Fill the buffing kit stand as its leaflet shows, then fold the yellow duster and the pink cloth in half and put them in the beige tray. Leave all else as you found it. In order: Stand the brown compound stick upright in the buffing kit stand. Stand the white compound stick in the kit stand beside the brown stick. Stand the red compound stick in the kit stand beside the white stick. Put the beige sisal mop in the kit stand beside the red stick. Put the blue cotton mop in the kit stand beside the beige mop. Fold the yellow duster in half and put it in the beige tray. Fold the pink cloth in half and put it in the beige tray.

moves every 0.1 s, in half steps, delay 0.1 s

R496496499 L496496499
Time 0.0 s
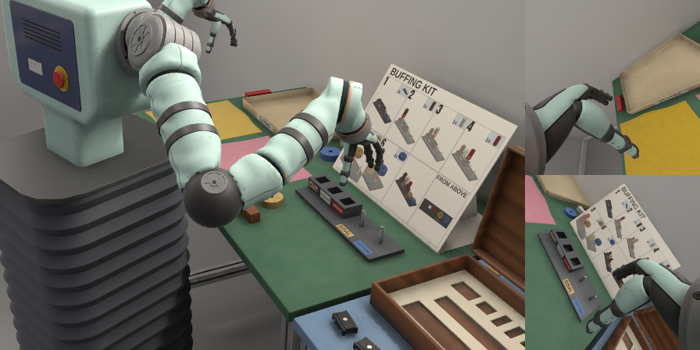C528 R548644524500600500568500573081t513490603i518589604m503590605e482621458 L471632689500600500432500427081t513510603i518411604m503410605e407637646

B499501497
B497504489
B494509478
R494494500 B492513467
B490517457
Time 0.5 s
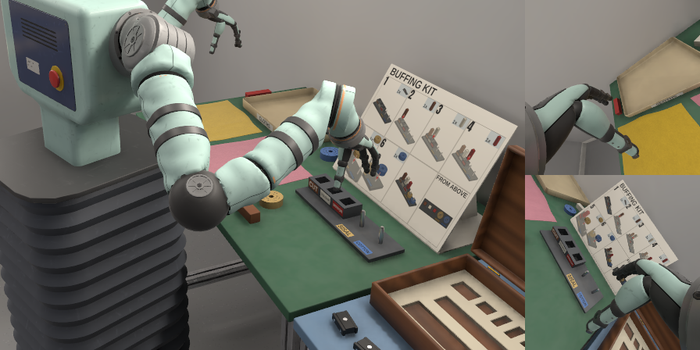C528 R543644518499600500572501570081t513490603i518589604m503590605e476621456 L474632687499600500429500430081t513510603i518411604m503410605e407637646

B487521447
L496498501 B485524440
B484526434
B483528428
B482530424
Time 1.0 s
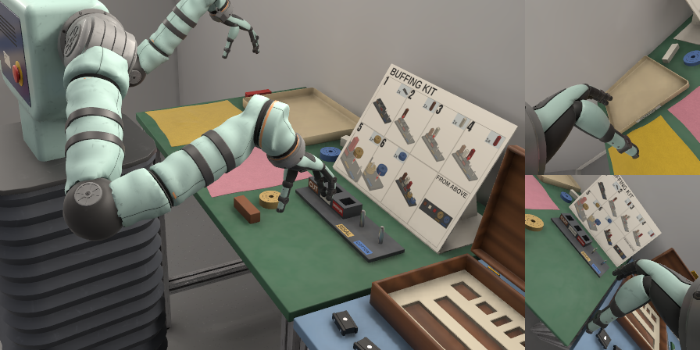C528 R516644493500600500585500552081t513490603i518589604m503590605e440621448 L486632674500600500415500448081t513510603i518411604m503410605e412637649

B482531423
B482531423
B483530425
B483529428
B484526433
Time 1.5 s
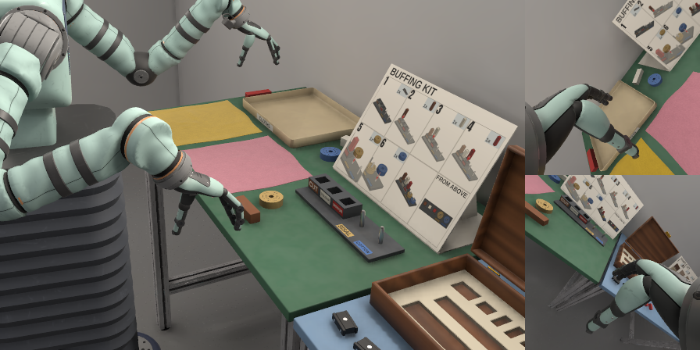C528 R474644472500600500597500525081t513490603i518589604m503590605e389621450 L498632653500600500403500475081t513510603i518411604m503410605e420637651

B485524438
B487521446
B489518455
B492513466
B494509476
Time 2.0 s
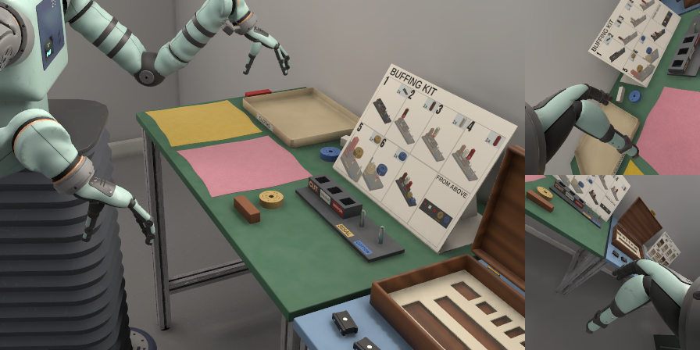C528 R441644464500600500600500505081t513490603i518589604m503590605e351621462 L502632637500600500400500495081t513510603i518411604m503410605e426637650

B496505486
hold
hold
hold
hold
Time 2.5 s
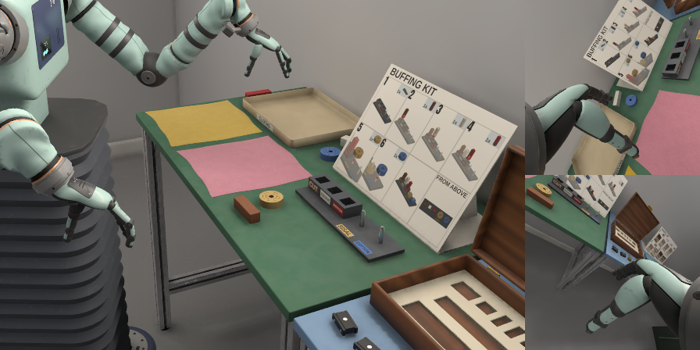C528 R436644463500600500600500501081t513490603i518589604m503590605e343621465 L503632633500600500400500499081t513510603i518411604m503410605e428637650

hold
hold
L498498501
L507500485497502499500e504496505
L518502457493504498500e511486513
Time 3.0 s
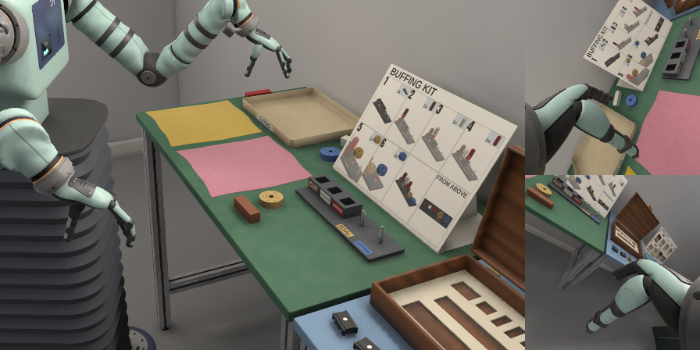C528 R436644463500600500600500501081t513490603i518589604m503590605e343621465 L504633633500600500400500499081t513510603i518411604m503410605e428637650

L529512434489504498500e519478523
L536526419482502498500e524470532
L539548420479500501500e528460541
L541568438476492504500e530450547
L545588473475480507500e527444552
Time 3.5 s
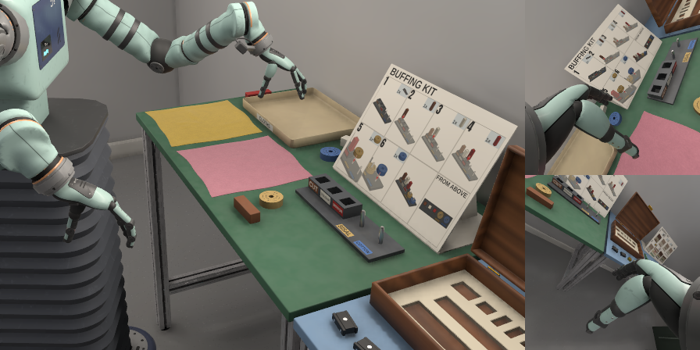C528 R436644463500600500600500501081t513490603i518589604m503590605e344621465 L513641613500599487400500500081t513510603i518411604m503410605e433629656

L551596522475470507500e524442555
L555590576477460502500e519440557
L561574621480454497500e512440555
L560548646482454492500e507444549
L553522653484456486500e502452542
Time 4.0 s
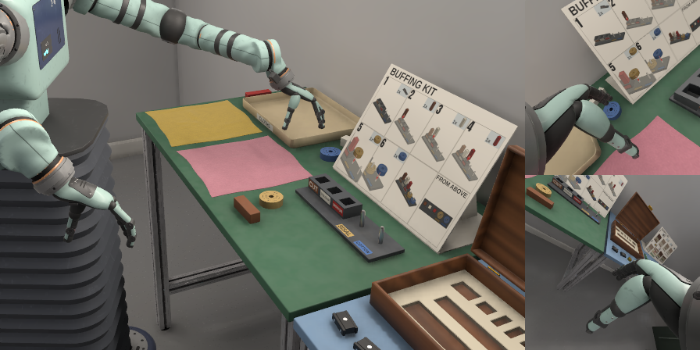C528 R436644463500600500600500501081t513490603i518589604m503590605e343621465 L529665628505595468406494468081t513510603i518411604m503410605e440613670

L541502636488464485500e500462534
L527492603493476488500e500472523
L512492557497486492500e500486511
L503494520e501496502
hold
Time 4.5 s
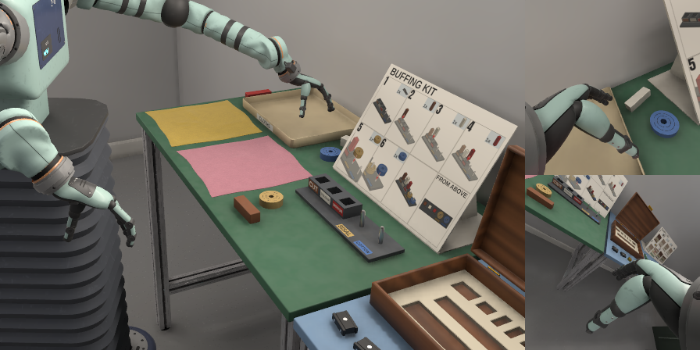C528 R436644463500600500600500501081t513490603i518589604m503590605e343621465 L538665655523590464416499446081t513510603i518411604m503410605e440604678

hold
hold
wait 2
L496494501
hold
hold
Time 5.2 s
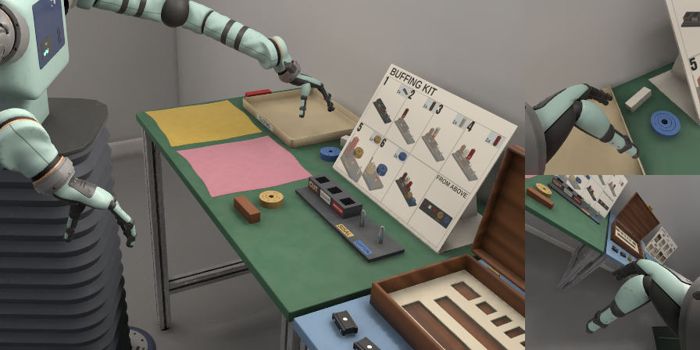C528 R436644463500600500600500501081t513490603i518589604m503590605e343621465 L538665655523591464416500446081t513510603i518411604m503410605e440604678

R509498512509496501500t500501500i500499500m500499500
R523498528517490500500t500506501i500494501m500493500
R541502553526486501500t500511501i500488501m500488500
R558508577530484502500t500515501i500486501m500488500
R567514591530484502500t500513500i500488500m500488500e578522491
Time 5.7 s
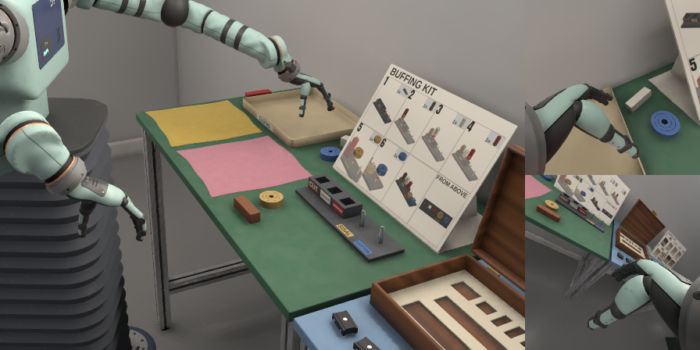C528 R441644470498599512600501508075t513495604i518583605m503584605e349620463 L537665655523591464416500446081t513510603i518411604m503410605e440604679

R569518596529484502500t500512500i500489500m500488500e584532502
R570520598525486504500t500502500i500499500m500495500e586534509
R570522598522488503500t500506500i500497500m500498500e590536519
R570524598520488503500t500502500m500498500e589540527
R570526598520490503500t500504500i500496500m500495500e590542537
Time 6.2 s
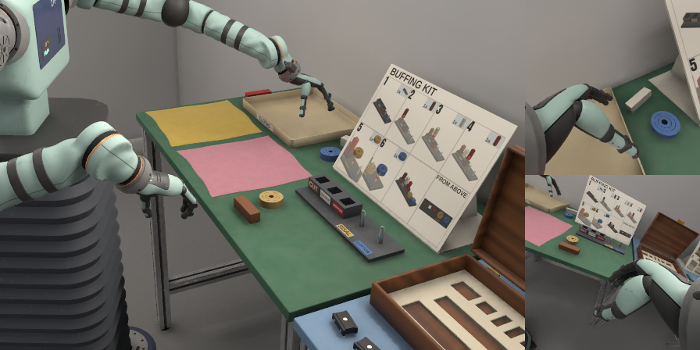C528 R461650496491593536598501522049t513508605i518571606m503570605e372628463 L538665655523591464416500446081t513510603i518411604m503410605e440604679

R570528598520490503500t500501500i500500499m500499500e588542549
R570530598521488505500t500506500i500496500m500498500e587540558
R569532596521488505500t500501500i500498500m500498500
R569536596521488505500t500502500i500497500
R566538595524488506500t500507499i500494499m500495499 L496496501
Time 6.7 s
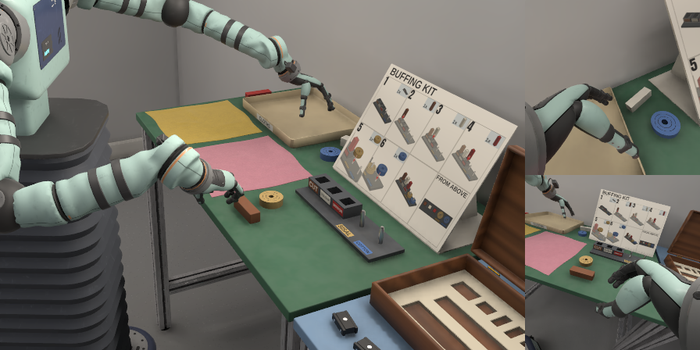C528 R480659523481584552594501533040t513514605i518566605m503567605e396637477 L538665655523591464416500446081t513510603i518411604m503410605e440604679

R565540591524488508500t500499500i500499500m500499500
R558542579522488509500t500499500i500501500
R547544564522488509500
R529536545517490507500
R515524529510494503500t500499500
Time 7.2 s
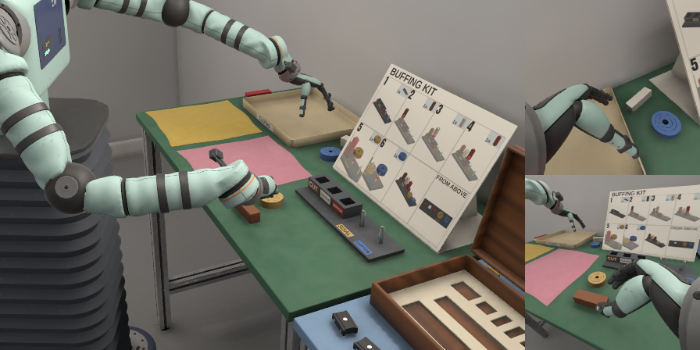C528 R496670545467568565589501545037t513514605i518565605m504565605e418639497 L538665655523591464416500446081t513510603i518411604m503410605e439604679

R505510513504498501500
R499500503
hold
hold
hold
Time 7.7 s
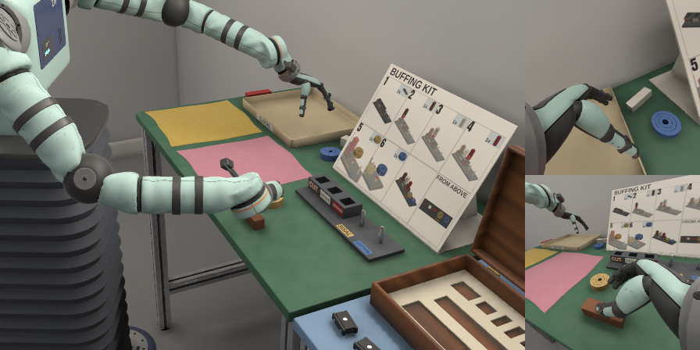C528 R498674549464564568588500547038t513514604i518565605m504565605e422638502 L538665655523591464416500446081t513510603i518411604m503410605e439604679

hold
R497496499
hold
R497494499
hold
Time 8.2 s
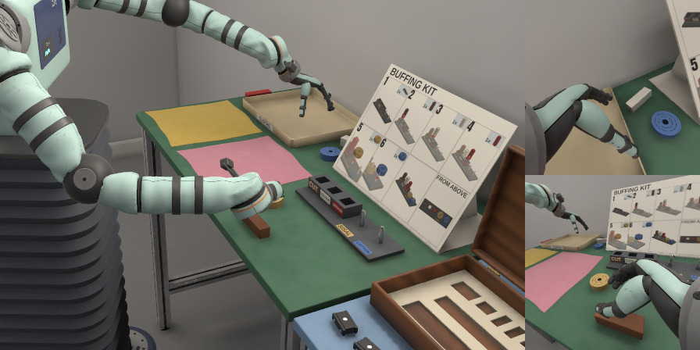C528 R499674549464564568588500547038t513514604i518565605m504565605e422638502 L538665655523591464416500446081t513510603i518411604m503410605e439604679

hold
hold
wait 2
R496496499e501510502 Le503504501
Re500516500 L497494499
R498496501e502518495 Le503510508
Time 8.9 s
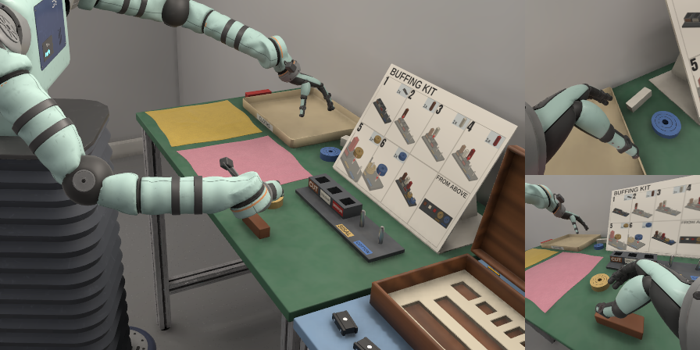C528 R498674549464564568588500547038t513514604i518565605m504565605e422639502 L538665655523591464416500446081t513510603i518411604m503410605e439604680

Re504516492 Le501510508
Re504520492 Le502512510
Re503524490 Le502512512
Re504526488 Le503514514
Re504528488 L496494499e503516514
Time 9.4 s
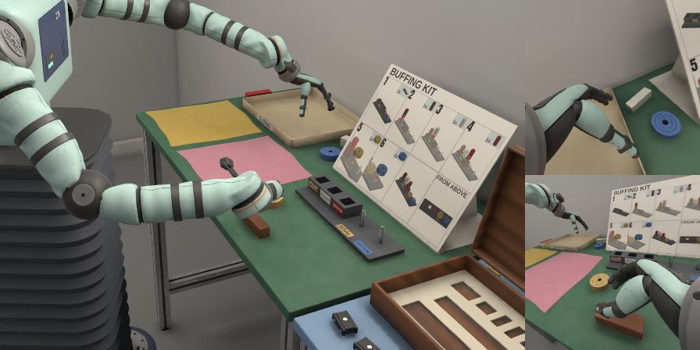C528 R498673549464564568588500547038t513514604i518565605m504565605e422645500 L538665655523591464416500446081t513510603i518411604m503410605e440607683

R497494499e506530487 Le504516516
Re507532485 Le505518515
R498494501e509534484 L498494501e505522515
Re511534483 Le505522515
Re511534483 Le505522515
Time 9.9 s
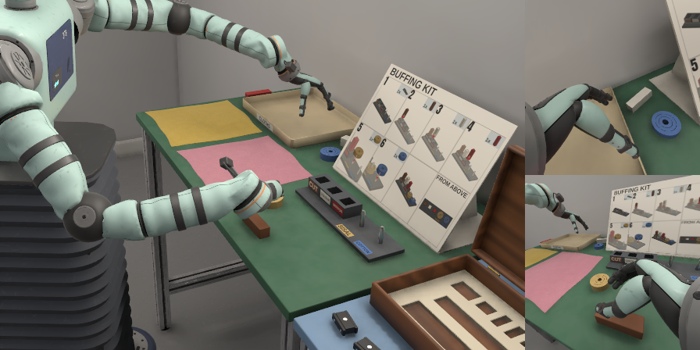C528 R498673549464564568588500547038t513514604i518565605m504565605e422654495 L538665655523591464416500446081t513510603i518411604m503410605e440612688

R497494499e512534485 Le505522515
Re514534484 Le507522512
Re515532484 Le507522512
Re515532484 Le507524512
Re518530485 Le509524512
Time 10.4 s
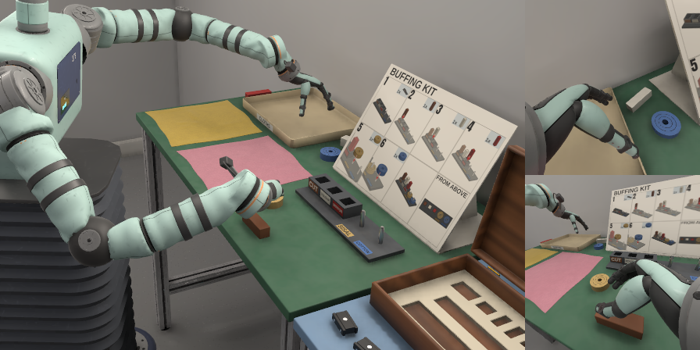C528 R498673549464564568588500547038t513514604i518565605m504565605e425664490 L538665655523591464416500446081t513510603i518411604m503410605e441618693

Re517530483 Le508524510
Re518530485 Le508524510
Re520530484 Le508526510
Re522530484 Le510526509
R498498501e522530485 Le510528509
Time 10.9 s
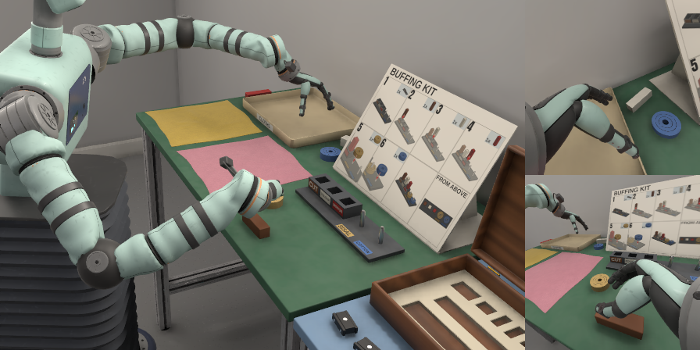C528 R498673549464564568588500547038t513514604i518565605m504565605e429672485 L538665655523591464416500446081t513510603i518411604m503410605e443624696

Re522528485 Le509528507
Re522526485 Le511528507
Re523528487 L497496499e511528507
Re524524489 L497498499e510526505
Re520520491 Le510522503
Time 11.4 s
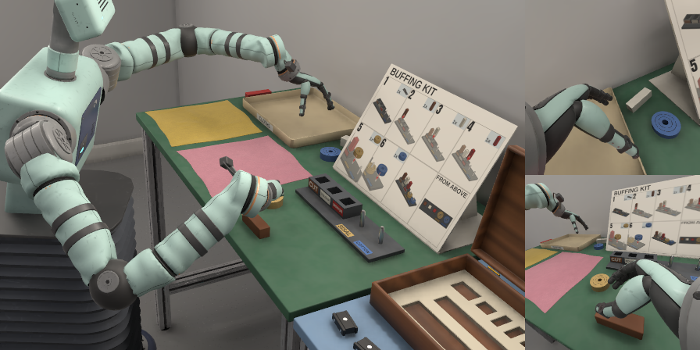C528 R498673549464564568588500547038t513514604i518565605m504565605e435680480 L537665655523591464416500446081t513510603i518411604m503410605e445631699

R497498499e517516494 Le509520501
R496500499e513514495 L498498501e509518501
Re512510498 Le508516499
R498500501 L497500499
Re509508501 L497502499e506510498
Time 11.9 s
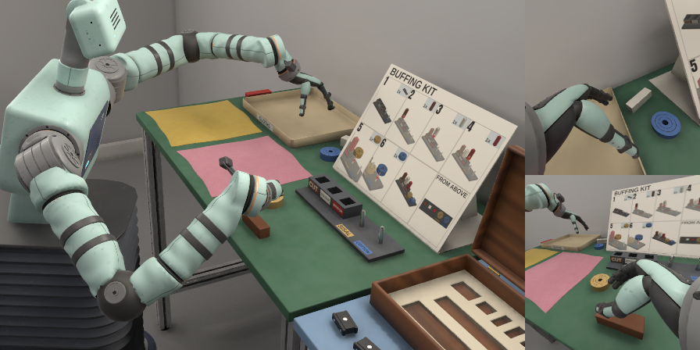C528 R498673549464564568588500547038t513514604i518565605m504565605e439684477 L538665655523590464416500446081t513510603i518411604m503410605e446635701

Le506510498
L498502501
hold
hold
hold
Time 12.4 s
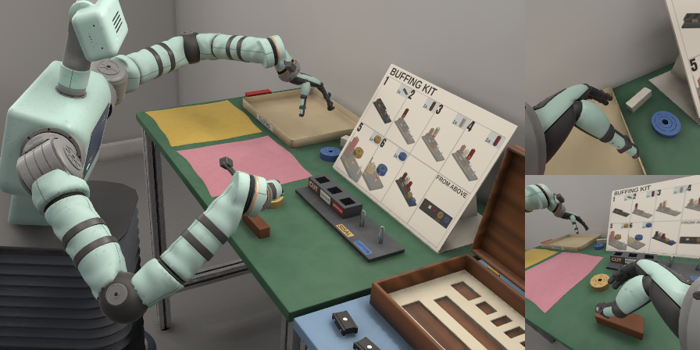C528 R498673549464564568588500547038t513514604i518565605m504565605e439685477 L537665655523591464416500446081t513510603i518411604m503410605e446636701

hold
R503496486 L515500501496492495500t500496501i500504501m500504500
R510492469 L537502503491484493500t500490501i500510501m500510500
R518494449 L563520503485476488500t500489501i500512501m500512500
R524500436 L579536506484472485500t500487500i500512500m500512500
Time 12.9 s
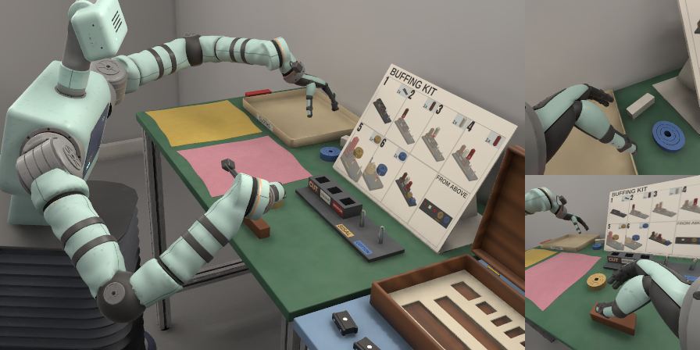C528 R500672545464564568588500547038t513514604i518565605m504565605e439684476 L544666655529588462421500439074t513504605i518418606m503417605e448638699

R519508446498500501500 L565542504487476488500t500489500i500511500m500512500
R511510466 L539536503490484491500t500489500i500511500m500512500
R503504484 L516520503495490493500t500496500i500502500m500502500
L501506502t500492500i500504500m500502500
Lt500497500i500503500m500503500
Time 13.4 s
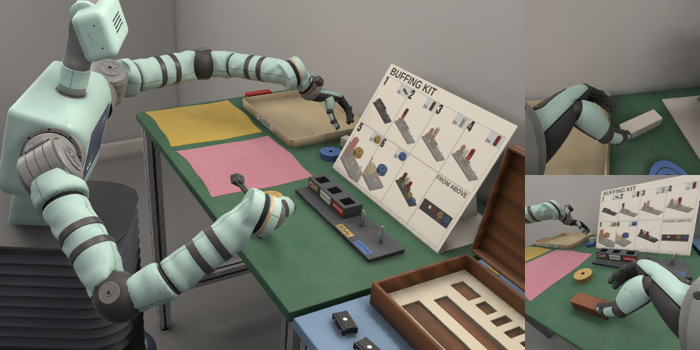C528 R504674534464564567588500547038t513514604i518565605m504565605e438681473 L557674656543581460432500427047t513490605i518431606m504431605e455645692

Li500503500m500503500
Lt500493499i500506499m500505499
Lt499500500i500501500m500501500
R498498501 Lm500501500
Lt500503500
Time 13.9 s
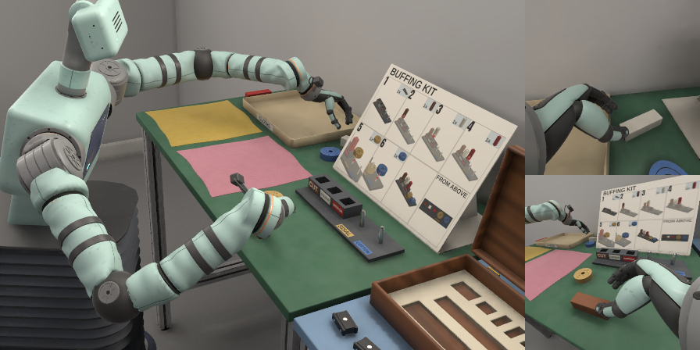C528 R504674534464564567588500547038t513514604i518565605m504565605e438681473 L557675656543581460432500427037t513485604i518436605m504435605e455646692

R499498503 Lt500501500
hold
R498498501
hold
L502504495
L512518485
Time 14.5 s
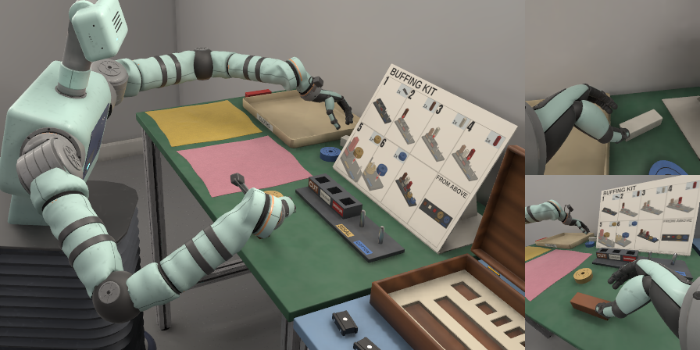C528 R504674534464565567588500547038t513514604i518565605m504565605e438681473 L557675656543581460432500427039t512486604i518435606m504434605e455646692

L518532481
L520544480
L515542484t500495500i500506500m500505500
L504530492
L497514499t500495500i500506500m500505500
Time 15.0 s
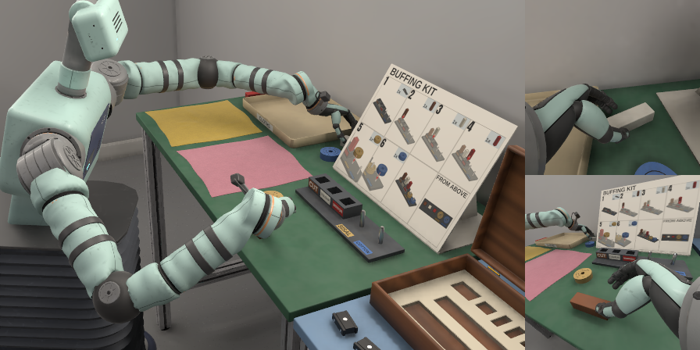C528 R504675534464564567588501547038t513514604i518565605m504565605e438681473 L562684652543581460432500427038t513486604i518436606m504435605e459651686

Lt500496500i500506500m500505500
Lt500496500i500506500m500505500
Lt500501500i500506500m500505500
Li500502500m500505500
Lm500505500
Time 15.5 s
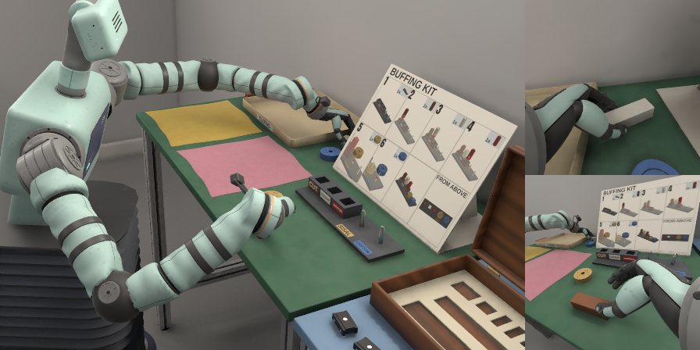C528 R504674534464565567588500547038t513514604i518565605m504565605e438681473 L562686651543581460432500427024t513481605i518445606m504443605e459652686

Lm500505500
Lt500497500i500503499m500500499
Lt500491498i500506498m500501499
Lt501486497i500509497m500502498
Lt501484496i499510497m500504498
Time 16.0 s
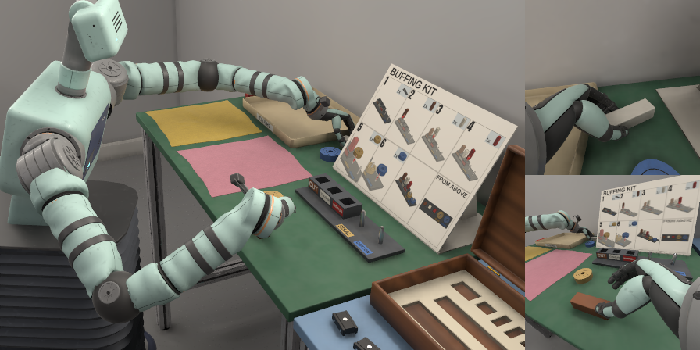C528 R504675534464564567588500547038t513514604i518565605m504565605e438681473 L562686651543581460432500427023t513483605i518447605m504446605e459652686

L498488501500502500500t501486497
L496474499503506501500
L492458501509514507500i500510497m500504499
L488446502516526514500
L484444502523536517500
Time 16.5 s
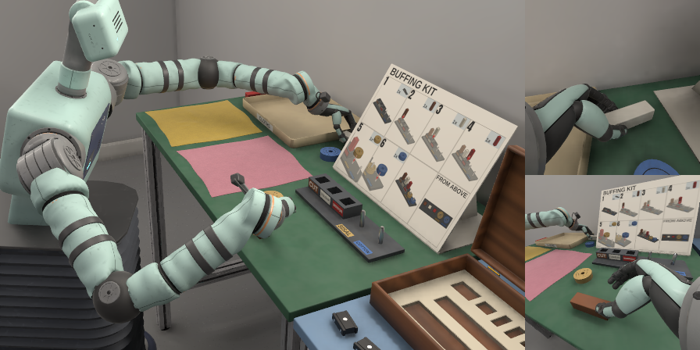C528 R504675534464564567588501547038t513514604i518565605m504565605e438681473 L561682651539583460428500431022t512481604i517448605m503447604e460649686

L477450502528540518500
L468454501530542517500e504464494
L462454501531544516500
L456456501535546513500
L452458503536544510500
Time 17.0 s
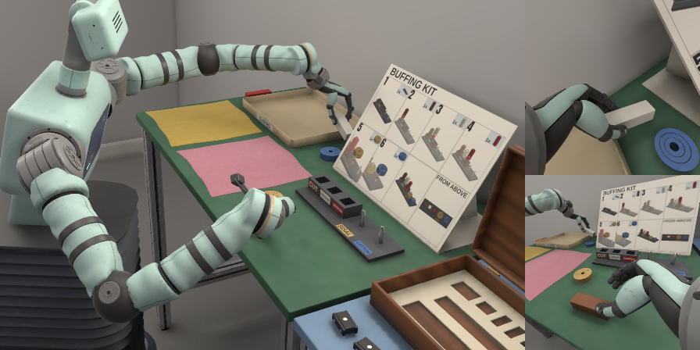C528 R504674534464564567588500547038t513514604i518565605m504565605e438681473 L554669652511596475407501463022t512481604i518448605m503447605e459639686

L448460502535544509500
L443462501536544504500
L441464502536544500500
L439466501535544498500
L437468502537544495500
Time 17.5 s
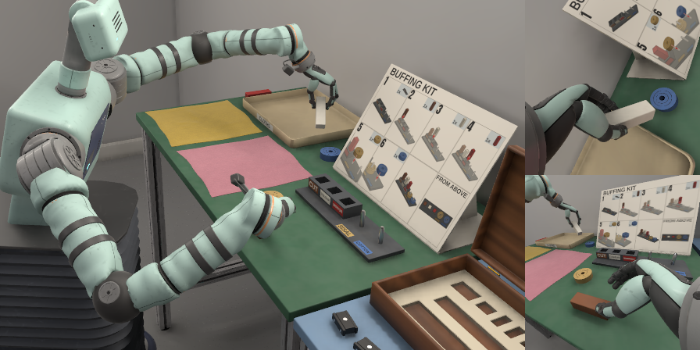C528 R504675534464564567588500547038t513514604i518565605m504565605e438681473 L539660654502600507400502505022t512481604i518448605m503447605e454633692

L435470502536544493500
L437472502535544490500
L437476504533544486500
L440478505531544485500
L442480504530544483500
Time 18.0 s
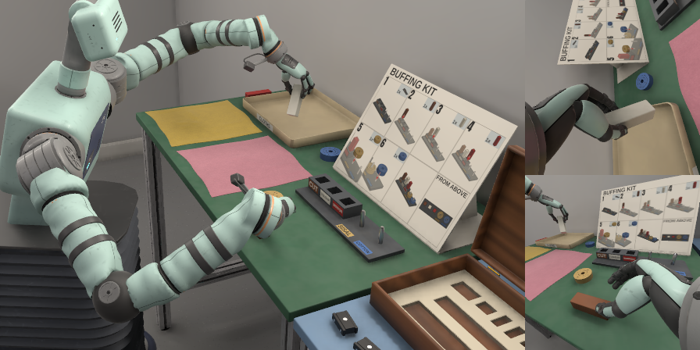C528 R504675534464564567588500547038t513514604i518565605m504565605e438681473 L523652655521591536411502546022t512481604i518448605m503447605e443629702

L446482505528544477500
L452486503525544476500
L456488503525542474500
L463492505522542473500
L472494504517536477500
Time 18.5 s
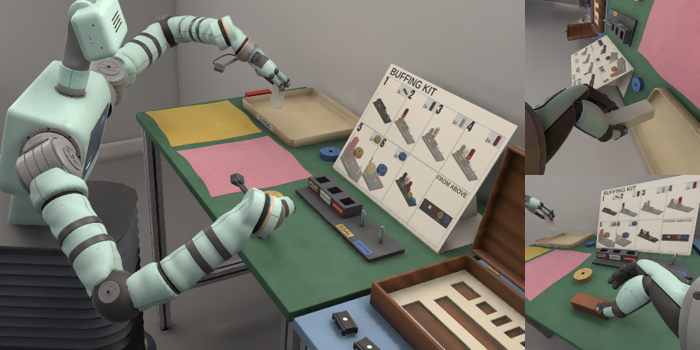C528 R504674534464564567588500547038t513514604i518565605m504565605e438681473 L511648656555572543438501578022t512481604i518448605m503447605e427628712

L480494503510526481500
L488496502505516490500t503486497
hold
hold
hold
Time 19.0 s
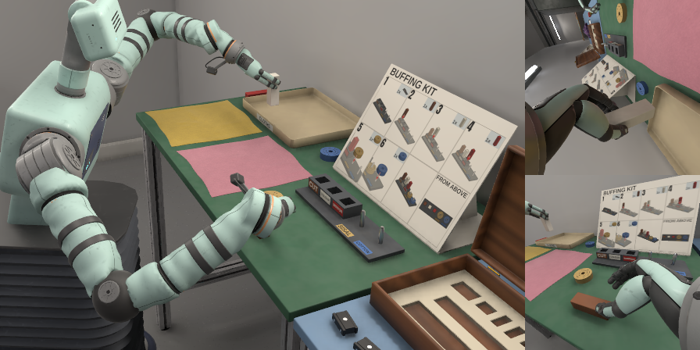C528 R504674535464565567588500547038t513514604i518565605m504565605e438681473 L507647657573559535456500590022t513481604i518448605m503447605e415625715

hold
R490510512e500518511
R483526523502500499500
R482538526 Lt500486497
R484544525t500503500i500498500m500497500
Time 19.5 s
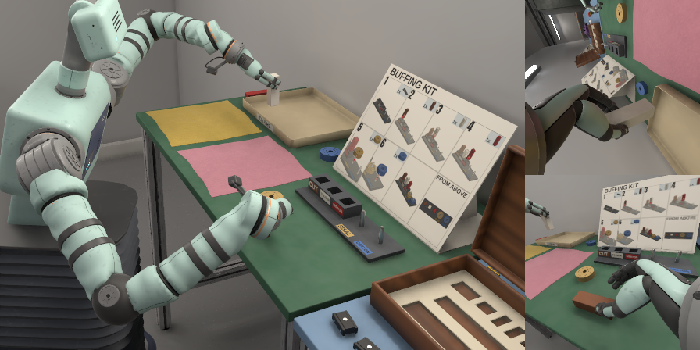C528 R503678537464564568588500547038t513514604i518565605m504565605e437685474 L507647657573559535456500590022t514481604i518448605m503447605e415625715

R488536515t500505500i500496500m500495500
R495522504t500505500i500496500m500495500
Rt500505500i500495500m500495500
Rt500504500i500496500m500495500 L497496499
Rt500504500i500496500m500495500
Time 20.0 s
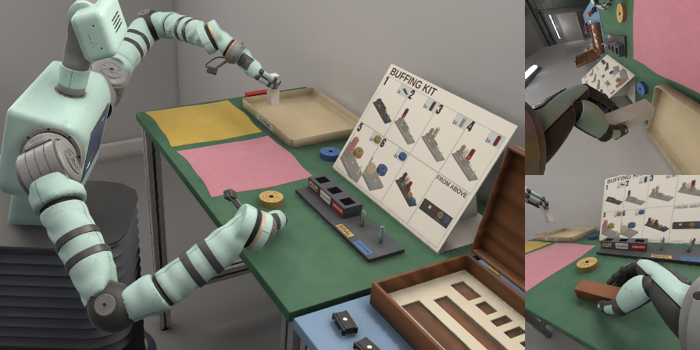C528 R501686541464564568588500547029t513518605i518561605m504559605e434690476 L507647657573559535456501590022t513481604i518448605m503447605e415625715

Rt500499500i500496500m500495500
Ri500496500m500499500
Ri500496500
Ri500496500
Rt500502500i500501500m500499500
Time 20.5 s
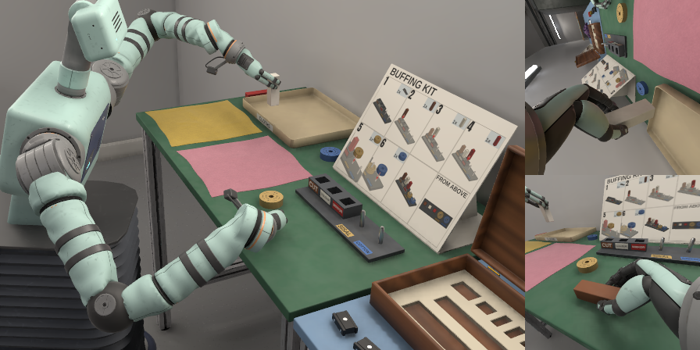C528 R501686541464564568588500547025t513518605i518555605m504556606e434690476 L507647657573559535456501590022t513481604i518448605m503447605e415625715

Rt501508499i500498499m500497499
Rt501513497i500494498m500495498
Rt501515496i500491497m500495498
Rm500495498
Rm500494498
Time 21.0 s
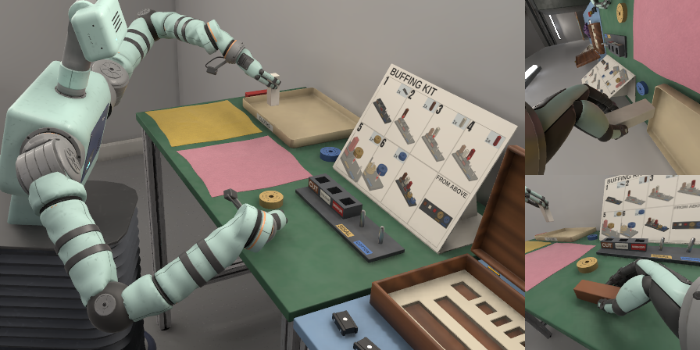C528 R501686540464564568588500547022t513520604i518554605m503555605e434690476 L507647657573559535456501590022t513481604i518448605m503447605e415625715

R497496499
hold
hold
R499478503495500498500
R500458506489500493500
R506438517476500485500
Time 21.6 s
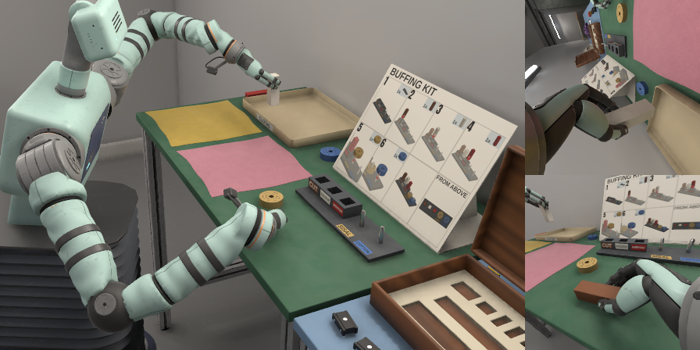C528 R501684541464565567588500547021t513520604i518554605m503554605e434689476 L507647657573559535456500590022t513481604i518448605m503447605e415625715

R510426528463500479500e558434502
R519428542456502478500
R528436554453502475500
R534442564452502473500
R539448571452502473500
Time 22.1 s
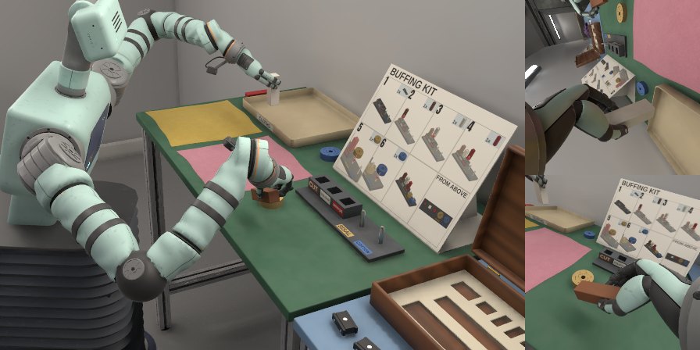C528 R506668549479589539588500547021t513520604i518554605m503554605e450670478 L507647657573559535456500590022t513481604i518448605m503447605e415625715

R542454576450502473500e577428589
R546462579450500473500e570436604
R546472581450500473500e557444611
R548480578450502473500
R548490574452502473500
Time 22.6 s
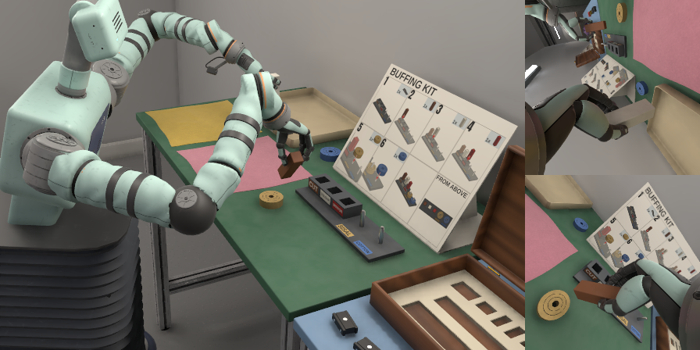C528 R520658568503600493589501546021t513520604i518554605m503554605e469650502 L507647657573559535456500590022t513481604i518448605m503447605e415625715

R545502567452500473500
R541516555453500475500
R539524543455500476500
R532526529466500483500 Lt500486497
R521524516479500489500
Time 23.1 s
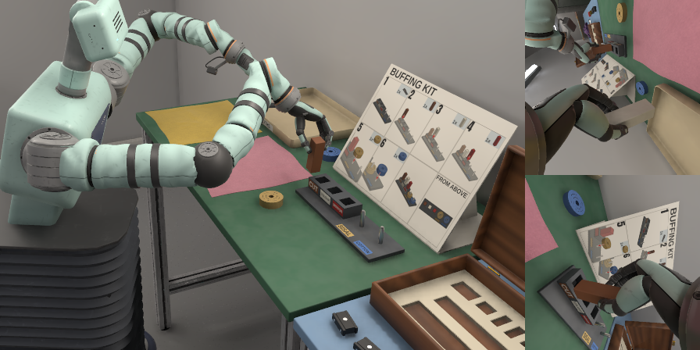C528 R533660584524583450590500544021t513520604i518554605m503554605e474643529 L507647657573559535456501590022t513481604i518448605m503447605e415625715

R508514505489498493500
hold
hold
hold
hold
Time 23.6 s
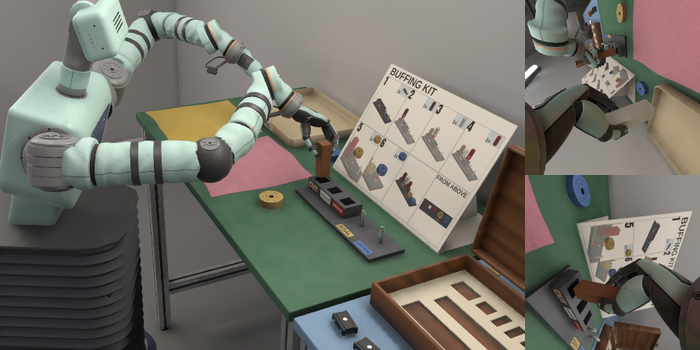C528 R537663586529576442590500544021t513520604i518554605m503554605e474644534 L507647657573559535456501590022t512481604i518448605m503447605e415625715

hold
hold
R494498496
hold
R497498497
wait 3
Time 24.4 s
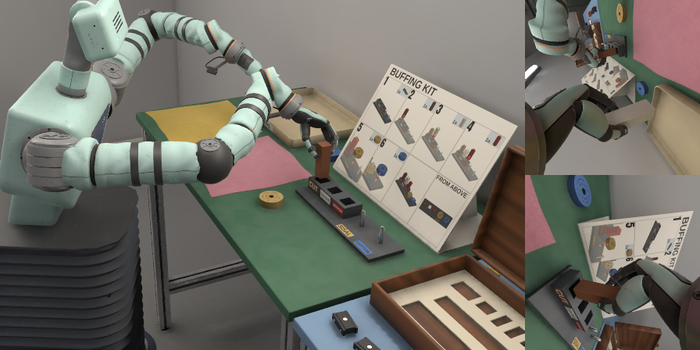C528 R537664586529576442590500545021t513520604i518554605m503554605e474644534 L507647657573559535456501590022t512481604i518448605m503447605e415625715

R499498496
R500502494
R500506494
R499506496
R497506497
R495508498
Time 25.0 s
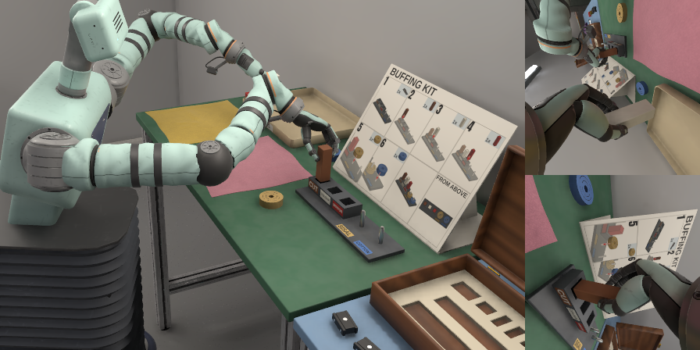C528 R537666585529576442590500545021t513520604i518554605m503554605e474645533 L507647657573559535456501590022t512481604i518448605m503447605e415625715

R495508498
R497506499
R497506499
R497506497
R497506497
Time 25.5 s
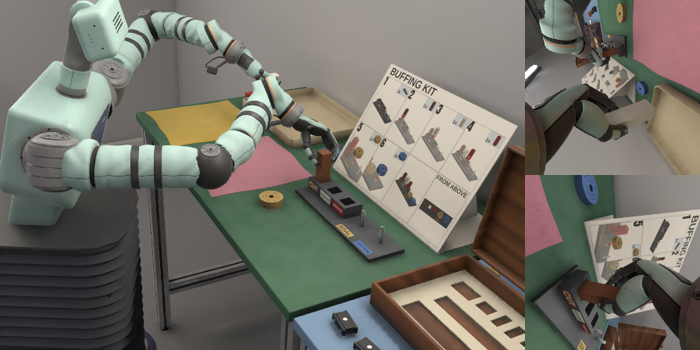C528 R537669585529576442590500545021t513520604i518554605m503554605e474647533 L507647657573559535456501590022t512481604i518448605m503447605e415625715

R497506499
R496506499
R495506498
R497508497
R497508499
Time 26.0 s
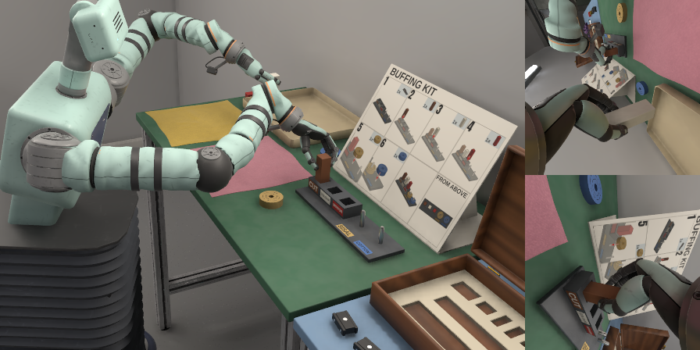C528 R537671585529576442590500545021t513520604i518554605m503554605e474648533 L507647657573559535456501590022t512481604i518448605m503447605e415625715

R497506499
R497506497
hold
R497496499
R499496498
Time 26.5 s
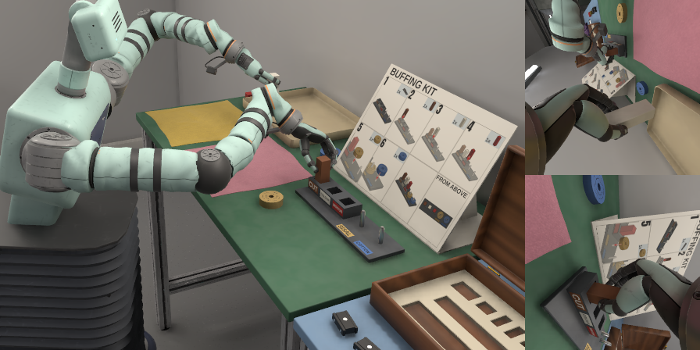C528 R537673585529576442590499544021t512520604i518554605m503554605e474649533 L507647657573559535456501590022t512481604i518448605m503447605e415625715

hold
R497496497
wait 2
Rt501510498i499494499m501496499
Rt500503500i500498500m500499500
Rt500499500i500501500m500501500
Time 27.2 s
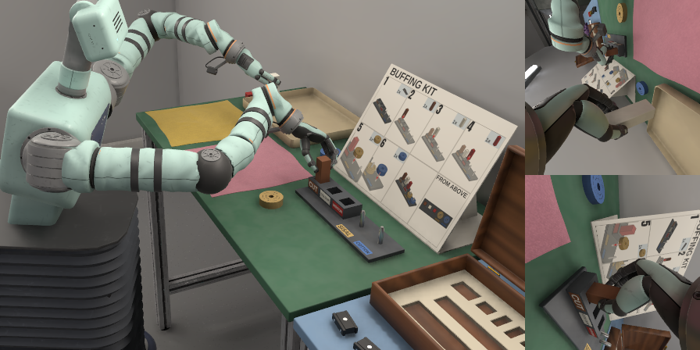C528 R537673585529576442590500545021t513520604i518554605m503554605e474649533 L507647657573559535456501590022t512481604i518448605m503447605e415625715

Rt500499500i500501500m500501500
Rt500499500i500502500m500502500
Rt500498500i500503500m500503500
Rt500494500i500507500m500509500
Ri500507500 Lt502485496i499510496m501503499
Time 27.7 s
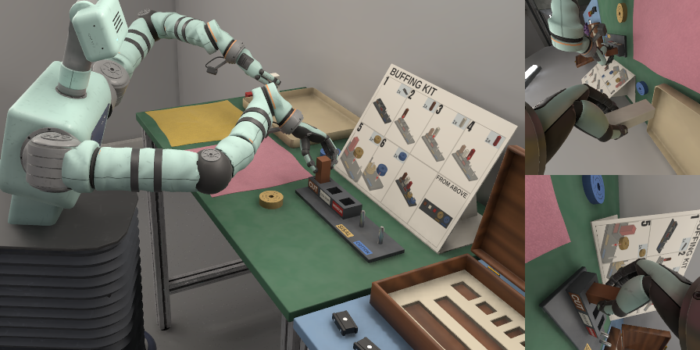C528 R537673585529576442590500545026t512517605i518556605m503556605e474649533 L507647657573559535456501590022t512481604i518448605m503447605e415625715

Rt500497500i500506500
hold
Rt500501500i500502500
R496486501
R493474505
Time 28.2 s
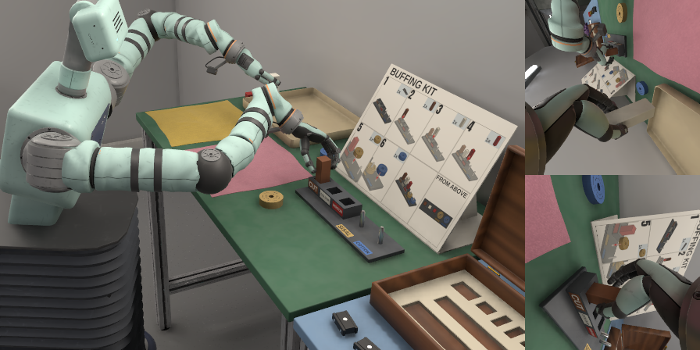C528 R537673585529576442590500545038t512513605i518564605m503565605e474649533 L507647657573559535456501590021t513481604i518448605m504447605e415625715

R489458510
R483446512505502502500
R473440501517504507500
R460444485528508511500t500497500i500503500m500503500
R441458462538510516500t500491500i500509500m500509500
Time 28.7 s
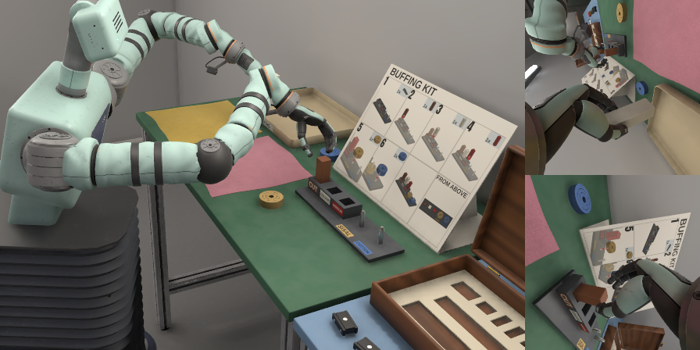C528 R534662588526580446590499543038t512514605i518564605m503565605e474644534 L507647657573559535456501590021t513481604i518447605m504447605e415625715

R426478444545512520500t500486500i500514500m500514500e500508411
R420506433548512521500t500487500i500513500m500513500
R422532431545512520500
R435558443540510517500
R453574458533510516500
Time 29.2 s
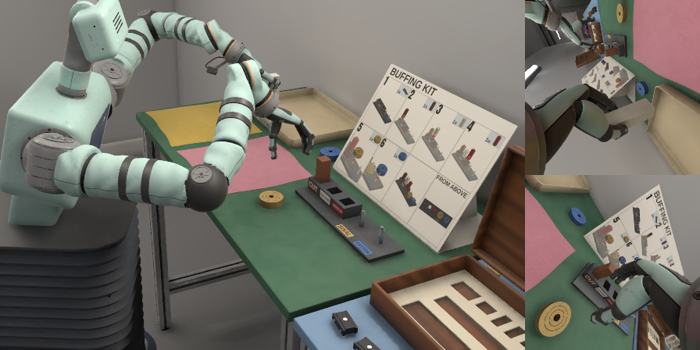C528 R515661575509598481594498534067t512500605i518579605m503579606e472649509 L507647657573559535456501590021t513481604i518447605m504447605e415625715

R473566473523506511500e472572457
R487546488513504506500e480554480
R492522496e490526495
hold
R497498499
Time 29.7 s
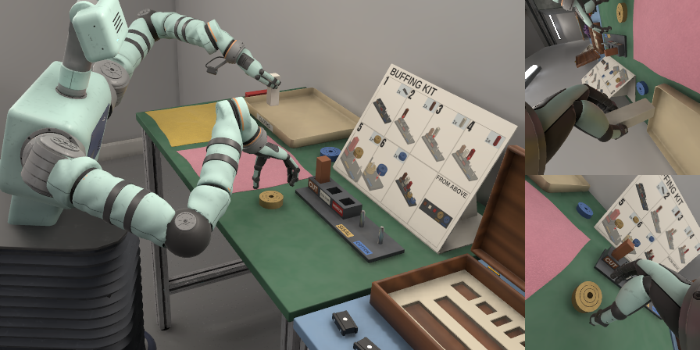C528 R508675569500600500596500529069t512498605i518580605m503580606e465663498 L507647657573559535456501590021t513481604i518447605m504447605e415625715

hold
hold
hold
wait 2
R498512505
R495528510t501502500i500497500m500498500
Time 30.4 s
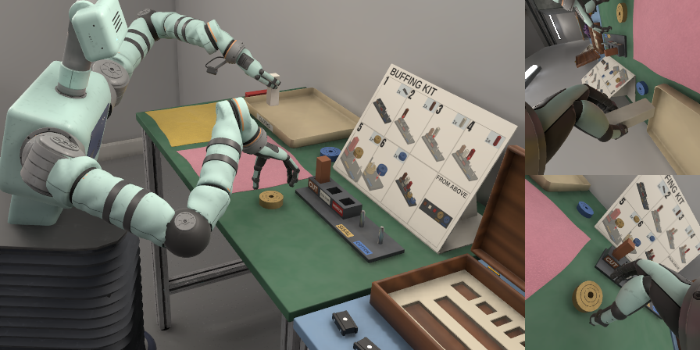C528 R508675569500600500596500529069t512498605i518580605m503580606e465663498 L507647657573559535456501590021t513481604i518447605m504447605e415625715

R493540511502498499500t501505500i500494500m500495500
R493544509
R495536504t500504500i500494500m500495500
R496520501t500504500i500494500m500495500
R497506499t500504500i500494500m500495500
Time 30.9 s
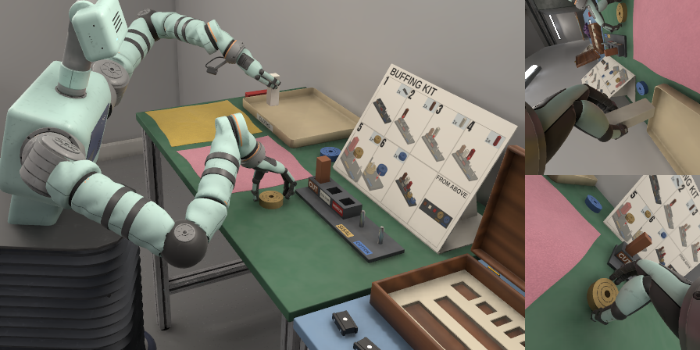C528 R507686572500600500596500530059t513503605i518574605m503576606e463671499 L507647657573559535456501590021t513481604i518447605m504447605e415625715

Rt500504500i500495500m500495500
Rt500504500i500499500m500495500
Rt500499500m500495500
Rt500501500m500499500
Rt500506500i500495500m500499499
Rt500513499i499492499m500498499
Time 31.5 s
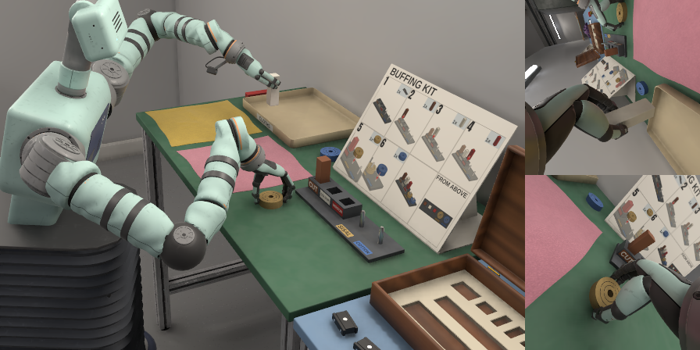C528 R507687572500600500596499530052t513505605i518570605m503569606e463672499 L507647657573559535456501590021t513481604i518447605m504447605e415625715

Rt500516499i499491499m500496499
hold
Rt501515499i500490499m500494499
R497494499 L498496494
R498478494500502500500 L501498480499504503500
R497460486500506500500 L507500459497508503500
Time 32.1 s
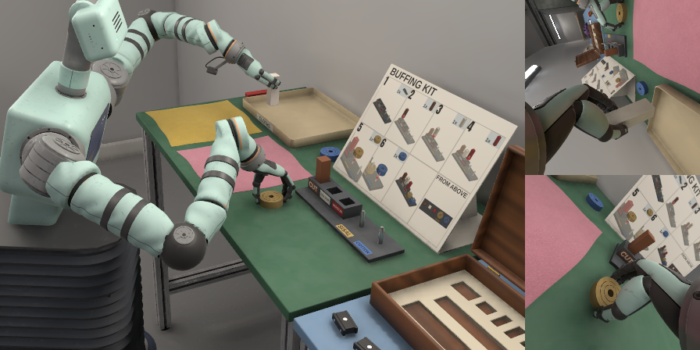C528 R507687572500600500596499530049t512507604i518568605m503569605e463671499 L507647656573559535456501590021t513481604i518447605m504447605e415625715

R498440467500512500500 L513500429494512506500
R499426445500516500500 L518502404493512511500
R501430421500520500500e489450453 L519504389493510511500
R501440402500522500500e476460441 L519504382493508511500
R500450394500520500500e465466434 L519502382493504511500
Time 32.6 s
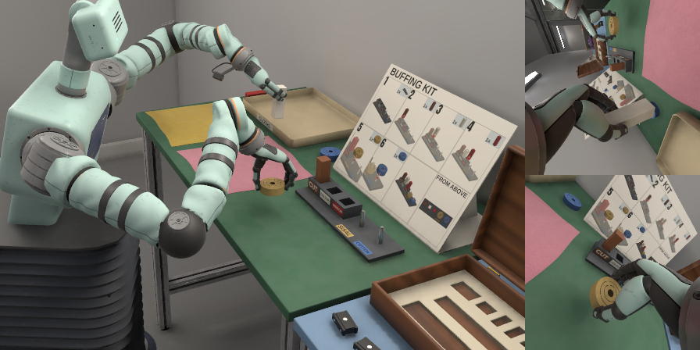C528 R507672561501600500598499517049t513507604i518568605m503569605e463659491 L512649636570566525464502593021t513481604i518447605m504447605e436632708

R500458389498518501500e457472435 L522502384495502508500
R501466387498518501500e452480439 L524506385496500506500
R501470387500518500500e449484442 L526508389496498506500
R501472387500518500500e449486448 L531510391497498503500
R500474389498520501500e450488456 L535512392498496501500
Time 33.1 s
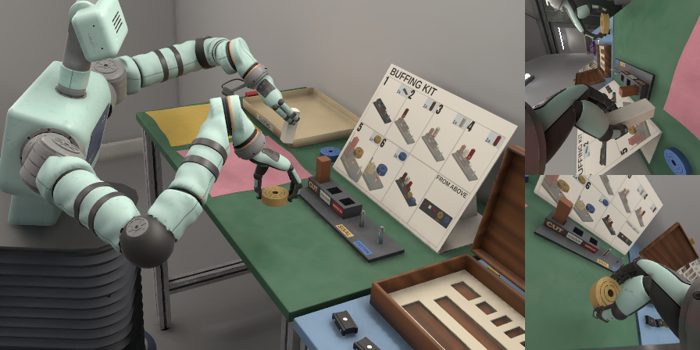C528 R508662530501600501600499500049t513507604i518568605m503569605e450652473 L519652604564574521465503594021t513481604i518447605m504447605e461636684

R501478391498522501500e453488464 L543518395501494496500
R499480398498524501500e457488469 L550522403505494492500
R500486423498520501500 L560530419509492484500
R499490451498516501500 L566534436511492477500
R499492479 L557530462511494479500
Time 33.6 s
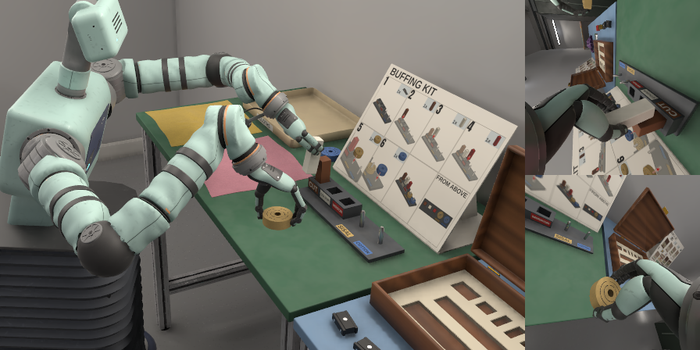C528 R509657502500600500598500480049t513507604i518568605m503569605e437647462 L532658576566569528460501592021t513481604i518447605m504447605e472639654

R499494496 L539520484508496482500
L520508497505498490500
hold
L498498505499500498500
L498498505
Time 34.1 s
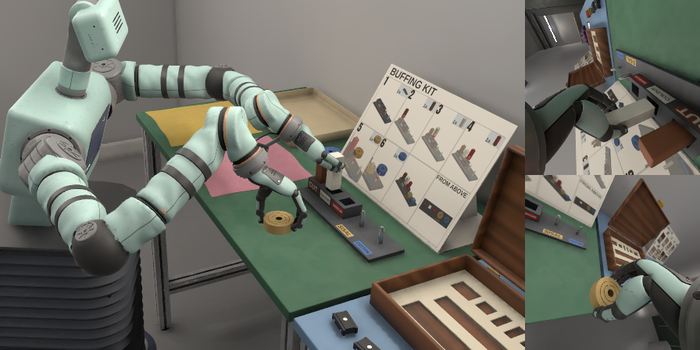C528 R509656499500600500597500476049t513507604i518568605m503569605e436646461 L542663570573559535457499590021t513481604i518447605m504447605e473642643

hold
hold
hold
hold
R495494504
R496494506 L497496503t501486497i500510497m499504498
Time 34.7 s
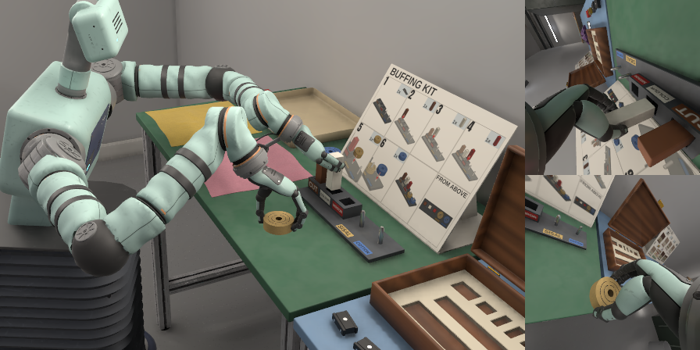C528 R509656499500600500597500476049t513507604i518568605m503569605e436646461 L542663570573559535457500590021t513481604i518447605m504447605e473642644

hold
hold
hold
L499496503
L502498499500498500500
L502502499
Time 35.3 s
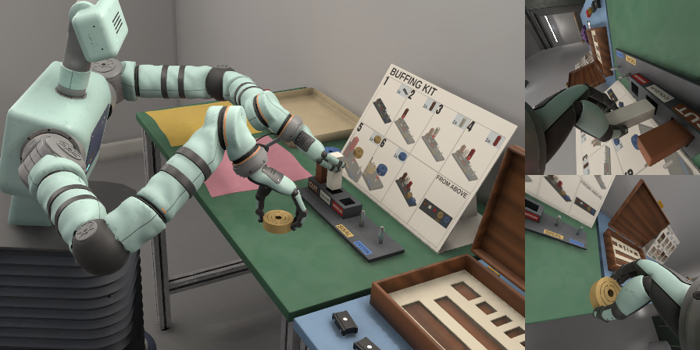C528 R509656499500600500597500476049t513507604i518568605m503569605e436646461 L542663571573559535457500590021t513481604i518448605m503447605e473642644

L498506501
L496506501
R497496503 L497506503
L497506503
L497506503
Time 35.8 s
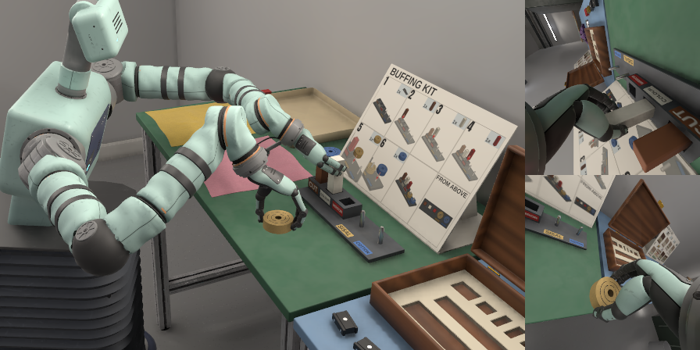C528 R509656499500600500597500476049t513507604i518568605m503569605e436646461 L543666570572559536456500590021t513481604i518448605m503447605e473644643

L496506501
L498506501
L499506503
L497506503
L496506501
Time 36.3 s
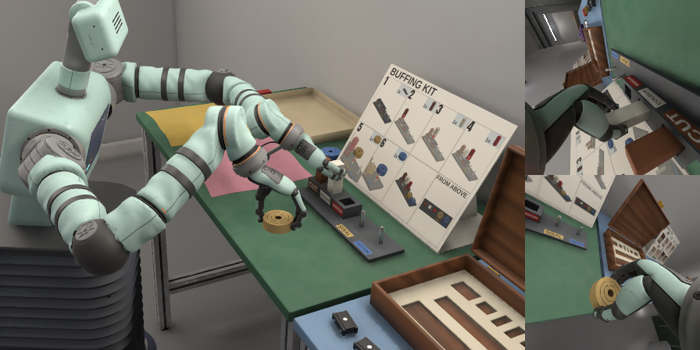C528 R509656499500600500597500476049t513507604i518568605m503569605e436646461 L543668570572559536456500590021t513481604i518448605m503447605e473645643

L496506501
L497506503
L497506503
L496506501
L496506501e499500498
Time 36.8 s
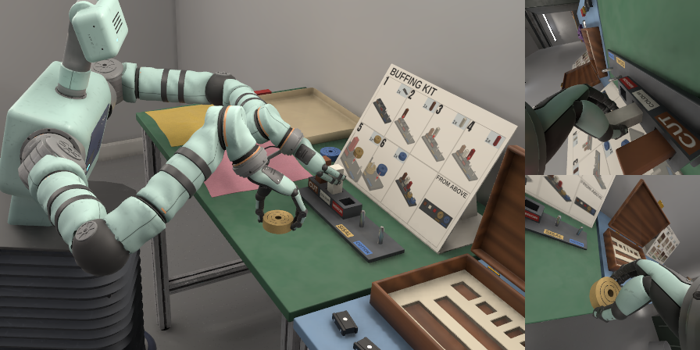C528 R509656499500600500597500476049t513507604i518568605m503569605e436646461 L543671570572559536456500590021t513481604i518448605m503447605e473647643

L497504503
hold
L499502503
hold
L499496503500500500500
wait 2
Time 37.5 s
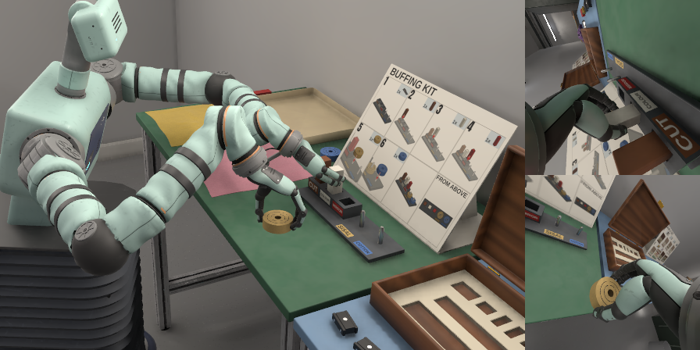C528 R509656499500600500597500476049t513507604i518568605m503569605e436646461 L543672570573559536456500590021t512481604i518448605m503447605e473647643

L497498503
Rt502515499i499490499m501495500
hold
Lt501492499i499506499m500502500
Lt500499500i500501500m500501500
Lt500501500i500499500m500499500
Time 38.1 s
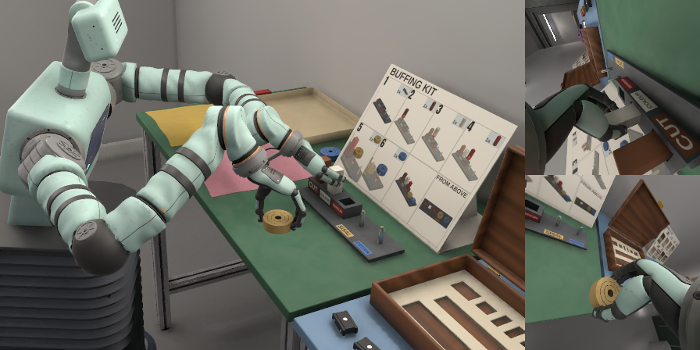C528 R509656499500600500597500476049t513507605i518568605m504568606e436646461 L543672570573559536456500590022t512481604i518447605m503447605e473647643

Lt500501500i500498500m500498500
Lt500502500i500498500m500497500
Lt500503500i500497500m500497500
Lt500506500i500490500m500492500
Lt501504500m500492500
Lt501501500
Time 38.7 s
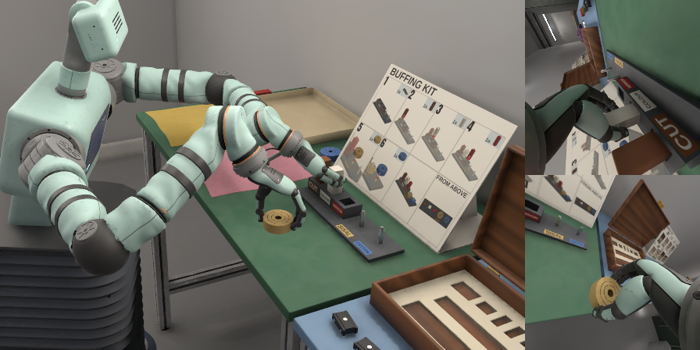C528 R509656499500600500597500476049t514507605i518568605m504568606e436646461 L543672570573559536456500590031t512485605i518442606m503442605e473647644

hold
hold
Lt500499500
L496492499
L491484499
L484470497498500501500
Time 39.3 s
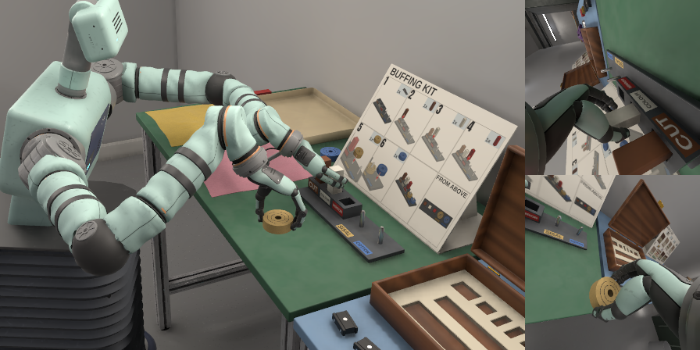C528 R509656499500600500597500476049t514507605i518568605m504568606e436646461 L543672570573559536456500590038t513486605i518435606m503436605e473647643

L477454496
L471448502495498510500t500501500m500499500
L470448522489496523500
Rt500515499 L468458546483494534500
L466468576477492542500
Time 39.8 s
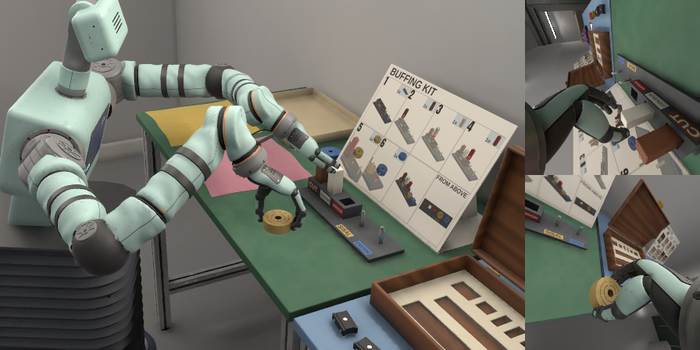C528 R509656499500600500597500476049t514507605i518568605m504568606e436646461 L537661571567566534455500589039t513486605i518435606m503435605e473641646

L461478599476492545500
L460484612475494543500
L460488619476494540500
L460492619478494538500
L461494621479492537500
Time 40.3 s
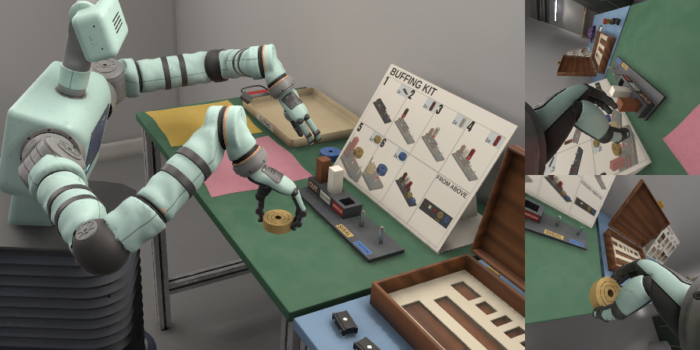C528 R509656499500600500597500476049t513507605i518568605m504568606e436646461 L526657596534592519449501586039t513487605i518435606m503435605e468638670

L461496622479492537500
L461498622478494538500
L463498622475494541500
L466500617473492542500
L471502606471492543500
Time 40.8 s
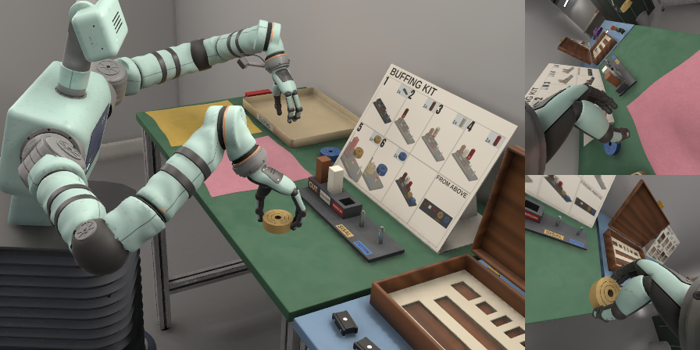C528 R509656499500600500597500476049t513507605i518568605m504568606e436646461 L514656628500600499444501583039t513487605i518435606m503435605e453639695

L476502585474494539500
L484500557479496531500
L492500531488496519500
L496500512
hold
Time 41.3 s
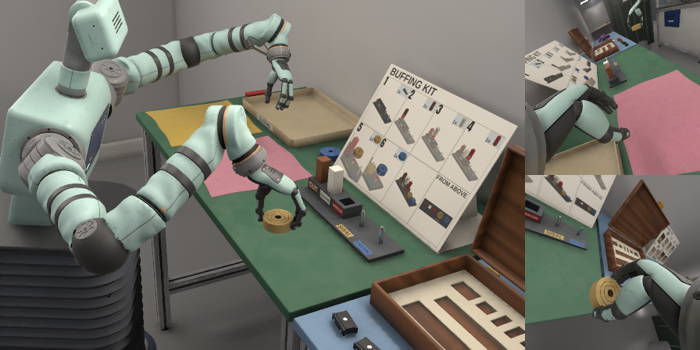C528 R509656500500600500597500476049t513507605i518568605m504568606e436646461 L508657647471593477439501580039t513487605i518435606m503435605e444640703

L496496501500500500500
hold
L498498501
hold
hold
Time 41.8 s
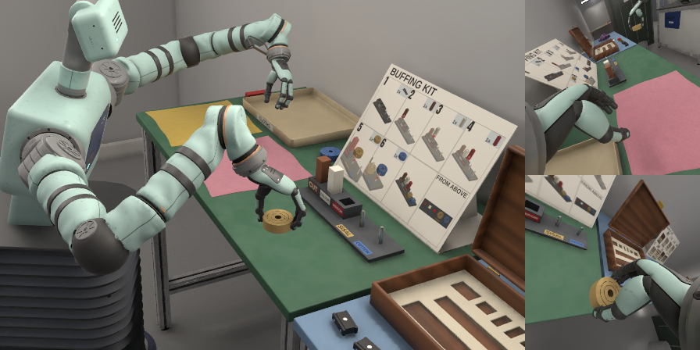C528 R509656500500600500597500476049t513507605i518568605m504568606e436646461 L508657647471593477439501579039t513487605i518435606m503435605e444640703

L499498496
hold
L497498499
hold
hold
hold
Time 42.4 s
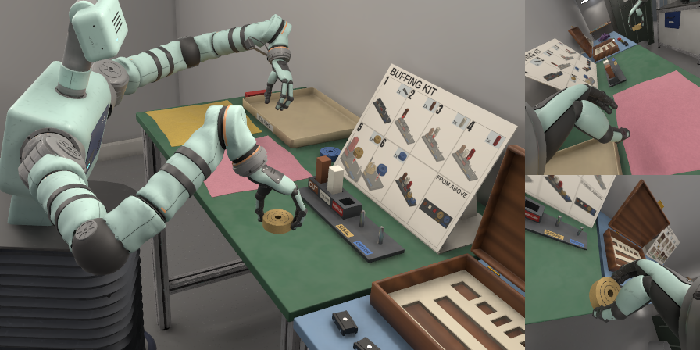C528 R509656500500600500597500476049t513507605i518568605m504568606e436646461 L508657647471593477439501579039t513487605i518435606m503435605e444641703

B497504500
B490513500
B483523500
B476531500
Rt499515499i500490499m500495499 B470538500
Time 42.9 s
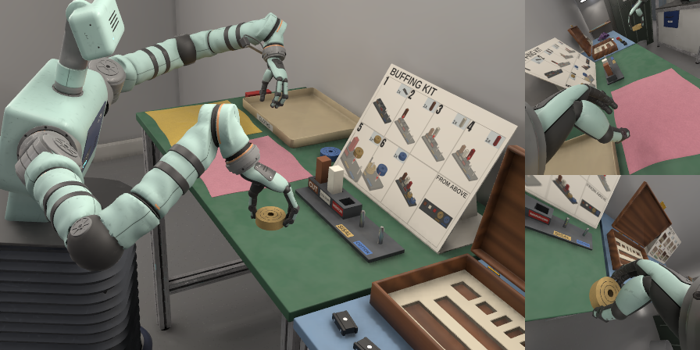C528 R504657506499600500597501476049t513507605i518568605m504568606e432646467 L503657653470593477439500579039t513487605i518435606m503435605e440641709

B466545500
B464548500
B462550500
B462550500
B464548500
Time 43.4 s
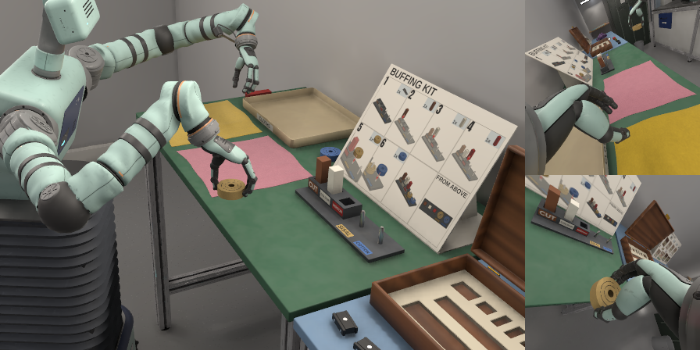C528 R484656532500600500597500476049t511507604i518568605m503568606e413646491 L483657679471593477439500579039t513487605i518435606m503435605e421641733

Rt502515499 B466544501
B471537501
B477530500
B484521500
B491512500
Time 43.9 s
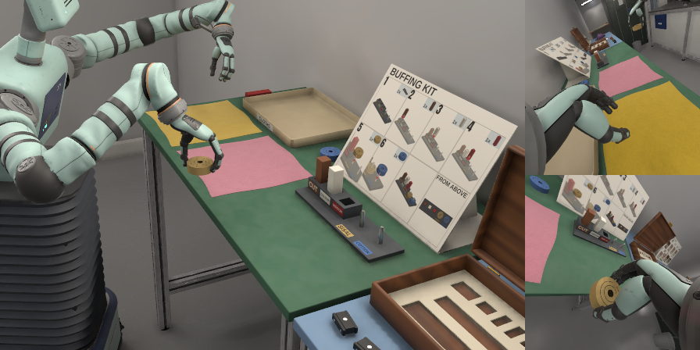C528 R468656553500600499597500476049t512507605i518568605m503568606e396646513 L466657701471593477439501579039t513487605i518435606m503435605e404641755

B497506499
B500509496
B501519492
B500532488
L495500515498500501500 B500542484
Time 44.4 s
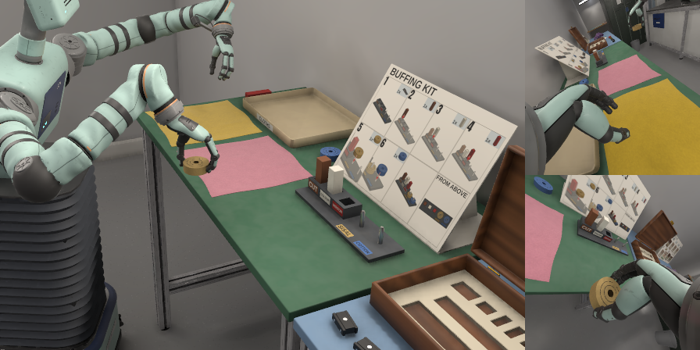C528 R466657556499600500597501475049t512507605i518568605m503568606e392646520 L467657703470593478441500580039t513487605i518435606m503435605e403641761

B501550481
B501557479
L499498498 B501562476
B501564475
B501564476
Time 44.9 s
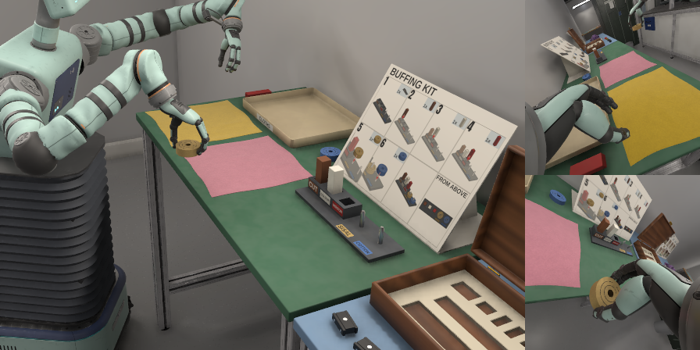C528 R459656577500600500594500467049t512507605i518568605m503568606e384646544 L472657724468593480447500585039t513487605i518435606m503435605e412641783

B501563476
B501559477
B501554480
B500546483
Rt502515499 B500537486
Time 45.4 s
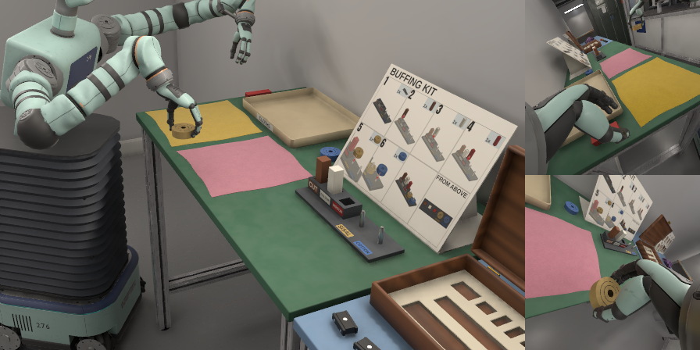C528 R454656599500600499591500459049t512507605i518568605m503568606e376646572 L479658744466593482455500589039t513487605i518435606m503435605e426641808

L495494493 B500527489
B500516493
hold
hold
hold
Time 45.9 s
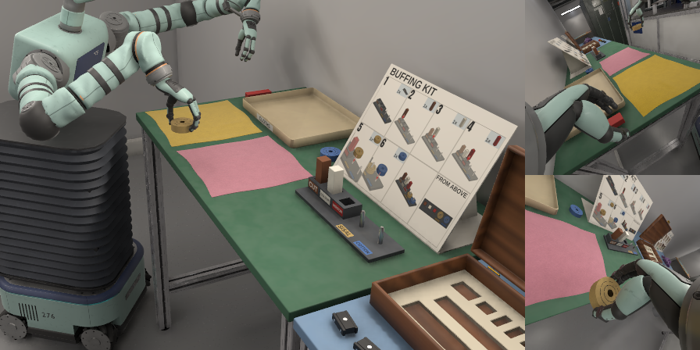C528 R452656606500600499590500457049t513507605i518568605m503568606e373646583 L482658750466593484457500590039t513487605i518435606m503435605e432641817

hold
hold
hold
hold
hold
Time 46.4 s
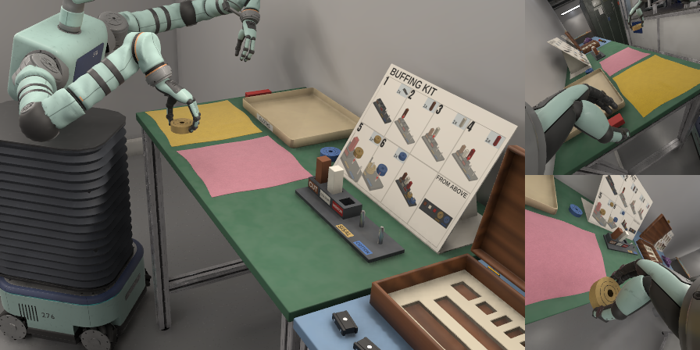C528 R452656605500600500590500457049t513507605i518568605m503568606e373646583 L482657749466593484457500590039t513487605i518435606m503435605e431641817

hold
hold
hold
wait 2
L514500497
L535506491
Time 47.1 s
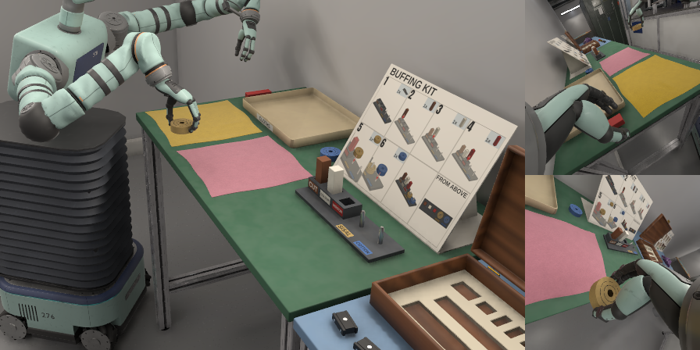C528 R452656605500600500590500457049t513507605i518568605m503568606e373646583 L482657749466593484457500590039t513487605i518435606m503435605e431641817

L562522482
L581538477
L583552476
L572558480501498497500
L548550487
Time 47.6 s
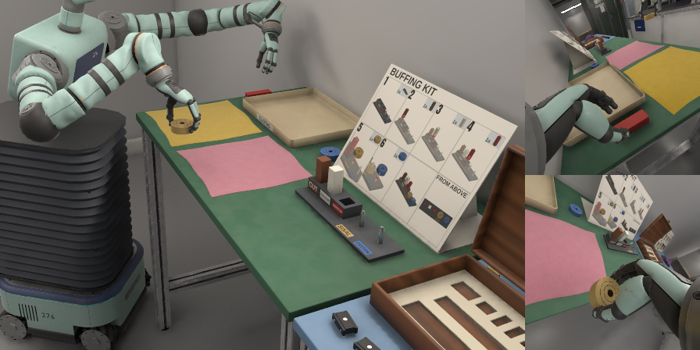C528 R453656605499600500590500457049t513507605i518568605m503568606e373646583 L502667744465592483457500590039t513487605i518435606m503435605e442644801

L525536493
L510518498
hold
hold
L496498501
hold
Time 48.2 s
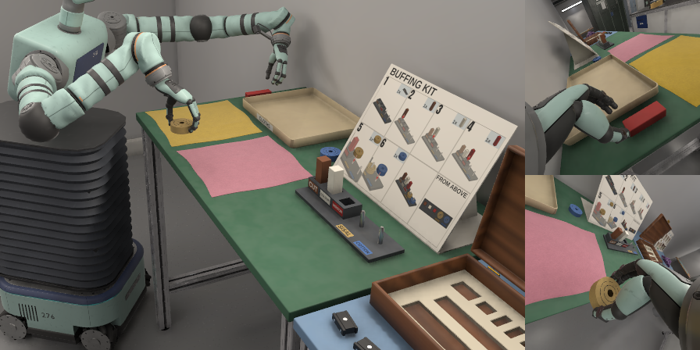C528 R452656605500600500590500457049t513507605i518568605m503568606e373646583 L508674743466593484457500590039t513487605i518435606m503435605e445647792

hold
hold
L494496502
hold
L496496501
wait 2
L485512495
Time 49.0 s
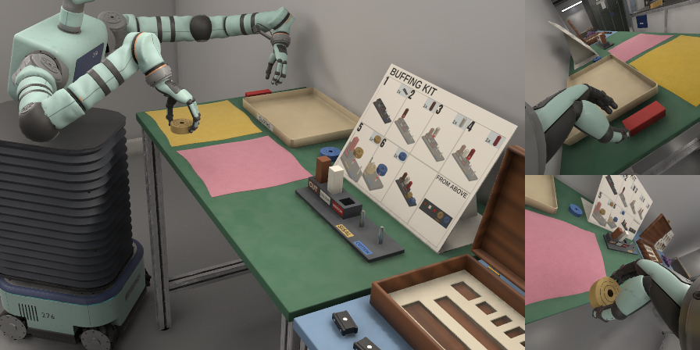C528 R452656605500600500590500457049t513507605i518568605m503568606e373646583 L507674743466593484457500590039t513487605i518435606m503435605e445647792

L473528491
L469540490
L471546489t500497500i500504500m500503500
L481536494t500495500i500506500m500505500
L490528497t500495500i500506500m500504501
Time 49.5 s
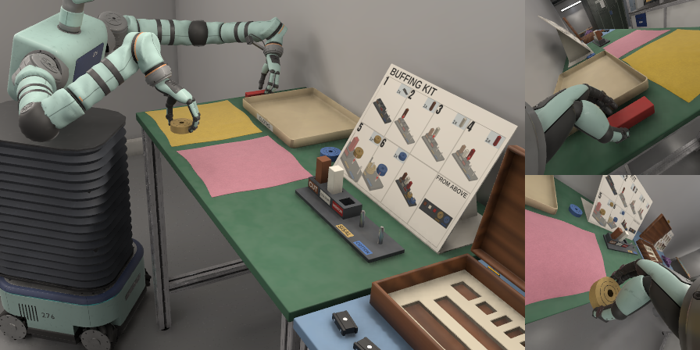C528 R452656605500600500590500457049t513507605i518568605m503568606e373646583 L501684740467593483456500590035t513486605i518437606m503439604e442653799

Lt500495500i500507500m500498501
L499504496t500496500i500507500
L499502496t500496500i500507500
Lt500495500i500501499
Lt500495499i499504499m500502500
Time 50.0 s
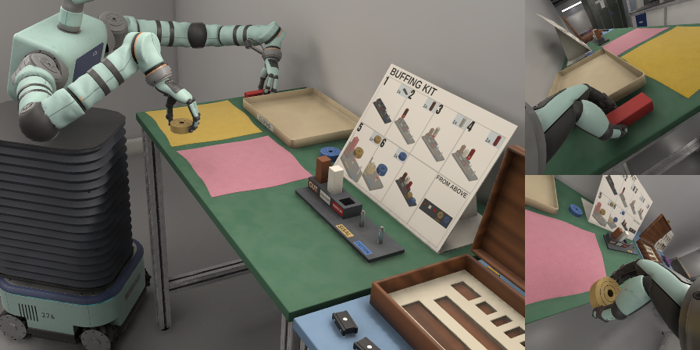C528 R452656605500600500590500457049t513507605i518568605m503568606e373646583 L501686740467593483456501590025t513481605i518445606m504442605e441656800

Rt500515499 Lt500490497i499507497m500504499
Lt501487497i499512497m500505499
Lt501487497m500502499
Lt501486496m500502499
hold
L497496499
L497482497503502497500
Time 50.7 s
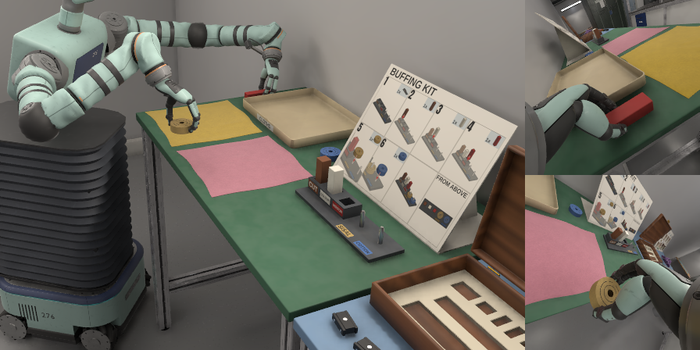C528 R452656605500600500590500457049t513507605i518568605m503568606e373646583 L501686740467593483456501590021t513479604i518446606m504445604e442656799

L494462494507502489500
L484440486512504474500t501489497i500510497
L475424479516506462500t502491499i500508498m500501500e495458521
L466426470520508456500t502489498i500509497m500502500e492456520
L458434460521508452500t502488497i499510497
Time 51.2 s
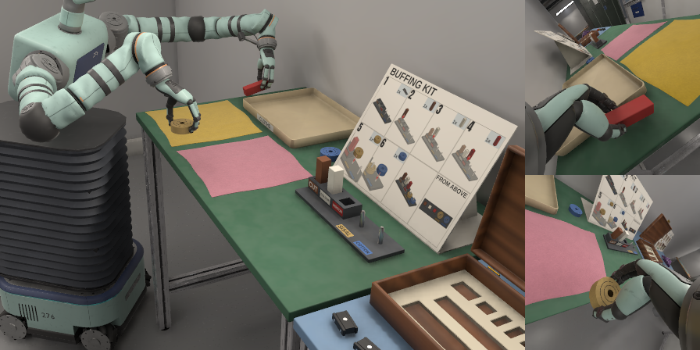C528 R452656605500600500590500457049t513507605i518568605m503568606e373646583 L499675737484598492459500591022t512479604i518445606m504444604e440649804

L453440451520508450500t502486496m500503499
L449444446520508450500i499510497
L445448441518508449500i499511497
L442452440516508450500
L443458442518508449500
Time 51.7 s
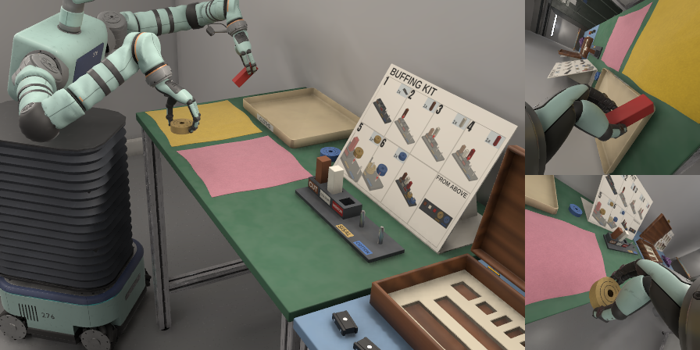C528 R452656605499600500590500457049t513507605i518568605m503568606e373646583 L488660724531594512466500594022t512479604i518445606m504445605e440639805

L445464443518508449500
L449470446516508450500
L453474453516508450500
L460480461515508448500
L468486469512508451500
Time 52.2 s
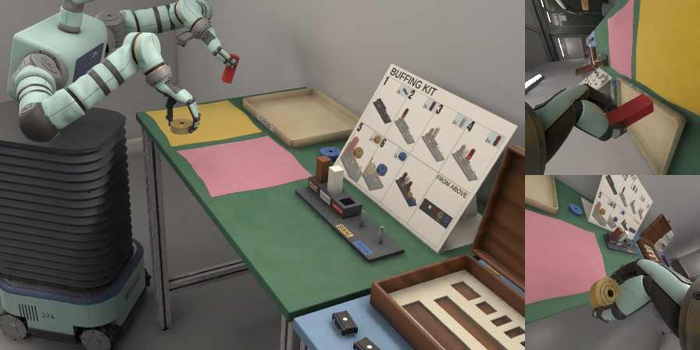C528 R452656605499600500590500457049t513507605i518568605m503568606e373646583 L475650709573565521473499596022t513479604i518445606m504444605e444633794

L476490481508506463500
L484494491506504476500
L493496498504502488500
L496496501
hold
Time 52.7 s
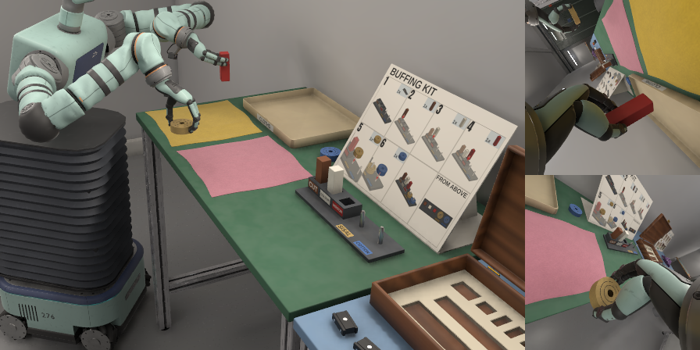C528 R452656605500600500590500457049t513507605i518568605m503568606e373646583 L471647703590538521477499597022t513479604i518445606m504444605e446634787

hold
hold
L499498503
B500498501
B500490504
B501479507
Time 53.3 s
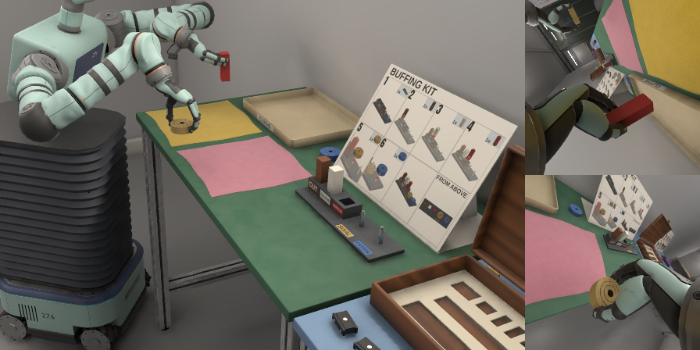C528 R453656605499600499590500457049t513507605i518568605m503568606e373646583 L471647703590538522477500597022t513479604i518445606m504444605e446634786

B502469511
B503460515
B503451518
B503444520
B504440522
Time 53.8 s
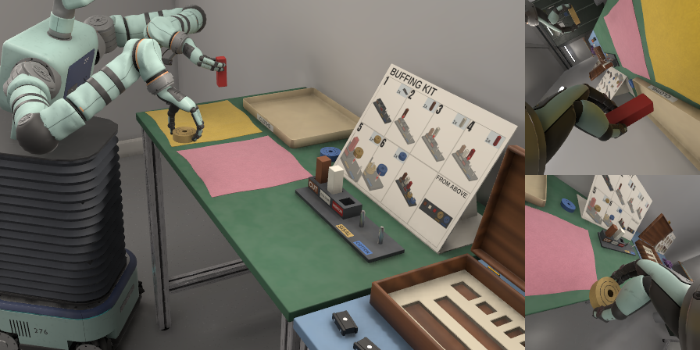C528 R456656590499600499592500462049t513507605i518568605m503568606e377646566 L469647690589538526472499596022t513479604i518445606m504444605e440634773

B505436523
B505434524
B504435523
B504437522
B504441521
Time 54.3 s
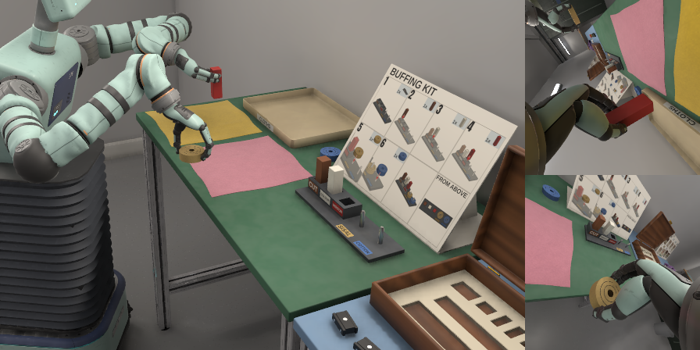C528 R463657566499600500595500470049t513507605i518568605m503568606e387646536 L467647666586538534463499593022t513479604i518445606m504444605e431634748

B503446520
B503453517
B503462514
B502471511
Rt502515499 B501482507
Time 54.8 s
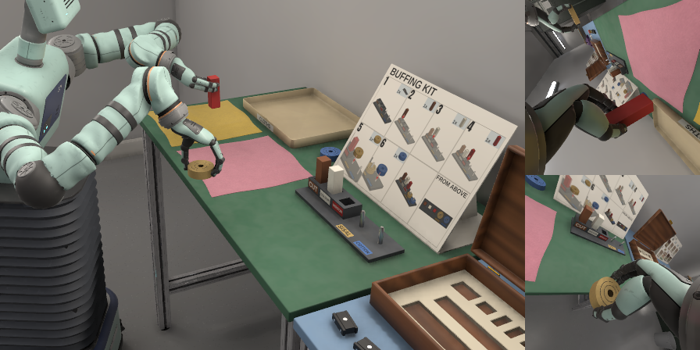C528 R470657549500600500597500476049t513507605i518568605m503568606e396646513 L467647649583538540457499590022t513479604i518445606m504444605e425634727

B500492503
B502495500
B506491500
B512483500
B517474500
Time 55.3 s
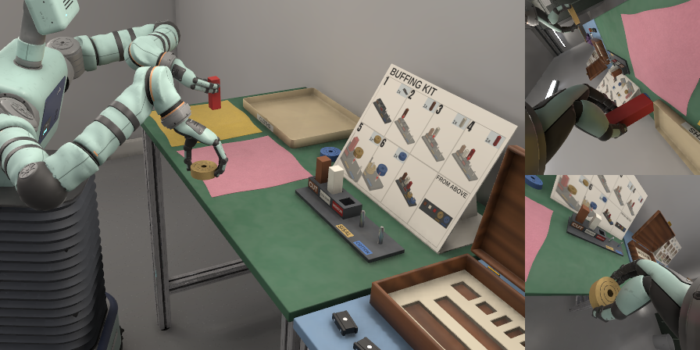C528 R472655546500600499597500477049t514507605i518568605m503568606e399646507 L468647646583538540456500590022t513479604i518445606m504444605e426634722

B521466500
B525460500
B529456500
B532451500
B534447500
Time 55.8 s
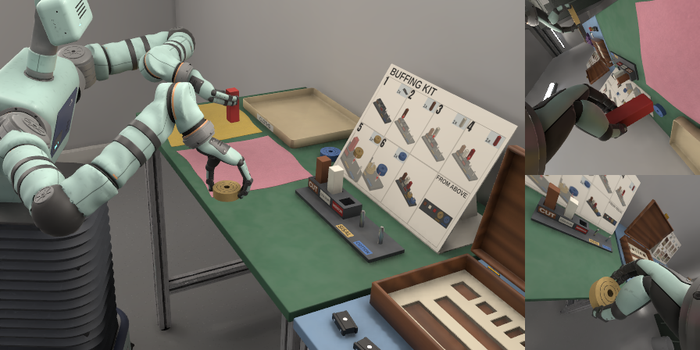C528 R486656524500600500597500477049t514507605i518568605m503568606e412646488 L482647624583538541456499590022t513479604i518445606m504444605e438634703

B536445500
Rt500515499i499491499 B537443500
B537443500
B536444500
B535446500
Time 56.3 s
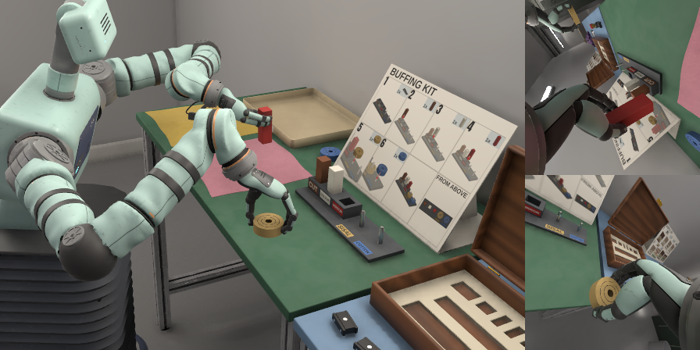C528 R507656493500600500597500477049t513507605i518568605m503568606e432646458 L503647593583538541456499590022t513479604i518445606m504444605e459634672

B533449500
B530453500
B527458500
B524463500
B519470500
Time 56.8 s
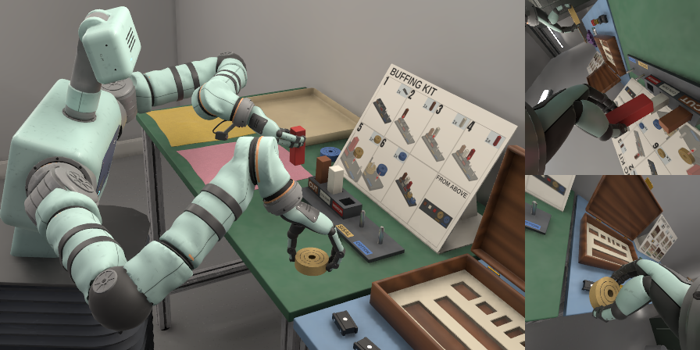C528 R524656467500600500597500477049t513507605i518568605m503568606e450646431 L521647567583538541456499590022t513479604i518445606m504444605e477634646

B515477500
B510485500
B504493500
hold
hold
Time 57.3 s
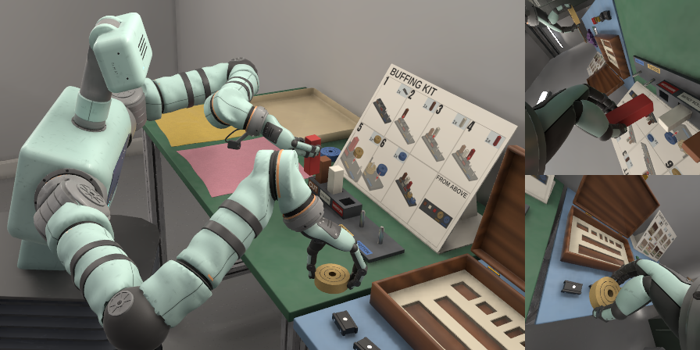C528 R530657458499600500597501477049t513507605i518568605m503568606e458646420 L527647558583538541456499590022t513479604i518445606m504444605e484634635

hold
hold
hold
Rt499515498
hold
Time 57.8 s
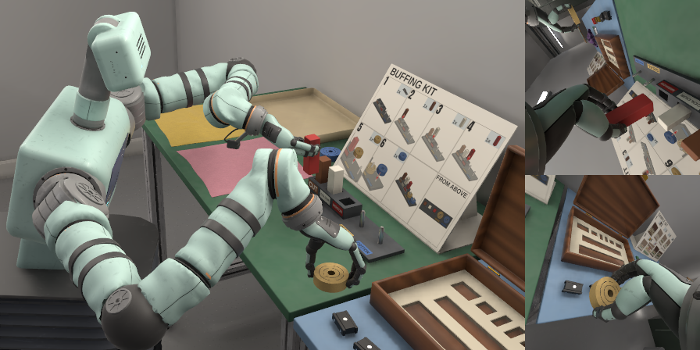C528 R530657458499600500597500477049t513507605i518568605m503568606e457646420 L527647559583538541456499590022t513479604i518445606m504444605e484634635

hold
hold
hold
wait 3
Rt502515499
hold
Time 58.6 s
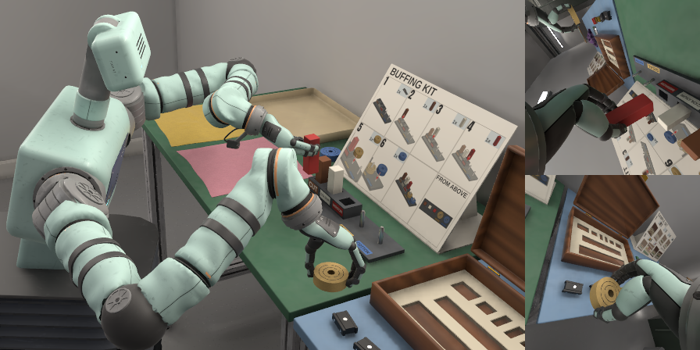C528 R530656459500600500597500477049t512507604i518568605m503568606e457646420 L526647559583538541456499590022t513479604i518445606m504444605e484634635

L505498502
L520504501
L540516500
L559530500499500498500
L568546501
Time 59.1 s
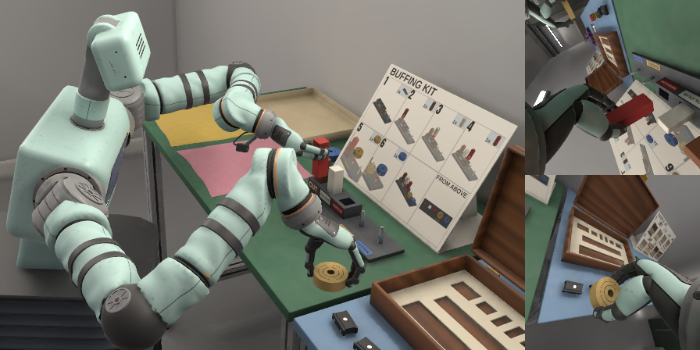C528 R530656459500600500597500477049t513507604i518568605m503568606e457646420 L533650559583538541456499590022t513479604i518445606m504444605e484637635

L566554501
L553550500
L534536500
L516520503t502488497i500512496
hold
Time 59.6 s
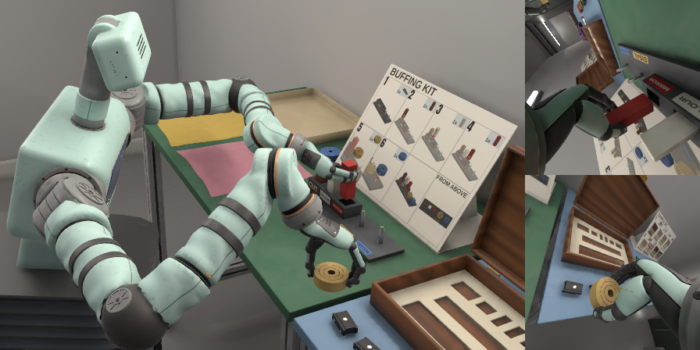C528 R530656459500600500597500477049t513507604i518568605m503568606e457646420 L548663558583538541456500590022t513479604i518445606m504444605e485646633

hold
hold
L496498499
L492500496496502501500
L492500496
L493502498499502503500e501496497
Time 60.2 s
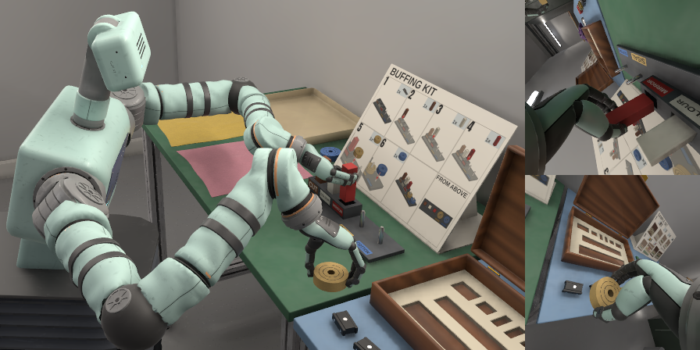C528 R530656459500600500597500477049t513507604i518568605m503568606e457646420 L548664558583539540457501590022t513479604i518446606m504445605e485647633

L493504498
L496506499498500501500
L496506501
L498496501500500500500
hold
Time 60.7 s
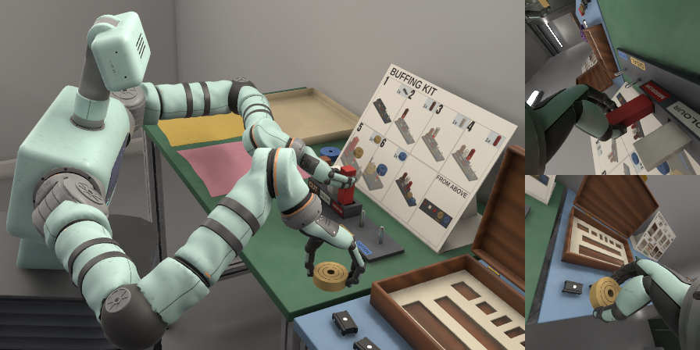C528 R530656459500600500597500477049t513507604i518568605m503568606e457646420 L547665557583540539457501590022t512479604i518446606m504445605e485647633

hold
hold
hold
hold
hold
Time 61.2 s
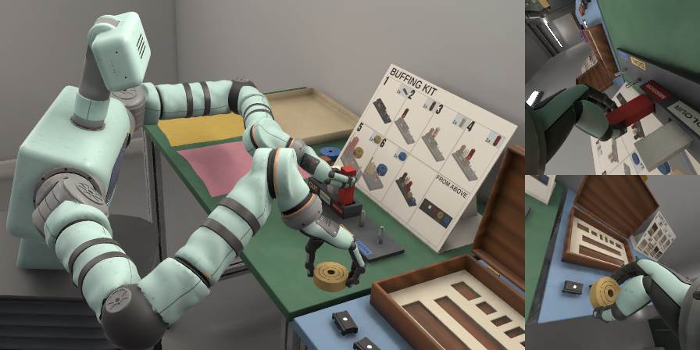C528 R530656459500600500597500477049t513507604i518568605m503568606e457646420 L547665557583540539457501590022t513480604i518446606m504445605e485647633

L497496503
L497492503500498500500
L499494503502496499500
L499500503
L499504503
L497506503
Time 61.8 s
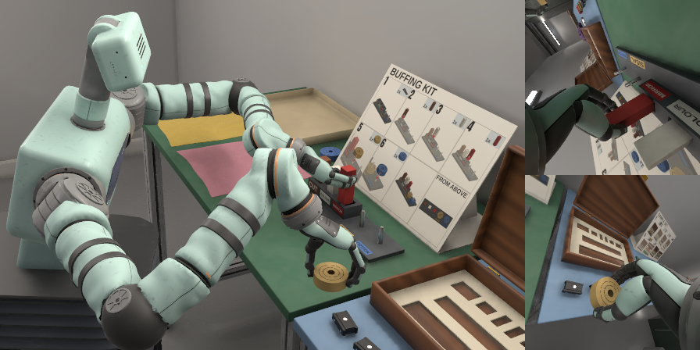C528 R530656459500600500597500477049t513507604i518568605m503568606e457646420 L547665558583539541456500590022t513480604i518446606m504445605e486647632

L497510503500498500500
L499496503500500500500
Lt505487497
hold
hold
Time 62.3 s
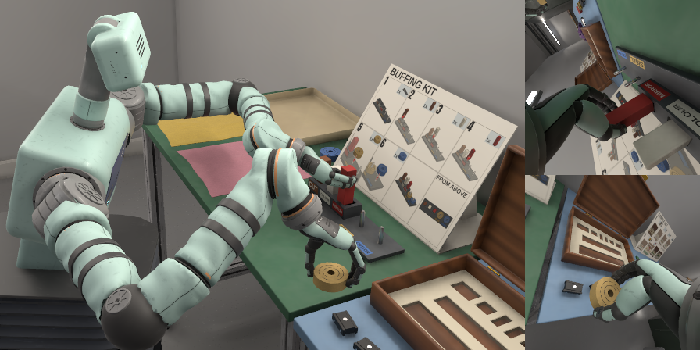C528 R530656459500600500597500477049t513507604i518568605m503568606e457646420 L548665558583539541456500590022t513480604i518446606m504445605e486648632

L496498501
hold
hold
L498496501502500499500
L498492501
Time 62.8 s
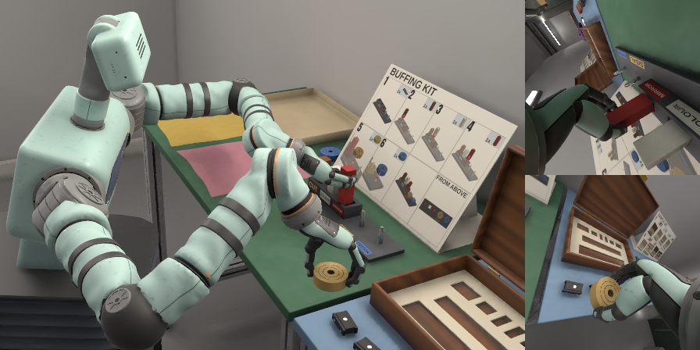C528 R530656459500600500597500477049t513507604i518568605m503568606e457646420 L547665558583539541456500590022t513480604i518446606m504445605e486648632

L496496501503500497500
L497500503503500497500
L497504503
L497508503
L498512501
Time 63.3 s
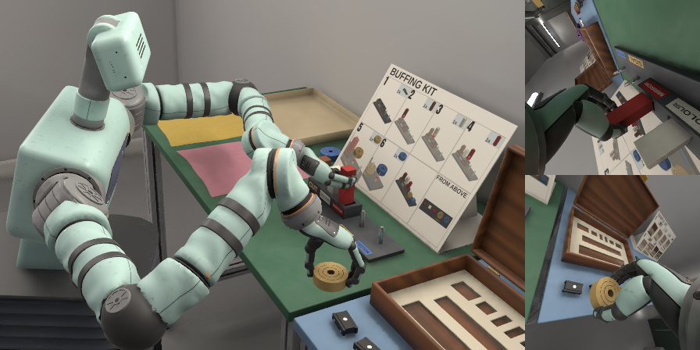C528 R530656459500600500597500477049t513507604i518568605m503568606e457646420 L547665558583536542456499590022t513480604i518446606m504445604e486648632

L499498503500500500500
hold
hold
hold
hold
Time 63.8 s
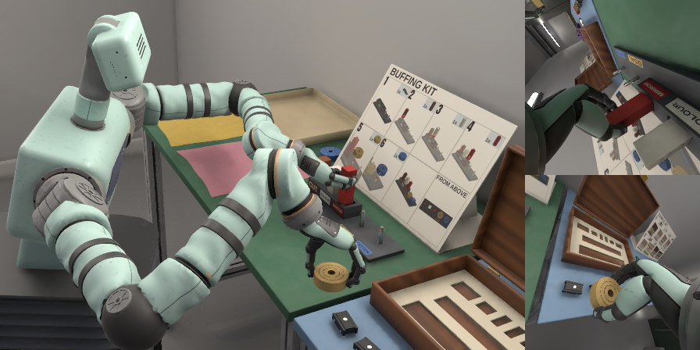C528 R530656459500600500597500477049t513507604i518568605m503568606e457646420 L548665558583536542456499590022t513480604i518446606m504445604e486648632

hold
hold
L496496501
L496492501502500499500
hold
L496498501503502497500
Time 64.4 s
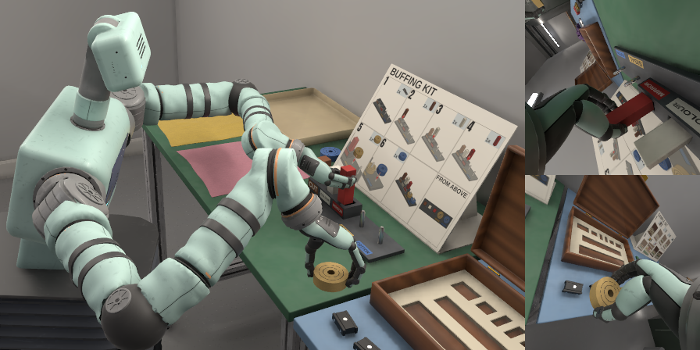C528 R530656459500600500597500477049t513507604i518568605m503568606e457646420 L547665558583536542456498590022t514480604i518446606m504445604e486648632

L496502501
L496506501
L496510501
L499512503
L499498503500500500500
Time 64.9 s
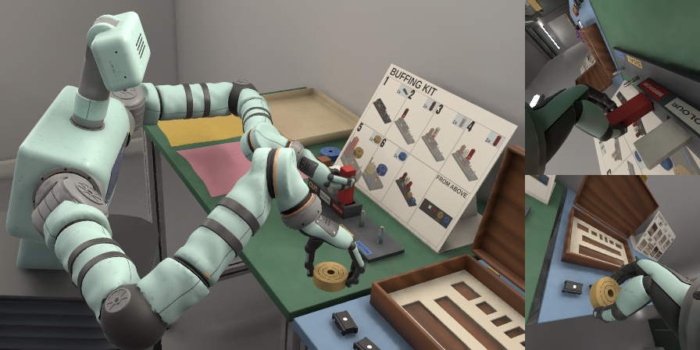C528 R530656459500600500597500477049t513507604i518568605m503568606e457646420 L547666557584534542456498590022t512480604i518446606m504445604e486648632

hold
hold
hold
L496498501
hold
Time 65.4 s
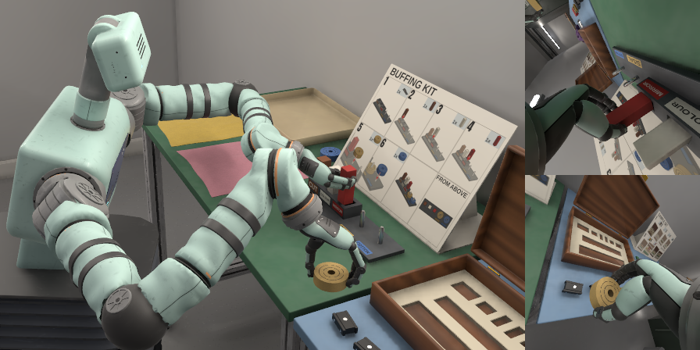C528 R530656459500600500597500477049t513507604i518568605m503568606e457646420 L547665557584534542456498590022t513480604i518446606m504445604e486648632

hold
L499496503500502500500
L499492503
L501492504500502500500
L504496505499504498500
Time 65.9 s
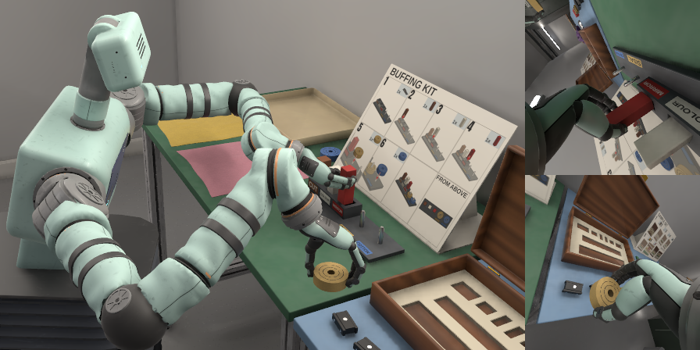C528 R530656459500600500597500477049t513507604i518568605m503568606e457646420 L547665557585534541457498590022t514480604i518446606m504445604e486648632

L501500504
L499504503
L499506503
L498508501
L496508501t501486497m500501500
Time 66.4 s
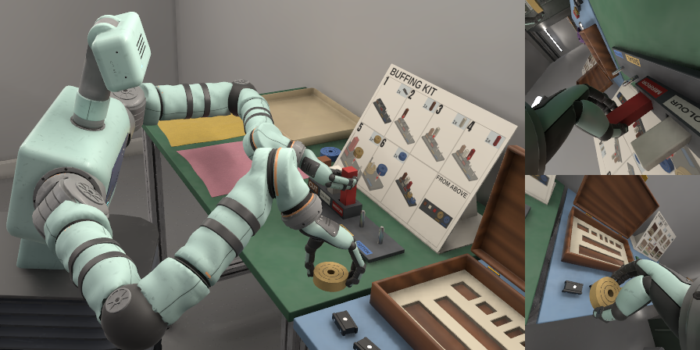C528 R530656459500600500597500477049t513507604i518568605m503568606e457646420 L548666558586533539459498591022t514480604i519446606m504445604e485649633

L497506503
L497506503
L498506501
L498508501
L496508501
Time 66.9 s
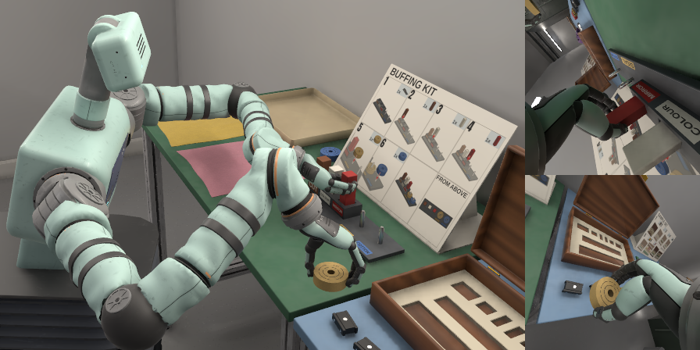C528 R530656459500600500597500477049t513507604i518568605m503568606e457646420 L548669558586533539459498591022t514480605i519446606m504445605e485651633

L496506501
L498506501
L499506503
L497506503
L496506501
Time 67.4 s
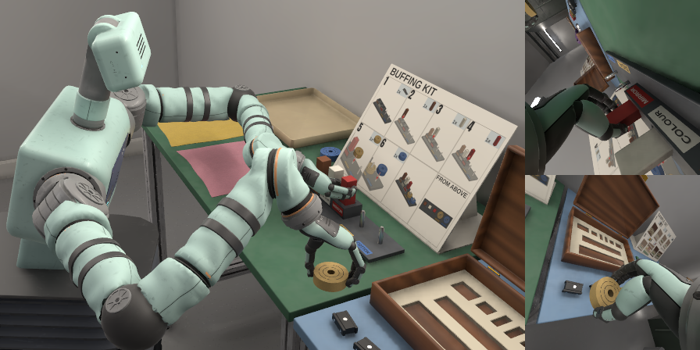C528 R530656459500600500597500477049t513507604i518568605m503568606e457646420 L548672558586533539459498591022t514480605i519446606m504445605e485652633

L498510501
L499496503
hold
L499496503
hold
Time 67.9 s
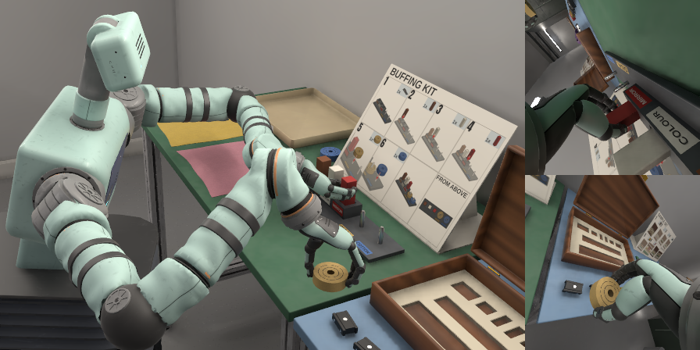C528 R530656459500600500597500477049t513507604i518568605m503568606e457646420 L548672558586533539459498591022t513480604i518446606m504445605e485653633

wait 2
Lt501491498i499507498
Lt500498500i500502500m500501500
Lt500501500i500499500m500499500
Lt500501500i500499500m500498500
Lt500502500i500498500m500497500
Lt500502500i500498500m500497500
Lt501507499i500491499m500493500
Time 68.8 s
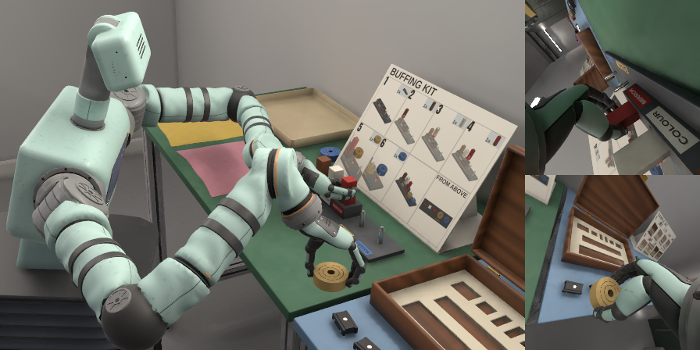C528 R530656459500600500597500477049t513507604i518568605m503568606e457646420 L548672558586533539459498591026t512482605i518444606m504443605e485653633

Lt500505500
Lt500503500m500495500
hold
L496494499t500499500
L490486497i499500500
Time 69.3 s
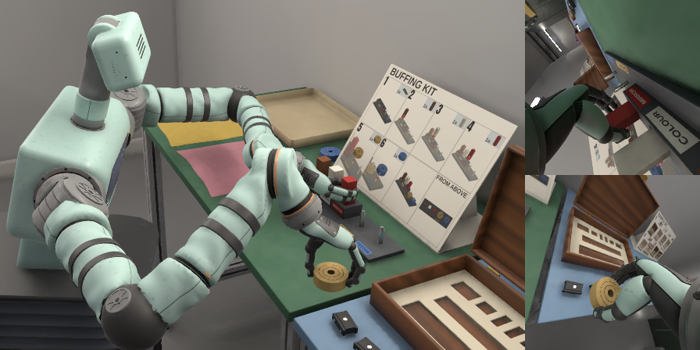C528 R530656459500600500597500477049t513507604i518568605m503568606e457646420 L548672558586533539459498591039t513487605i518435605m504436605e485653633

L483474495
L472460493498500501500
L463452492497496503500t500504500i500496500m500496500
L458452500495486510500t500510500i500491500m500490500
L455460512492478518500t500515500i500486500m500485500e508476482
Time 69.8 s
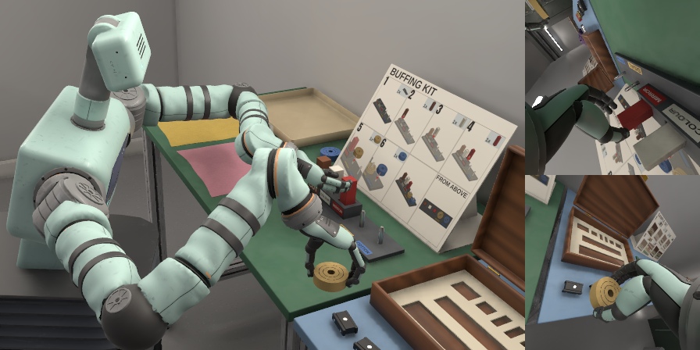C528 R530656459500600500597500477049t513507604i518568605m503568606e457646420 L543665556585535540458499591039t513487604i517435605m504435605e486650632

L457466528487468524500i500488500
L462474548482460528500
L471480568478456527500
L479486584474456529500
L486490597472456527500
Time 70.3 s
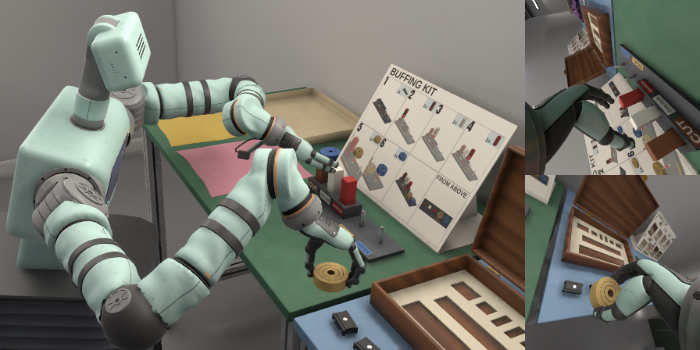C528 R530656458500600500597500477049t513507604i518568605m503568606e457646420 L532658566560558556433498574069t513501605i518420605m503420605e486644632

L492494607470454524500
L501500614469454520500
L507506619468454518500
L511512619467456514500
L517516617465456510500
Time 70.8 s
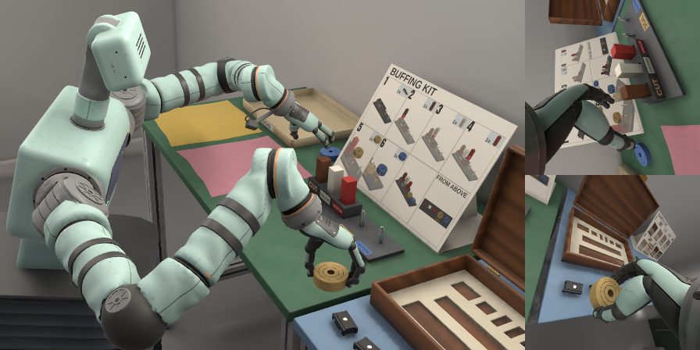C528 R530656459500600500597500477049t513507604i518568605m503568606e457646420 L530659595521583552409498541069t513502604i518420605m503420605e475638650

L522520613465456509500
L526522607463456505500
L531526597464456500500
L533530586465456498500
L538536569468458495500
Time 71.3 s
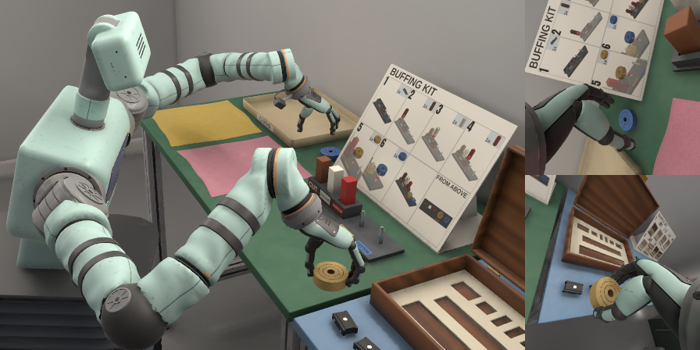C528 R530656459500600500597500477049t513507604i518568605m503568606e457646420 L536666624499597523400499500069t513502604i518420605m503420605e460641664

Ri501491499m499495498 L539538554472464493500
L534532535481474494500
L525522516490486495500
L510510505495494498500
L500500500
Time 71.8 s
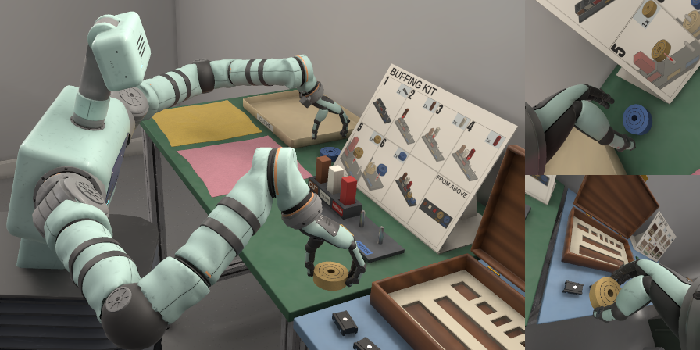C528 R530656459500600500597500477049t513507604i519568605m502568605e457646420 L546675637499600500404499472069t513502604i518420605m503420605e458646665

hold
hold
hold
hold
L499496498
hold
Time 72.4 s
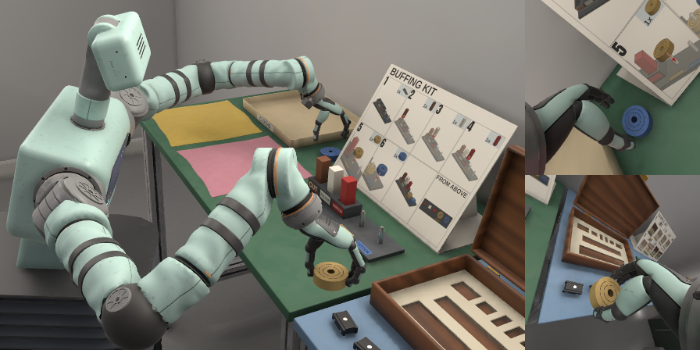C528 R530656459500600500597500477049t513507604i519568605m502568605e457646420 L546676637500600499404500471069t513502604i518420605m503420605e459646665

hold
L499512492
L502530487502500499500t500497500i500504500m500503500
L502542487t500495500i500506500m500505500
L500544489t500495500i500506500m500505500
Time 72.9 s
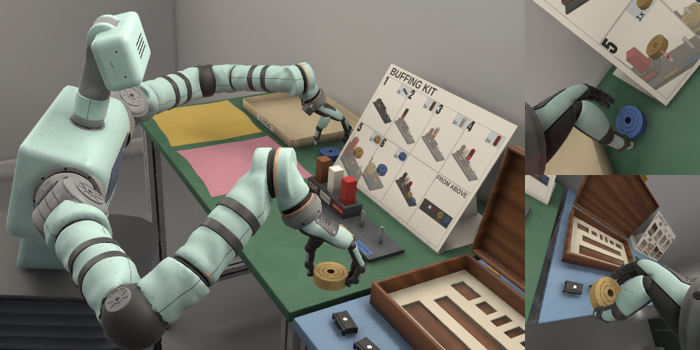C528 R530656459500600500597500477049t513507604i519568605m502568605e457646420 L547680635500600500404500471066t513500604i518422605m503421605e459648664

L498534494t500495500i500506500m500505500
L497518497t500495500i500506500m500505500
L497506499t500495500i500506500m500505500
Lt500495500i500505500m500505500
Lt500501500i500500501m500505500
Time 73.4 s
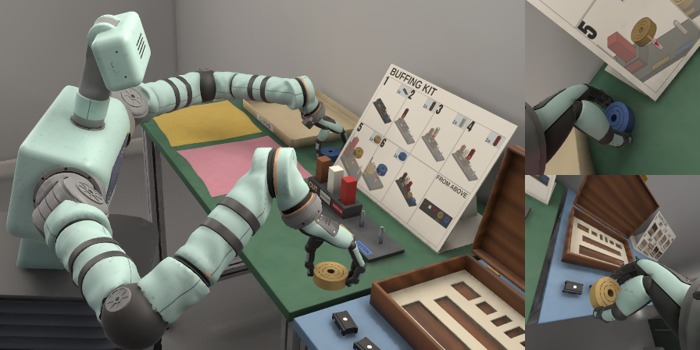C528 R530656459500600500597500477049t513507604i519568605m502568605e457646420 L547687634500600500404500471052t513494604i518430605m504430605e460652664

Rt502516499i499491499m501496500 Lt500499500i500501500m499500500
Lt500494500i500504500m500501500
Lt500487499i500508499m500502499
Lt501484499i500509499m501504499
hold
Lt501485499i500510499m500505500
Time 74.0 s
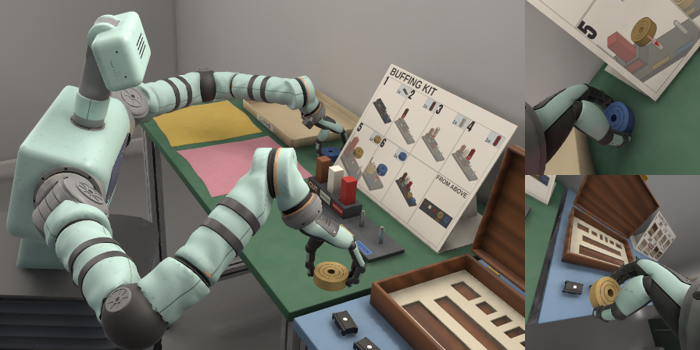C528 R530656459500600500597500477049t513507604i518568605m503569605e457646420 L547687634500600500404500471050t513493604i518431605m503430605e460652664

hold
R497496503 L498494501
R501492521 L496478499500502500500
R507488544 L492456496500506500500
R515490577 L481430488500514500500
R522494607 L467410478500524500500
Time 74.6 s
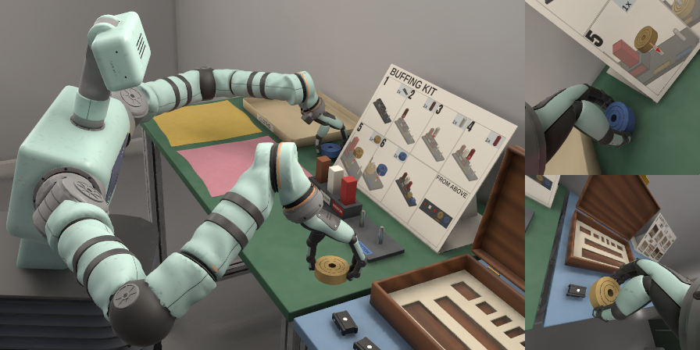C528 R531655464500600499597500477049t513507604i518568605m503569605e461645422 L547683633500600500404500473050t513493604i518431605m503431605e459650664

R525496621e582498574 L450408467500532500500
R525502623502502499500e579502584 L434416458500538500500
R527508622t500515499i499490499m500495499e573502590 L427430452498542501500
R527510620e564504594 L427446452498542501500
R528514619e556508601 L444464463499534503500
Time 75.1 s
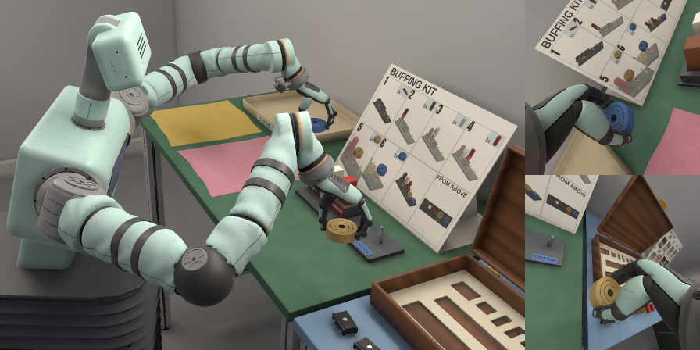C528 R538656495499600499597501476049t513507604i518568605m503569605e481643442 L533661624501600501400501504050t513493604i518431605m503431605e453639668

R530516619e547510606 L466478476499524503500
R534522617501500497500e540516609 L483490487498514501500
R536530612e529522611
R540540605
R540544592
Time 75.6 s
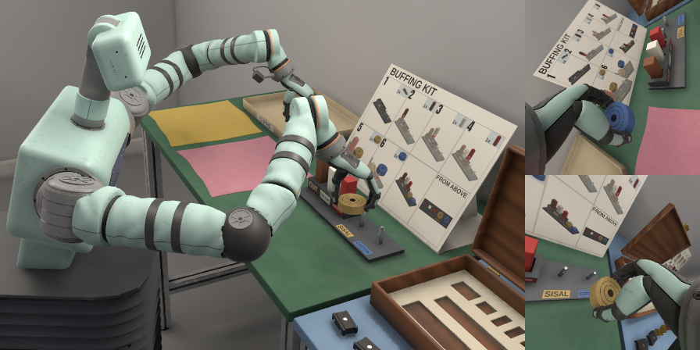C528 R548662528499600499597500476049t513507604i518568605m503568605e493645472 L525657618500600500403500523050t513493604i518431605m503431605e449637670

R533542562
R523532534
R513518512
hold
hold
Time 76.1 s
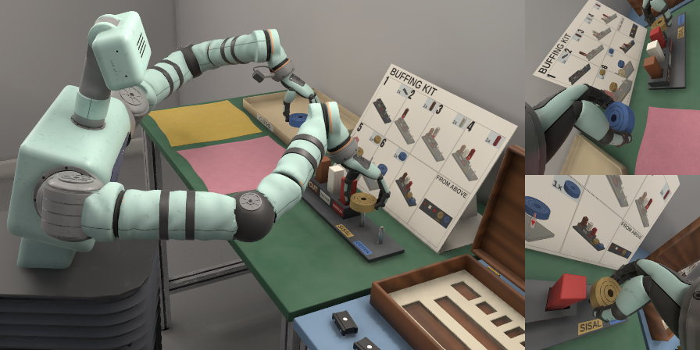C528 R556672545500600499597500476049t513507604i518568605m503568605e494648489 L525657618500600500403500523050t513493604i518431605m503431605e449637670

hold
R497498497
hold
R496498495
R497498492
R497498492
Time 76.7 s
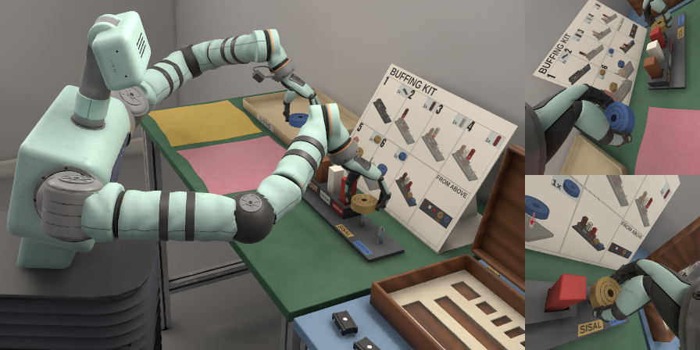C528 R556672544500600500597500476049t513507604i518568605m503568605e494649488 L525657618500600500403500523050t513493604i518431605m503431605e449637670

hold
hold
hold
R496498499502502499500
R496502499
R497506499503500501500 Lt502485499i499510499m501505499
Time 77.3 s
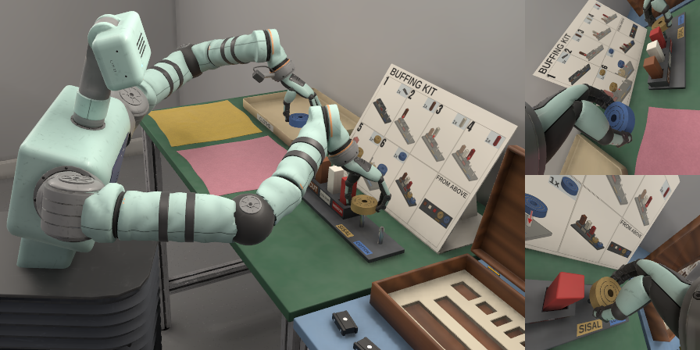C528 R556673544500600500597500476049t513507604i518568605m503568605e494649488 L525657618500600500403500523050t513493604i518431605m503431605e449637670

R497508497
R497506497
R497506499
R497506499
R497508497
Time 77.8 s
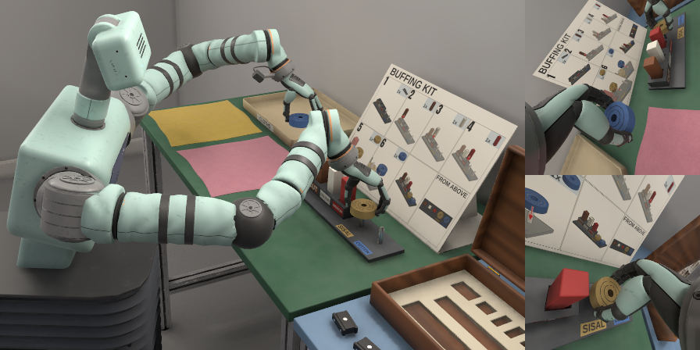C528 R556676544500600501597501476049t513507604i518568605m503568605e494651488 L525657618500600500403500523049t514493605i518431605m504431605e449637670

R495508498
R497506497
R497506497
R497508499
R497506499
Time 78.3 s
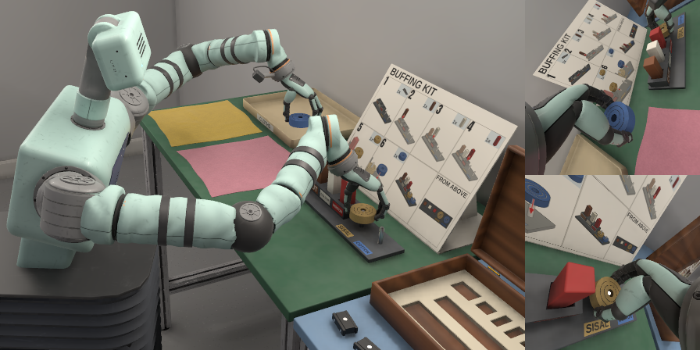C528 R556679544500600501597501476049t513507604i518568605m503568605e494652487 L525657618500600500403500523049t514493605i518431605m504431605e449637670

R497506497
R497506497
R497506497
R497508499
R497508499
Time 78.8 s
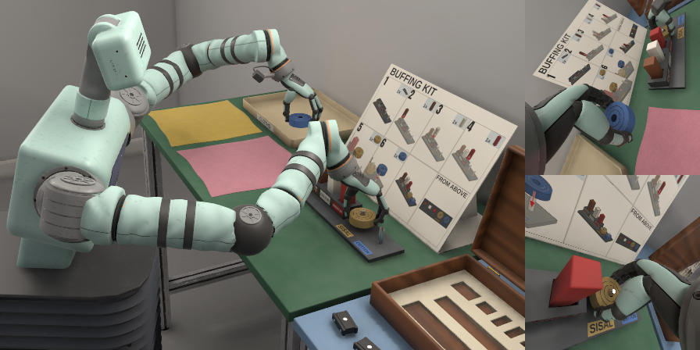C528 R556681544500600501597501476049t513507604i518568605m503568605e494654487 L525657618500600500403500523049t514493605i518431605m504431605e449637670

R497506497
R497506497
R497506499
R497506499t499515499m501495499
R497504497
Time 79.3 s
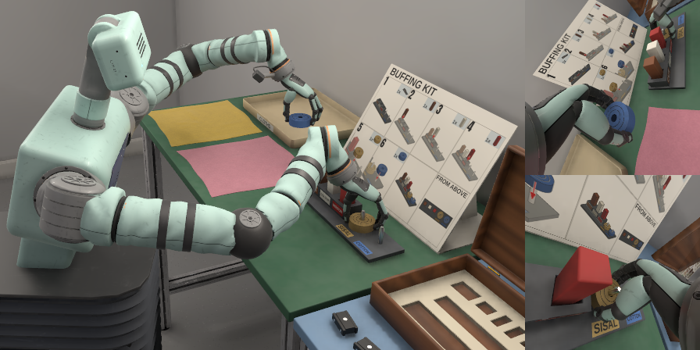C528 R556684544500600501597501476049t513507604i518568605m503568605e493656487 L525657618500600500403500523049t514493605i518431605m504431605e449637670

R497496497
hold
Lt500485499m500505499
hold
hold
Rt502515499
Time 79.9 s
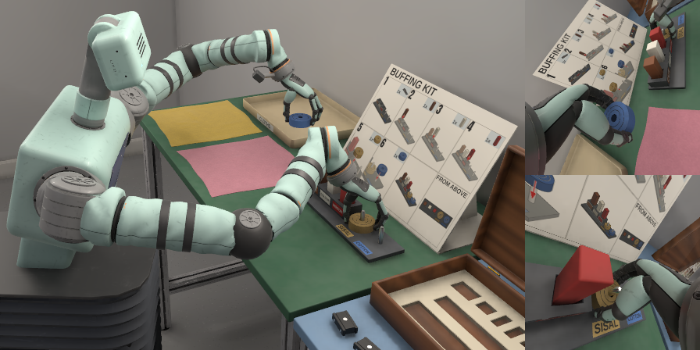C528 R556684544500600501597500476049t511507604i518568605m504568605e493656487 L525657618500600500403500523049t513493605i518431605m504431605e449637670

Rt501512500i499493500m500496500
Rt500504500i500498500m500499500
Rt500499500i500501500m500501500
Rt500499500i500501500m500501500
Rt500498500i500502500m500502500
Rt500498500i500502500m500503500
Rt500495500i500507500m500507500
Rt500492500i500511500m500510500
Rt501494500
Rt501497500
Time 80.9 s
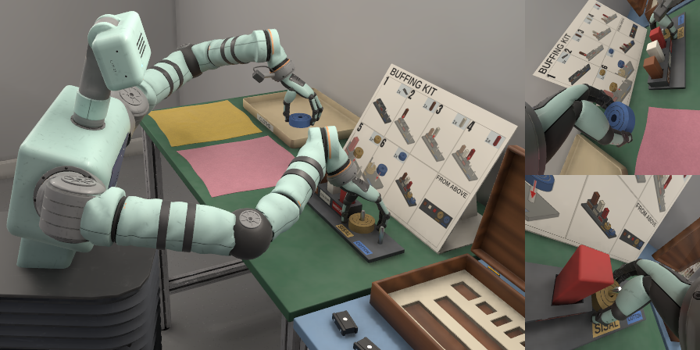C528 R556684544500600501597501476067t512499605i518578606m503578605e493656487 L525657618500600500403500523049t513493605i518431605m504431605e449637670

R496494499 L498494494
R497486499 L505488479
R497474497 L512482457
R495456493 L522480426
R495442487500498500500t500503500i500497500m500497500 L531478397
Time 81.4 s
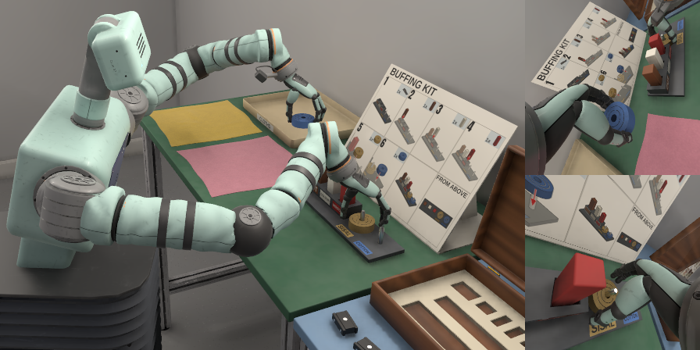C528 R556681544500600501597501476071t512497604i518581605m503581605e494654487 L527655612500600500403500523049t513493605i518431605m504431605e454637668

R488440466500494500500t500508500i500492500m500492500 L536480383
R479442442502492499500t500510500i500490500m500495500 L539484379
R469454415500490500500t500504500i500495500m500495500 L539490379499502498500
R462464397500490500500t500504500i500496500m500496500 L539494379
R461472387500490500500m500498500 L540500381
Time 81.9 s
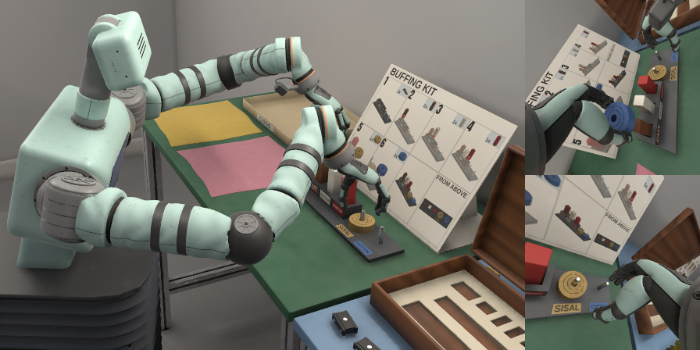C528 R551667529500600502598500482056t513505605i518572605m503574605e493650474 L538651580500600500403500523049t513493605i518431605m504431605e477636647

R460476385498492501500t500508500i499495500m500498500 L542504382
R460478385498492501500t500499500i499500500 L545510384
R461480387499492503500t500504500i500497500m500497500 L544518386
R461482387499494503500t500498500i500501500m500499500 L546528392499502498500
R461484387499494503500e438508418 L548538398
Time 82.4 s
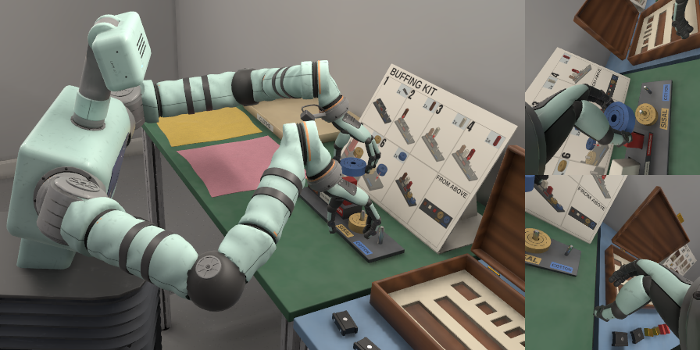C528 R542661498501600501600499490048t513509605i517569605m504571605e483649445 L551655548499600500403499524049t513493605i518431605m504431605e490635617

R461484387498492501500t500499500 L548556410
R462486388498492501500i500501500 L544566429
R462486390498490501500 L533560456
R463486398498490501500e428504449 L521546482
R470486424498492501500 L509526497
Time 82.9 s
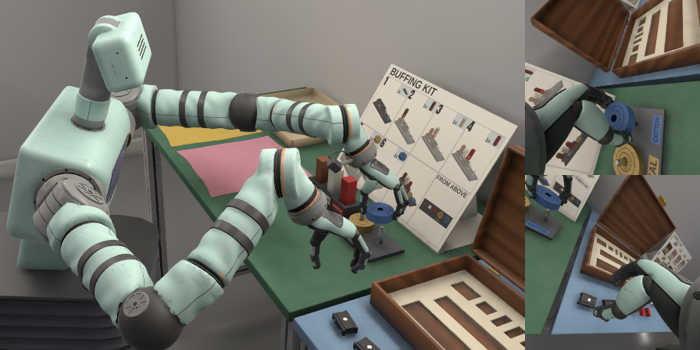C528 R532658466501600501600499499050t513508605i517570605m504571605e462649423 L563670528499600501403499524049t513493605i518431605m504431605e491640590

R480490452498494501500
R489494476
Lt499485499
R498498501501500502500
hold
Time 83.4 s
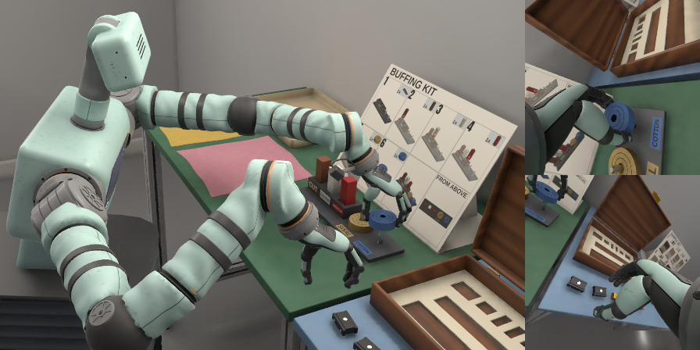C528 R528657457501600500600499502050t513508605i517570605m504571605e452649417 L564672528500600500403500524049t512493605i518431605m504431605e491641588

hold
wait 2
R498496505
R498496507 L496496506t502485499m499505499
hold
L495496504
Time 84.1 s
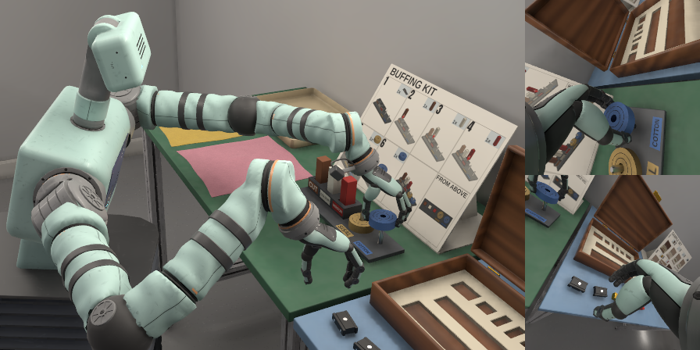C528 R528657457500600501600500502050t513508605i517570605m504571605e453649418 L564672528500600500403500524049t512493605i518431605m504431605e491641588

hold
hold
L496498501
L498502501502500499500
L498506501
L498506501
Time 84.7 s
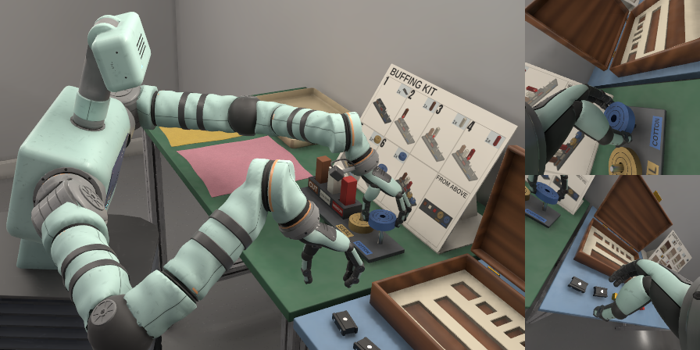C528 R528657457500600501600500502050t513508605i517570605m504571605e453649418 L564673528500600501403500524049t513493605i517431605m503431605e491642588

L497506503
L495508504
L497508503
L497508503
L495508504
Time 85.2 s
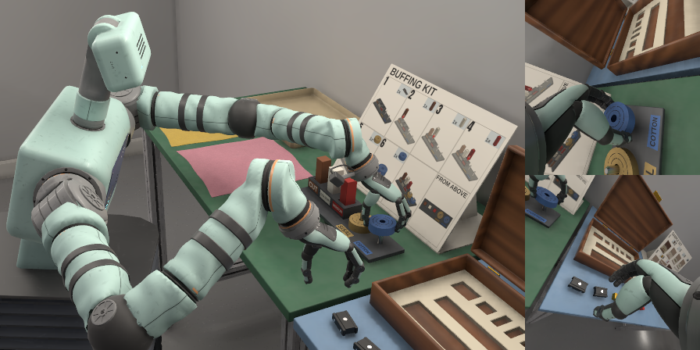C528 R528657457500600501600500502050t513508605i517570605m504571605e453649418 L564676528500600501403500524049t513493605i517431605m503431605e491643588

L497508503
L496506501
L496506501
L497506503
L495508504
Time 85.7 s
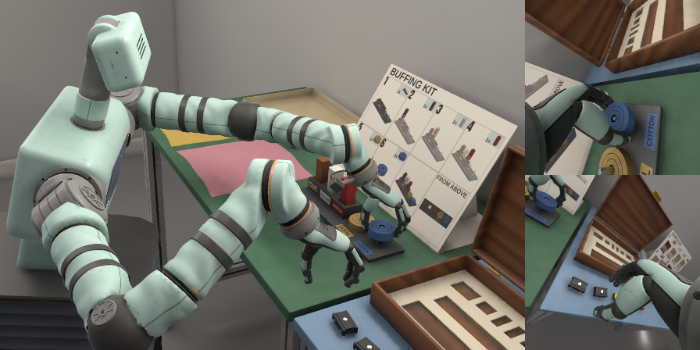C528 R528657457500600501600500502050t513508605i517570605m504571605e453649418 L564679528500600501403500524049t513493605i517431605m503431605e491645588

L495508504
L496508501
L496508501
L497506503
L497506503
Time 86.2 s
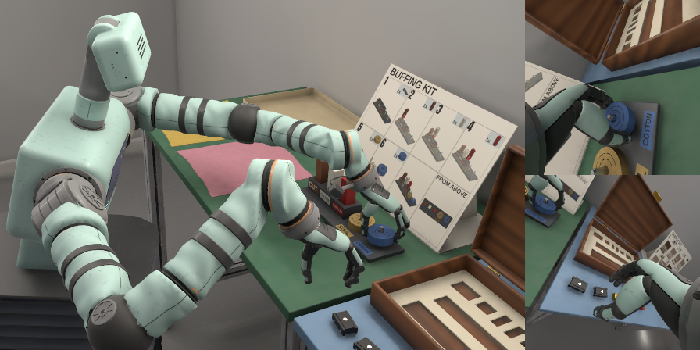C528 R528657457500600501600500502050t513508605i517570605m504571605e453649418 L564682528500600501403500524049t513493605i517431605m503431605e491647588

L496508501
L494508502
L495506504
L497506503
hold
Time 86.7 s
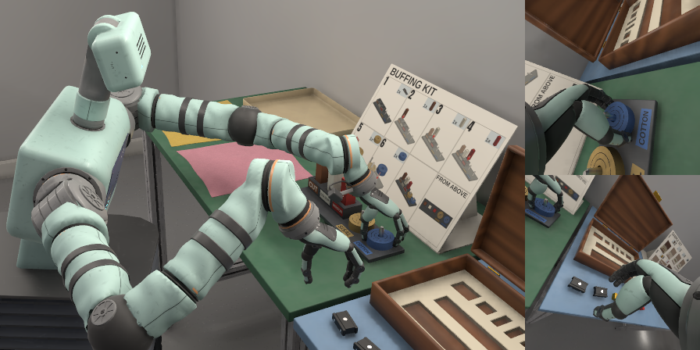C528 R528657457500600501600500502050t513508605i517570605m504571605e453649418 L564685528500600501403500524049t513493605i517431605m503431605e491648589

L497496503
hold
hold
hold
hold
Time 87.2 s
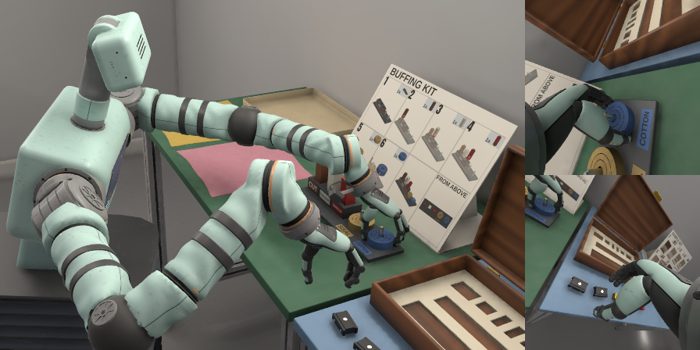C528 R529657457500600501600500502050t513508605i517570605m504571605e453649418 L564684528500600501403500524049t513493605i517431605m503431605e491648589

Lt500485499m501505499
L496498501t500490500i500506500m501503500
Lt500498500i500501500m500501500
Lt500501500i500499500m499499500
Lt500501500i500499500m499499500
Lt500502500i500498500m500498500
Lt500502500i500497500m500497500
Lt500507500i500491500m500491500
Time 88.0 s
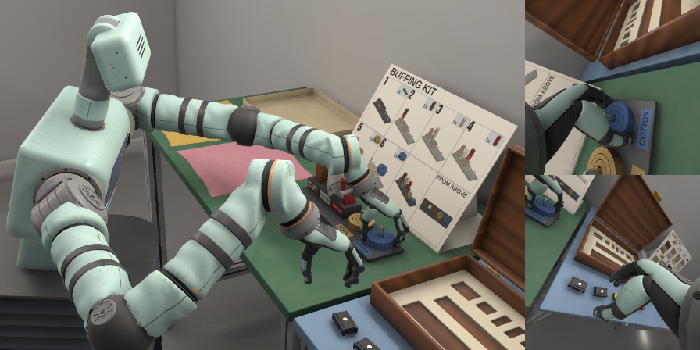C528 R528657457500600501600500502050t513508605i517570605m504571605e453649418 L564685528500600501403500524053t512495605i517430605m503430605e491648588

Lt500507500i500487500m501487500
Li500491500m501487500
Li500497500m501490500
L497492503m500499500
L495482504m500503500
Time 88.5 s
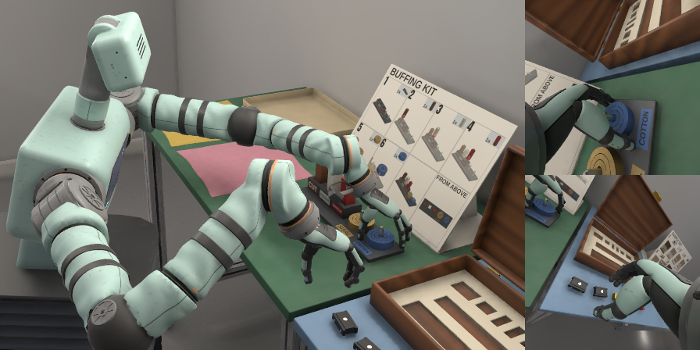C528 R529657457500600501600500502050t513508605i517570605m504571605e453649418 L564685528500600501403500524074t512503605i518418606m504415605e491648589

R495494508t500496500i500504500m500504500 L495466504i500501500m500505500
R490490525t500490500i500510500m500510500 L493446505m500503500
R484488549t500485500i500515500m500515500 L486434514500498500500t500505500i500495500m500496500
R476488581500502500500t500484499i500513500m500515500 L469432531500494500500t501508499i500493499m500492500
R469490607i500508499e550482531 L451436547500492500500i500493499
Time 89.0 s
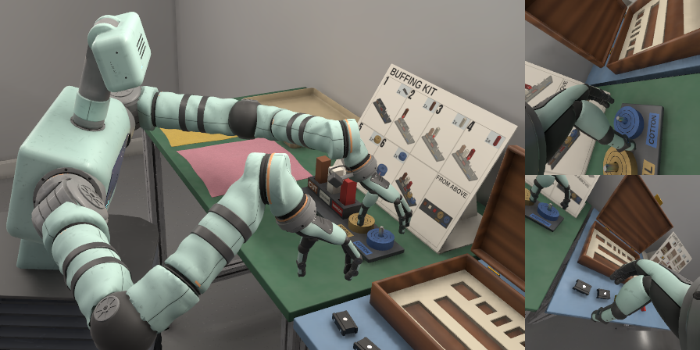C528 R527656463500600501600500502068t512500605i518580606m503580606e454647418 L563674529500600501403500524074t512504604i518418606m504418605e491644590

R465492619i500504499e559486538 L435444566499490503500
R465496621500500500500e564482547 L422452577499490503500t500501500
R465500619e567478556 L414456585501492502500
R463502620e569476567 L409460588501492502500
R463502620502502499500e568472575 L407466589501492502500
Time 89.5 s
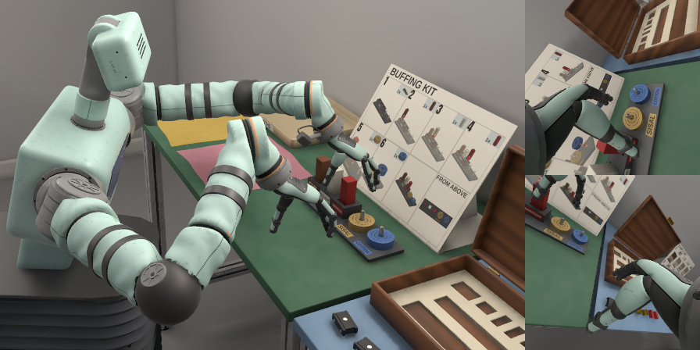C528 R518655494500600500600500501081t513489603i518588605m503589605e470640429 L545660546501600500401501516081t513511603i518412605m504411605e491639615

R465502619e564468583 L407470589501492504500
R466504617e558468590 L407476591499490504500
R468502605501500502500e548470591 L407482591499490504500
R476500579e533480573 L411494588501490504500
R482500551502502499500e520490548 L419510576501490502500
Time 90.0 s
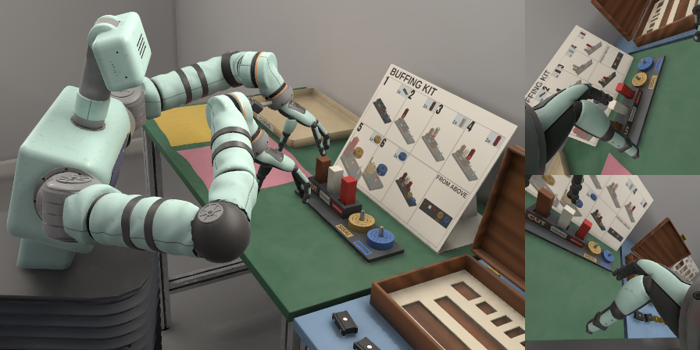C528 R509657525500600499600500500081t513489603i518588605m503589605e486630453 L520653571501600500400501507081t513511603i518412605m504411605e479630643

R491500522 L441520553501492502500
L462520531501494504500
L483512512
hold
hold
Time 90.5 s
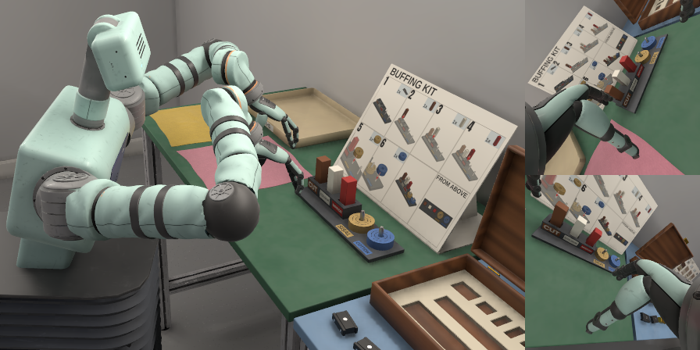C528 R507658532500600500600500499081t513489603i518588605m503589605e488628459 L507658584500600500400500501081t513511603i518412605m504411605e468629656

L497496499
R496496499
hold
L499496496
L500496494
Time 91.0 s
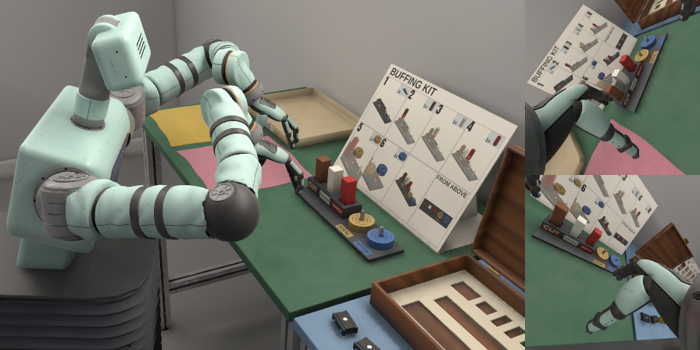C528 R507658532500600500600500499081t513489603i518588605m503589605e488628459 L507658584499600500400499501081t513511603i518412605m504411605e468629656

hold
hold
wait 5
B499503500
B497506500
B498505500
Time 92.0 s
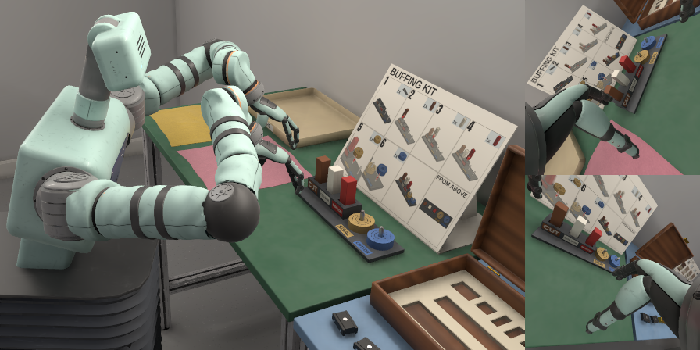C528 R507658532500600500600500499081t513489603i518588605m503589605e488628459 L507658583499600500400499501081t513511603i518412605m504411605e468629656

B499506503
L499498498 B498513509
B496523516
R496496508498500501500 B495533524
B493542531
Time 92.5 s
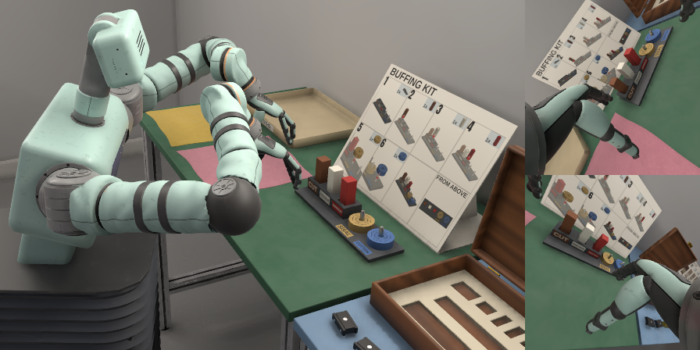C528 R506658541500600501600500502081t512489603i518588605m503589605e488628469 L505658592499600501400499498081t513511603i518412605m504411605e463629664

B491550536
B490557540
B490561543
B489564546
B488565547
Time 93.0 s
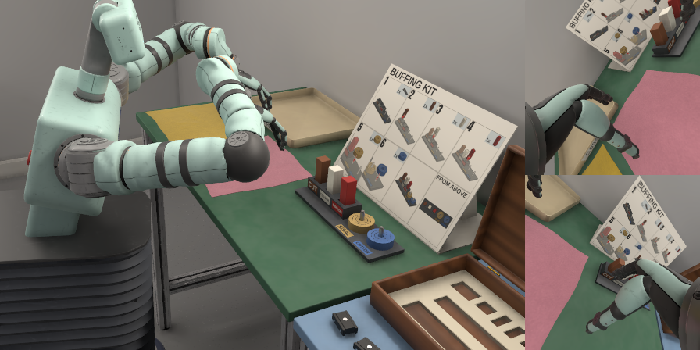C528 R498658587500600500599500516081t513489603i518588605m503589605e492627512 L490658637499600500401499484081t513511603i518412605m504411605e439629702

B488564546
B489561544
B490557542
B491552537
B492545532
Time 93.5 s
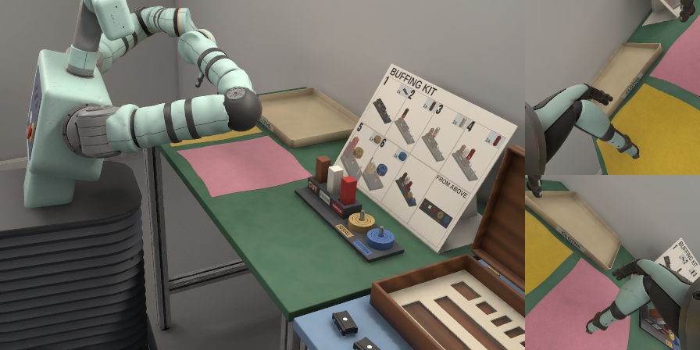C528 R481658640500600499595500533081t513489603i518588605m503589605e487627564 L463658689500600500405500467081t513511603i518412605m504411605e403629743

B494536526
B496526519
B498516511
hold
hold
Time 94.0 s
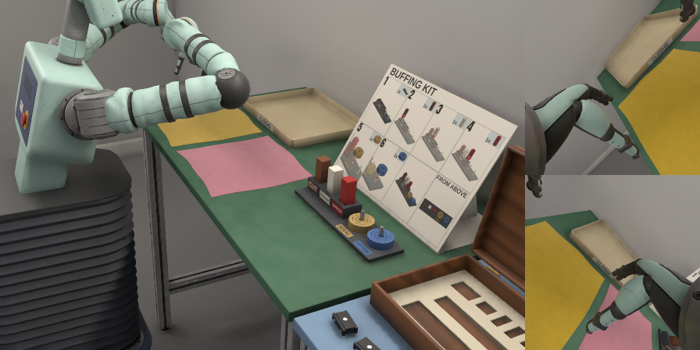C528 R468658666500600499591500541081t513489603i518588605m503589605e482628590 L447658713500600500409500459081t513511603i518412605m504411605e382629761

hold
hold
hold
hold
hold
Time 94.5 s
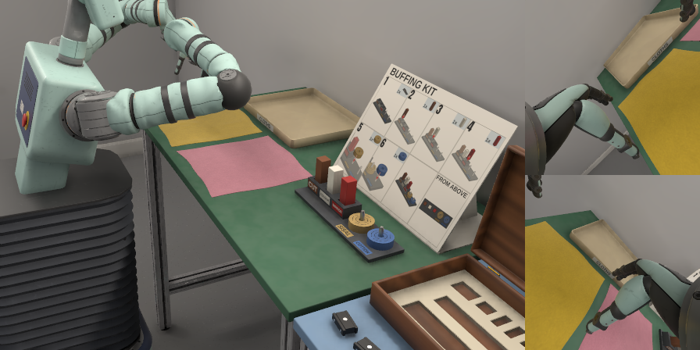C528 R469658665500600500591500541081t513489603i518588605m503589605e482627591 L447658712499600500409499459081t513511603i518412605m504411605e382629761

hold
hold
hold
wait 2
Lm500503500
Li498499499m500520498
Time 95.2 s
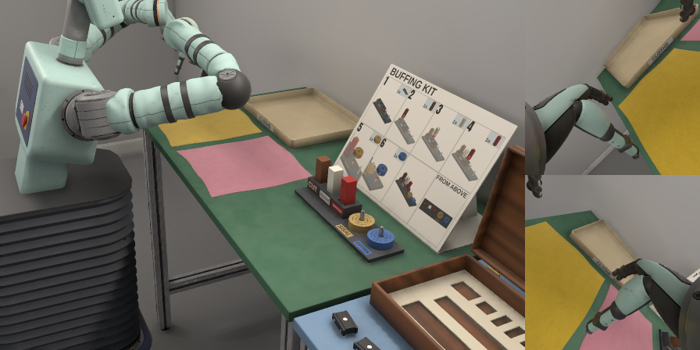C528 R469658665500600500591500541081t513489603i518588605m503589605e482627591 L447658712499600500409499459081t513511603i518412605m504411605e382629761

Li497499499m500543483
Li496498499m501547463
Li497497499m502531463
Lm502512476
hold
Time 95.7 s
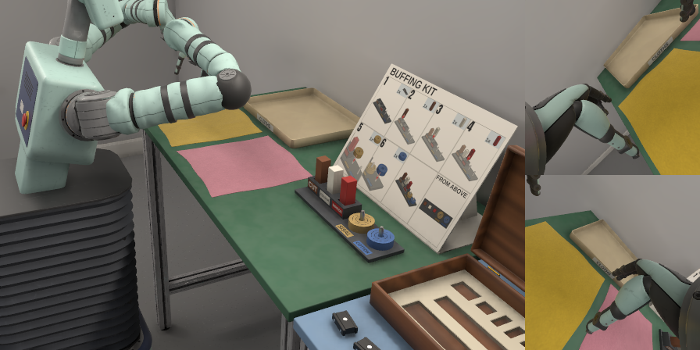C528 R469658665500600500591500541081t513489603i518588605m503589605e482627591 L447658712499600500409499459061t513510603i513412604m505462570e382629761

Lm500501495
hold
hold
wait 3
Ri499501499m500492500
Ri497501499m500467492
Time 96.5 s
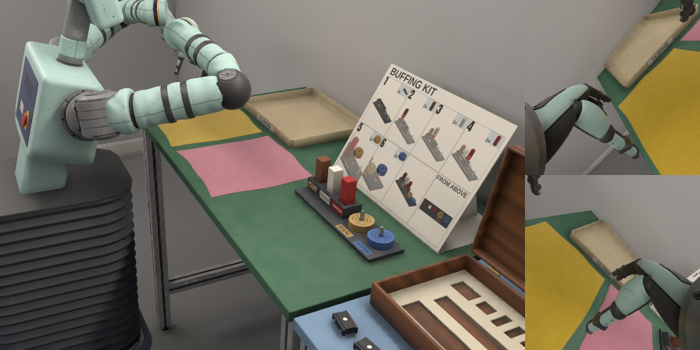C528 R469658665500600500591500541081t513489603i518588605m503589605e482627591 L447658712499600500409499459061t513511603i513411604m505463563e382629761

Ri496501499m501451473
Rm502458460
Ri498503499m502478466
Rm501494481
Rm500499493
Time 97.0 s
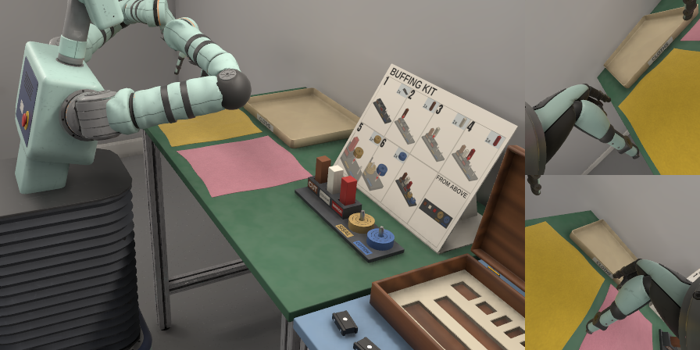C528 R469658665500600500591500541060t513489603i514586605m505537570e482627591 L447658712499600500409499459061t513511603i513411604m505463563e382629761

hold
hold
R497516499t500509501i500496501 L497516499t500496501i500504501
R497540499t500510501i500491501 L497540499t500491501i500509501
R497566499t500509501i500490501 L499566498500498500500
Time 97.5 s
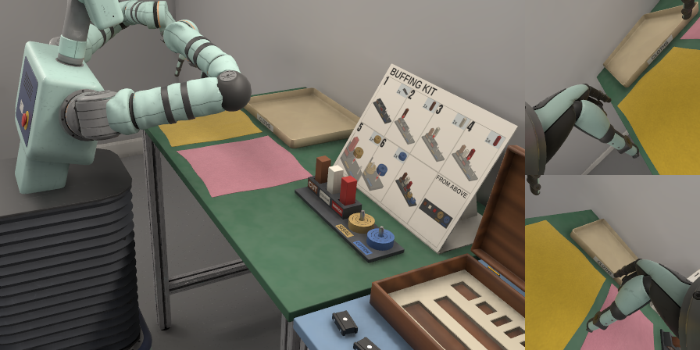C528 R468661665500600500591500541055t513493604i513586605m505536563e482628591 L447661712500600500409500459058t513509604i513413605m505463563e382630761

R497584499500498500500t500507500e509580501 L499584498t500494500i500507500
R497588499t500503500i500499500e506588500 L499588498t500495500i500505500
R497580499t500507501i500495501m500500499e501578497 L497580499i500504501
R496560499t500502500i500497500e499562496 L497560497t500492501i500509501m500500498
R497538497t500505500i500495500 L497538497t500498500i500501500m500500499
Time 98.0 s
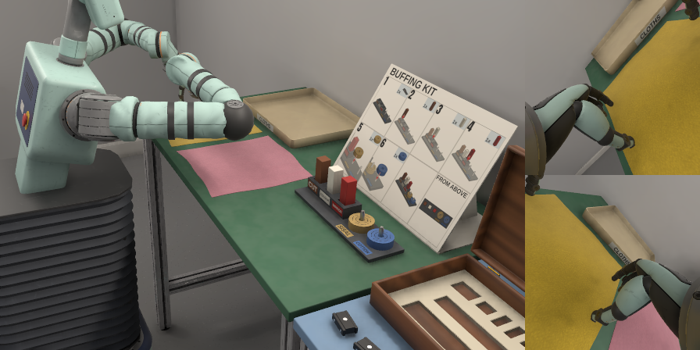C528 R468683666500600500591500542041t513503605i513577606m505536562e483646591 L447683712499600500409499458043t513499604i513424605m505463563e382643763

R497522497t500508500i500493500m500500498 L497522499
R497512499t500499500i500501500m500500501 L499512498
Rm500500501 Lm500500501
Rt500495500
R499500498t500494500i499503500 L499500498500498500500
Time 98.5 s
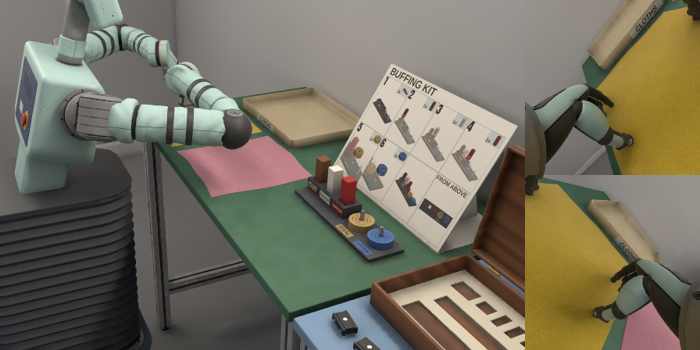C528 R468688666500600500591500542036t513507605i513574606m505536562e483652591 L447688712500600500409500458040t513497604i513425605m505463562e381648763

Li500498500
Rt500494499i499502499 L499500498500500500500
Rt500494499
Rt500493499
R497500499 Li500497500
R497502499i500499501 L499502498
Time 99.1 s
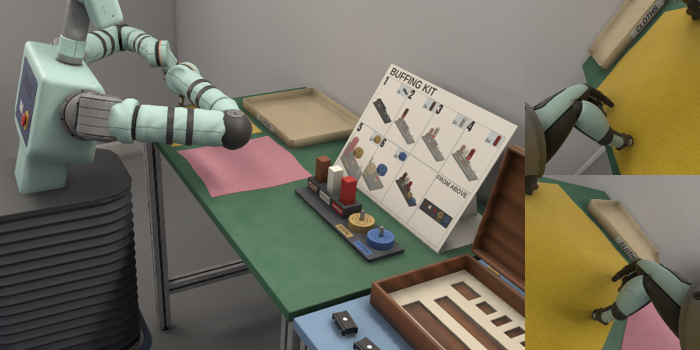C528 R468688666500600500591500542041t513503604i512577605m505536562e483652591 L447688712500600500409500458040t512497604i513426605m505463563e382648763

Rt500495500
Rt500501500i500495500 Lt501497500i500502500
Rt500508500i501489500 L500504500t500492500i500508500
R499504498t500512500 Lt500488500i500512500
Rt501513500i501487500 Lt500492500i500512500
R499506498t501507500i501493500 Lt501493500i501506500m500500499
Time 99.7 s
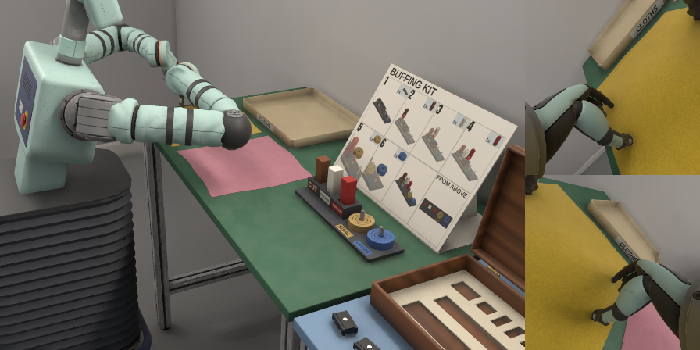C528 R468688666500600500591500542038t512504604i512573605m505536562e483652591 L447688712501600500409501458037t512495604i512428605m505463563e382648763

R499506498t501519499i502481498m500500498 Lt502481499i502518498m500500497
R499504498t502532495i503469494m500500497 Lt503468494i504530493
Rt503535493i504466492 Lt503465492i504533491m500500497
Rt503535490i503474490m500500497 Lt503465489i503525490m500500497
Rt503526490i503484493m500500497 L502500499t503476491i502515494
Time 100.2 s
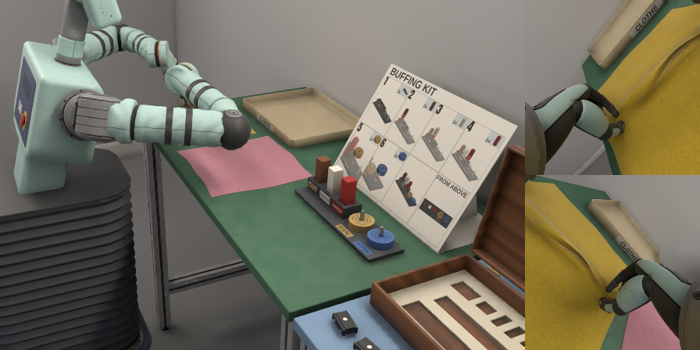C528 R468688665500600500591500542000t513527602i515543600m505536560e483653591 L447688712500600500409500458000t514469601i516457599m505463559e382648763

Rt502520492i502489495 Lt502482493m500500497
Rt502517493i502490496m500500497 Lt502483494i502510497
Rt502515495i502491498 Lt501486495i501509497m500500498
Rt501510498i501495500m500500498 Lt500491498i500504500m500500498
Rt501506499i500498501m500500498 Lt499495499i498501500m500500498
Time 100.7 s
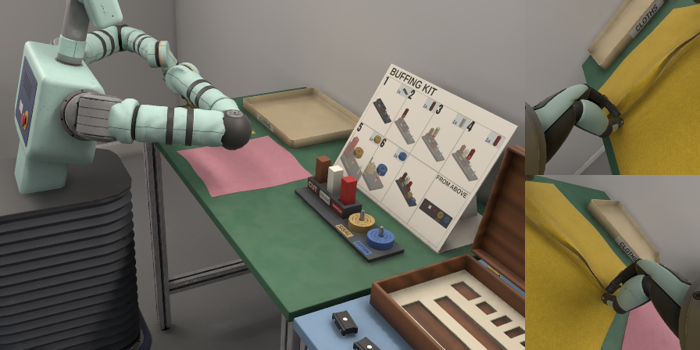C528 R468688666500600500591500542000t513531602i516543601m505537556e483652591 L447688712500600500409500458000t513468602i515457601m505463556e382648763

Rt500503500i498499500m500500498 L500500500t501497500i500500501m500500498
Rt501501501i499500501m500501498 Lt501499500i500498501m500499498
Rt501503500i500497500 Lt501496500i500501501m500500499
R499500498t502507498i501493498 L500500500t501492498i501505499
Rt502508498i501491497 L500498500i501506498
R498498501 L500496500t501491497i501507497
R497496499 Li501508497m500499500
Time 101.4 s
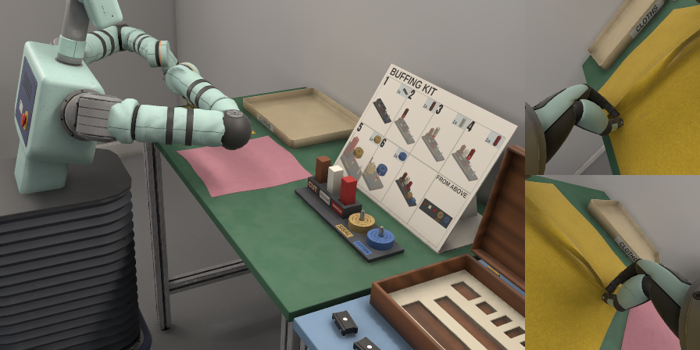C528 R468688665500600500591500542000t512532603i514545604m505538553e483652591 L447688712500600500409500458000t513468603i515456603m505463553e382648763

R499496498t502509497i502491496 L497494499
R499492498i502490496 L497490499
R497488499 L499488498t501491497
R497484499 L499484496
R497480499 L497478497t501490497
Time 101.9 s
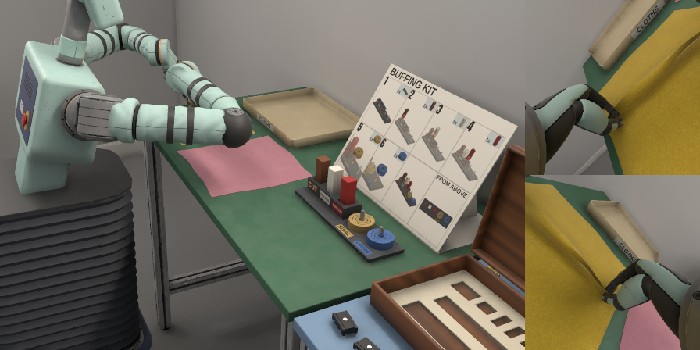C528 R468687666500600500591500542000t513533603i515545604m505538553e483651591 L447686712500600500409500458000t513468603i514456603m505462553e382647763

R497480497 L497480499
L499488498
Li501509497
hold
Lt501490496
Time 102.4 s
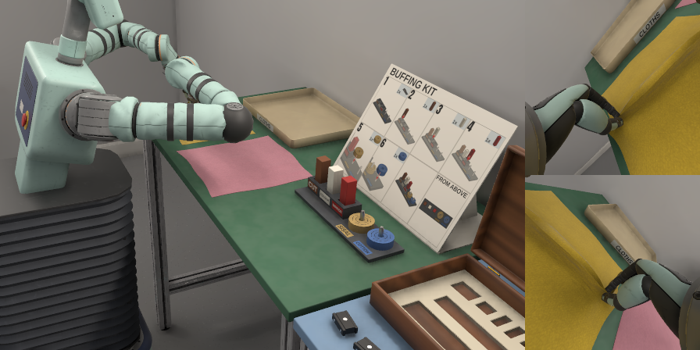C528 R468684666500600500591500542000t513533603i515545604m505538553e483648591 L447683712500600500409500458000t513468604i514456604m505462553e382644763

Li502509496
hold
R499498498
Lt501489496i501509496
hold
R499496496t501510497
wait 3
R499478498 L499476498
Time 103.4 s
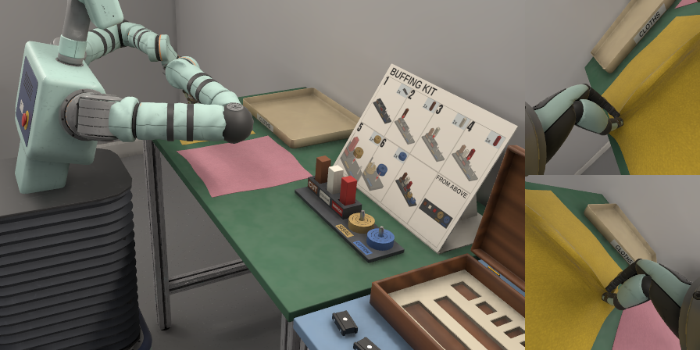C528 R468684665500600500591500542000t513533603i515545604m505538553e483648591 L447683712500600500409500458000t513468604i514456604m505462553e382644763

R499454498502500499500 L499452498
R503422497503500497500e501454497 L503424497501500497500
R507400495502498495500e498440494 L507400495502500495500
R514390493502498495500e494434489 L514390493502500495500
R524390491502500493500e494442483 L524390491504500492500
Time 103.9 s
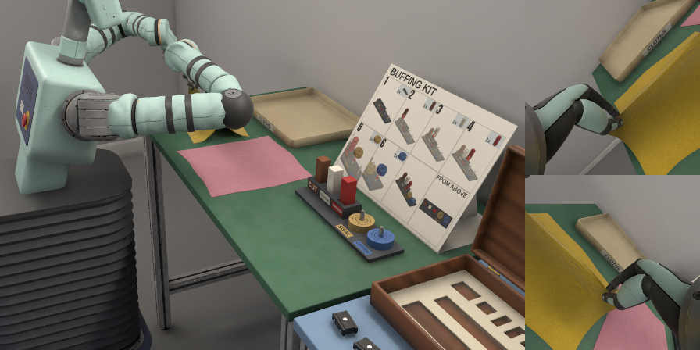C528 R470668665502600501591498542000t513533603i515545604m505538553e483637590 L448668712502600501409502458000t513468604i514456604m505462553e383635762

R544402486504500492500i501489496e494466479 L542402487505500492500
R562416484505500490500e499492473 L560418483505498490500
R580444480506498487500e504526471 L579444478504498488500
R593468475506498487500t502511496e507552472 L593468475506500487500
R603488473506500487500e508570474 L599490473506500487500
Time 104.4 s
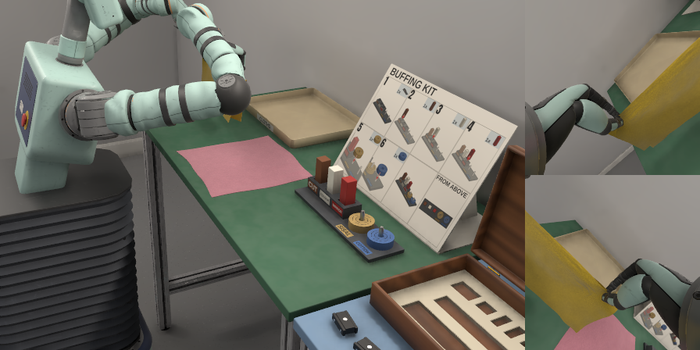C528 R484644662510599505590489543000t512532604i514544605m505538553e482629583 L462644708510599504410511457000t513468604i514456604m505462553e394624754

R599502475506500487500 L594502472506500487500
R576506481505500490500 L573508480505500490500
R550504486 L548504487504500492500
R521500494 L521502494
R504498499 L504500499
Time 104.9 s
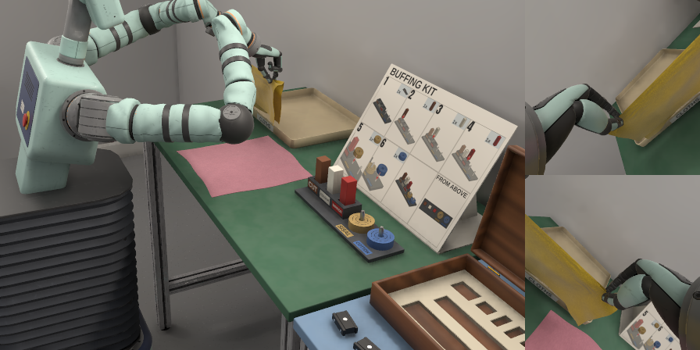C528 R508644656517598509588480543000t512532604i514544605m505538553e483643578 L485644703517598509411519458000t513468604i514456604m505462553e410628743

hold
hold
hold
hold
R496496501 L496498501
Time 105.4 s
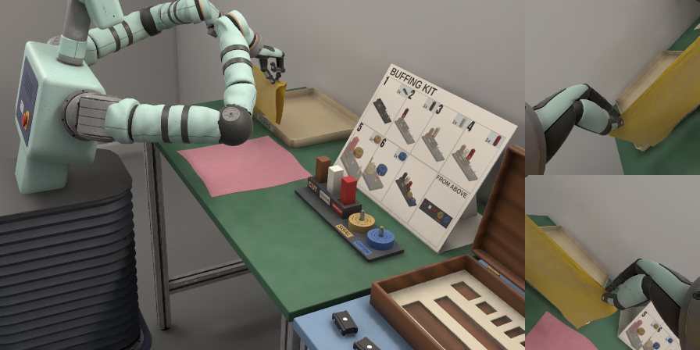C528 R509644656518598509588480543000t512532604i514544605m505538553e483644577 L486644702519598509412521458000t513468604i514456604m505462553e411629743

hold
L496498501
hold
hold
hold
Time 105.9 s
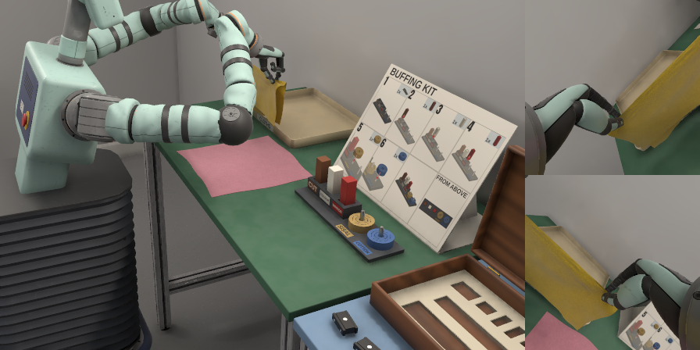C528 R509644656518598509588480543000t512532604i514544605m505538553e483643578 L486644703519598509412521458000t513468604i514456604m505462553e410629743

hold
hold
hold
hold
hold
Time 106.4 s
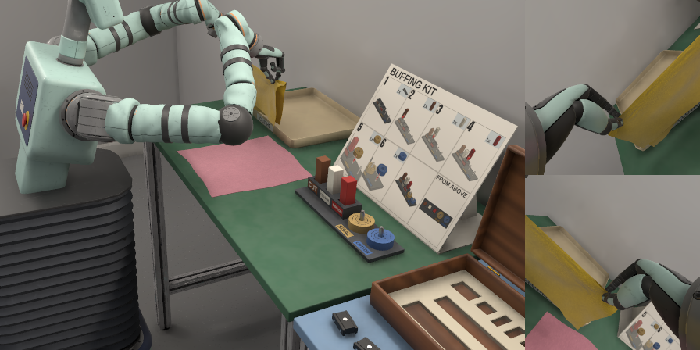C528 R509644656518598509588480543000t512532604i514544605m505538553e483643578 L486644703519598509412521458000t513468604i514456604m505462553e410629743

hold
hold
hold
hold
hold
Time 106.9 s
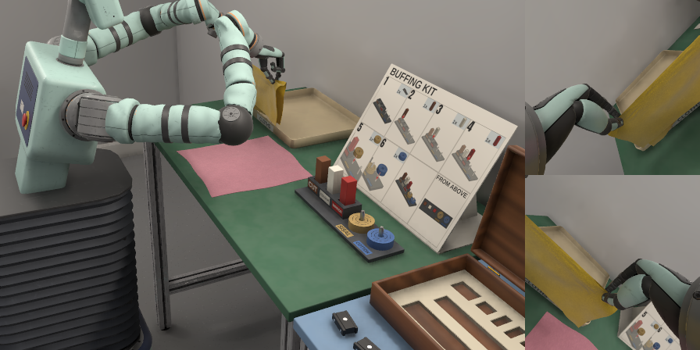C528 R509644656518598509588480543000t512532604i514544605m505538553e483643578 L486644703519598509412521458000t513468604i514456604m505462553e410629743

hold
hold
hold
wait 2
R511498507501500496500 L511498507501498497500
R529498515502500493500 L529500515502498495500
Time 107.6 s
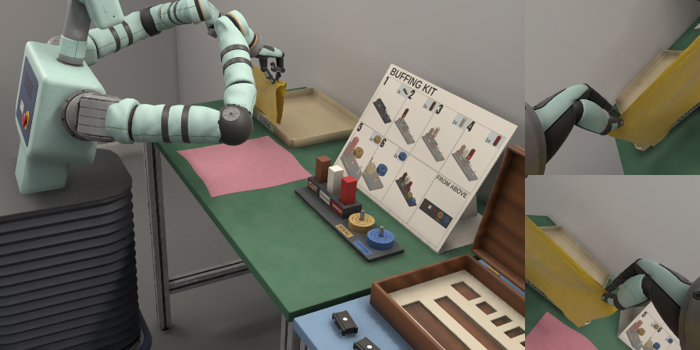C528 R509644656518598509588480543000t512532604i514544605m505538553e483643578 L486644703519598509412521458000t513468604i514456604m505462553e410629743

R553500528505500490500 L553502528505500490500
R575502537508500487500 L573502537505500485500
R585504541507500485500 L586504543507500485500
R590504544508500482500 L591504546508500482500
R593502545510500480500 L594504547510500480500
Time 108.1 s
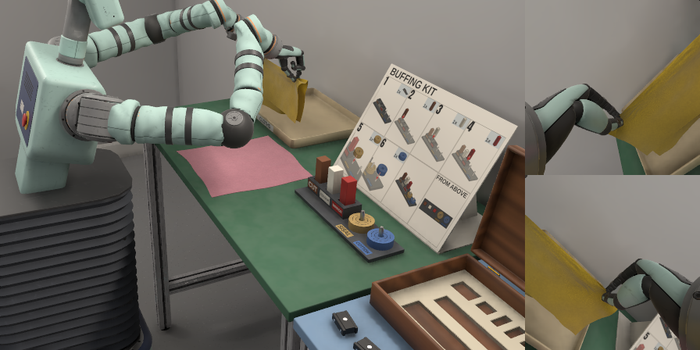C528 R526645665527595513586470541000t512532604i514544605m505538553e483649586 L503646711527595513414530458000t513468604i514456604m505462553e415635739

R593504545508500480500 L594504547510500480500
R588512543508500482500 L587512545508500482500
R578520538509500484500 L578522540507500485500
R562536531506500487500 L562536531506500487500
R544550520503500490500 L542548521
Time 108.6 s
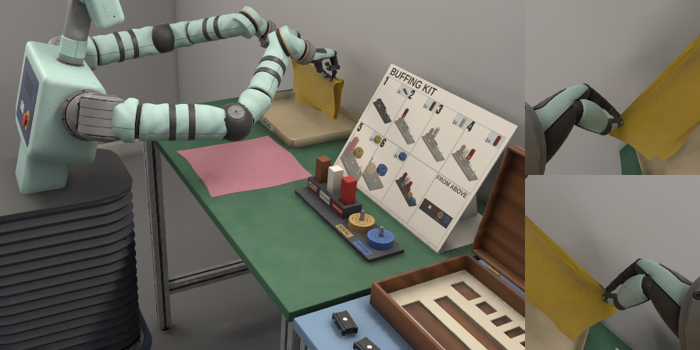C528 R551649677541589520580455539000t512532604i514544604m505538553e482650599 L529650724540590520419544461000t513468604i514456604m505462553e423639729

R515556507501500497500 L512554510501500497500
R489556493499500504500 L486556497499500503500
R467554484497500510500 L467554484495500508500e489528521
R454550478494500513500 L454552478492500513500e486524526
R447548477491500516500e498526471 L447550477491500516500e484526525
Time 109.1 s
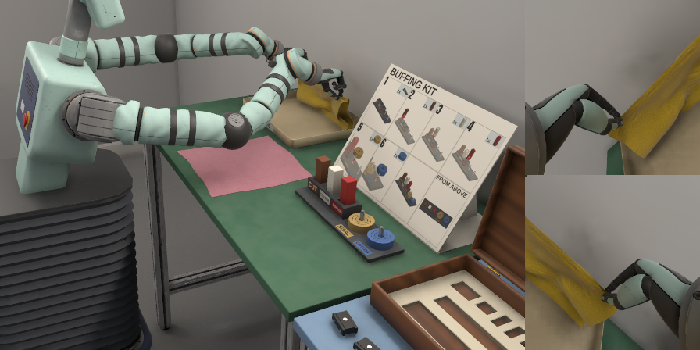C528 R554665678540590519581456539000t512532604i514544604m505538553e481658599 L531665725539590519419544461000t513468604i514456604m505462553e423646728

R444544474490500519500 L444544474492500518500
R443540472490500520500 L441540472490500520500
R443540472491500522500 L441538472489500521500
R444534474490500520500 L442532474489500521500
R444526476490500520500 L444526476490500520500
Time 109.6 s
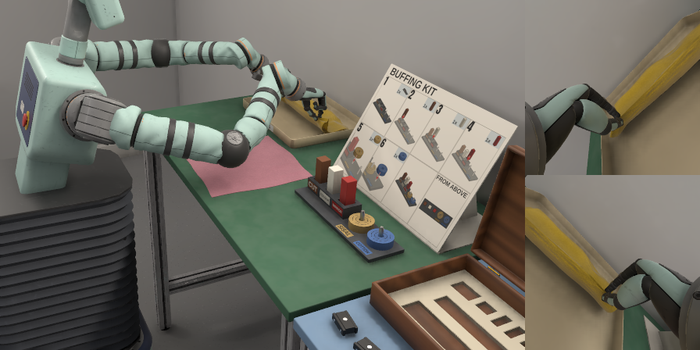C528 R539678671524596512587473542000t512532604i514544604m505538553e481665590 L516679717524596511413527458000t513468604i514456604m505462553e418652735

R449518476490500520500 L449520476492500520500
R454514478492500518500 L454514478492500518500
R464508483494500513500t501505498i501495498m500500502 L464508483492500513500t501495498i501503499m500500501
R477504489495500508500t501495500i500507500m500499506 L477504489495500510500t500505500i499493501m500500504
R487500494t501488501i499514501m500499505 L488500496t500513501i499485501m500501505
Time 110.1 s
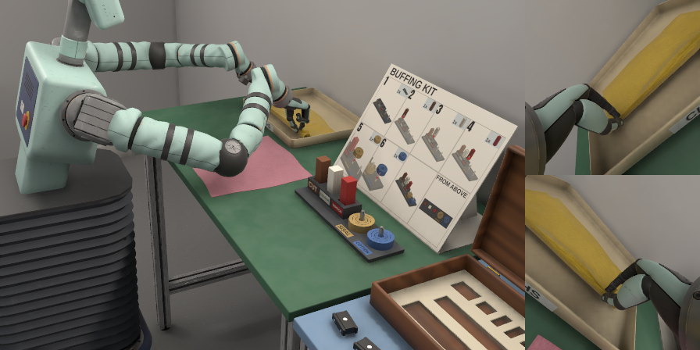C528 R526684665509599504590490543000t512532604i514544605m505538553e480668585 L504685711509600504411509456000t513468604i514456604m505462553e415655738

R493498498499500503500t500486501i498516501m500499507 Lt499514501i498484501m500501507
Rt500490501i499511501 Lt500510501i499489501
L497496499m500501503
Ri500501500 Li500499500m500500502
hold
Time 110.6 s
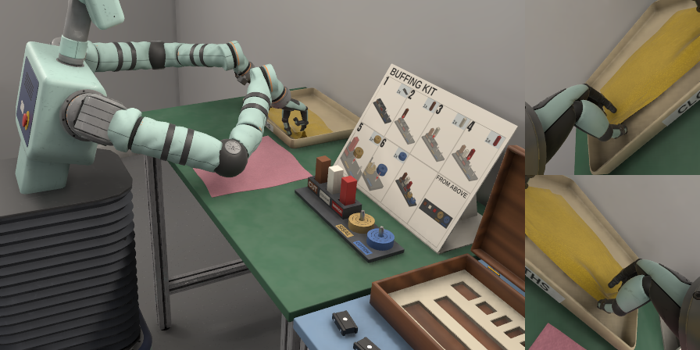C528 R525685664507600503590492543016t513519605i513560606m505536562e480668585 L502685711506600503410507456017t513481605i513440605m505463561e415655739

Lm500500501
L497494499
Le502494499
hold
hold
hold
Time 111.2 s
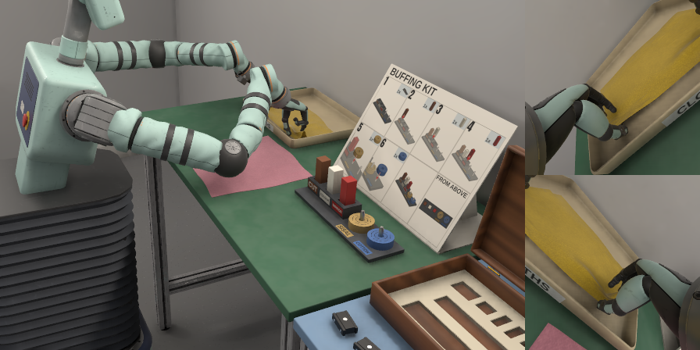C528 R525685664507600503590493543017t513519605i513560605m505536562e480668585 L502685711506600503410507456017t513481605i513440605m505463562e415654739

R497484499 L496486499
R497472499 L495474498
R495454491 L494454489
R489440476t500498500i500502500 L491440476t500503500i500497500
R480438445499500503500t500492500i500507500e506464457 L481438447499500503500t500508500i500492500
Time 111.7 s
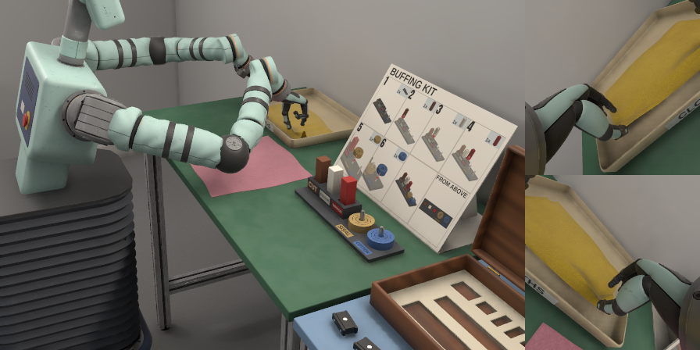C528 R524678663507600503590492543017t513519605i513560605m505536562e481665585 L502678709506600503410507456017t513481605i513440605m505463562e416651739

R470444417499500504500t500487500i500513500e500466430 L470444417499502503500t500514500i500486500
R462456395499500504500t500486500i500513500e490476408 L462458397499502503500t500513500i500487500
R458472383 L458472385
R456484380498502505500 L458482383499500504500
R456490380i500502500 L458488383
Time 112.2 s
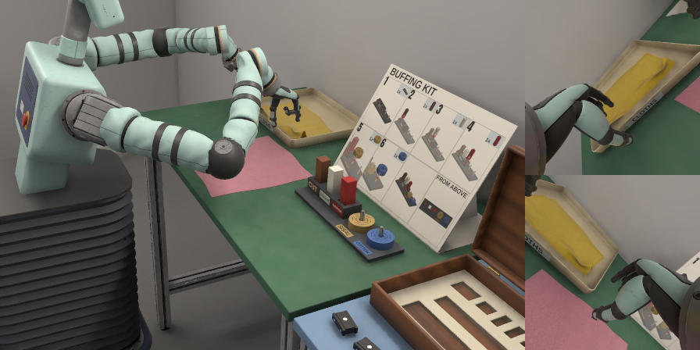C528 R515667637505600503590494543039t513504605i513574606m505536562e479657563 L493667684504600502410505457039t513496605i513425605m505463562e422642730

R456494380498500505500e439478386 L458494383497502503500
R457498382498500505500e426476389 L458498385497502503500
R461504393496502506500e421472401 L460504395
R464506407e428486426 L465506410499502503500
R474508433497500503500e446504451 L475508437497502503500
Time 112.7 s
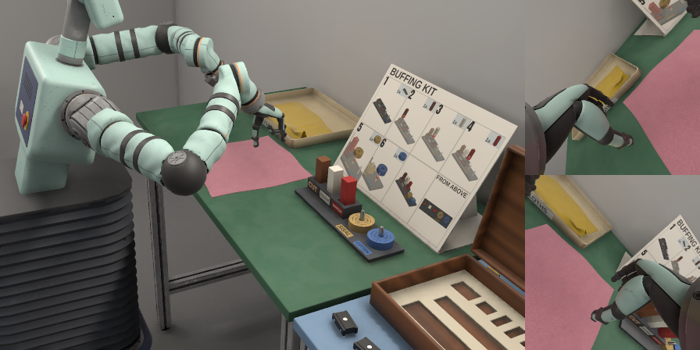C528 R505667606502600501591498542041t513503605i513576606m505536562e461650532 L482668652502600501409502458040t513497605i513425605m505463562e429633712

R482508457497500503500 L484508461
R491504480 L491504482
hold
R497496499
hold
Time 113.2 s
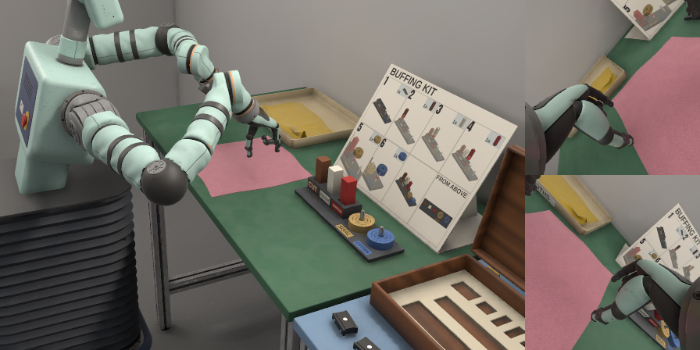C528 R502669598500600500591500542041t513503605i513576606m505536562e452651524 L480669645500600500409500458040t513497605i513425605m505463562e431632705

hold
hold
L497496503
hold
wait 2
R496516501 L496516501
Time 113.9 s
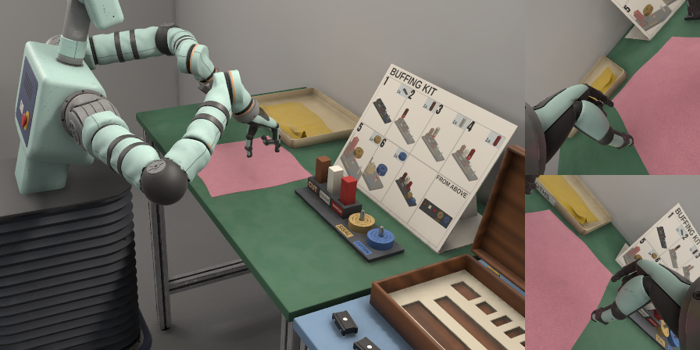C528 R502669598500600500591500542041t513503605i513576606m505536562e452651524 L480669645500600500409500458040t513497605i513425605m505463562e431632705

R495538504 L498536501
R495558504 L499556503501500502500
R496568501e491566503 L499568503
R496556501 L496556501
R496536501 L496536501
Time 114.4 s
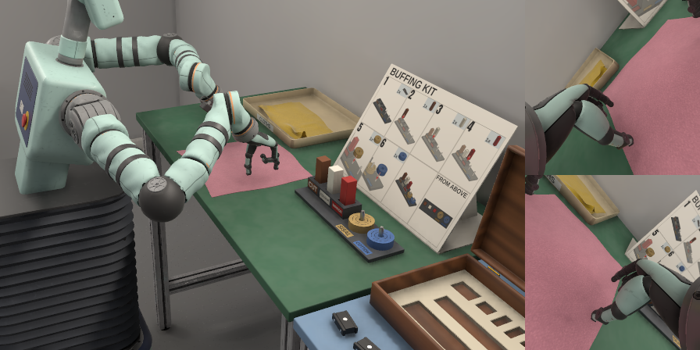C528 R502683598500600500591500542041t513503605i513576606m505536562e450661524 L480683645499600501409500458040t513497605i513425605m505463562e431640705

R496520501 L496520501
R496510501 L496510499
R498502501
L498500501
Rt500505500i500495500 Lt500501500
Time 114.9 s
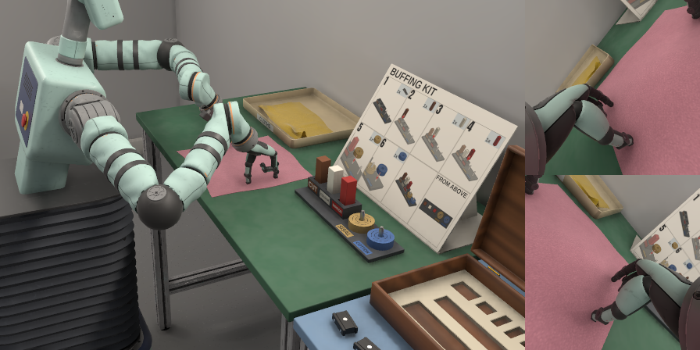C528 R501688598500600500591500542041t513503605i513576606m505536562e449666524 L480688645500600501409500458040t512496605i513424605m505463562e431644705

Rt500511500i500490500m500500497
Rt501513500i501487500
R498500501t501510500i501490500 L496502501
R498502501m500500497
Rt500505499i500496499 L498504501
Rt500507499i500493499m500500497 Lt500499500i500504500
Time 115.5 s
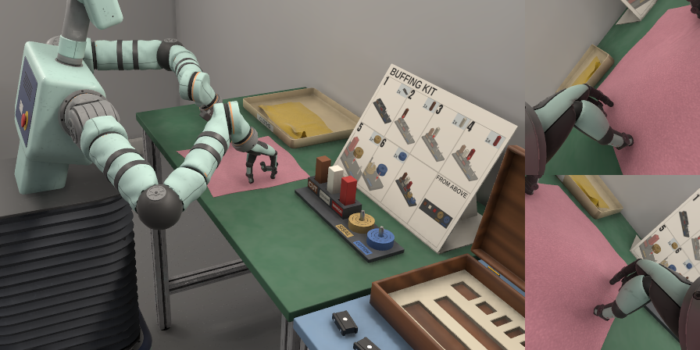C528 R501688598500600500591500542029t513510605i513568606m505536559e449666524 L480688645500600500409500458040t513496605i513424605m505463562e431644705

Rt501518497i501483497m500501498 L498506501t500493500i500509500
R498502501t502530492i503472492 Lt500489500i500513500
Rt503534490i504470490m500501498 Li500502500
R500502500t503529490i503478491 L498504501t501494500i501507500
Ri501487495m500500498 Lt502481499i502519499m500500498
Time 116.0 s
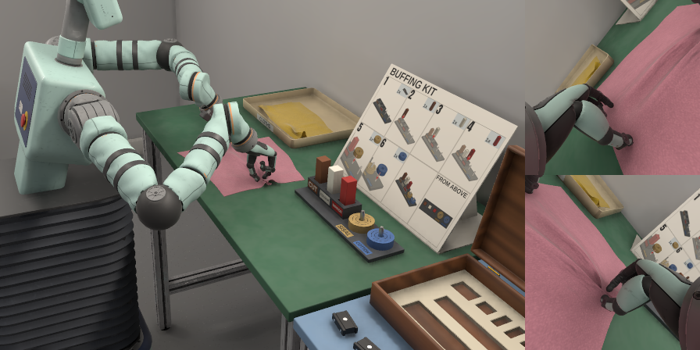C528 R501688598500600500591500542000t514532600i516544600m505537555e449666524 L480688645500600500409500458039t512496604i512426605m505463562e432644705

R498502501t501516494 Lt502469496i503532495m500500497
Rt501513495i500489496 Lt503465493i504534492
Rt500509497i499492498m500501499 Lt503466490i504529490m500500497
Rt500505499i499496499 L501506504t503472489i502517492m500500497
Rt500502500i499499500 Lt502482492i500511495
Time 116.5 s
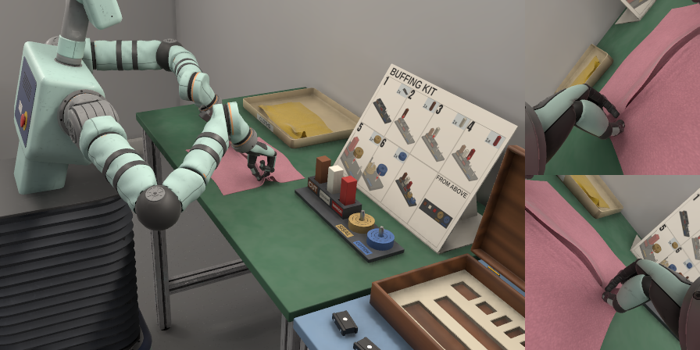C528 R501688598500600500591500542000t514533601i515545602m505537553e449666524 L480688645499600500409499458000t514470601i517458599m505463559e432645705

R498504501t501500501i500500501 L501502502i497510496m500500497
Rt500498501i499502501m500499501 L501504502t502483493
Rt500497502i499503502m500499502 Lt502486495i500509497m500500498
Rt500497502i499504502m500499503 Lt500491497i497505499m500500498
Rt500496501i499505502m500499504 L500506500t500494499i496501501
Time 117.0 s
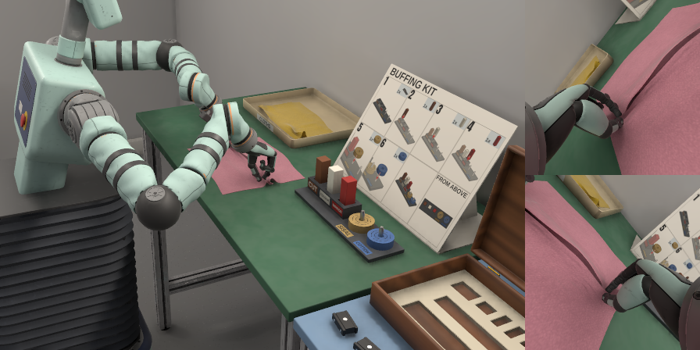C528 R501688598500600500591500542000t512532602i514545603m505537553e449666524 L480688645500600500409500458000t514468601i519458601m505463555e431645705

Lt501497500i498500501m500499498
Rt500496501m500500503 Lt501499501i499498502
Rm500500503 Lt501500501i499497502
R498506501 Lt501502501i499496502m500500501
Rm500500502 Lt501502501i499495502m500501503
Lt501503501m500501504
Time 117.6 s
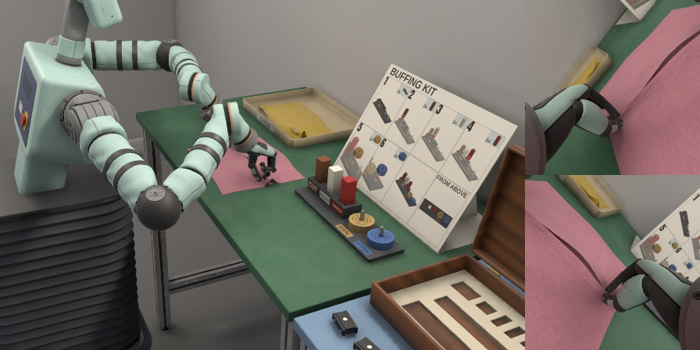C528 R501688598500600500591500542000t512532603i514545603m505536559e449666524 L480688645500600500409500458000t512468603i515457603m505462553e432644705

Rt500498501i499504502m500500501 Lt500502501i499496502m500501504
Rt501502500i500500501 Lt501498500i500500501
R500504500t502506499i501496499m500500498 L499506503t501493499i500505499m500499500
R500502500t502509497i501493497 L499504503t501492498i500506498m500500498
R498500501m500500497 L497504503i501506498
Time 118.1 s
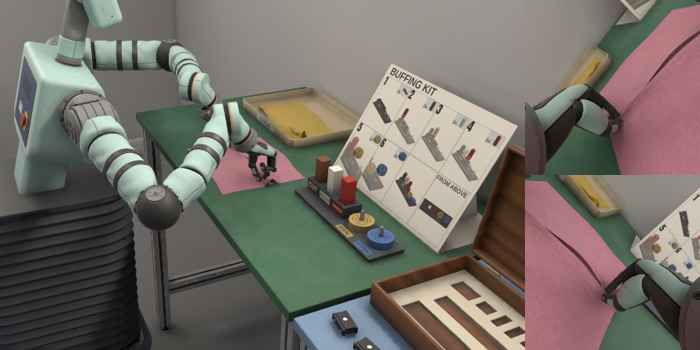C528 R501688598500600500591500542000t513532603i514545603m505537559e449666524 L480688645500600500409500458000t512468603i514457603m505463557e432644705

Rt501509497m500500497 L498502505t502491497i501507497m500500498
R498496501 L497500503m500500498
R498492501m500500497 L497496503
R498488501 L499490503m500499498
R498480501m500500498 L496482501
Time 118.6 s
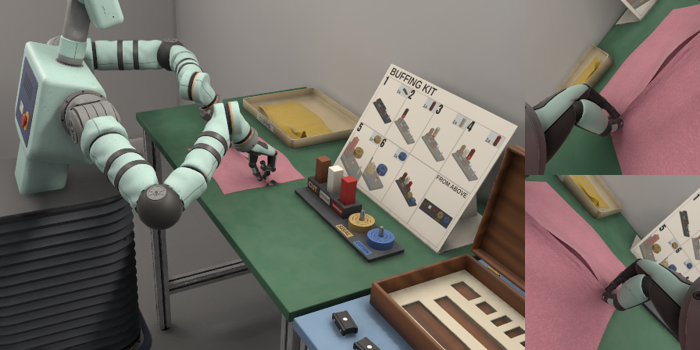C528 R501687598500600500591500542000t513533603i514545603m505537555e449665524 L480687645500600500409500458000t512468603i514457603m505463554e432644705

R496476501m500501498 L496476499t502490497
R496482499 L496482501
hold
R498498501
Li502508497
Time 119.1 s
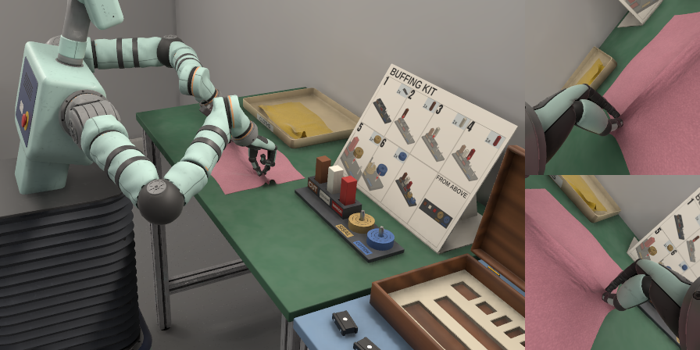C528 R501684598500600500591500542000t513533603i514545603m505538553e450662524 L480684645500600501409500458000t512468603i514456603m505462553e431641705

hold
hold
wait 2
R498478501 L498478501i500508497
R497454503501500497500 L497456503499500498500
R496426508e517454505 L497426510501500496500
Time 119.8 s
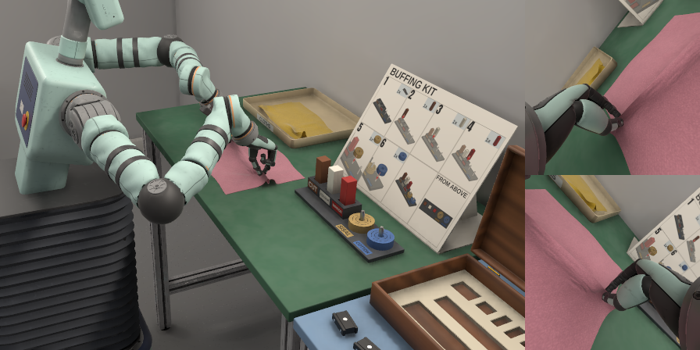C528 R502683598500600500591500542000t513533603i514545603m505538553e450661524 L480683645500600500409500458000t513468603i515457604m505462553e431640705

R498406511501500496500e520434508 L497404514t502489496i501509496
R499396520502500495500e522424513 L499398520502500495500
R499402528504500494500e523424522 L499402528502498495500t502489496
R502414535504500494500e522436526 L501414538502498495500
R503428544504500494500e536460536 L502428546504500494500
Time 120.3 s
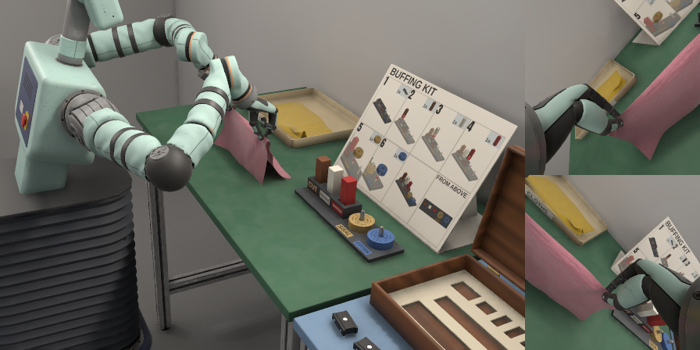C528 R502659603504600502591496542000t513533603i514545603m505538553e455642526 L480659650504600502409504458000t512468604i514457604m505462553e429625708

R503440556504500492500e554488555 L501442557504500492500
R504452571504498492500 L504454569504500492500
R509462588505498492500 L506466587504498492500
R509472601505500490500 L506476600504498492500e476522568
R508484610505500490500 L507488606503498490500e475538571
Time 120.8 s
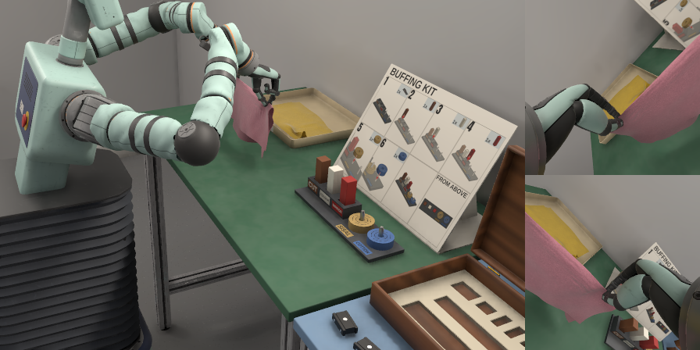C528 R504645620510599505590489542000t513533603i514545603m505538553e469637542 L482644667510599505410511458000t512468604i514457604m505462553e423620720

R509494612505498490500 L507498608505498490500e472548570
R509500607505498490500 L508502605505500492500
R509502601505500492500 L508504599504500494500
R507500578504500494500 L504502575
R504500552 L501500551501498497500
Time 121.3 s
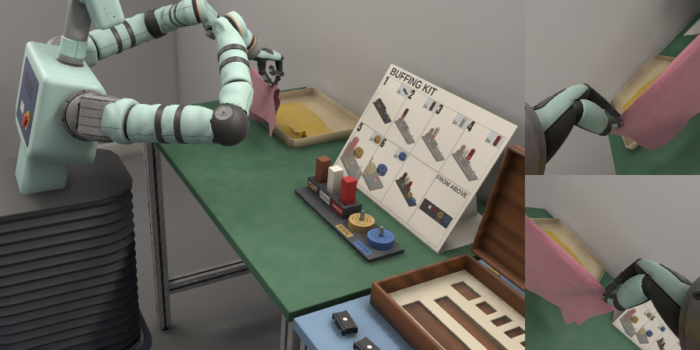C528 R508644649517598508589481542000t513533603i514545603m505538553e481639569 L486644696518598508411519458000t512468604i514457604m505462553e414630739

R500500523 L498498524
L498498505
hold
R497496499501500497500
hold
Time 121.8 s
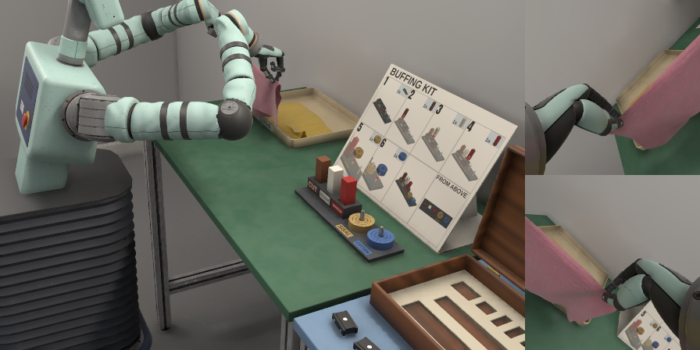C528 R509644656519598509588479542000t513533603i514545603m505538553e483640576 L486644703519598509412521457000t512468604i514457604m505462553e411632743

hold
hold
hold
hold
hold
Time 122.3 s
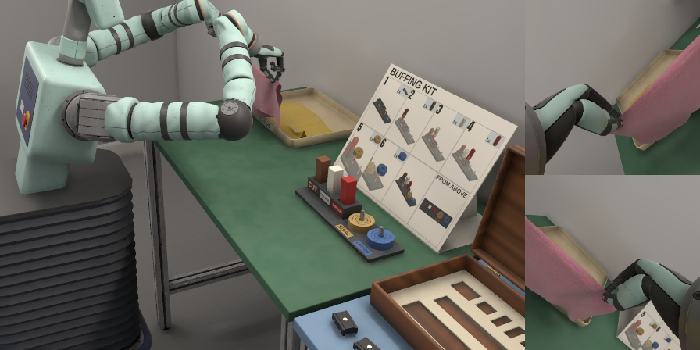C528 R509644657520598509588478542000t513533603i514545603m505538553e483640576 L486644703519598509412521457000t512468604i514457604m505462553e411632743

hold
hold
hold
hold
hold
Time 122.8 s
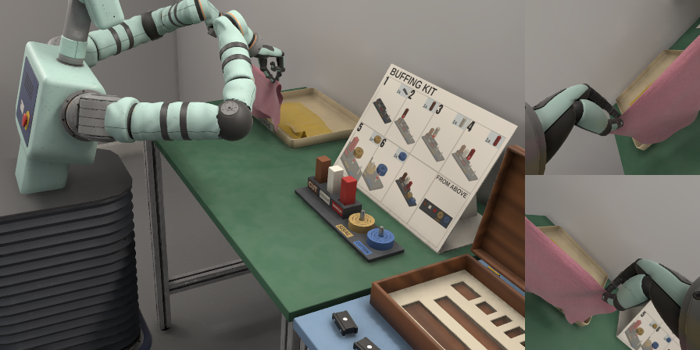C528 R509644656520598509588478542000t513533603i514545603m505538553e483640576 L486644703519598509412521457000t512468604i514457604m505462553e412632743

hold
hold
hold
hold
hold
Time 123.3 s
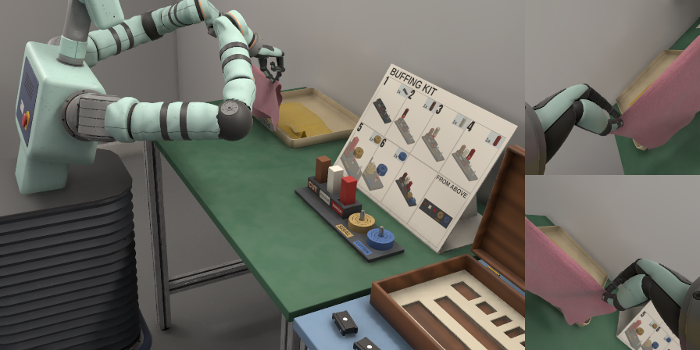C528 R509644656520598509588478542000t513533603i514545603m505538553e483640576 L486644703518598509412521457000t512468604i514457604m505462553e412632743

hold
hold
hold
hold
hold
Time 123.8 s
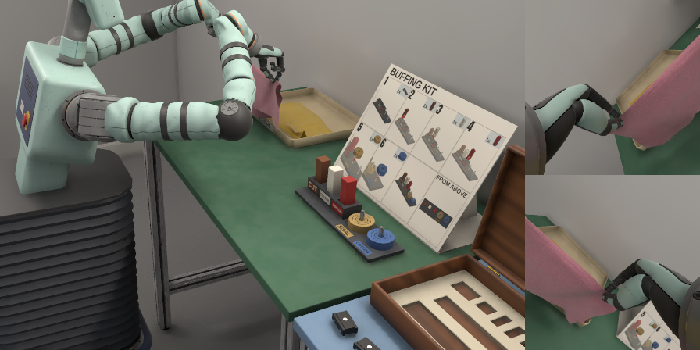C528 R509644656520598509588478542000t513533603i514545603m505538553e483640576 L486644703518598509412521457000t512468604i514457604m505462553e412632743

hold
R512498504e502518512 L511498507501502497500
R528500513503500497500 L528498513502502495500
R550502527504498492500 L551500524503500490500
R571502536506498487500 L570502534506500487500
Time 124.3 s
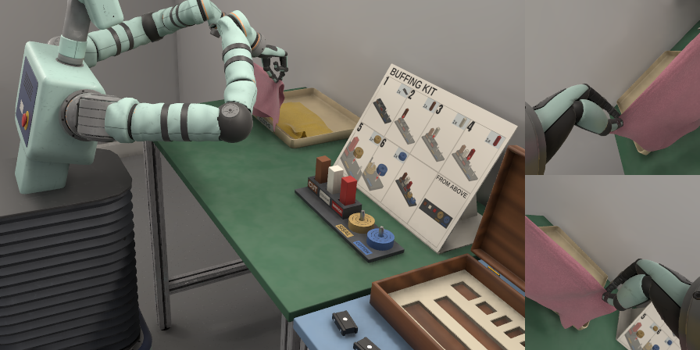C528 R512644658520597510588477541000t513533603i514545603m505538553e483642578 L489644705520597510412522458000t512468604i514457604m505462553e412634742

R583504540507500485500 L583504540507500485500
R590504542507500485500 L590504544507500485500
R590504544507500485500 L590502544507500483500
R590504544508500482500 L590502544508500482500
R588506544508500482500 L588506544508500482500
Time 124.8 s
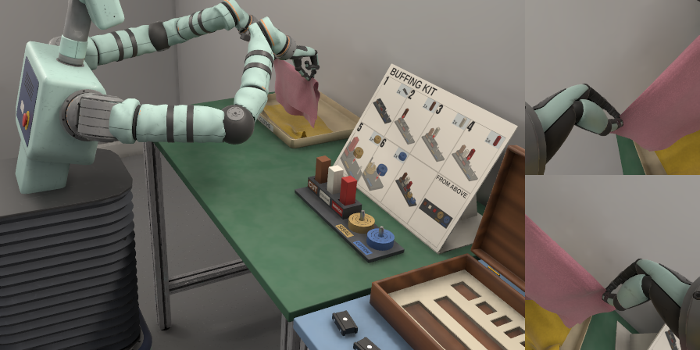C528 R536646669531594515585466540000t513533603i514545603m505538553e483648590 L513646716531594515415535459000t512468603i514457604m505462553e419639735

R585510541507500483500 L585510541508500482500
R575522537507498485500 L575522537507500485500
R560536529506498487500 L561536529504502488500
R534544517504500492500 L536544517504502492500
R506548506501500497500 L508546504501500497500
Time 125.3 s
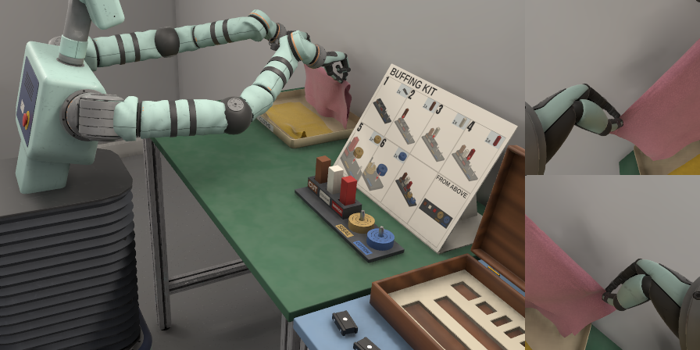C528 R558652680542589520580454539000t513533603i514545603m505538553e481648603 L536652727542589520420546462000t512468603i514457604m505462553e426640722

R478544493499500503500 L478544491499500503500
R457540482496500508500e503528467 L455542480496500508500e482530538
R446538475496500512500 L444540476493500511500e478526540
R441538472493500515500 L441538472492500513500
R442540474490500519500 L441540472492500518500
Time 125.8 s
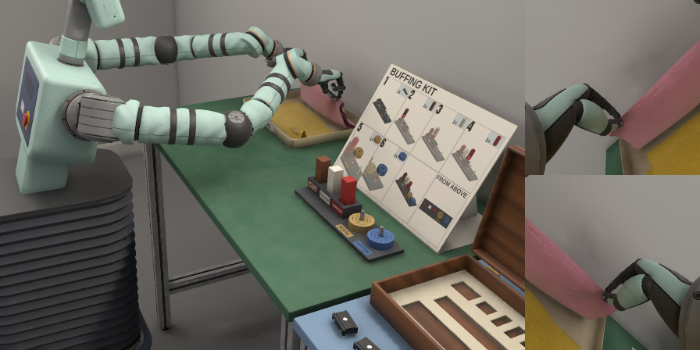C528 R553665678538591519582458539000t513533603i514545603m505538553e482656597 L530665724539590518418543461000t512468603i514457604m505462553e423647728

R446540475489500523500 L444542476489500523500
R449540476490500525500 L449540476488500526500
R451538477488500526500 L451540477488500526500
R456534480487500524500 L456536480487500524500
R464530483489500523500 L464530483489500523500i502508497
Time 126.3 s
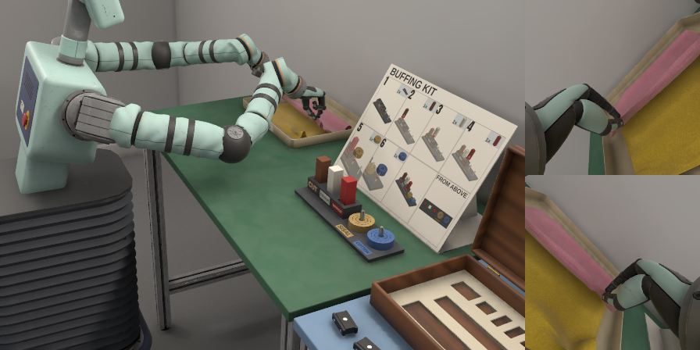C528 R538678670519598509588479542000t513533603i514545603m505538553e481661590 L516677717520598509412522458000t512468603i514457604m505462553e419654734

R474522488492500518500t501503499i501498499m500500502 L472522489492500518500t502495498i501503499m500500502
R483512493495500510500t500493501i499507501m500497504 L482512492495500510500t501505500i499492501m500501506
R490504497498500505500t500487502i499514502m500499508 L490504495498500505500t500512501i498485501
R495498498t500486502i499514502 Lt500513501i498483501m500501507
Ri499509501 Li499489501m500501503
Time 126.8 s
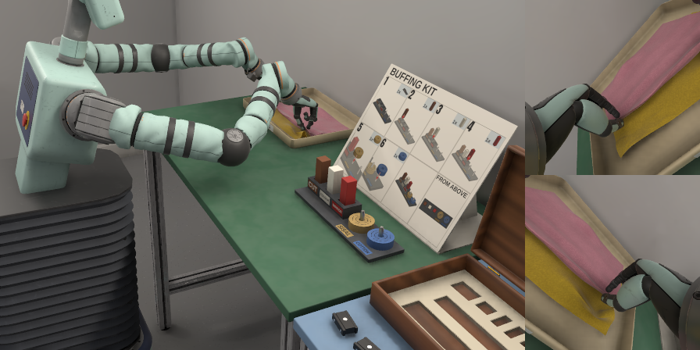C528 R532684668506600503590493543002t513528604i514550604m506536557e481663589 L509684714507600503410507457002t513472604i514451604m505463558e418656734

Lm500500503
Rm500500501
Rm500500501
L497494499i500501500
R497486499 L497486499
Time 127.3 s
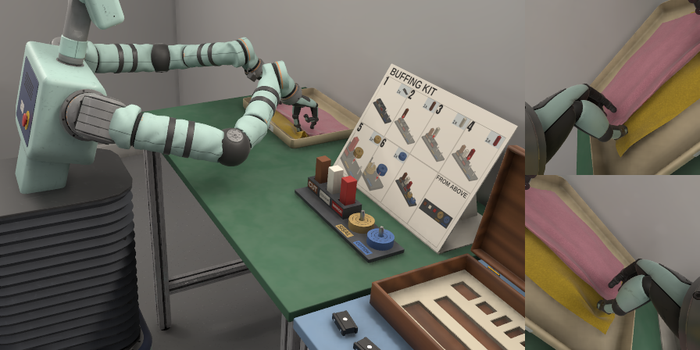C528 R532684667506600503590493543017t513519605i513559605m506537562e481663589 L509683714507600503410507457017t513481604i513440605m505464562e418656734

R497474499 L496476499
R492456496 L491456499e504474501
R487438492t500498499i500502500 L484436497t500502500i500497500
R468422477499500503500t500493499i500508500 L461422493499500503500t500508500i500491500
R450418461498500505500t500487500i500513500 L438418486498500505500t500514500i500486500
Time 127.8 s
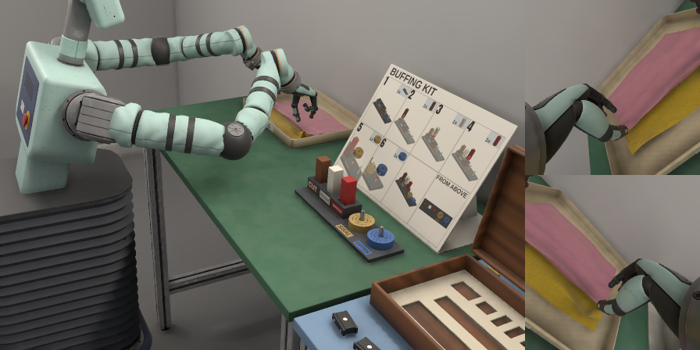C528 R530673666506600503590493543018t513518605i513560605m506537562e482658589 L507673713506600503410507457019t513482604i513439605m505463562e418650735

R432424446t500486500i500514500e504458452 L415426482498500505500t500514500i500487500
R419436436498500505500 L399438479498500505500t500509500
R413452431496500506500 L392452478498500507500
R414466433496500506500 L394466477498500507500
R432482448 L415480482498500507500
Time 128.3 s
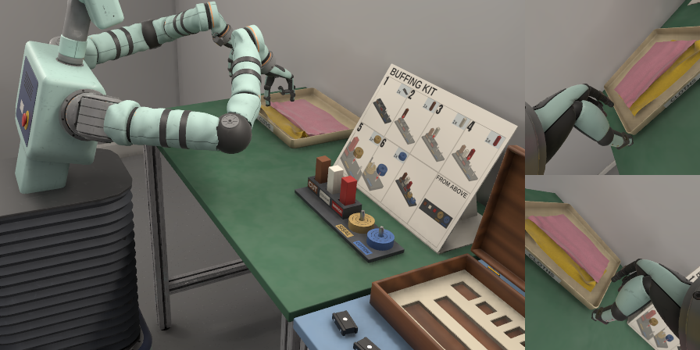C528 R510657650503600501590497544040t513503604i513575605m506537562e482647574 L482656708503600501410503457040t512497604i513425606m505463562e410640745

R453492464498500505500 L441492490
R476498481 L470498494
hold
R498498501499500503500 L498498501499500503500
hold
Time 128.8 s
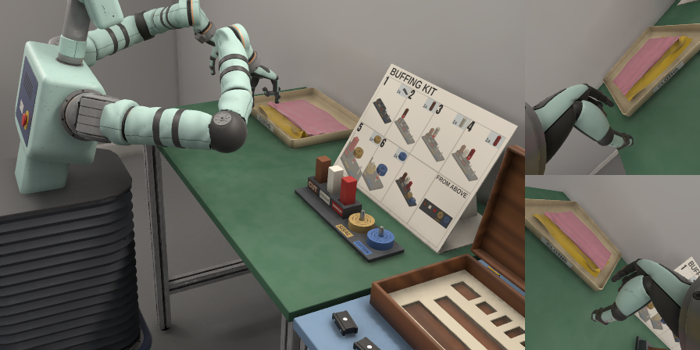C528 R502655643500600500590500544040t513503604i513575605m506537562e480642564 L472655706500600500410500457040t512497604i513425606m505463562e404634750

hold
hold
hold
hold
hold
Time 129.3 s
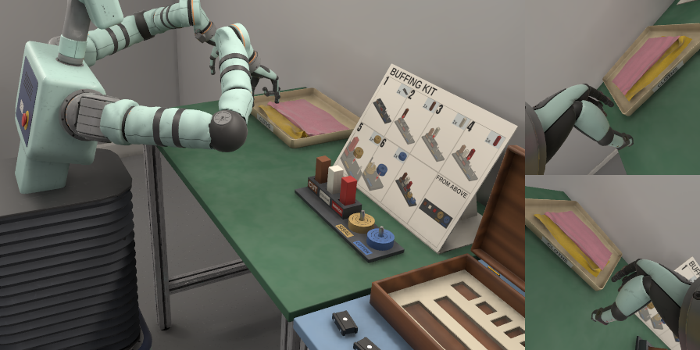C528 R502655643500600500590500544040t513503604i513575605m506537562e480641565 L472655706500600500410500457040t512497604i513425606m505463562e404634750

hold
hold
hold
hold
hold
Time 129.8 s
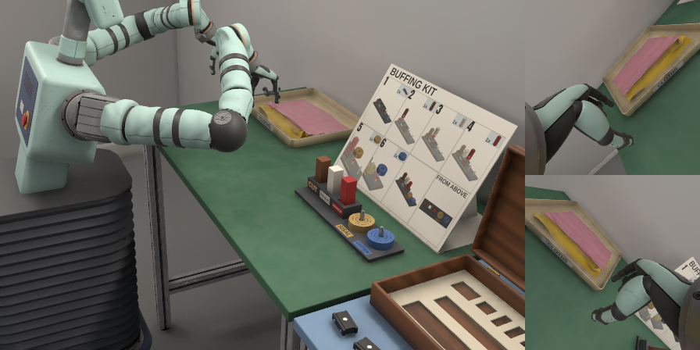C528 R502655643500600500590500544040t513503604i513575605m506537562e480641565 L472655706500600500410500457040t512497604i513425606m505463562e404634750

done
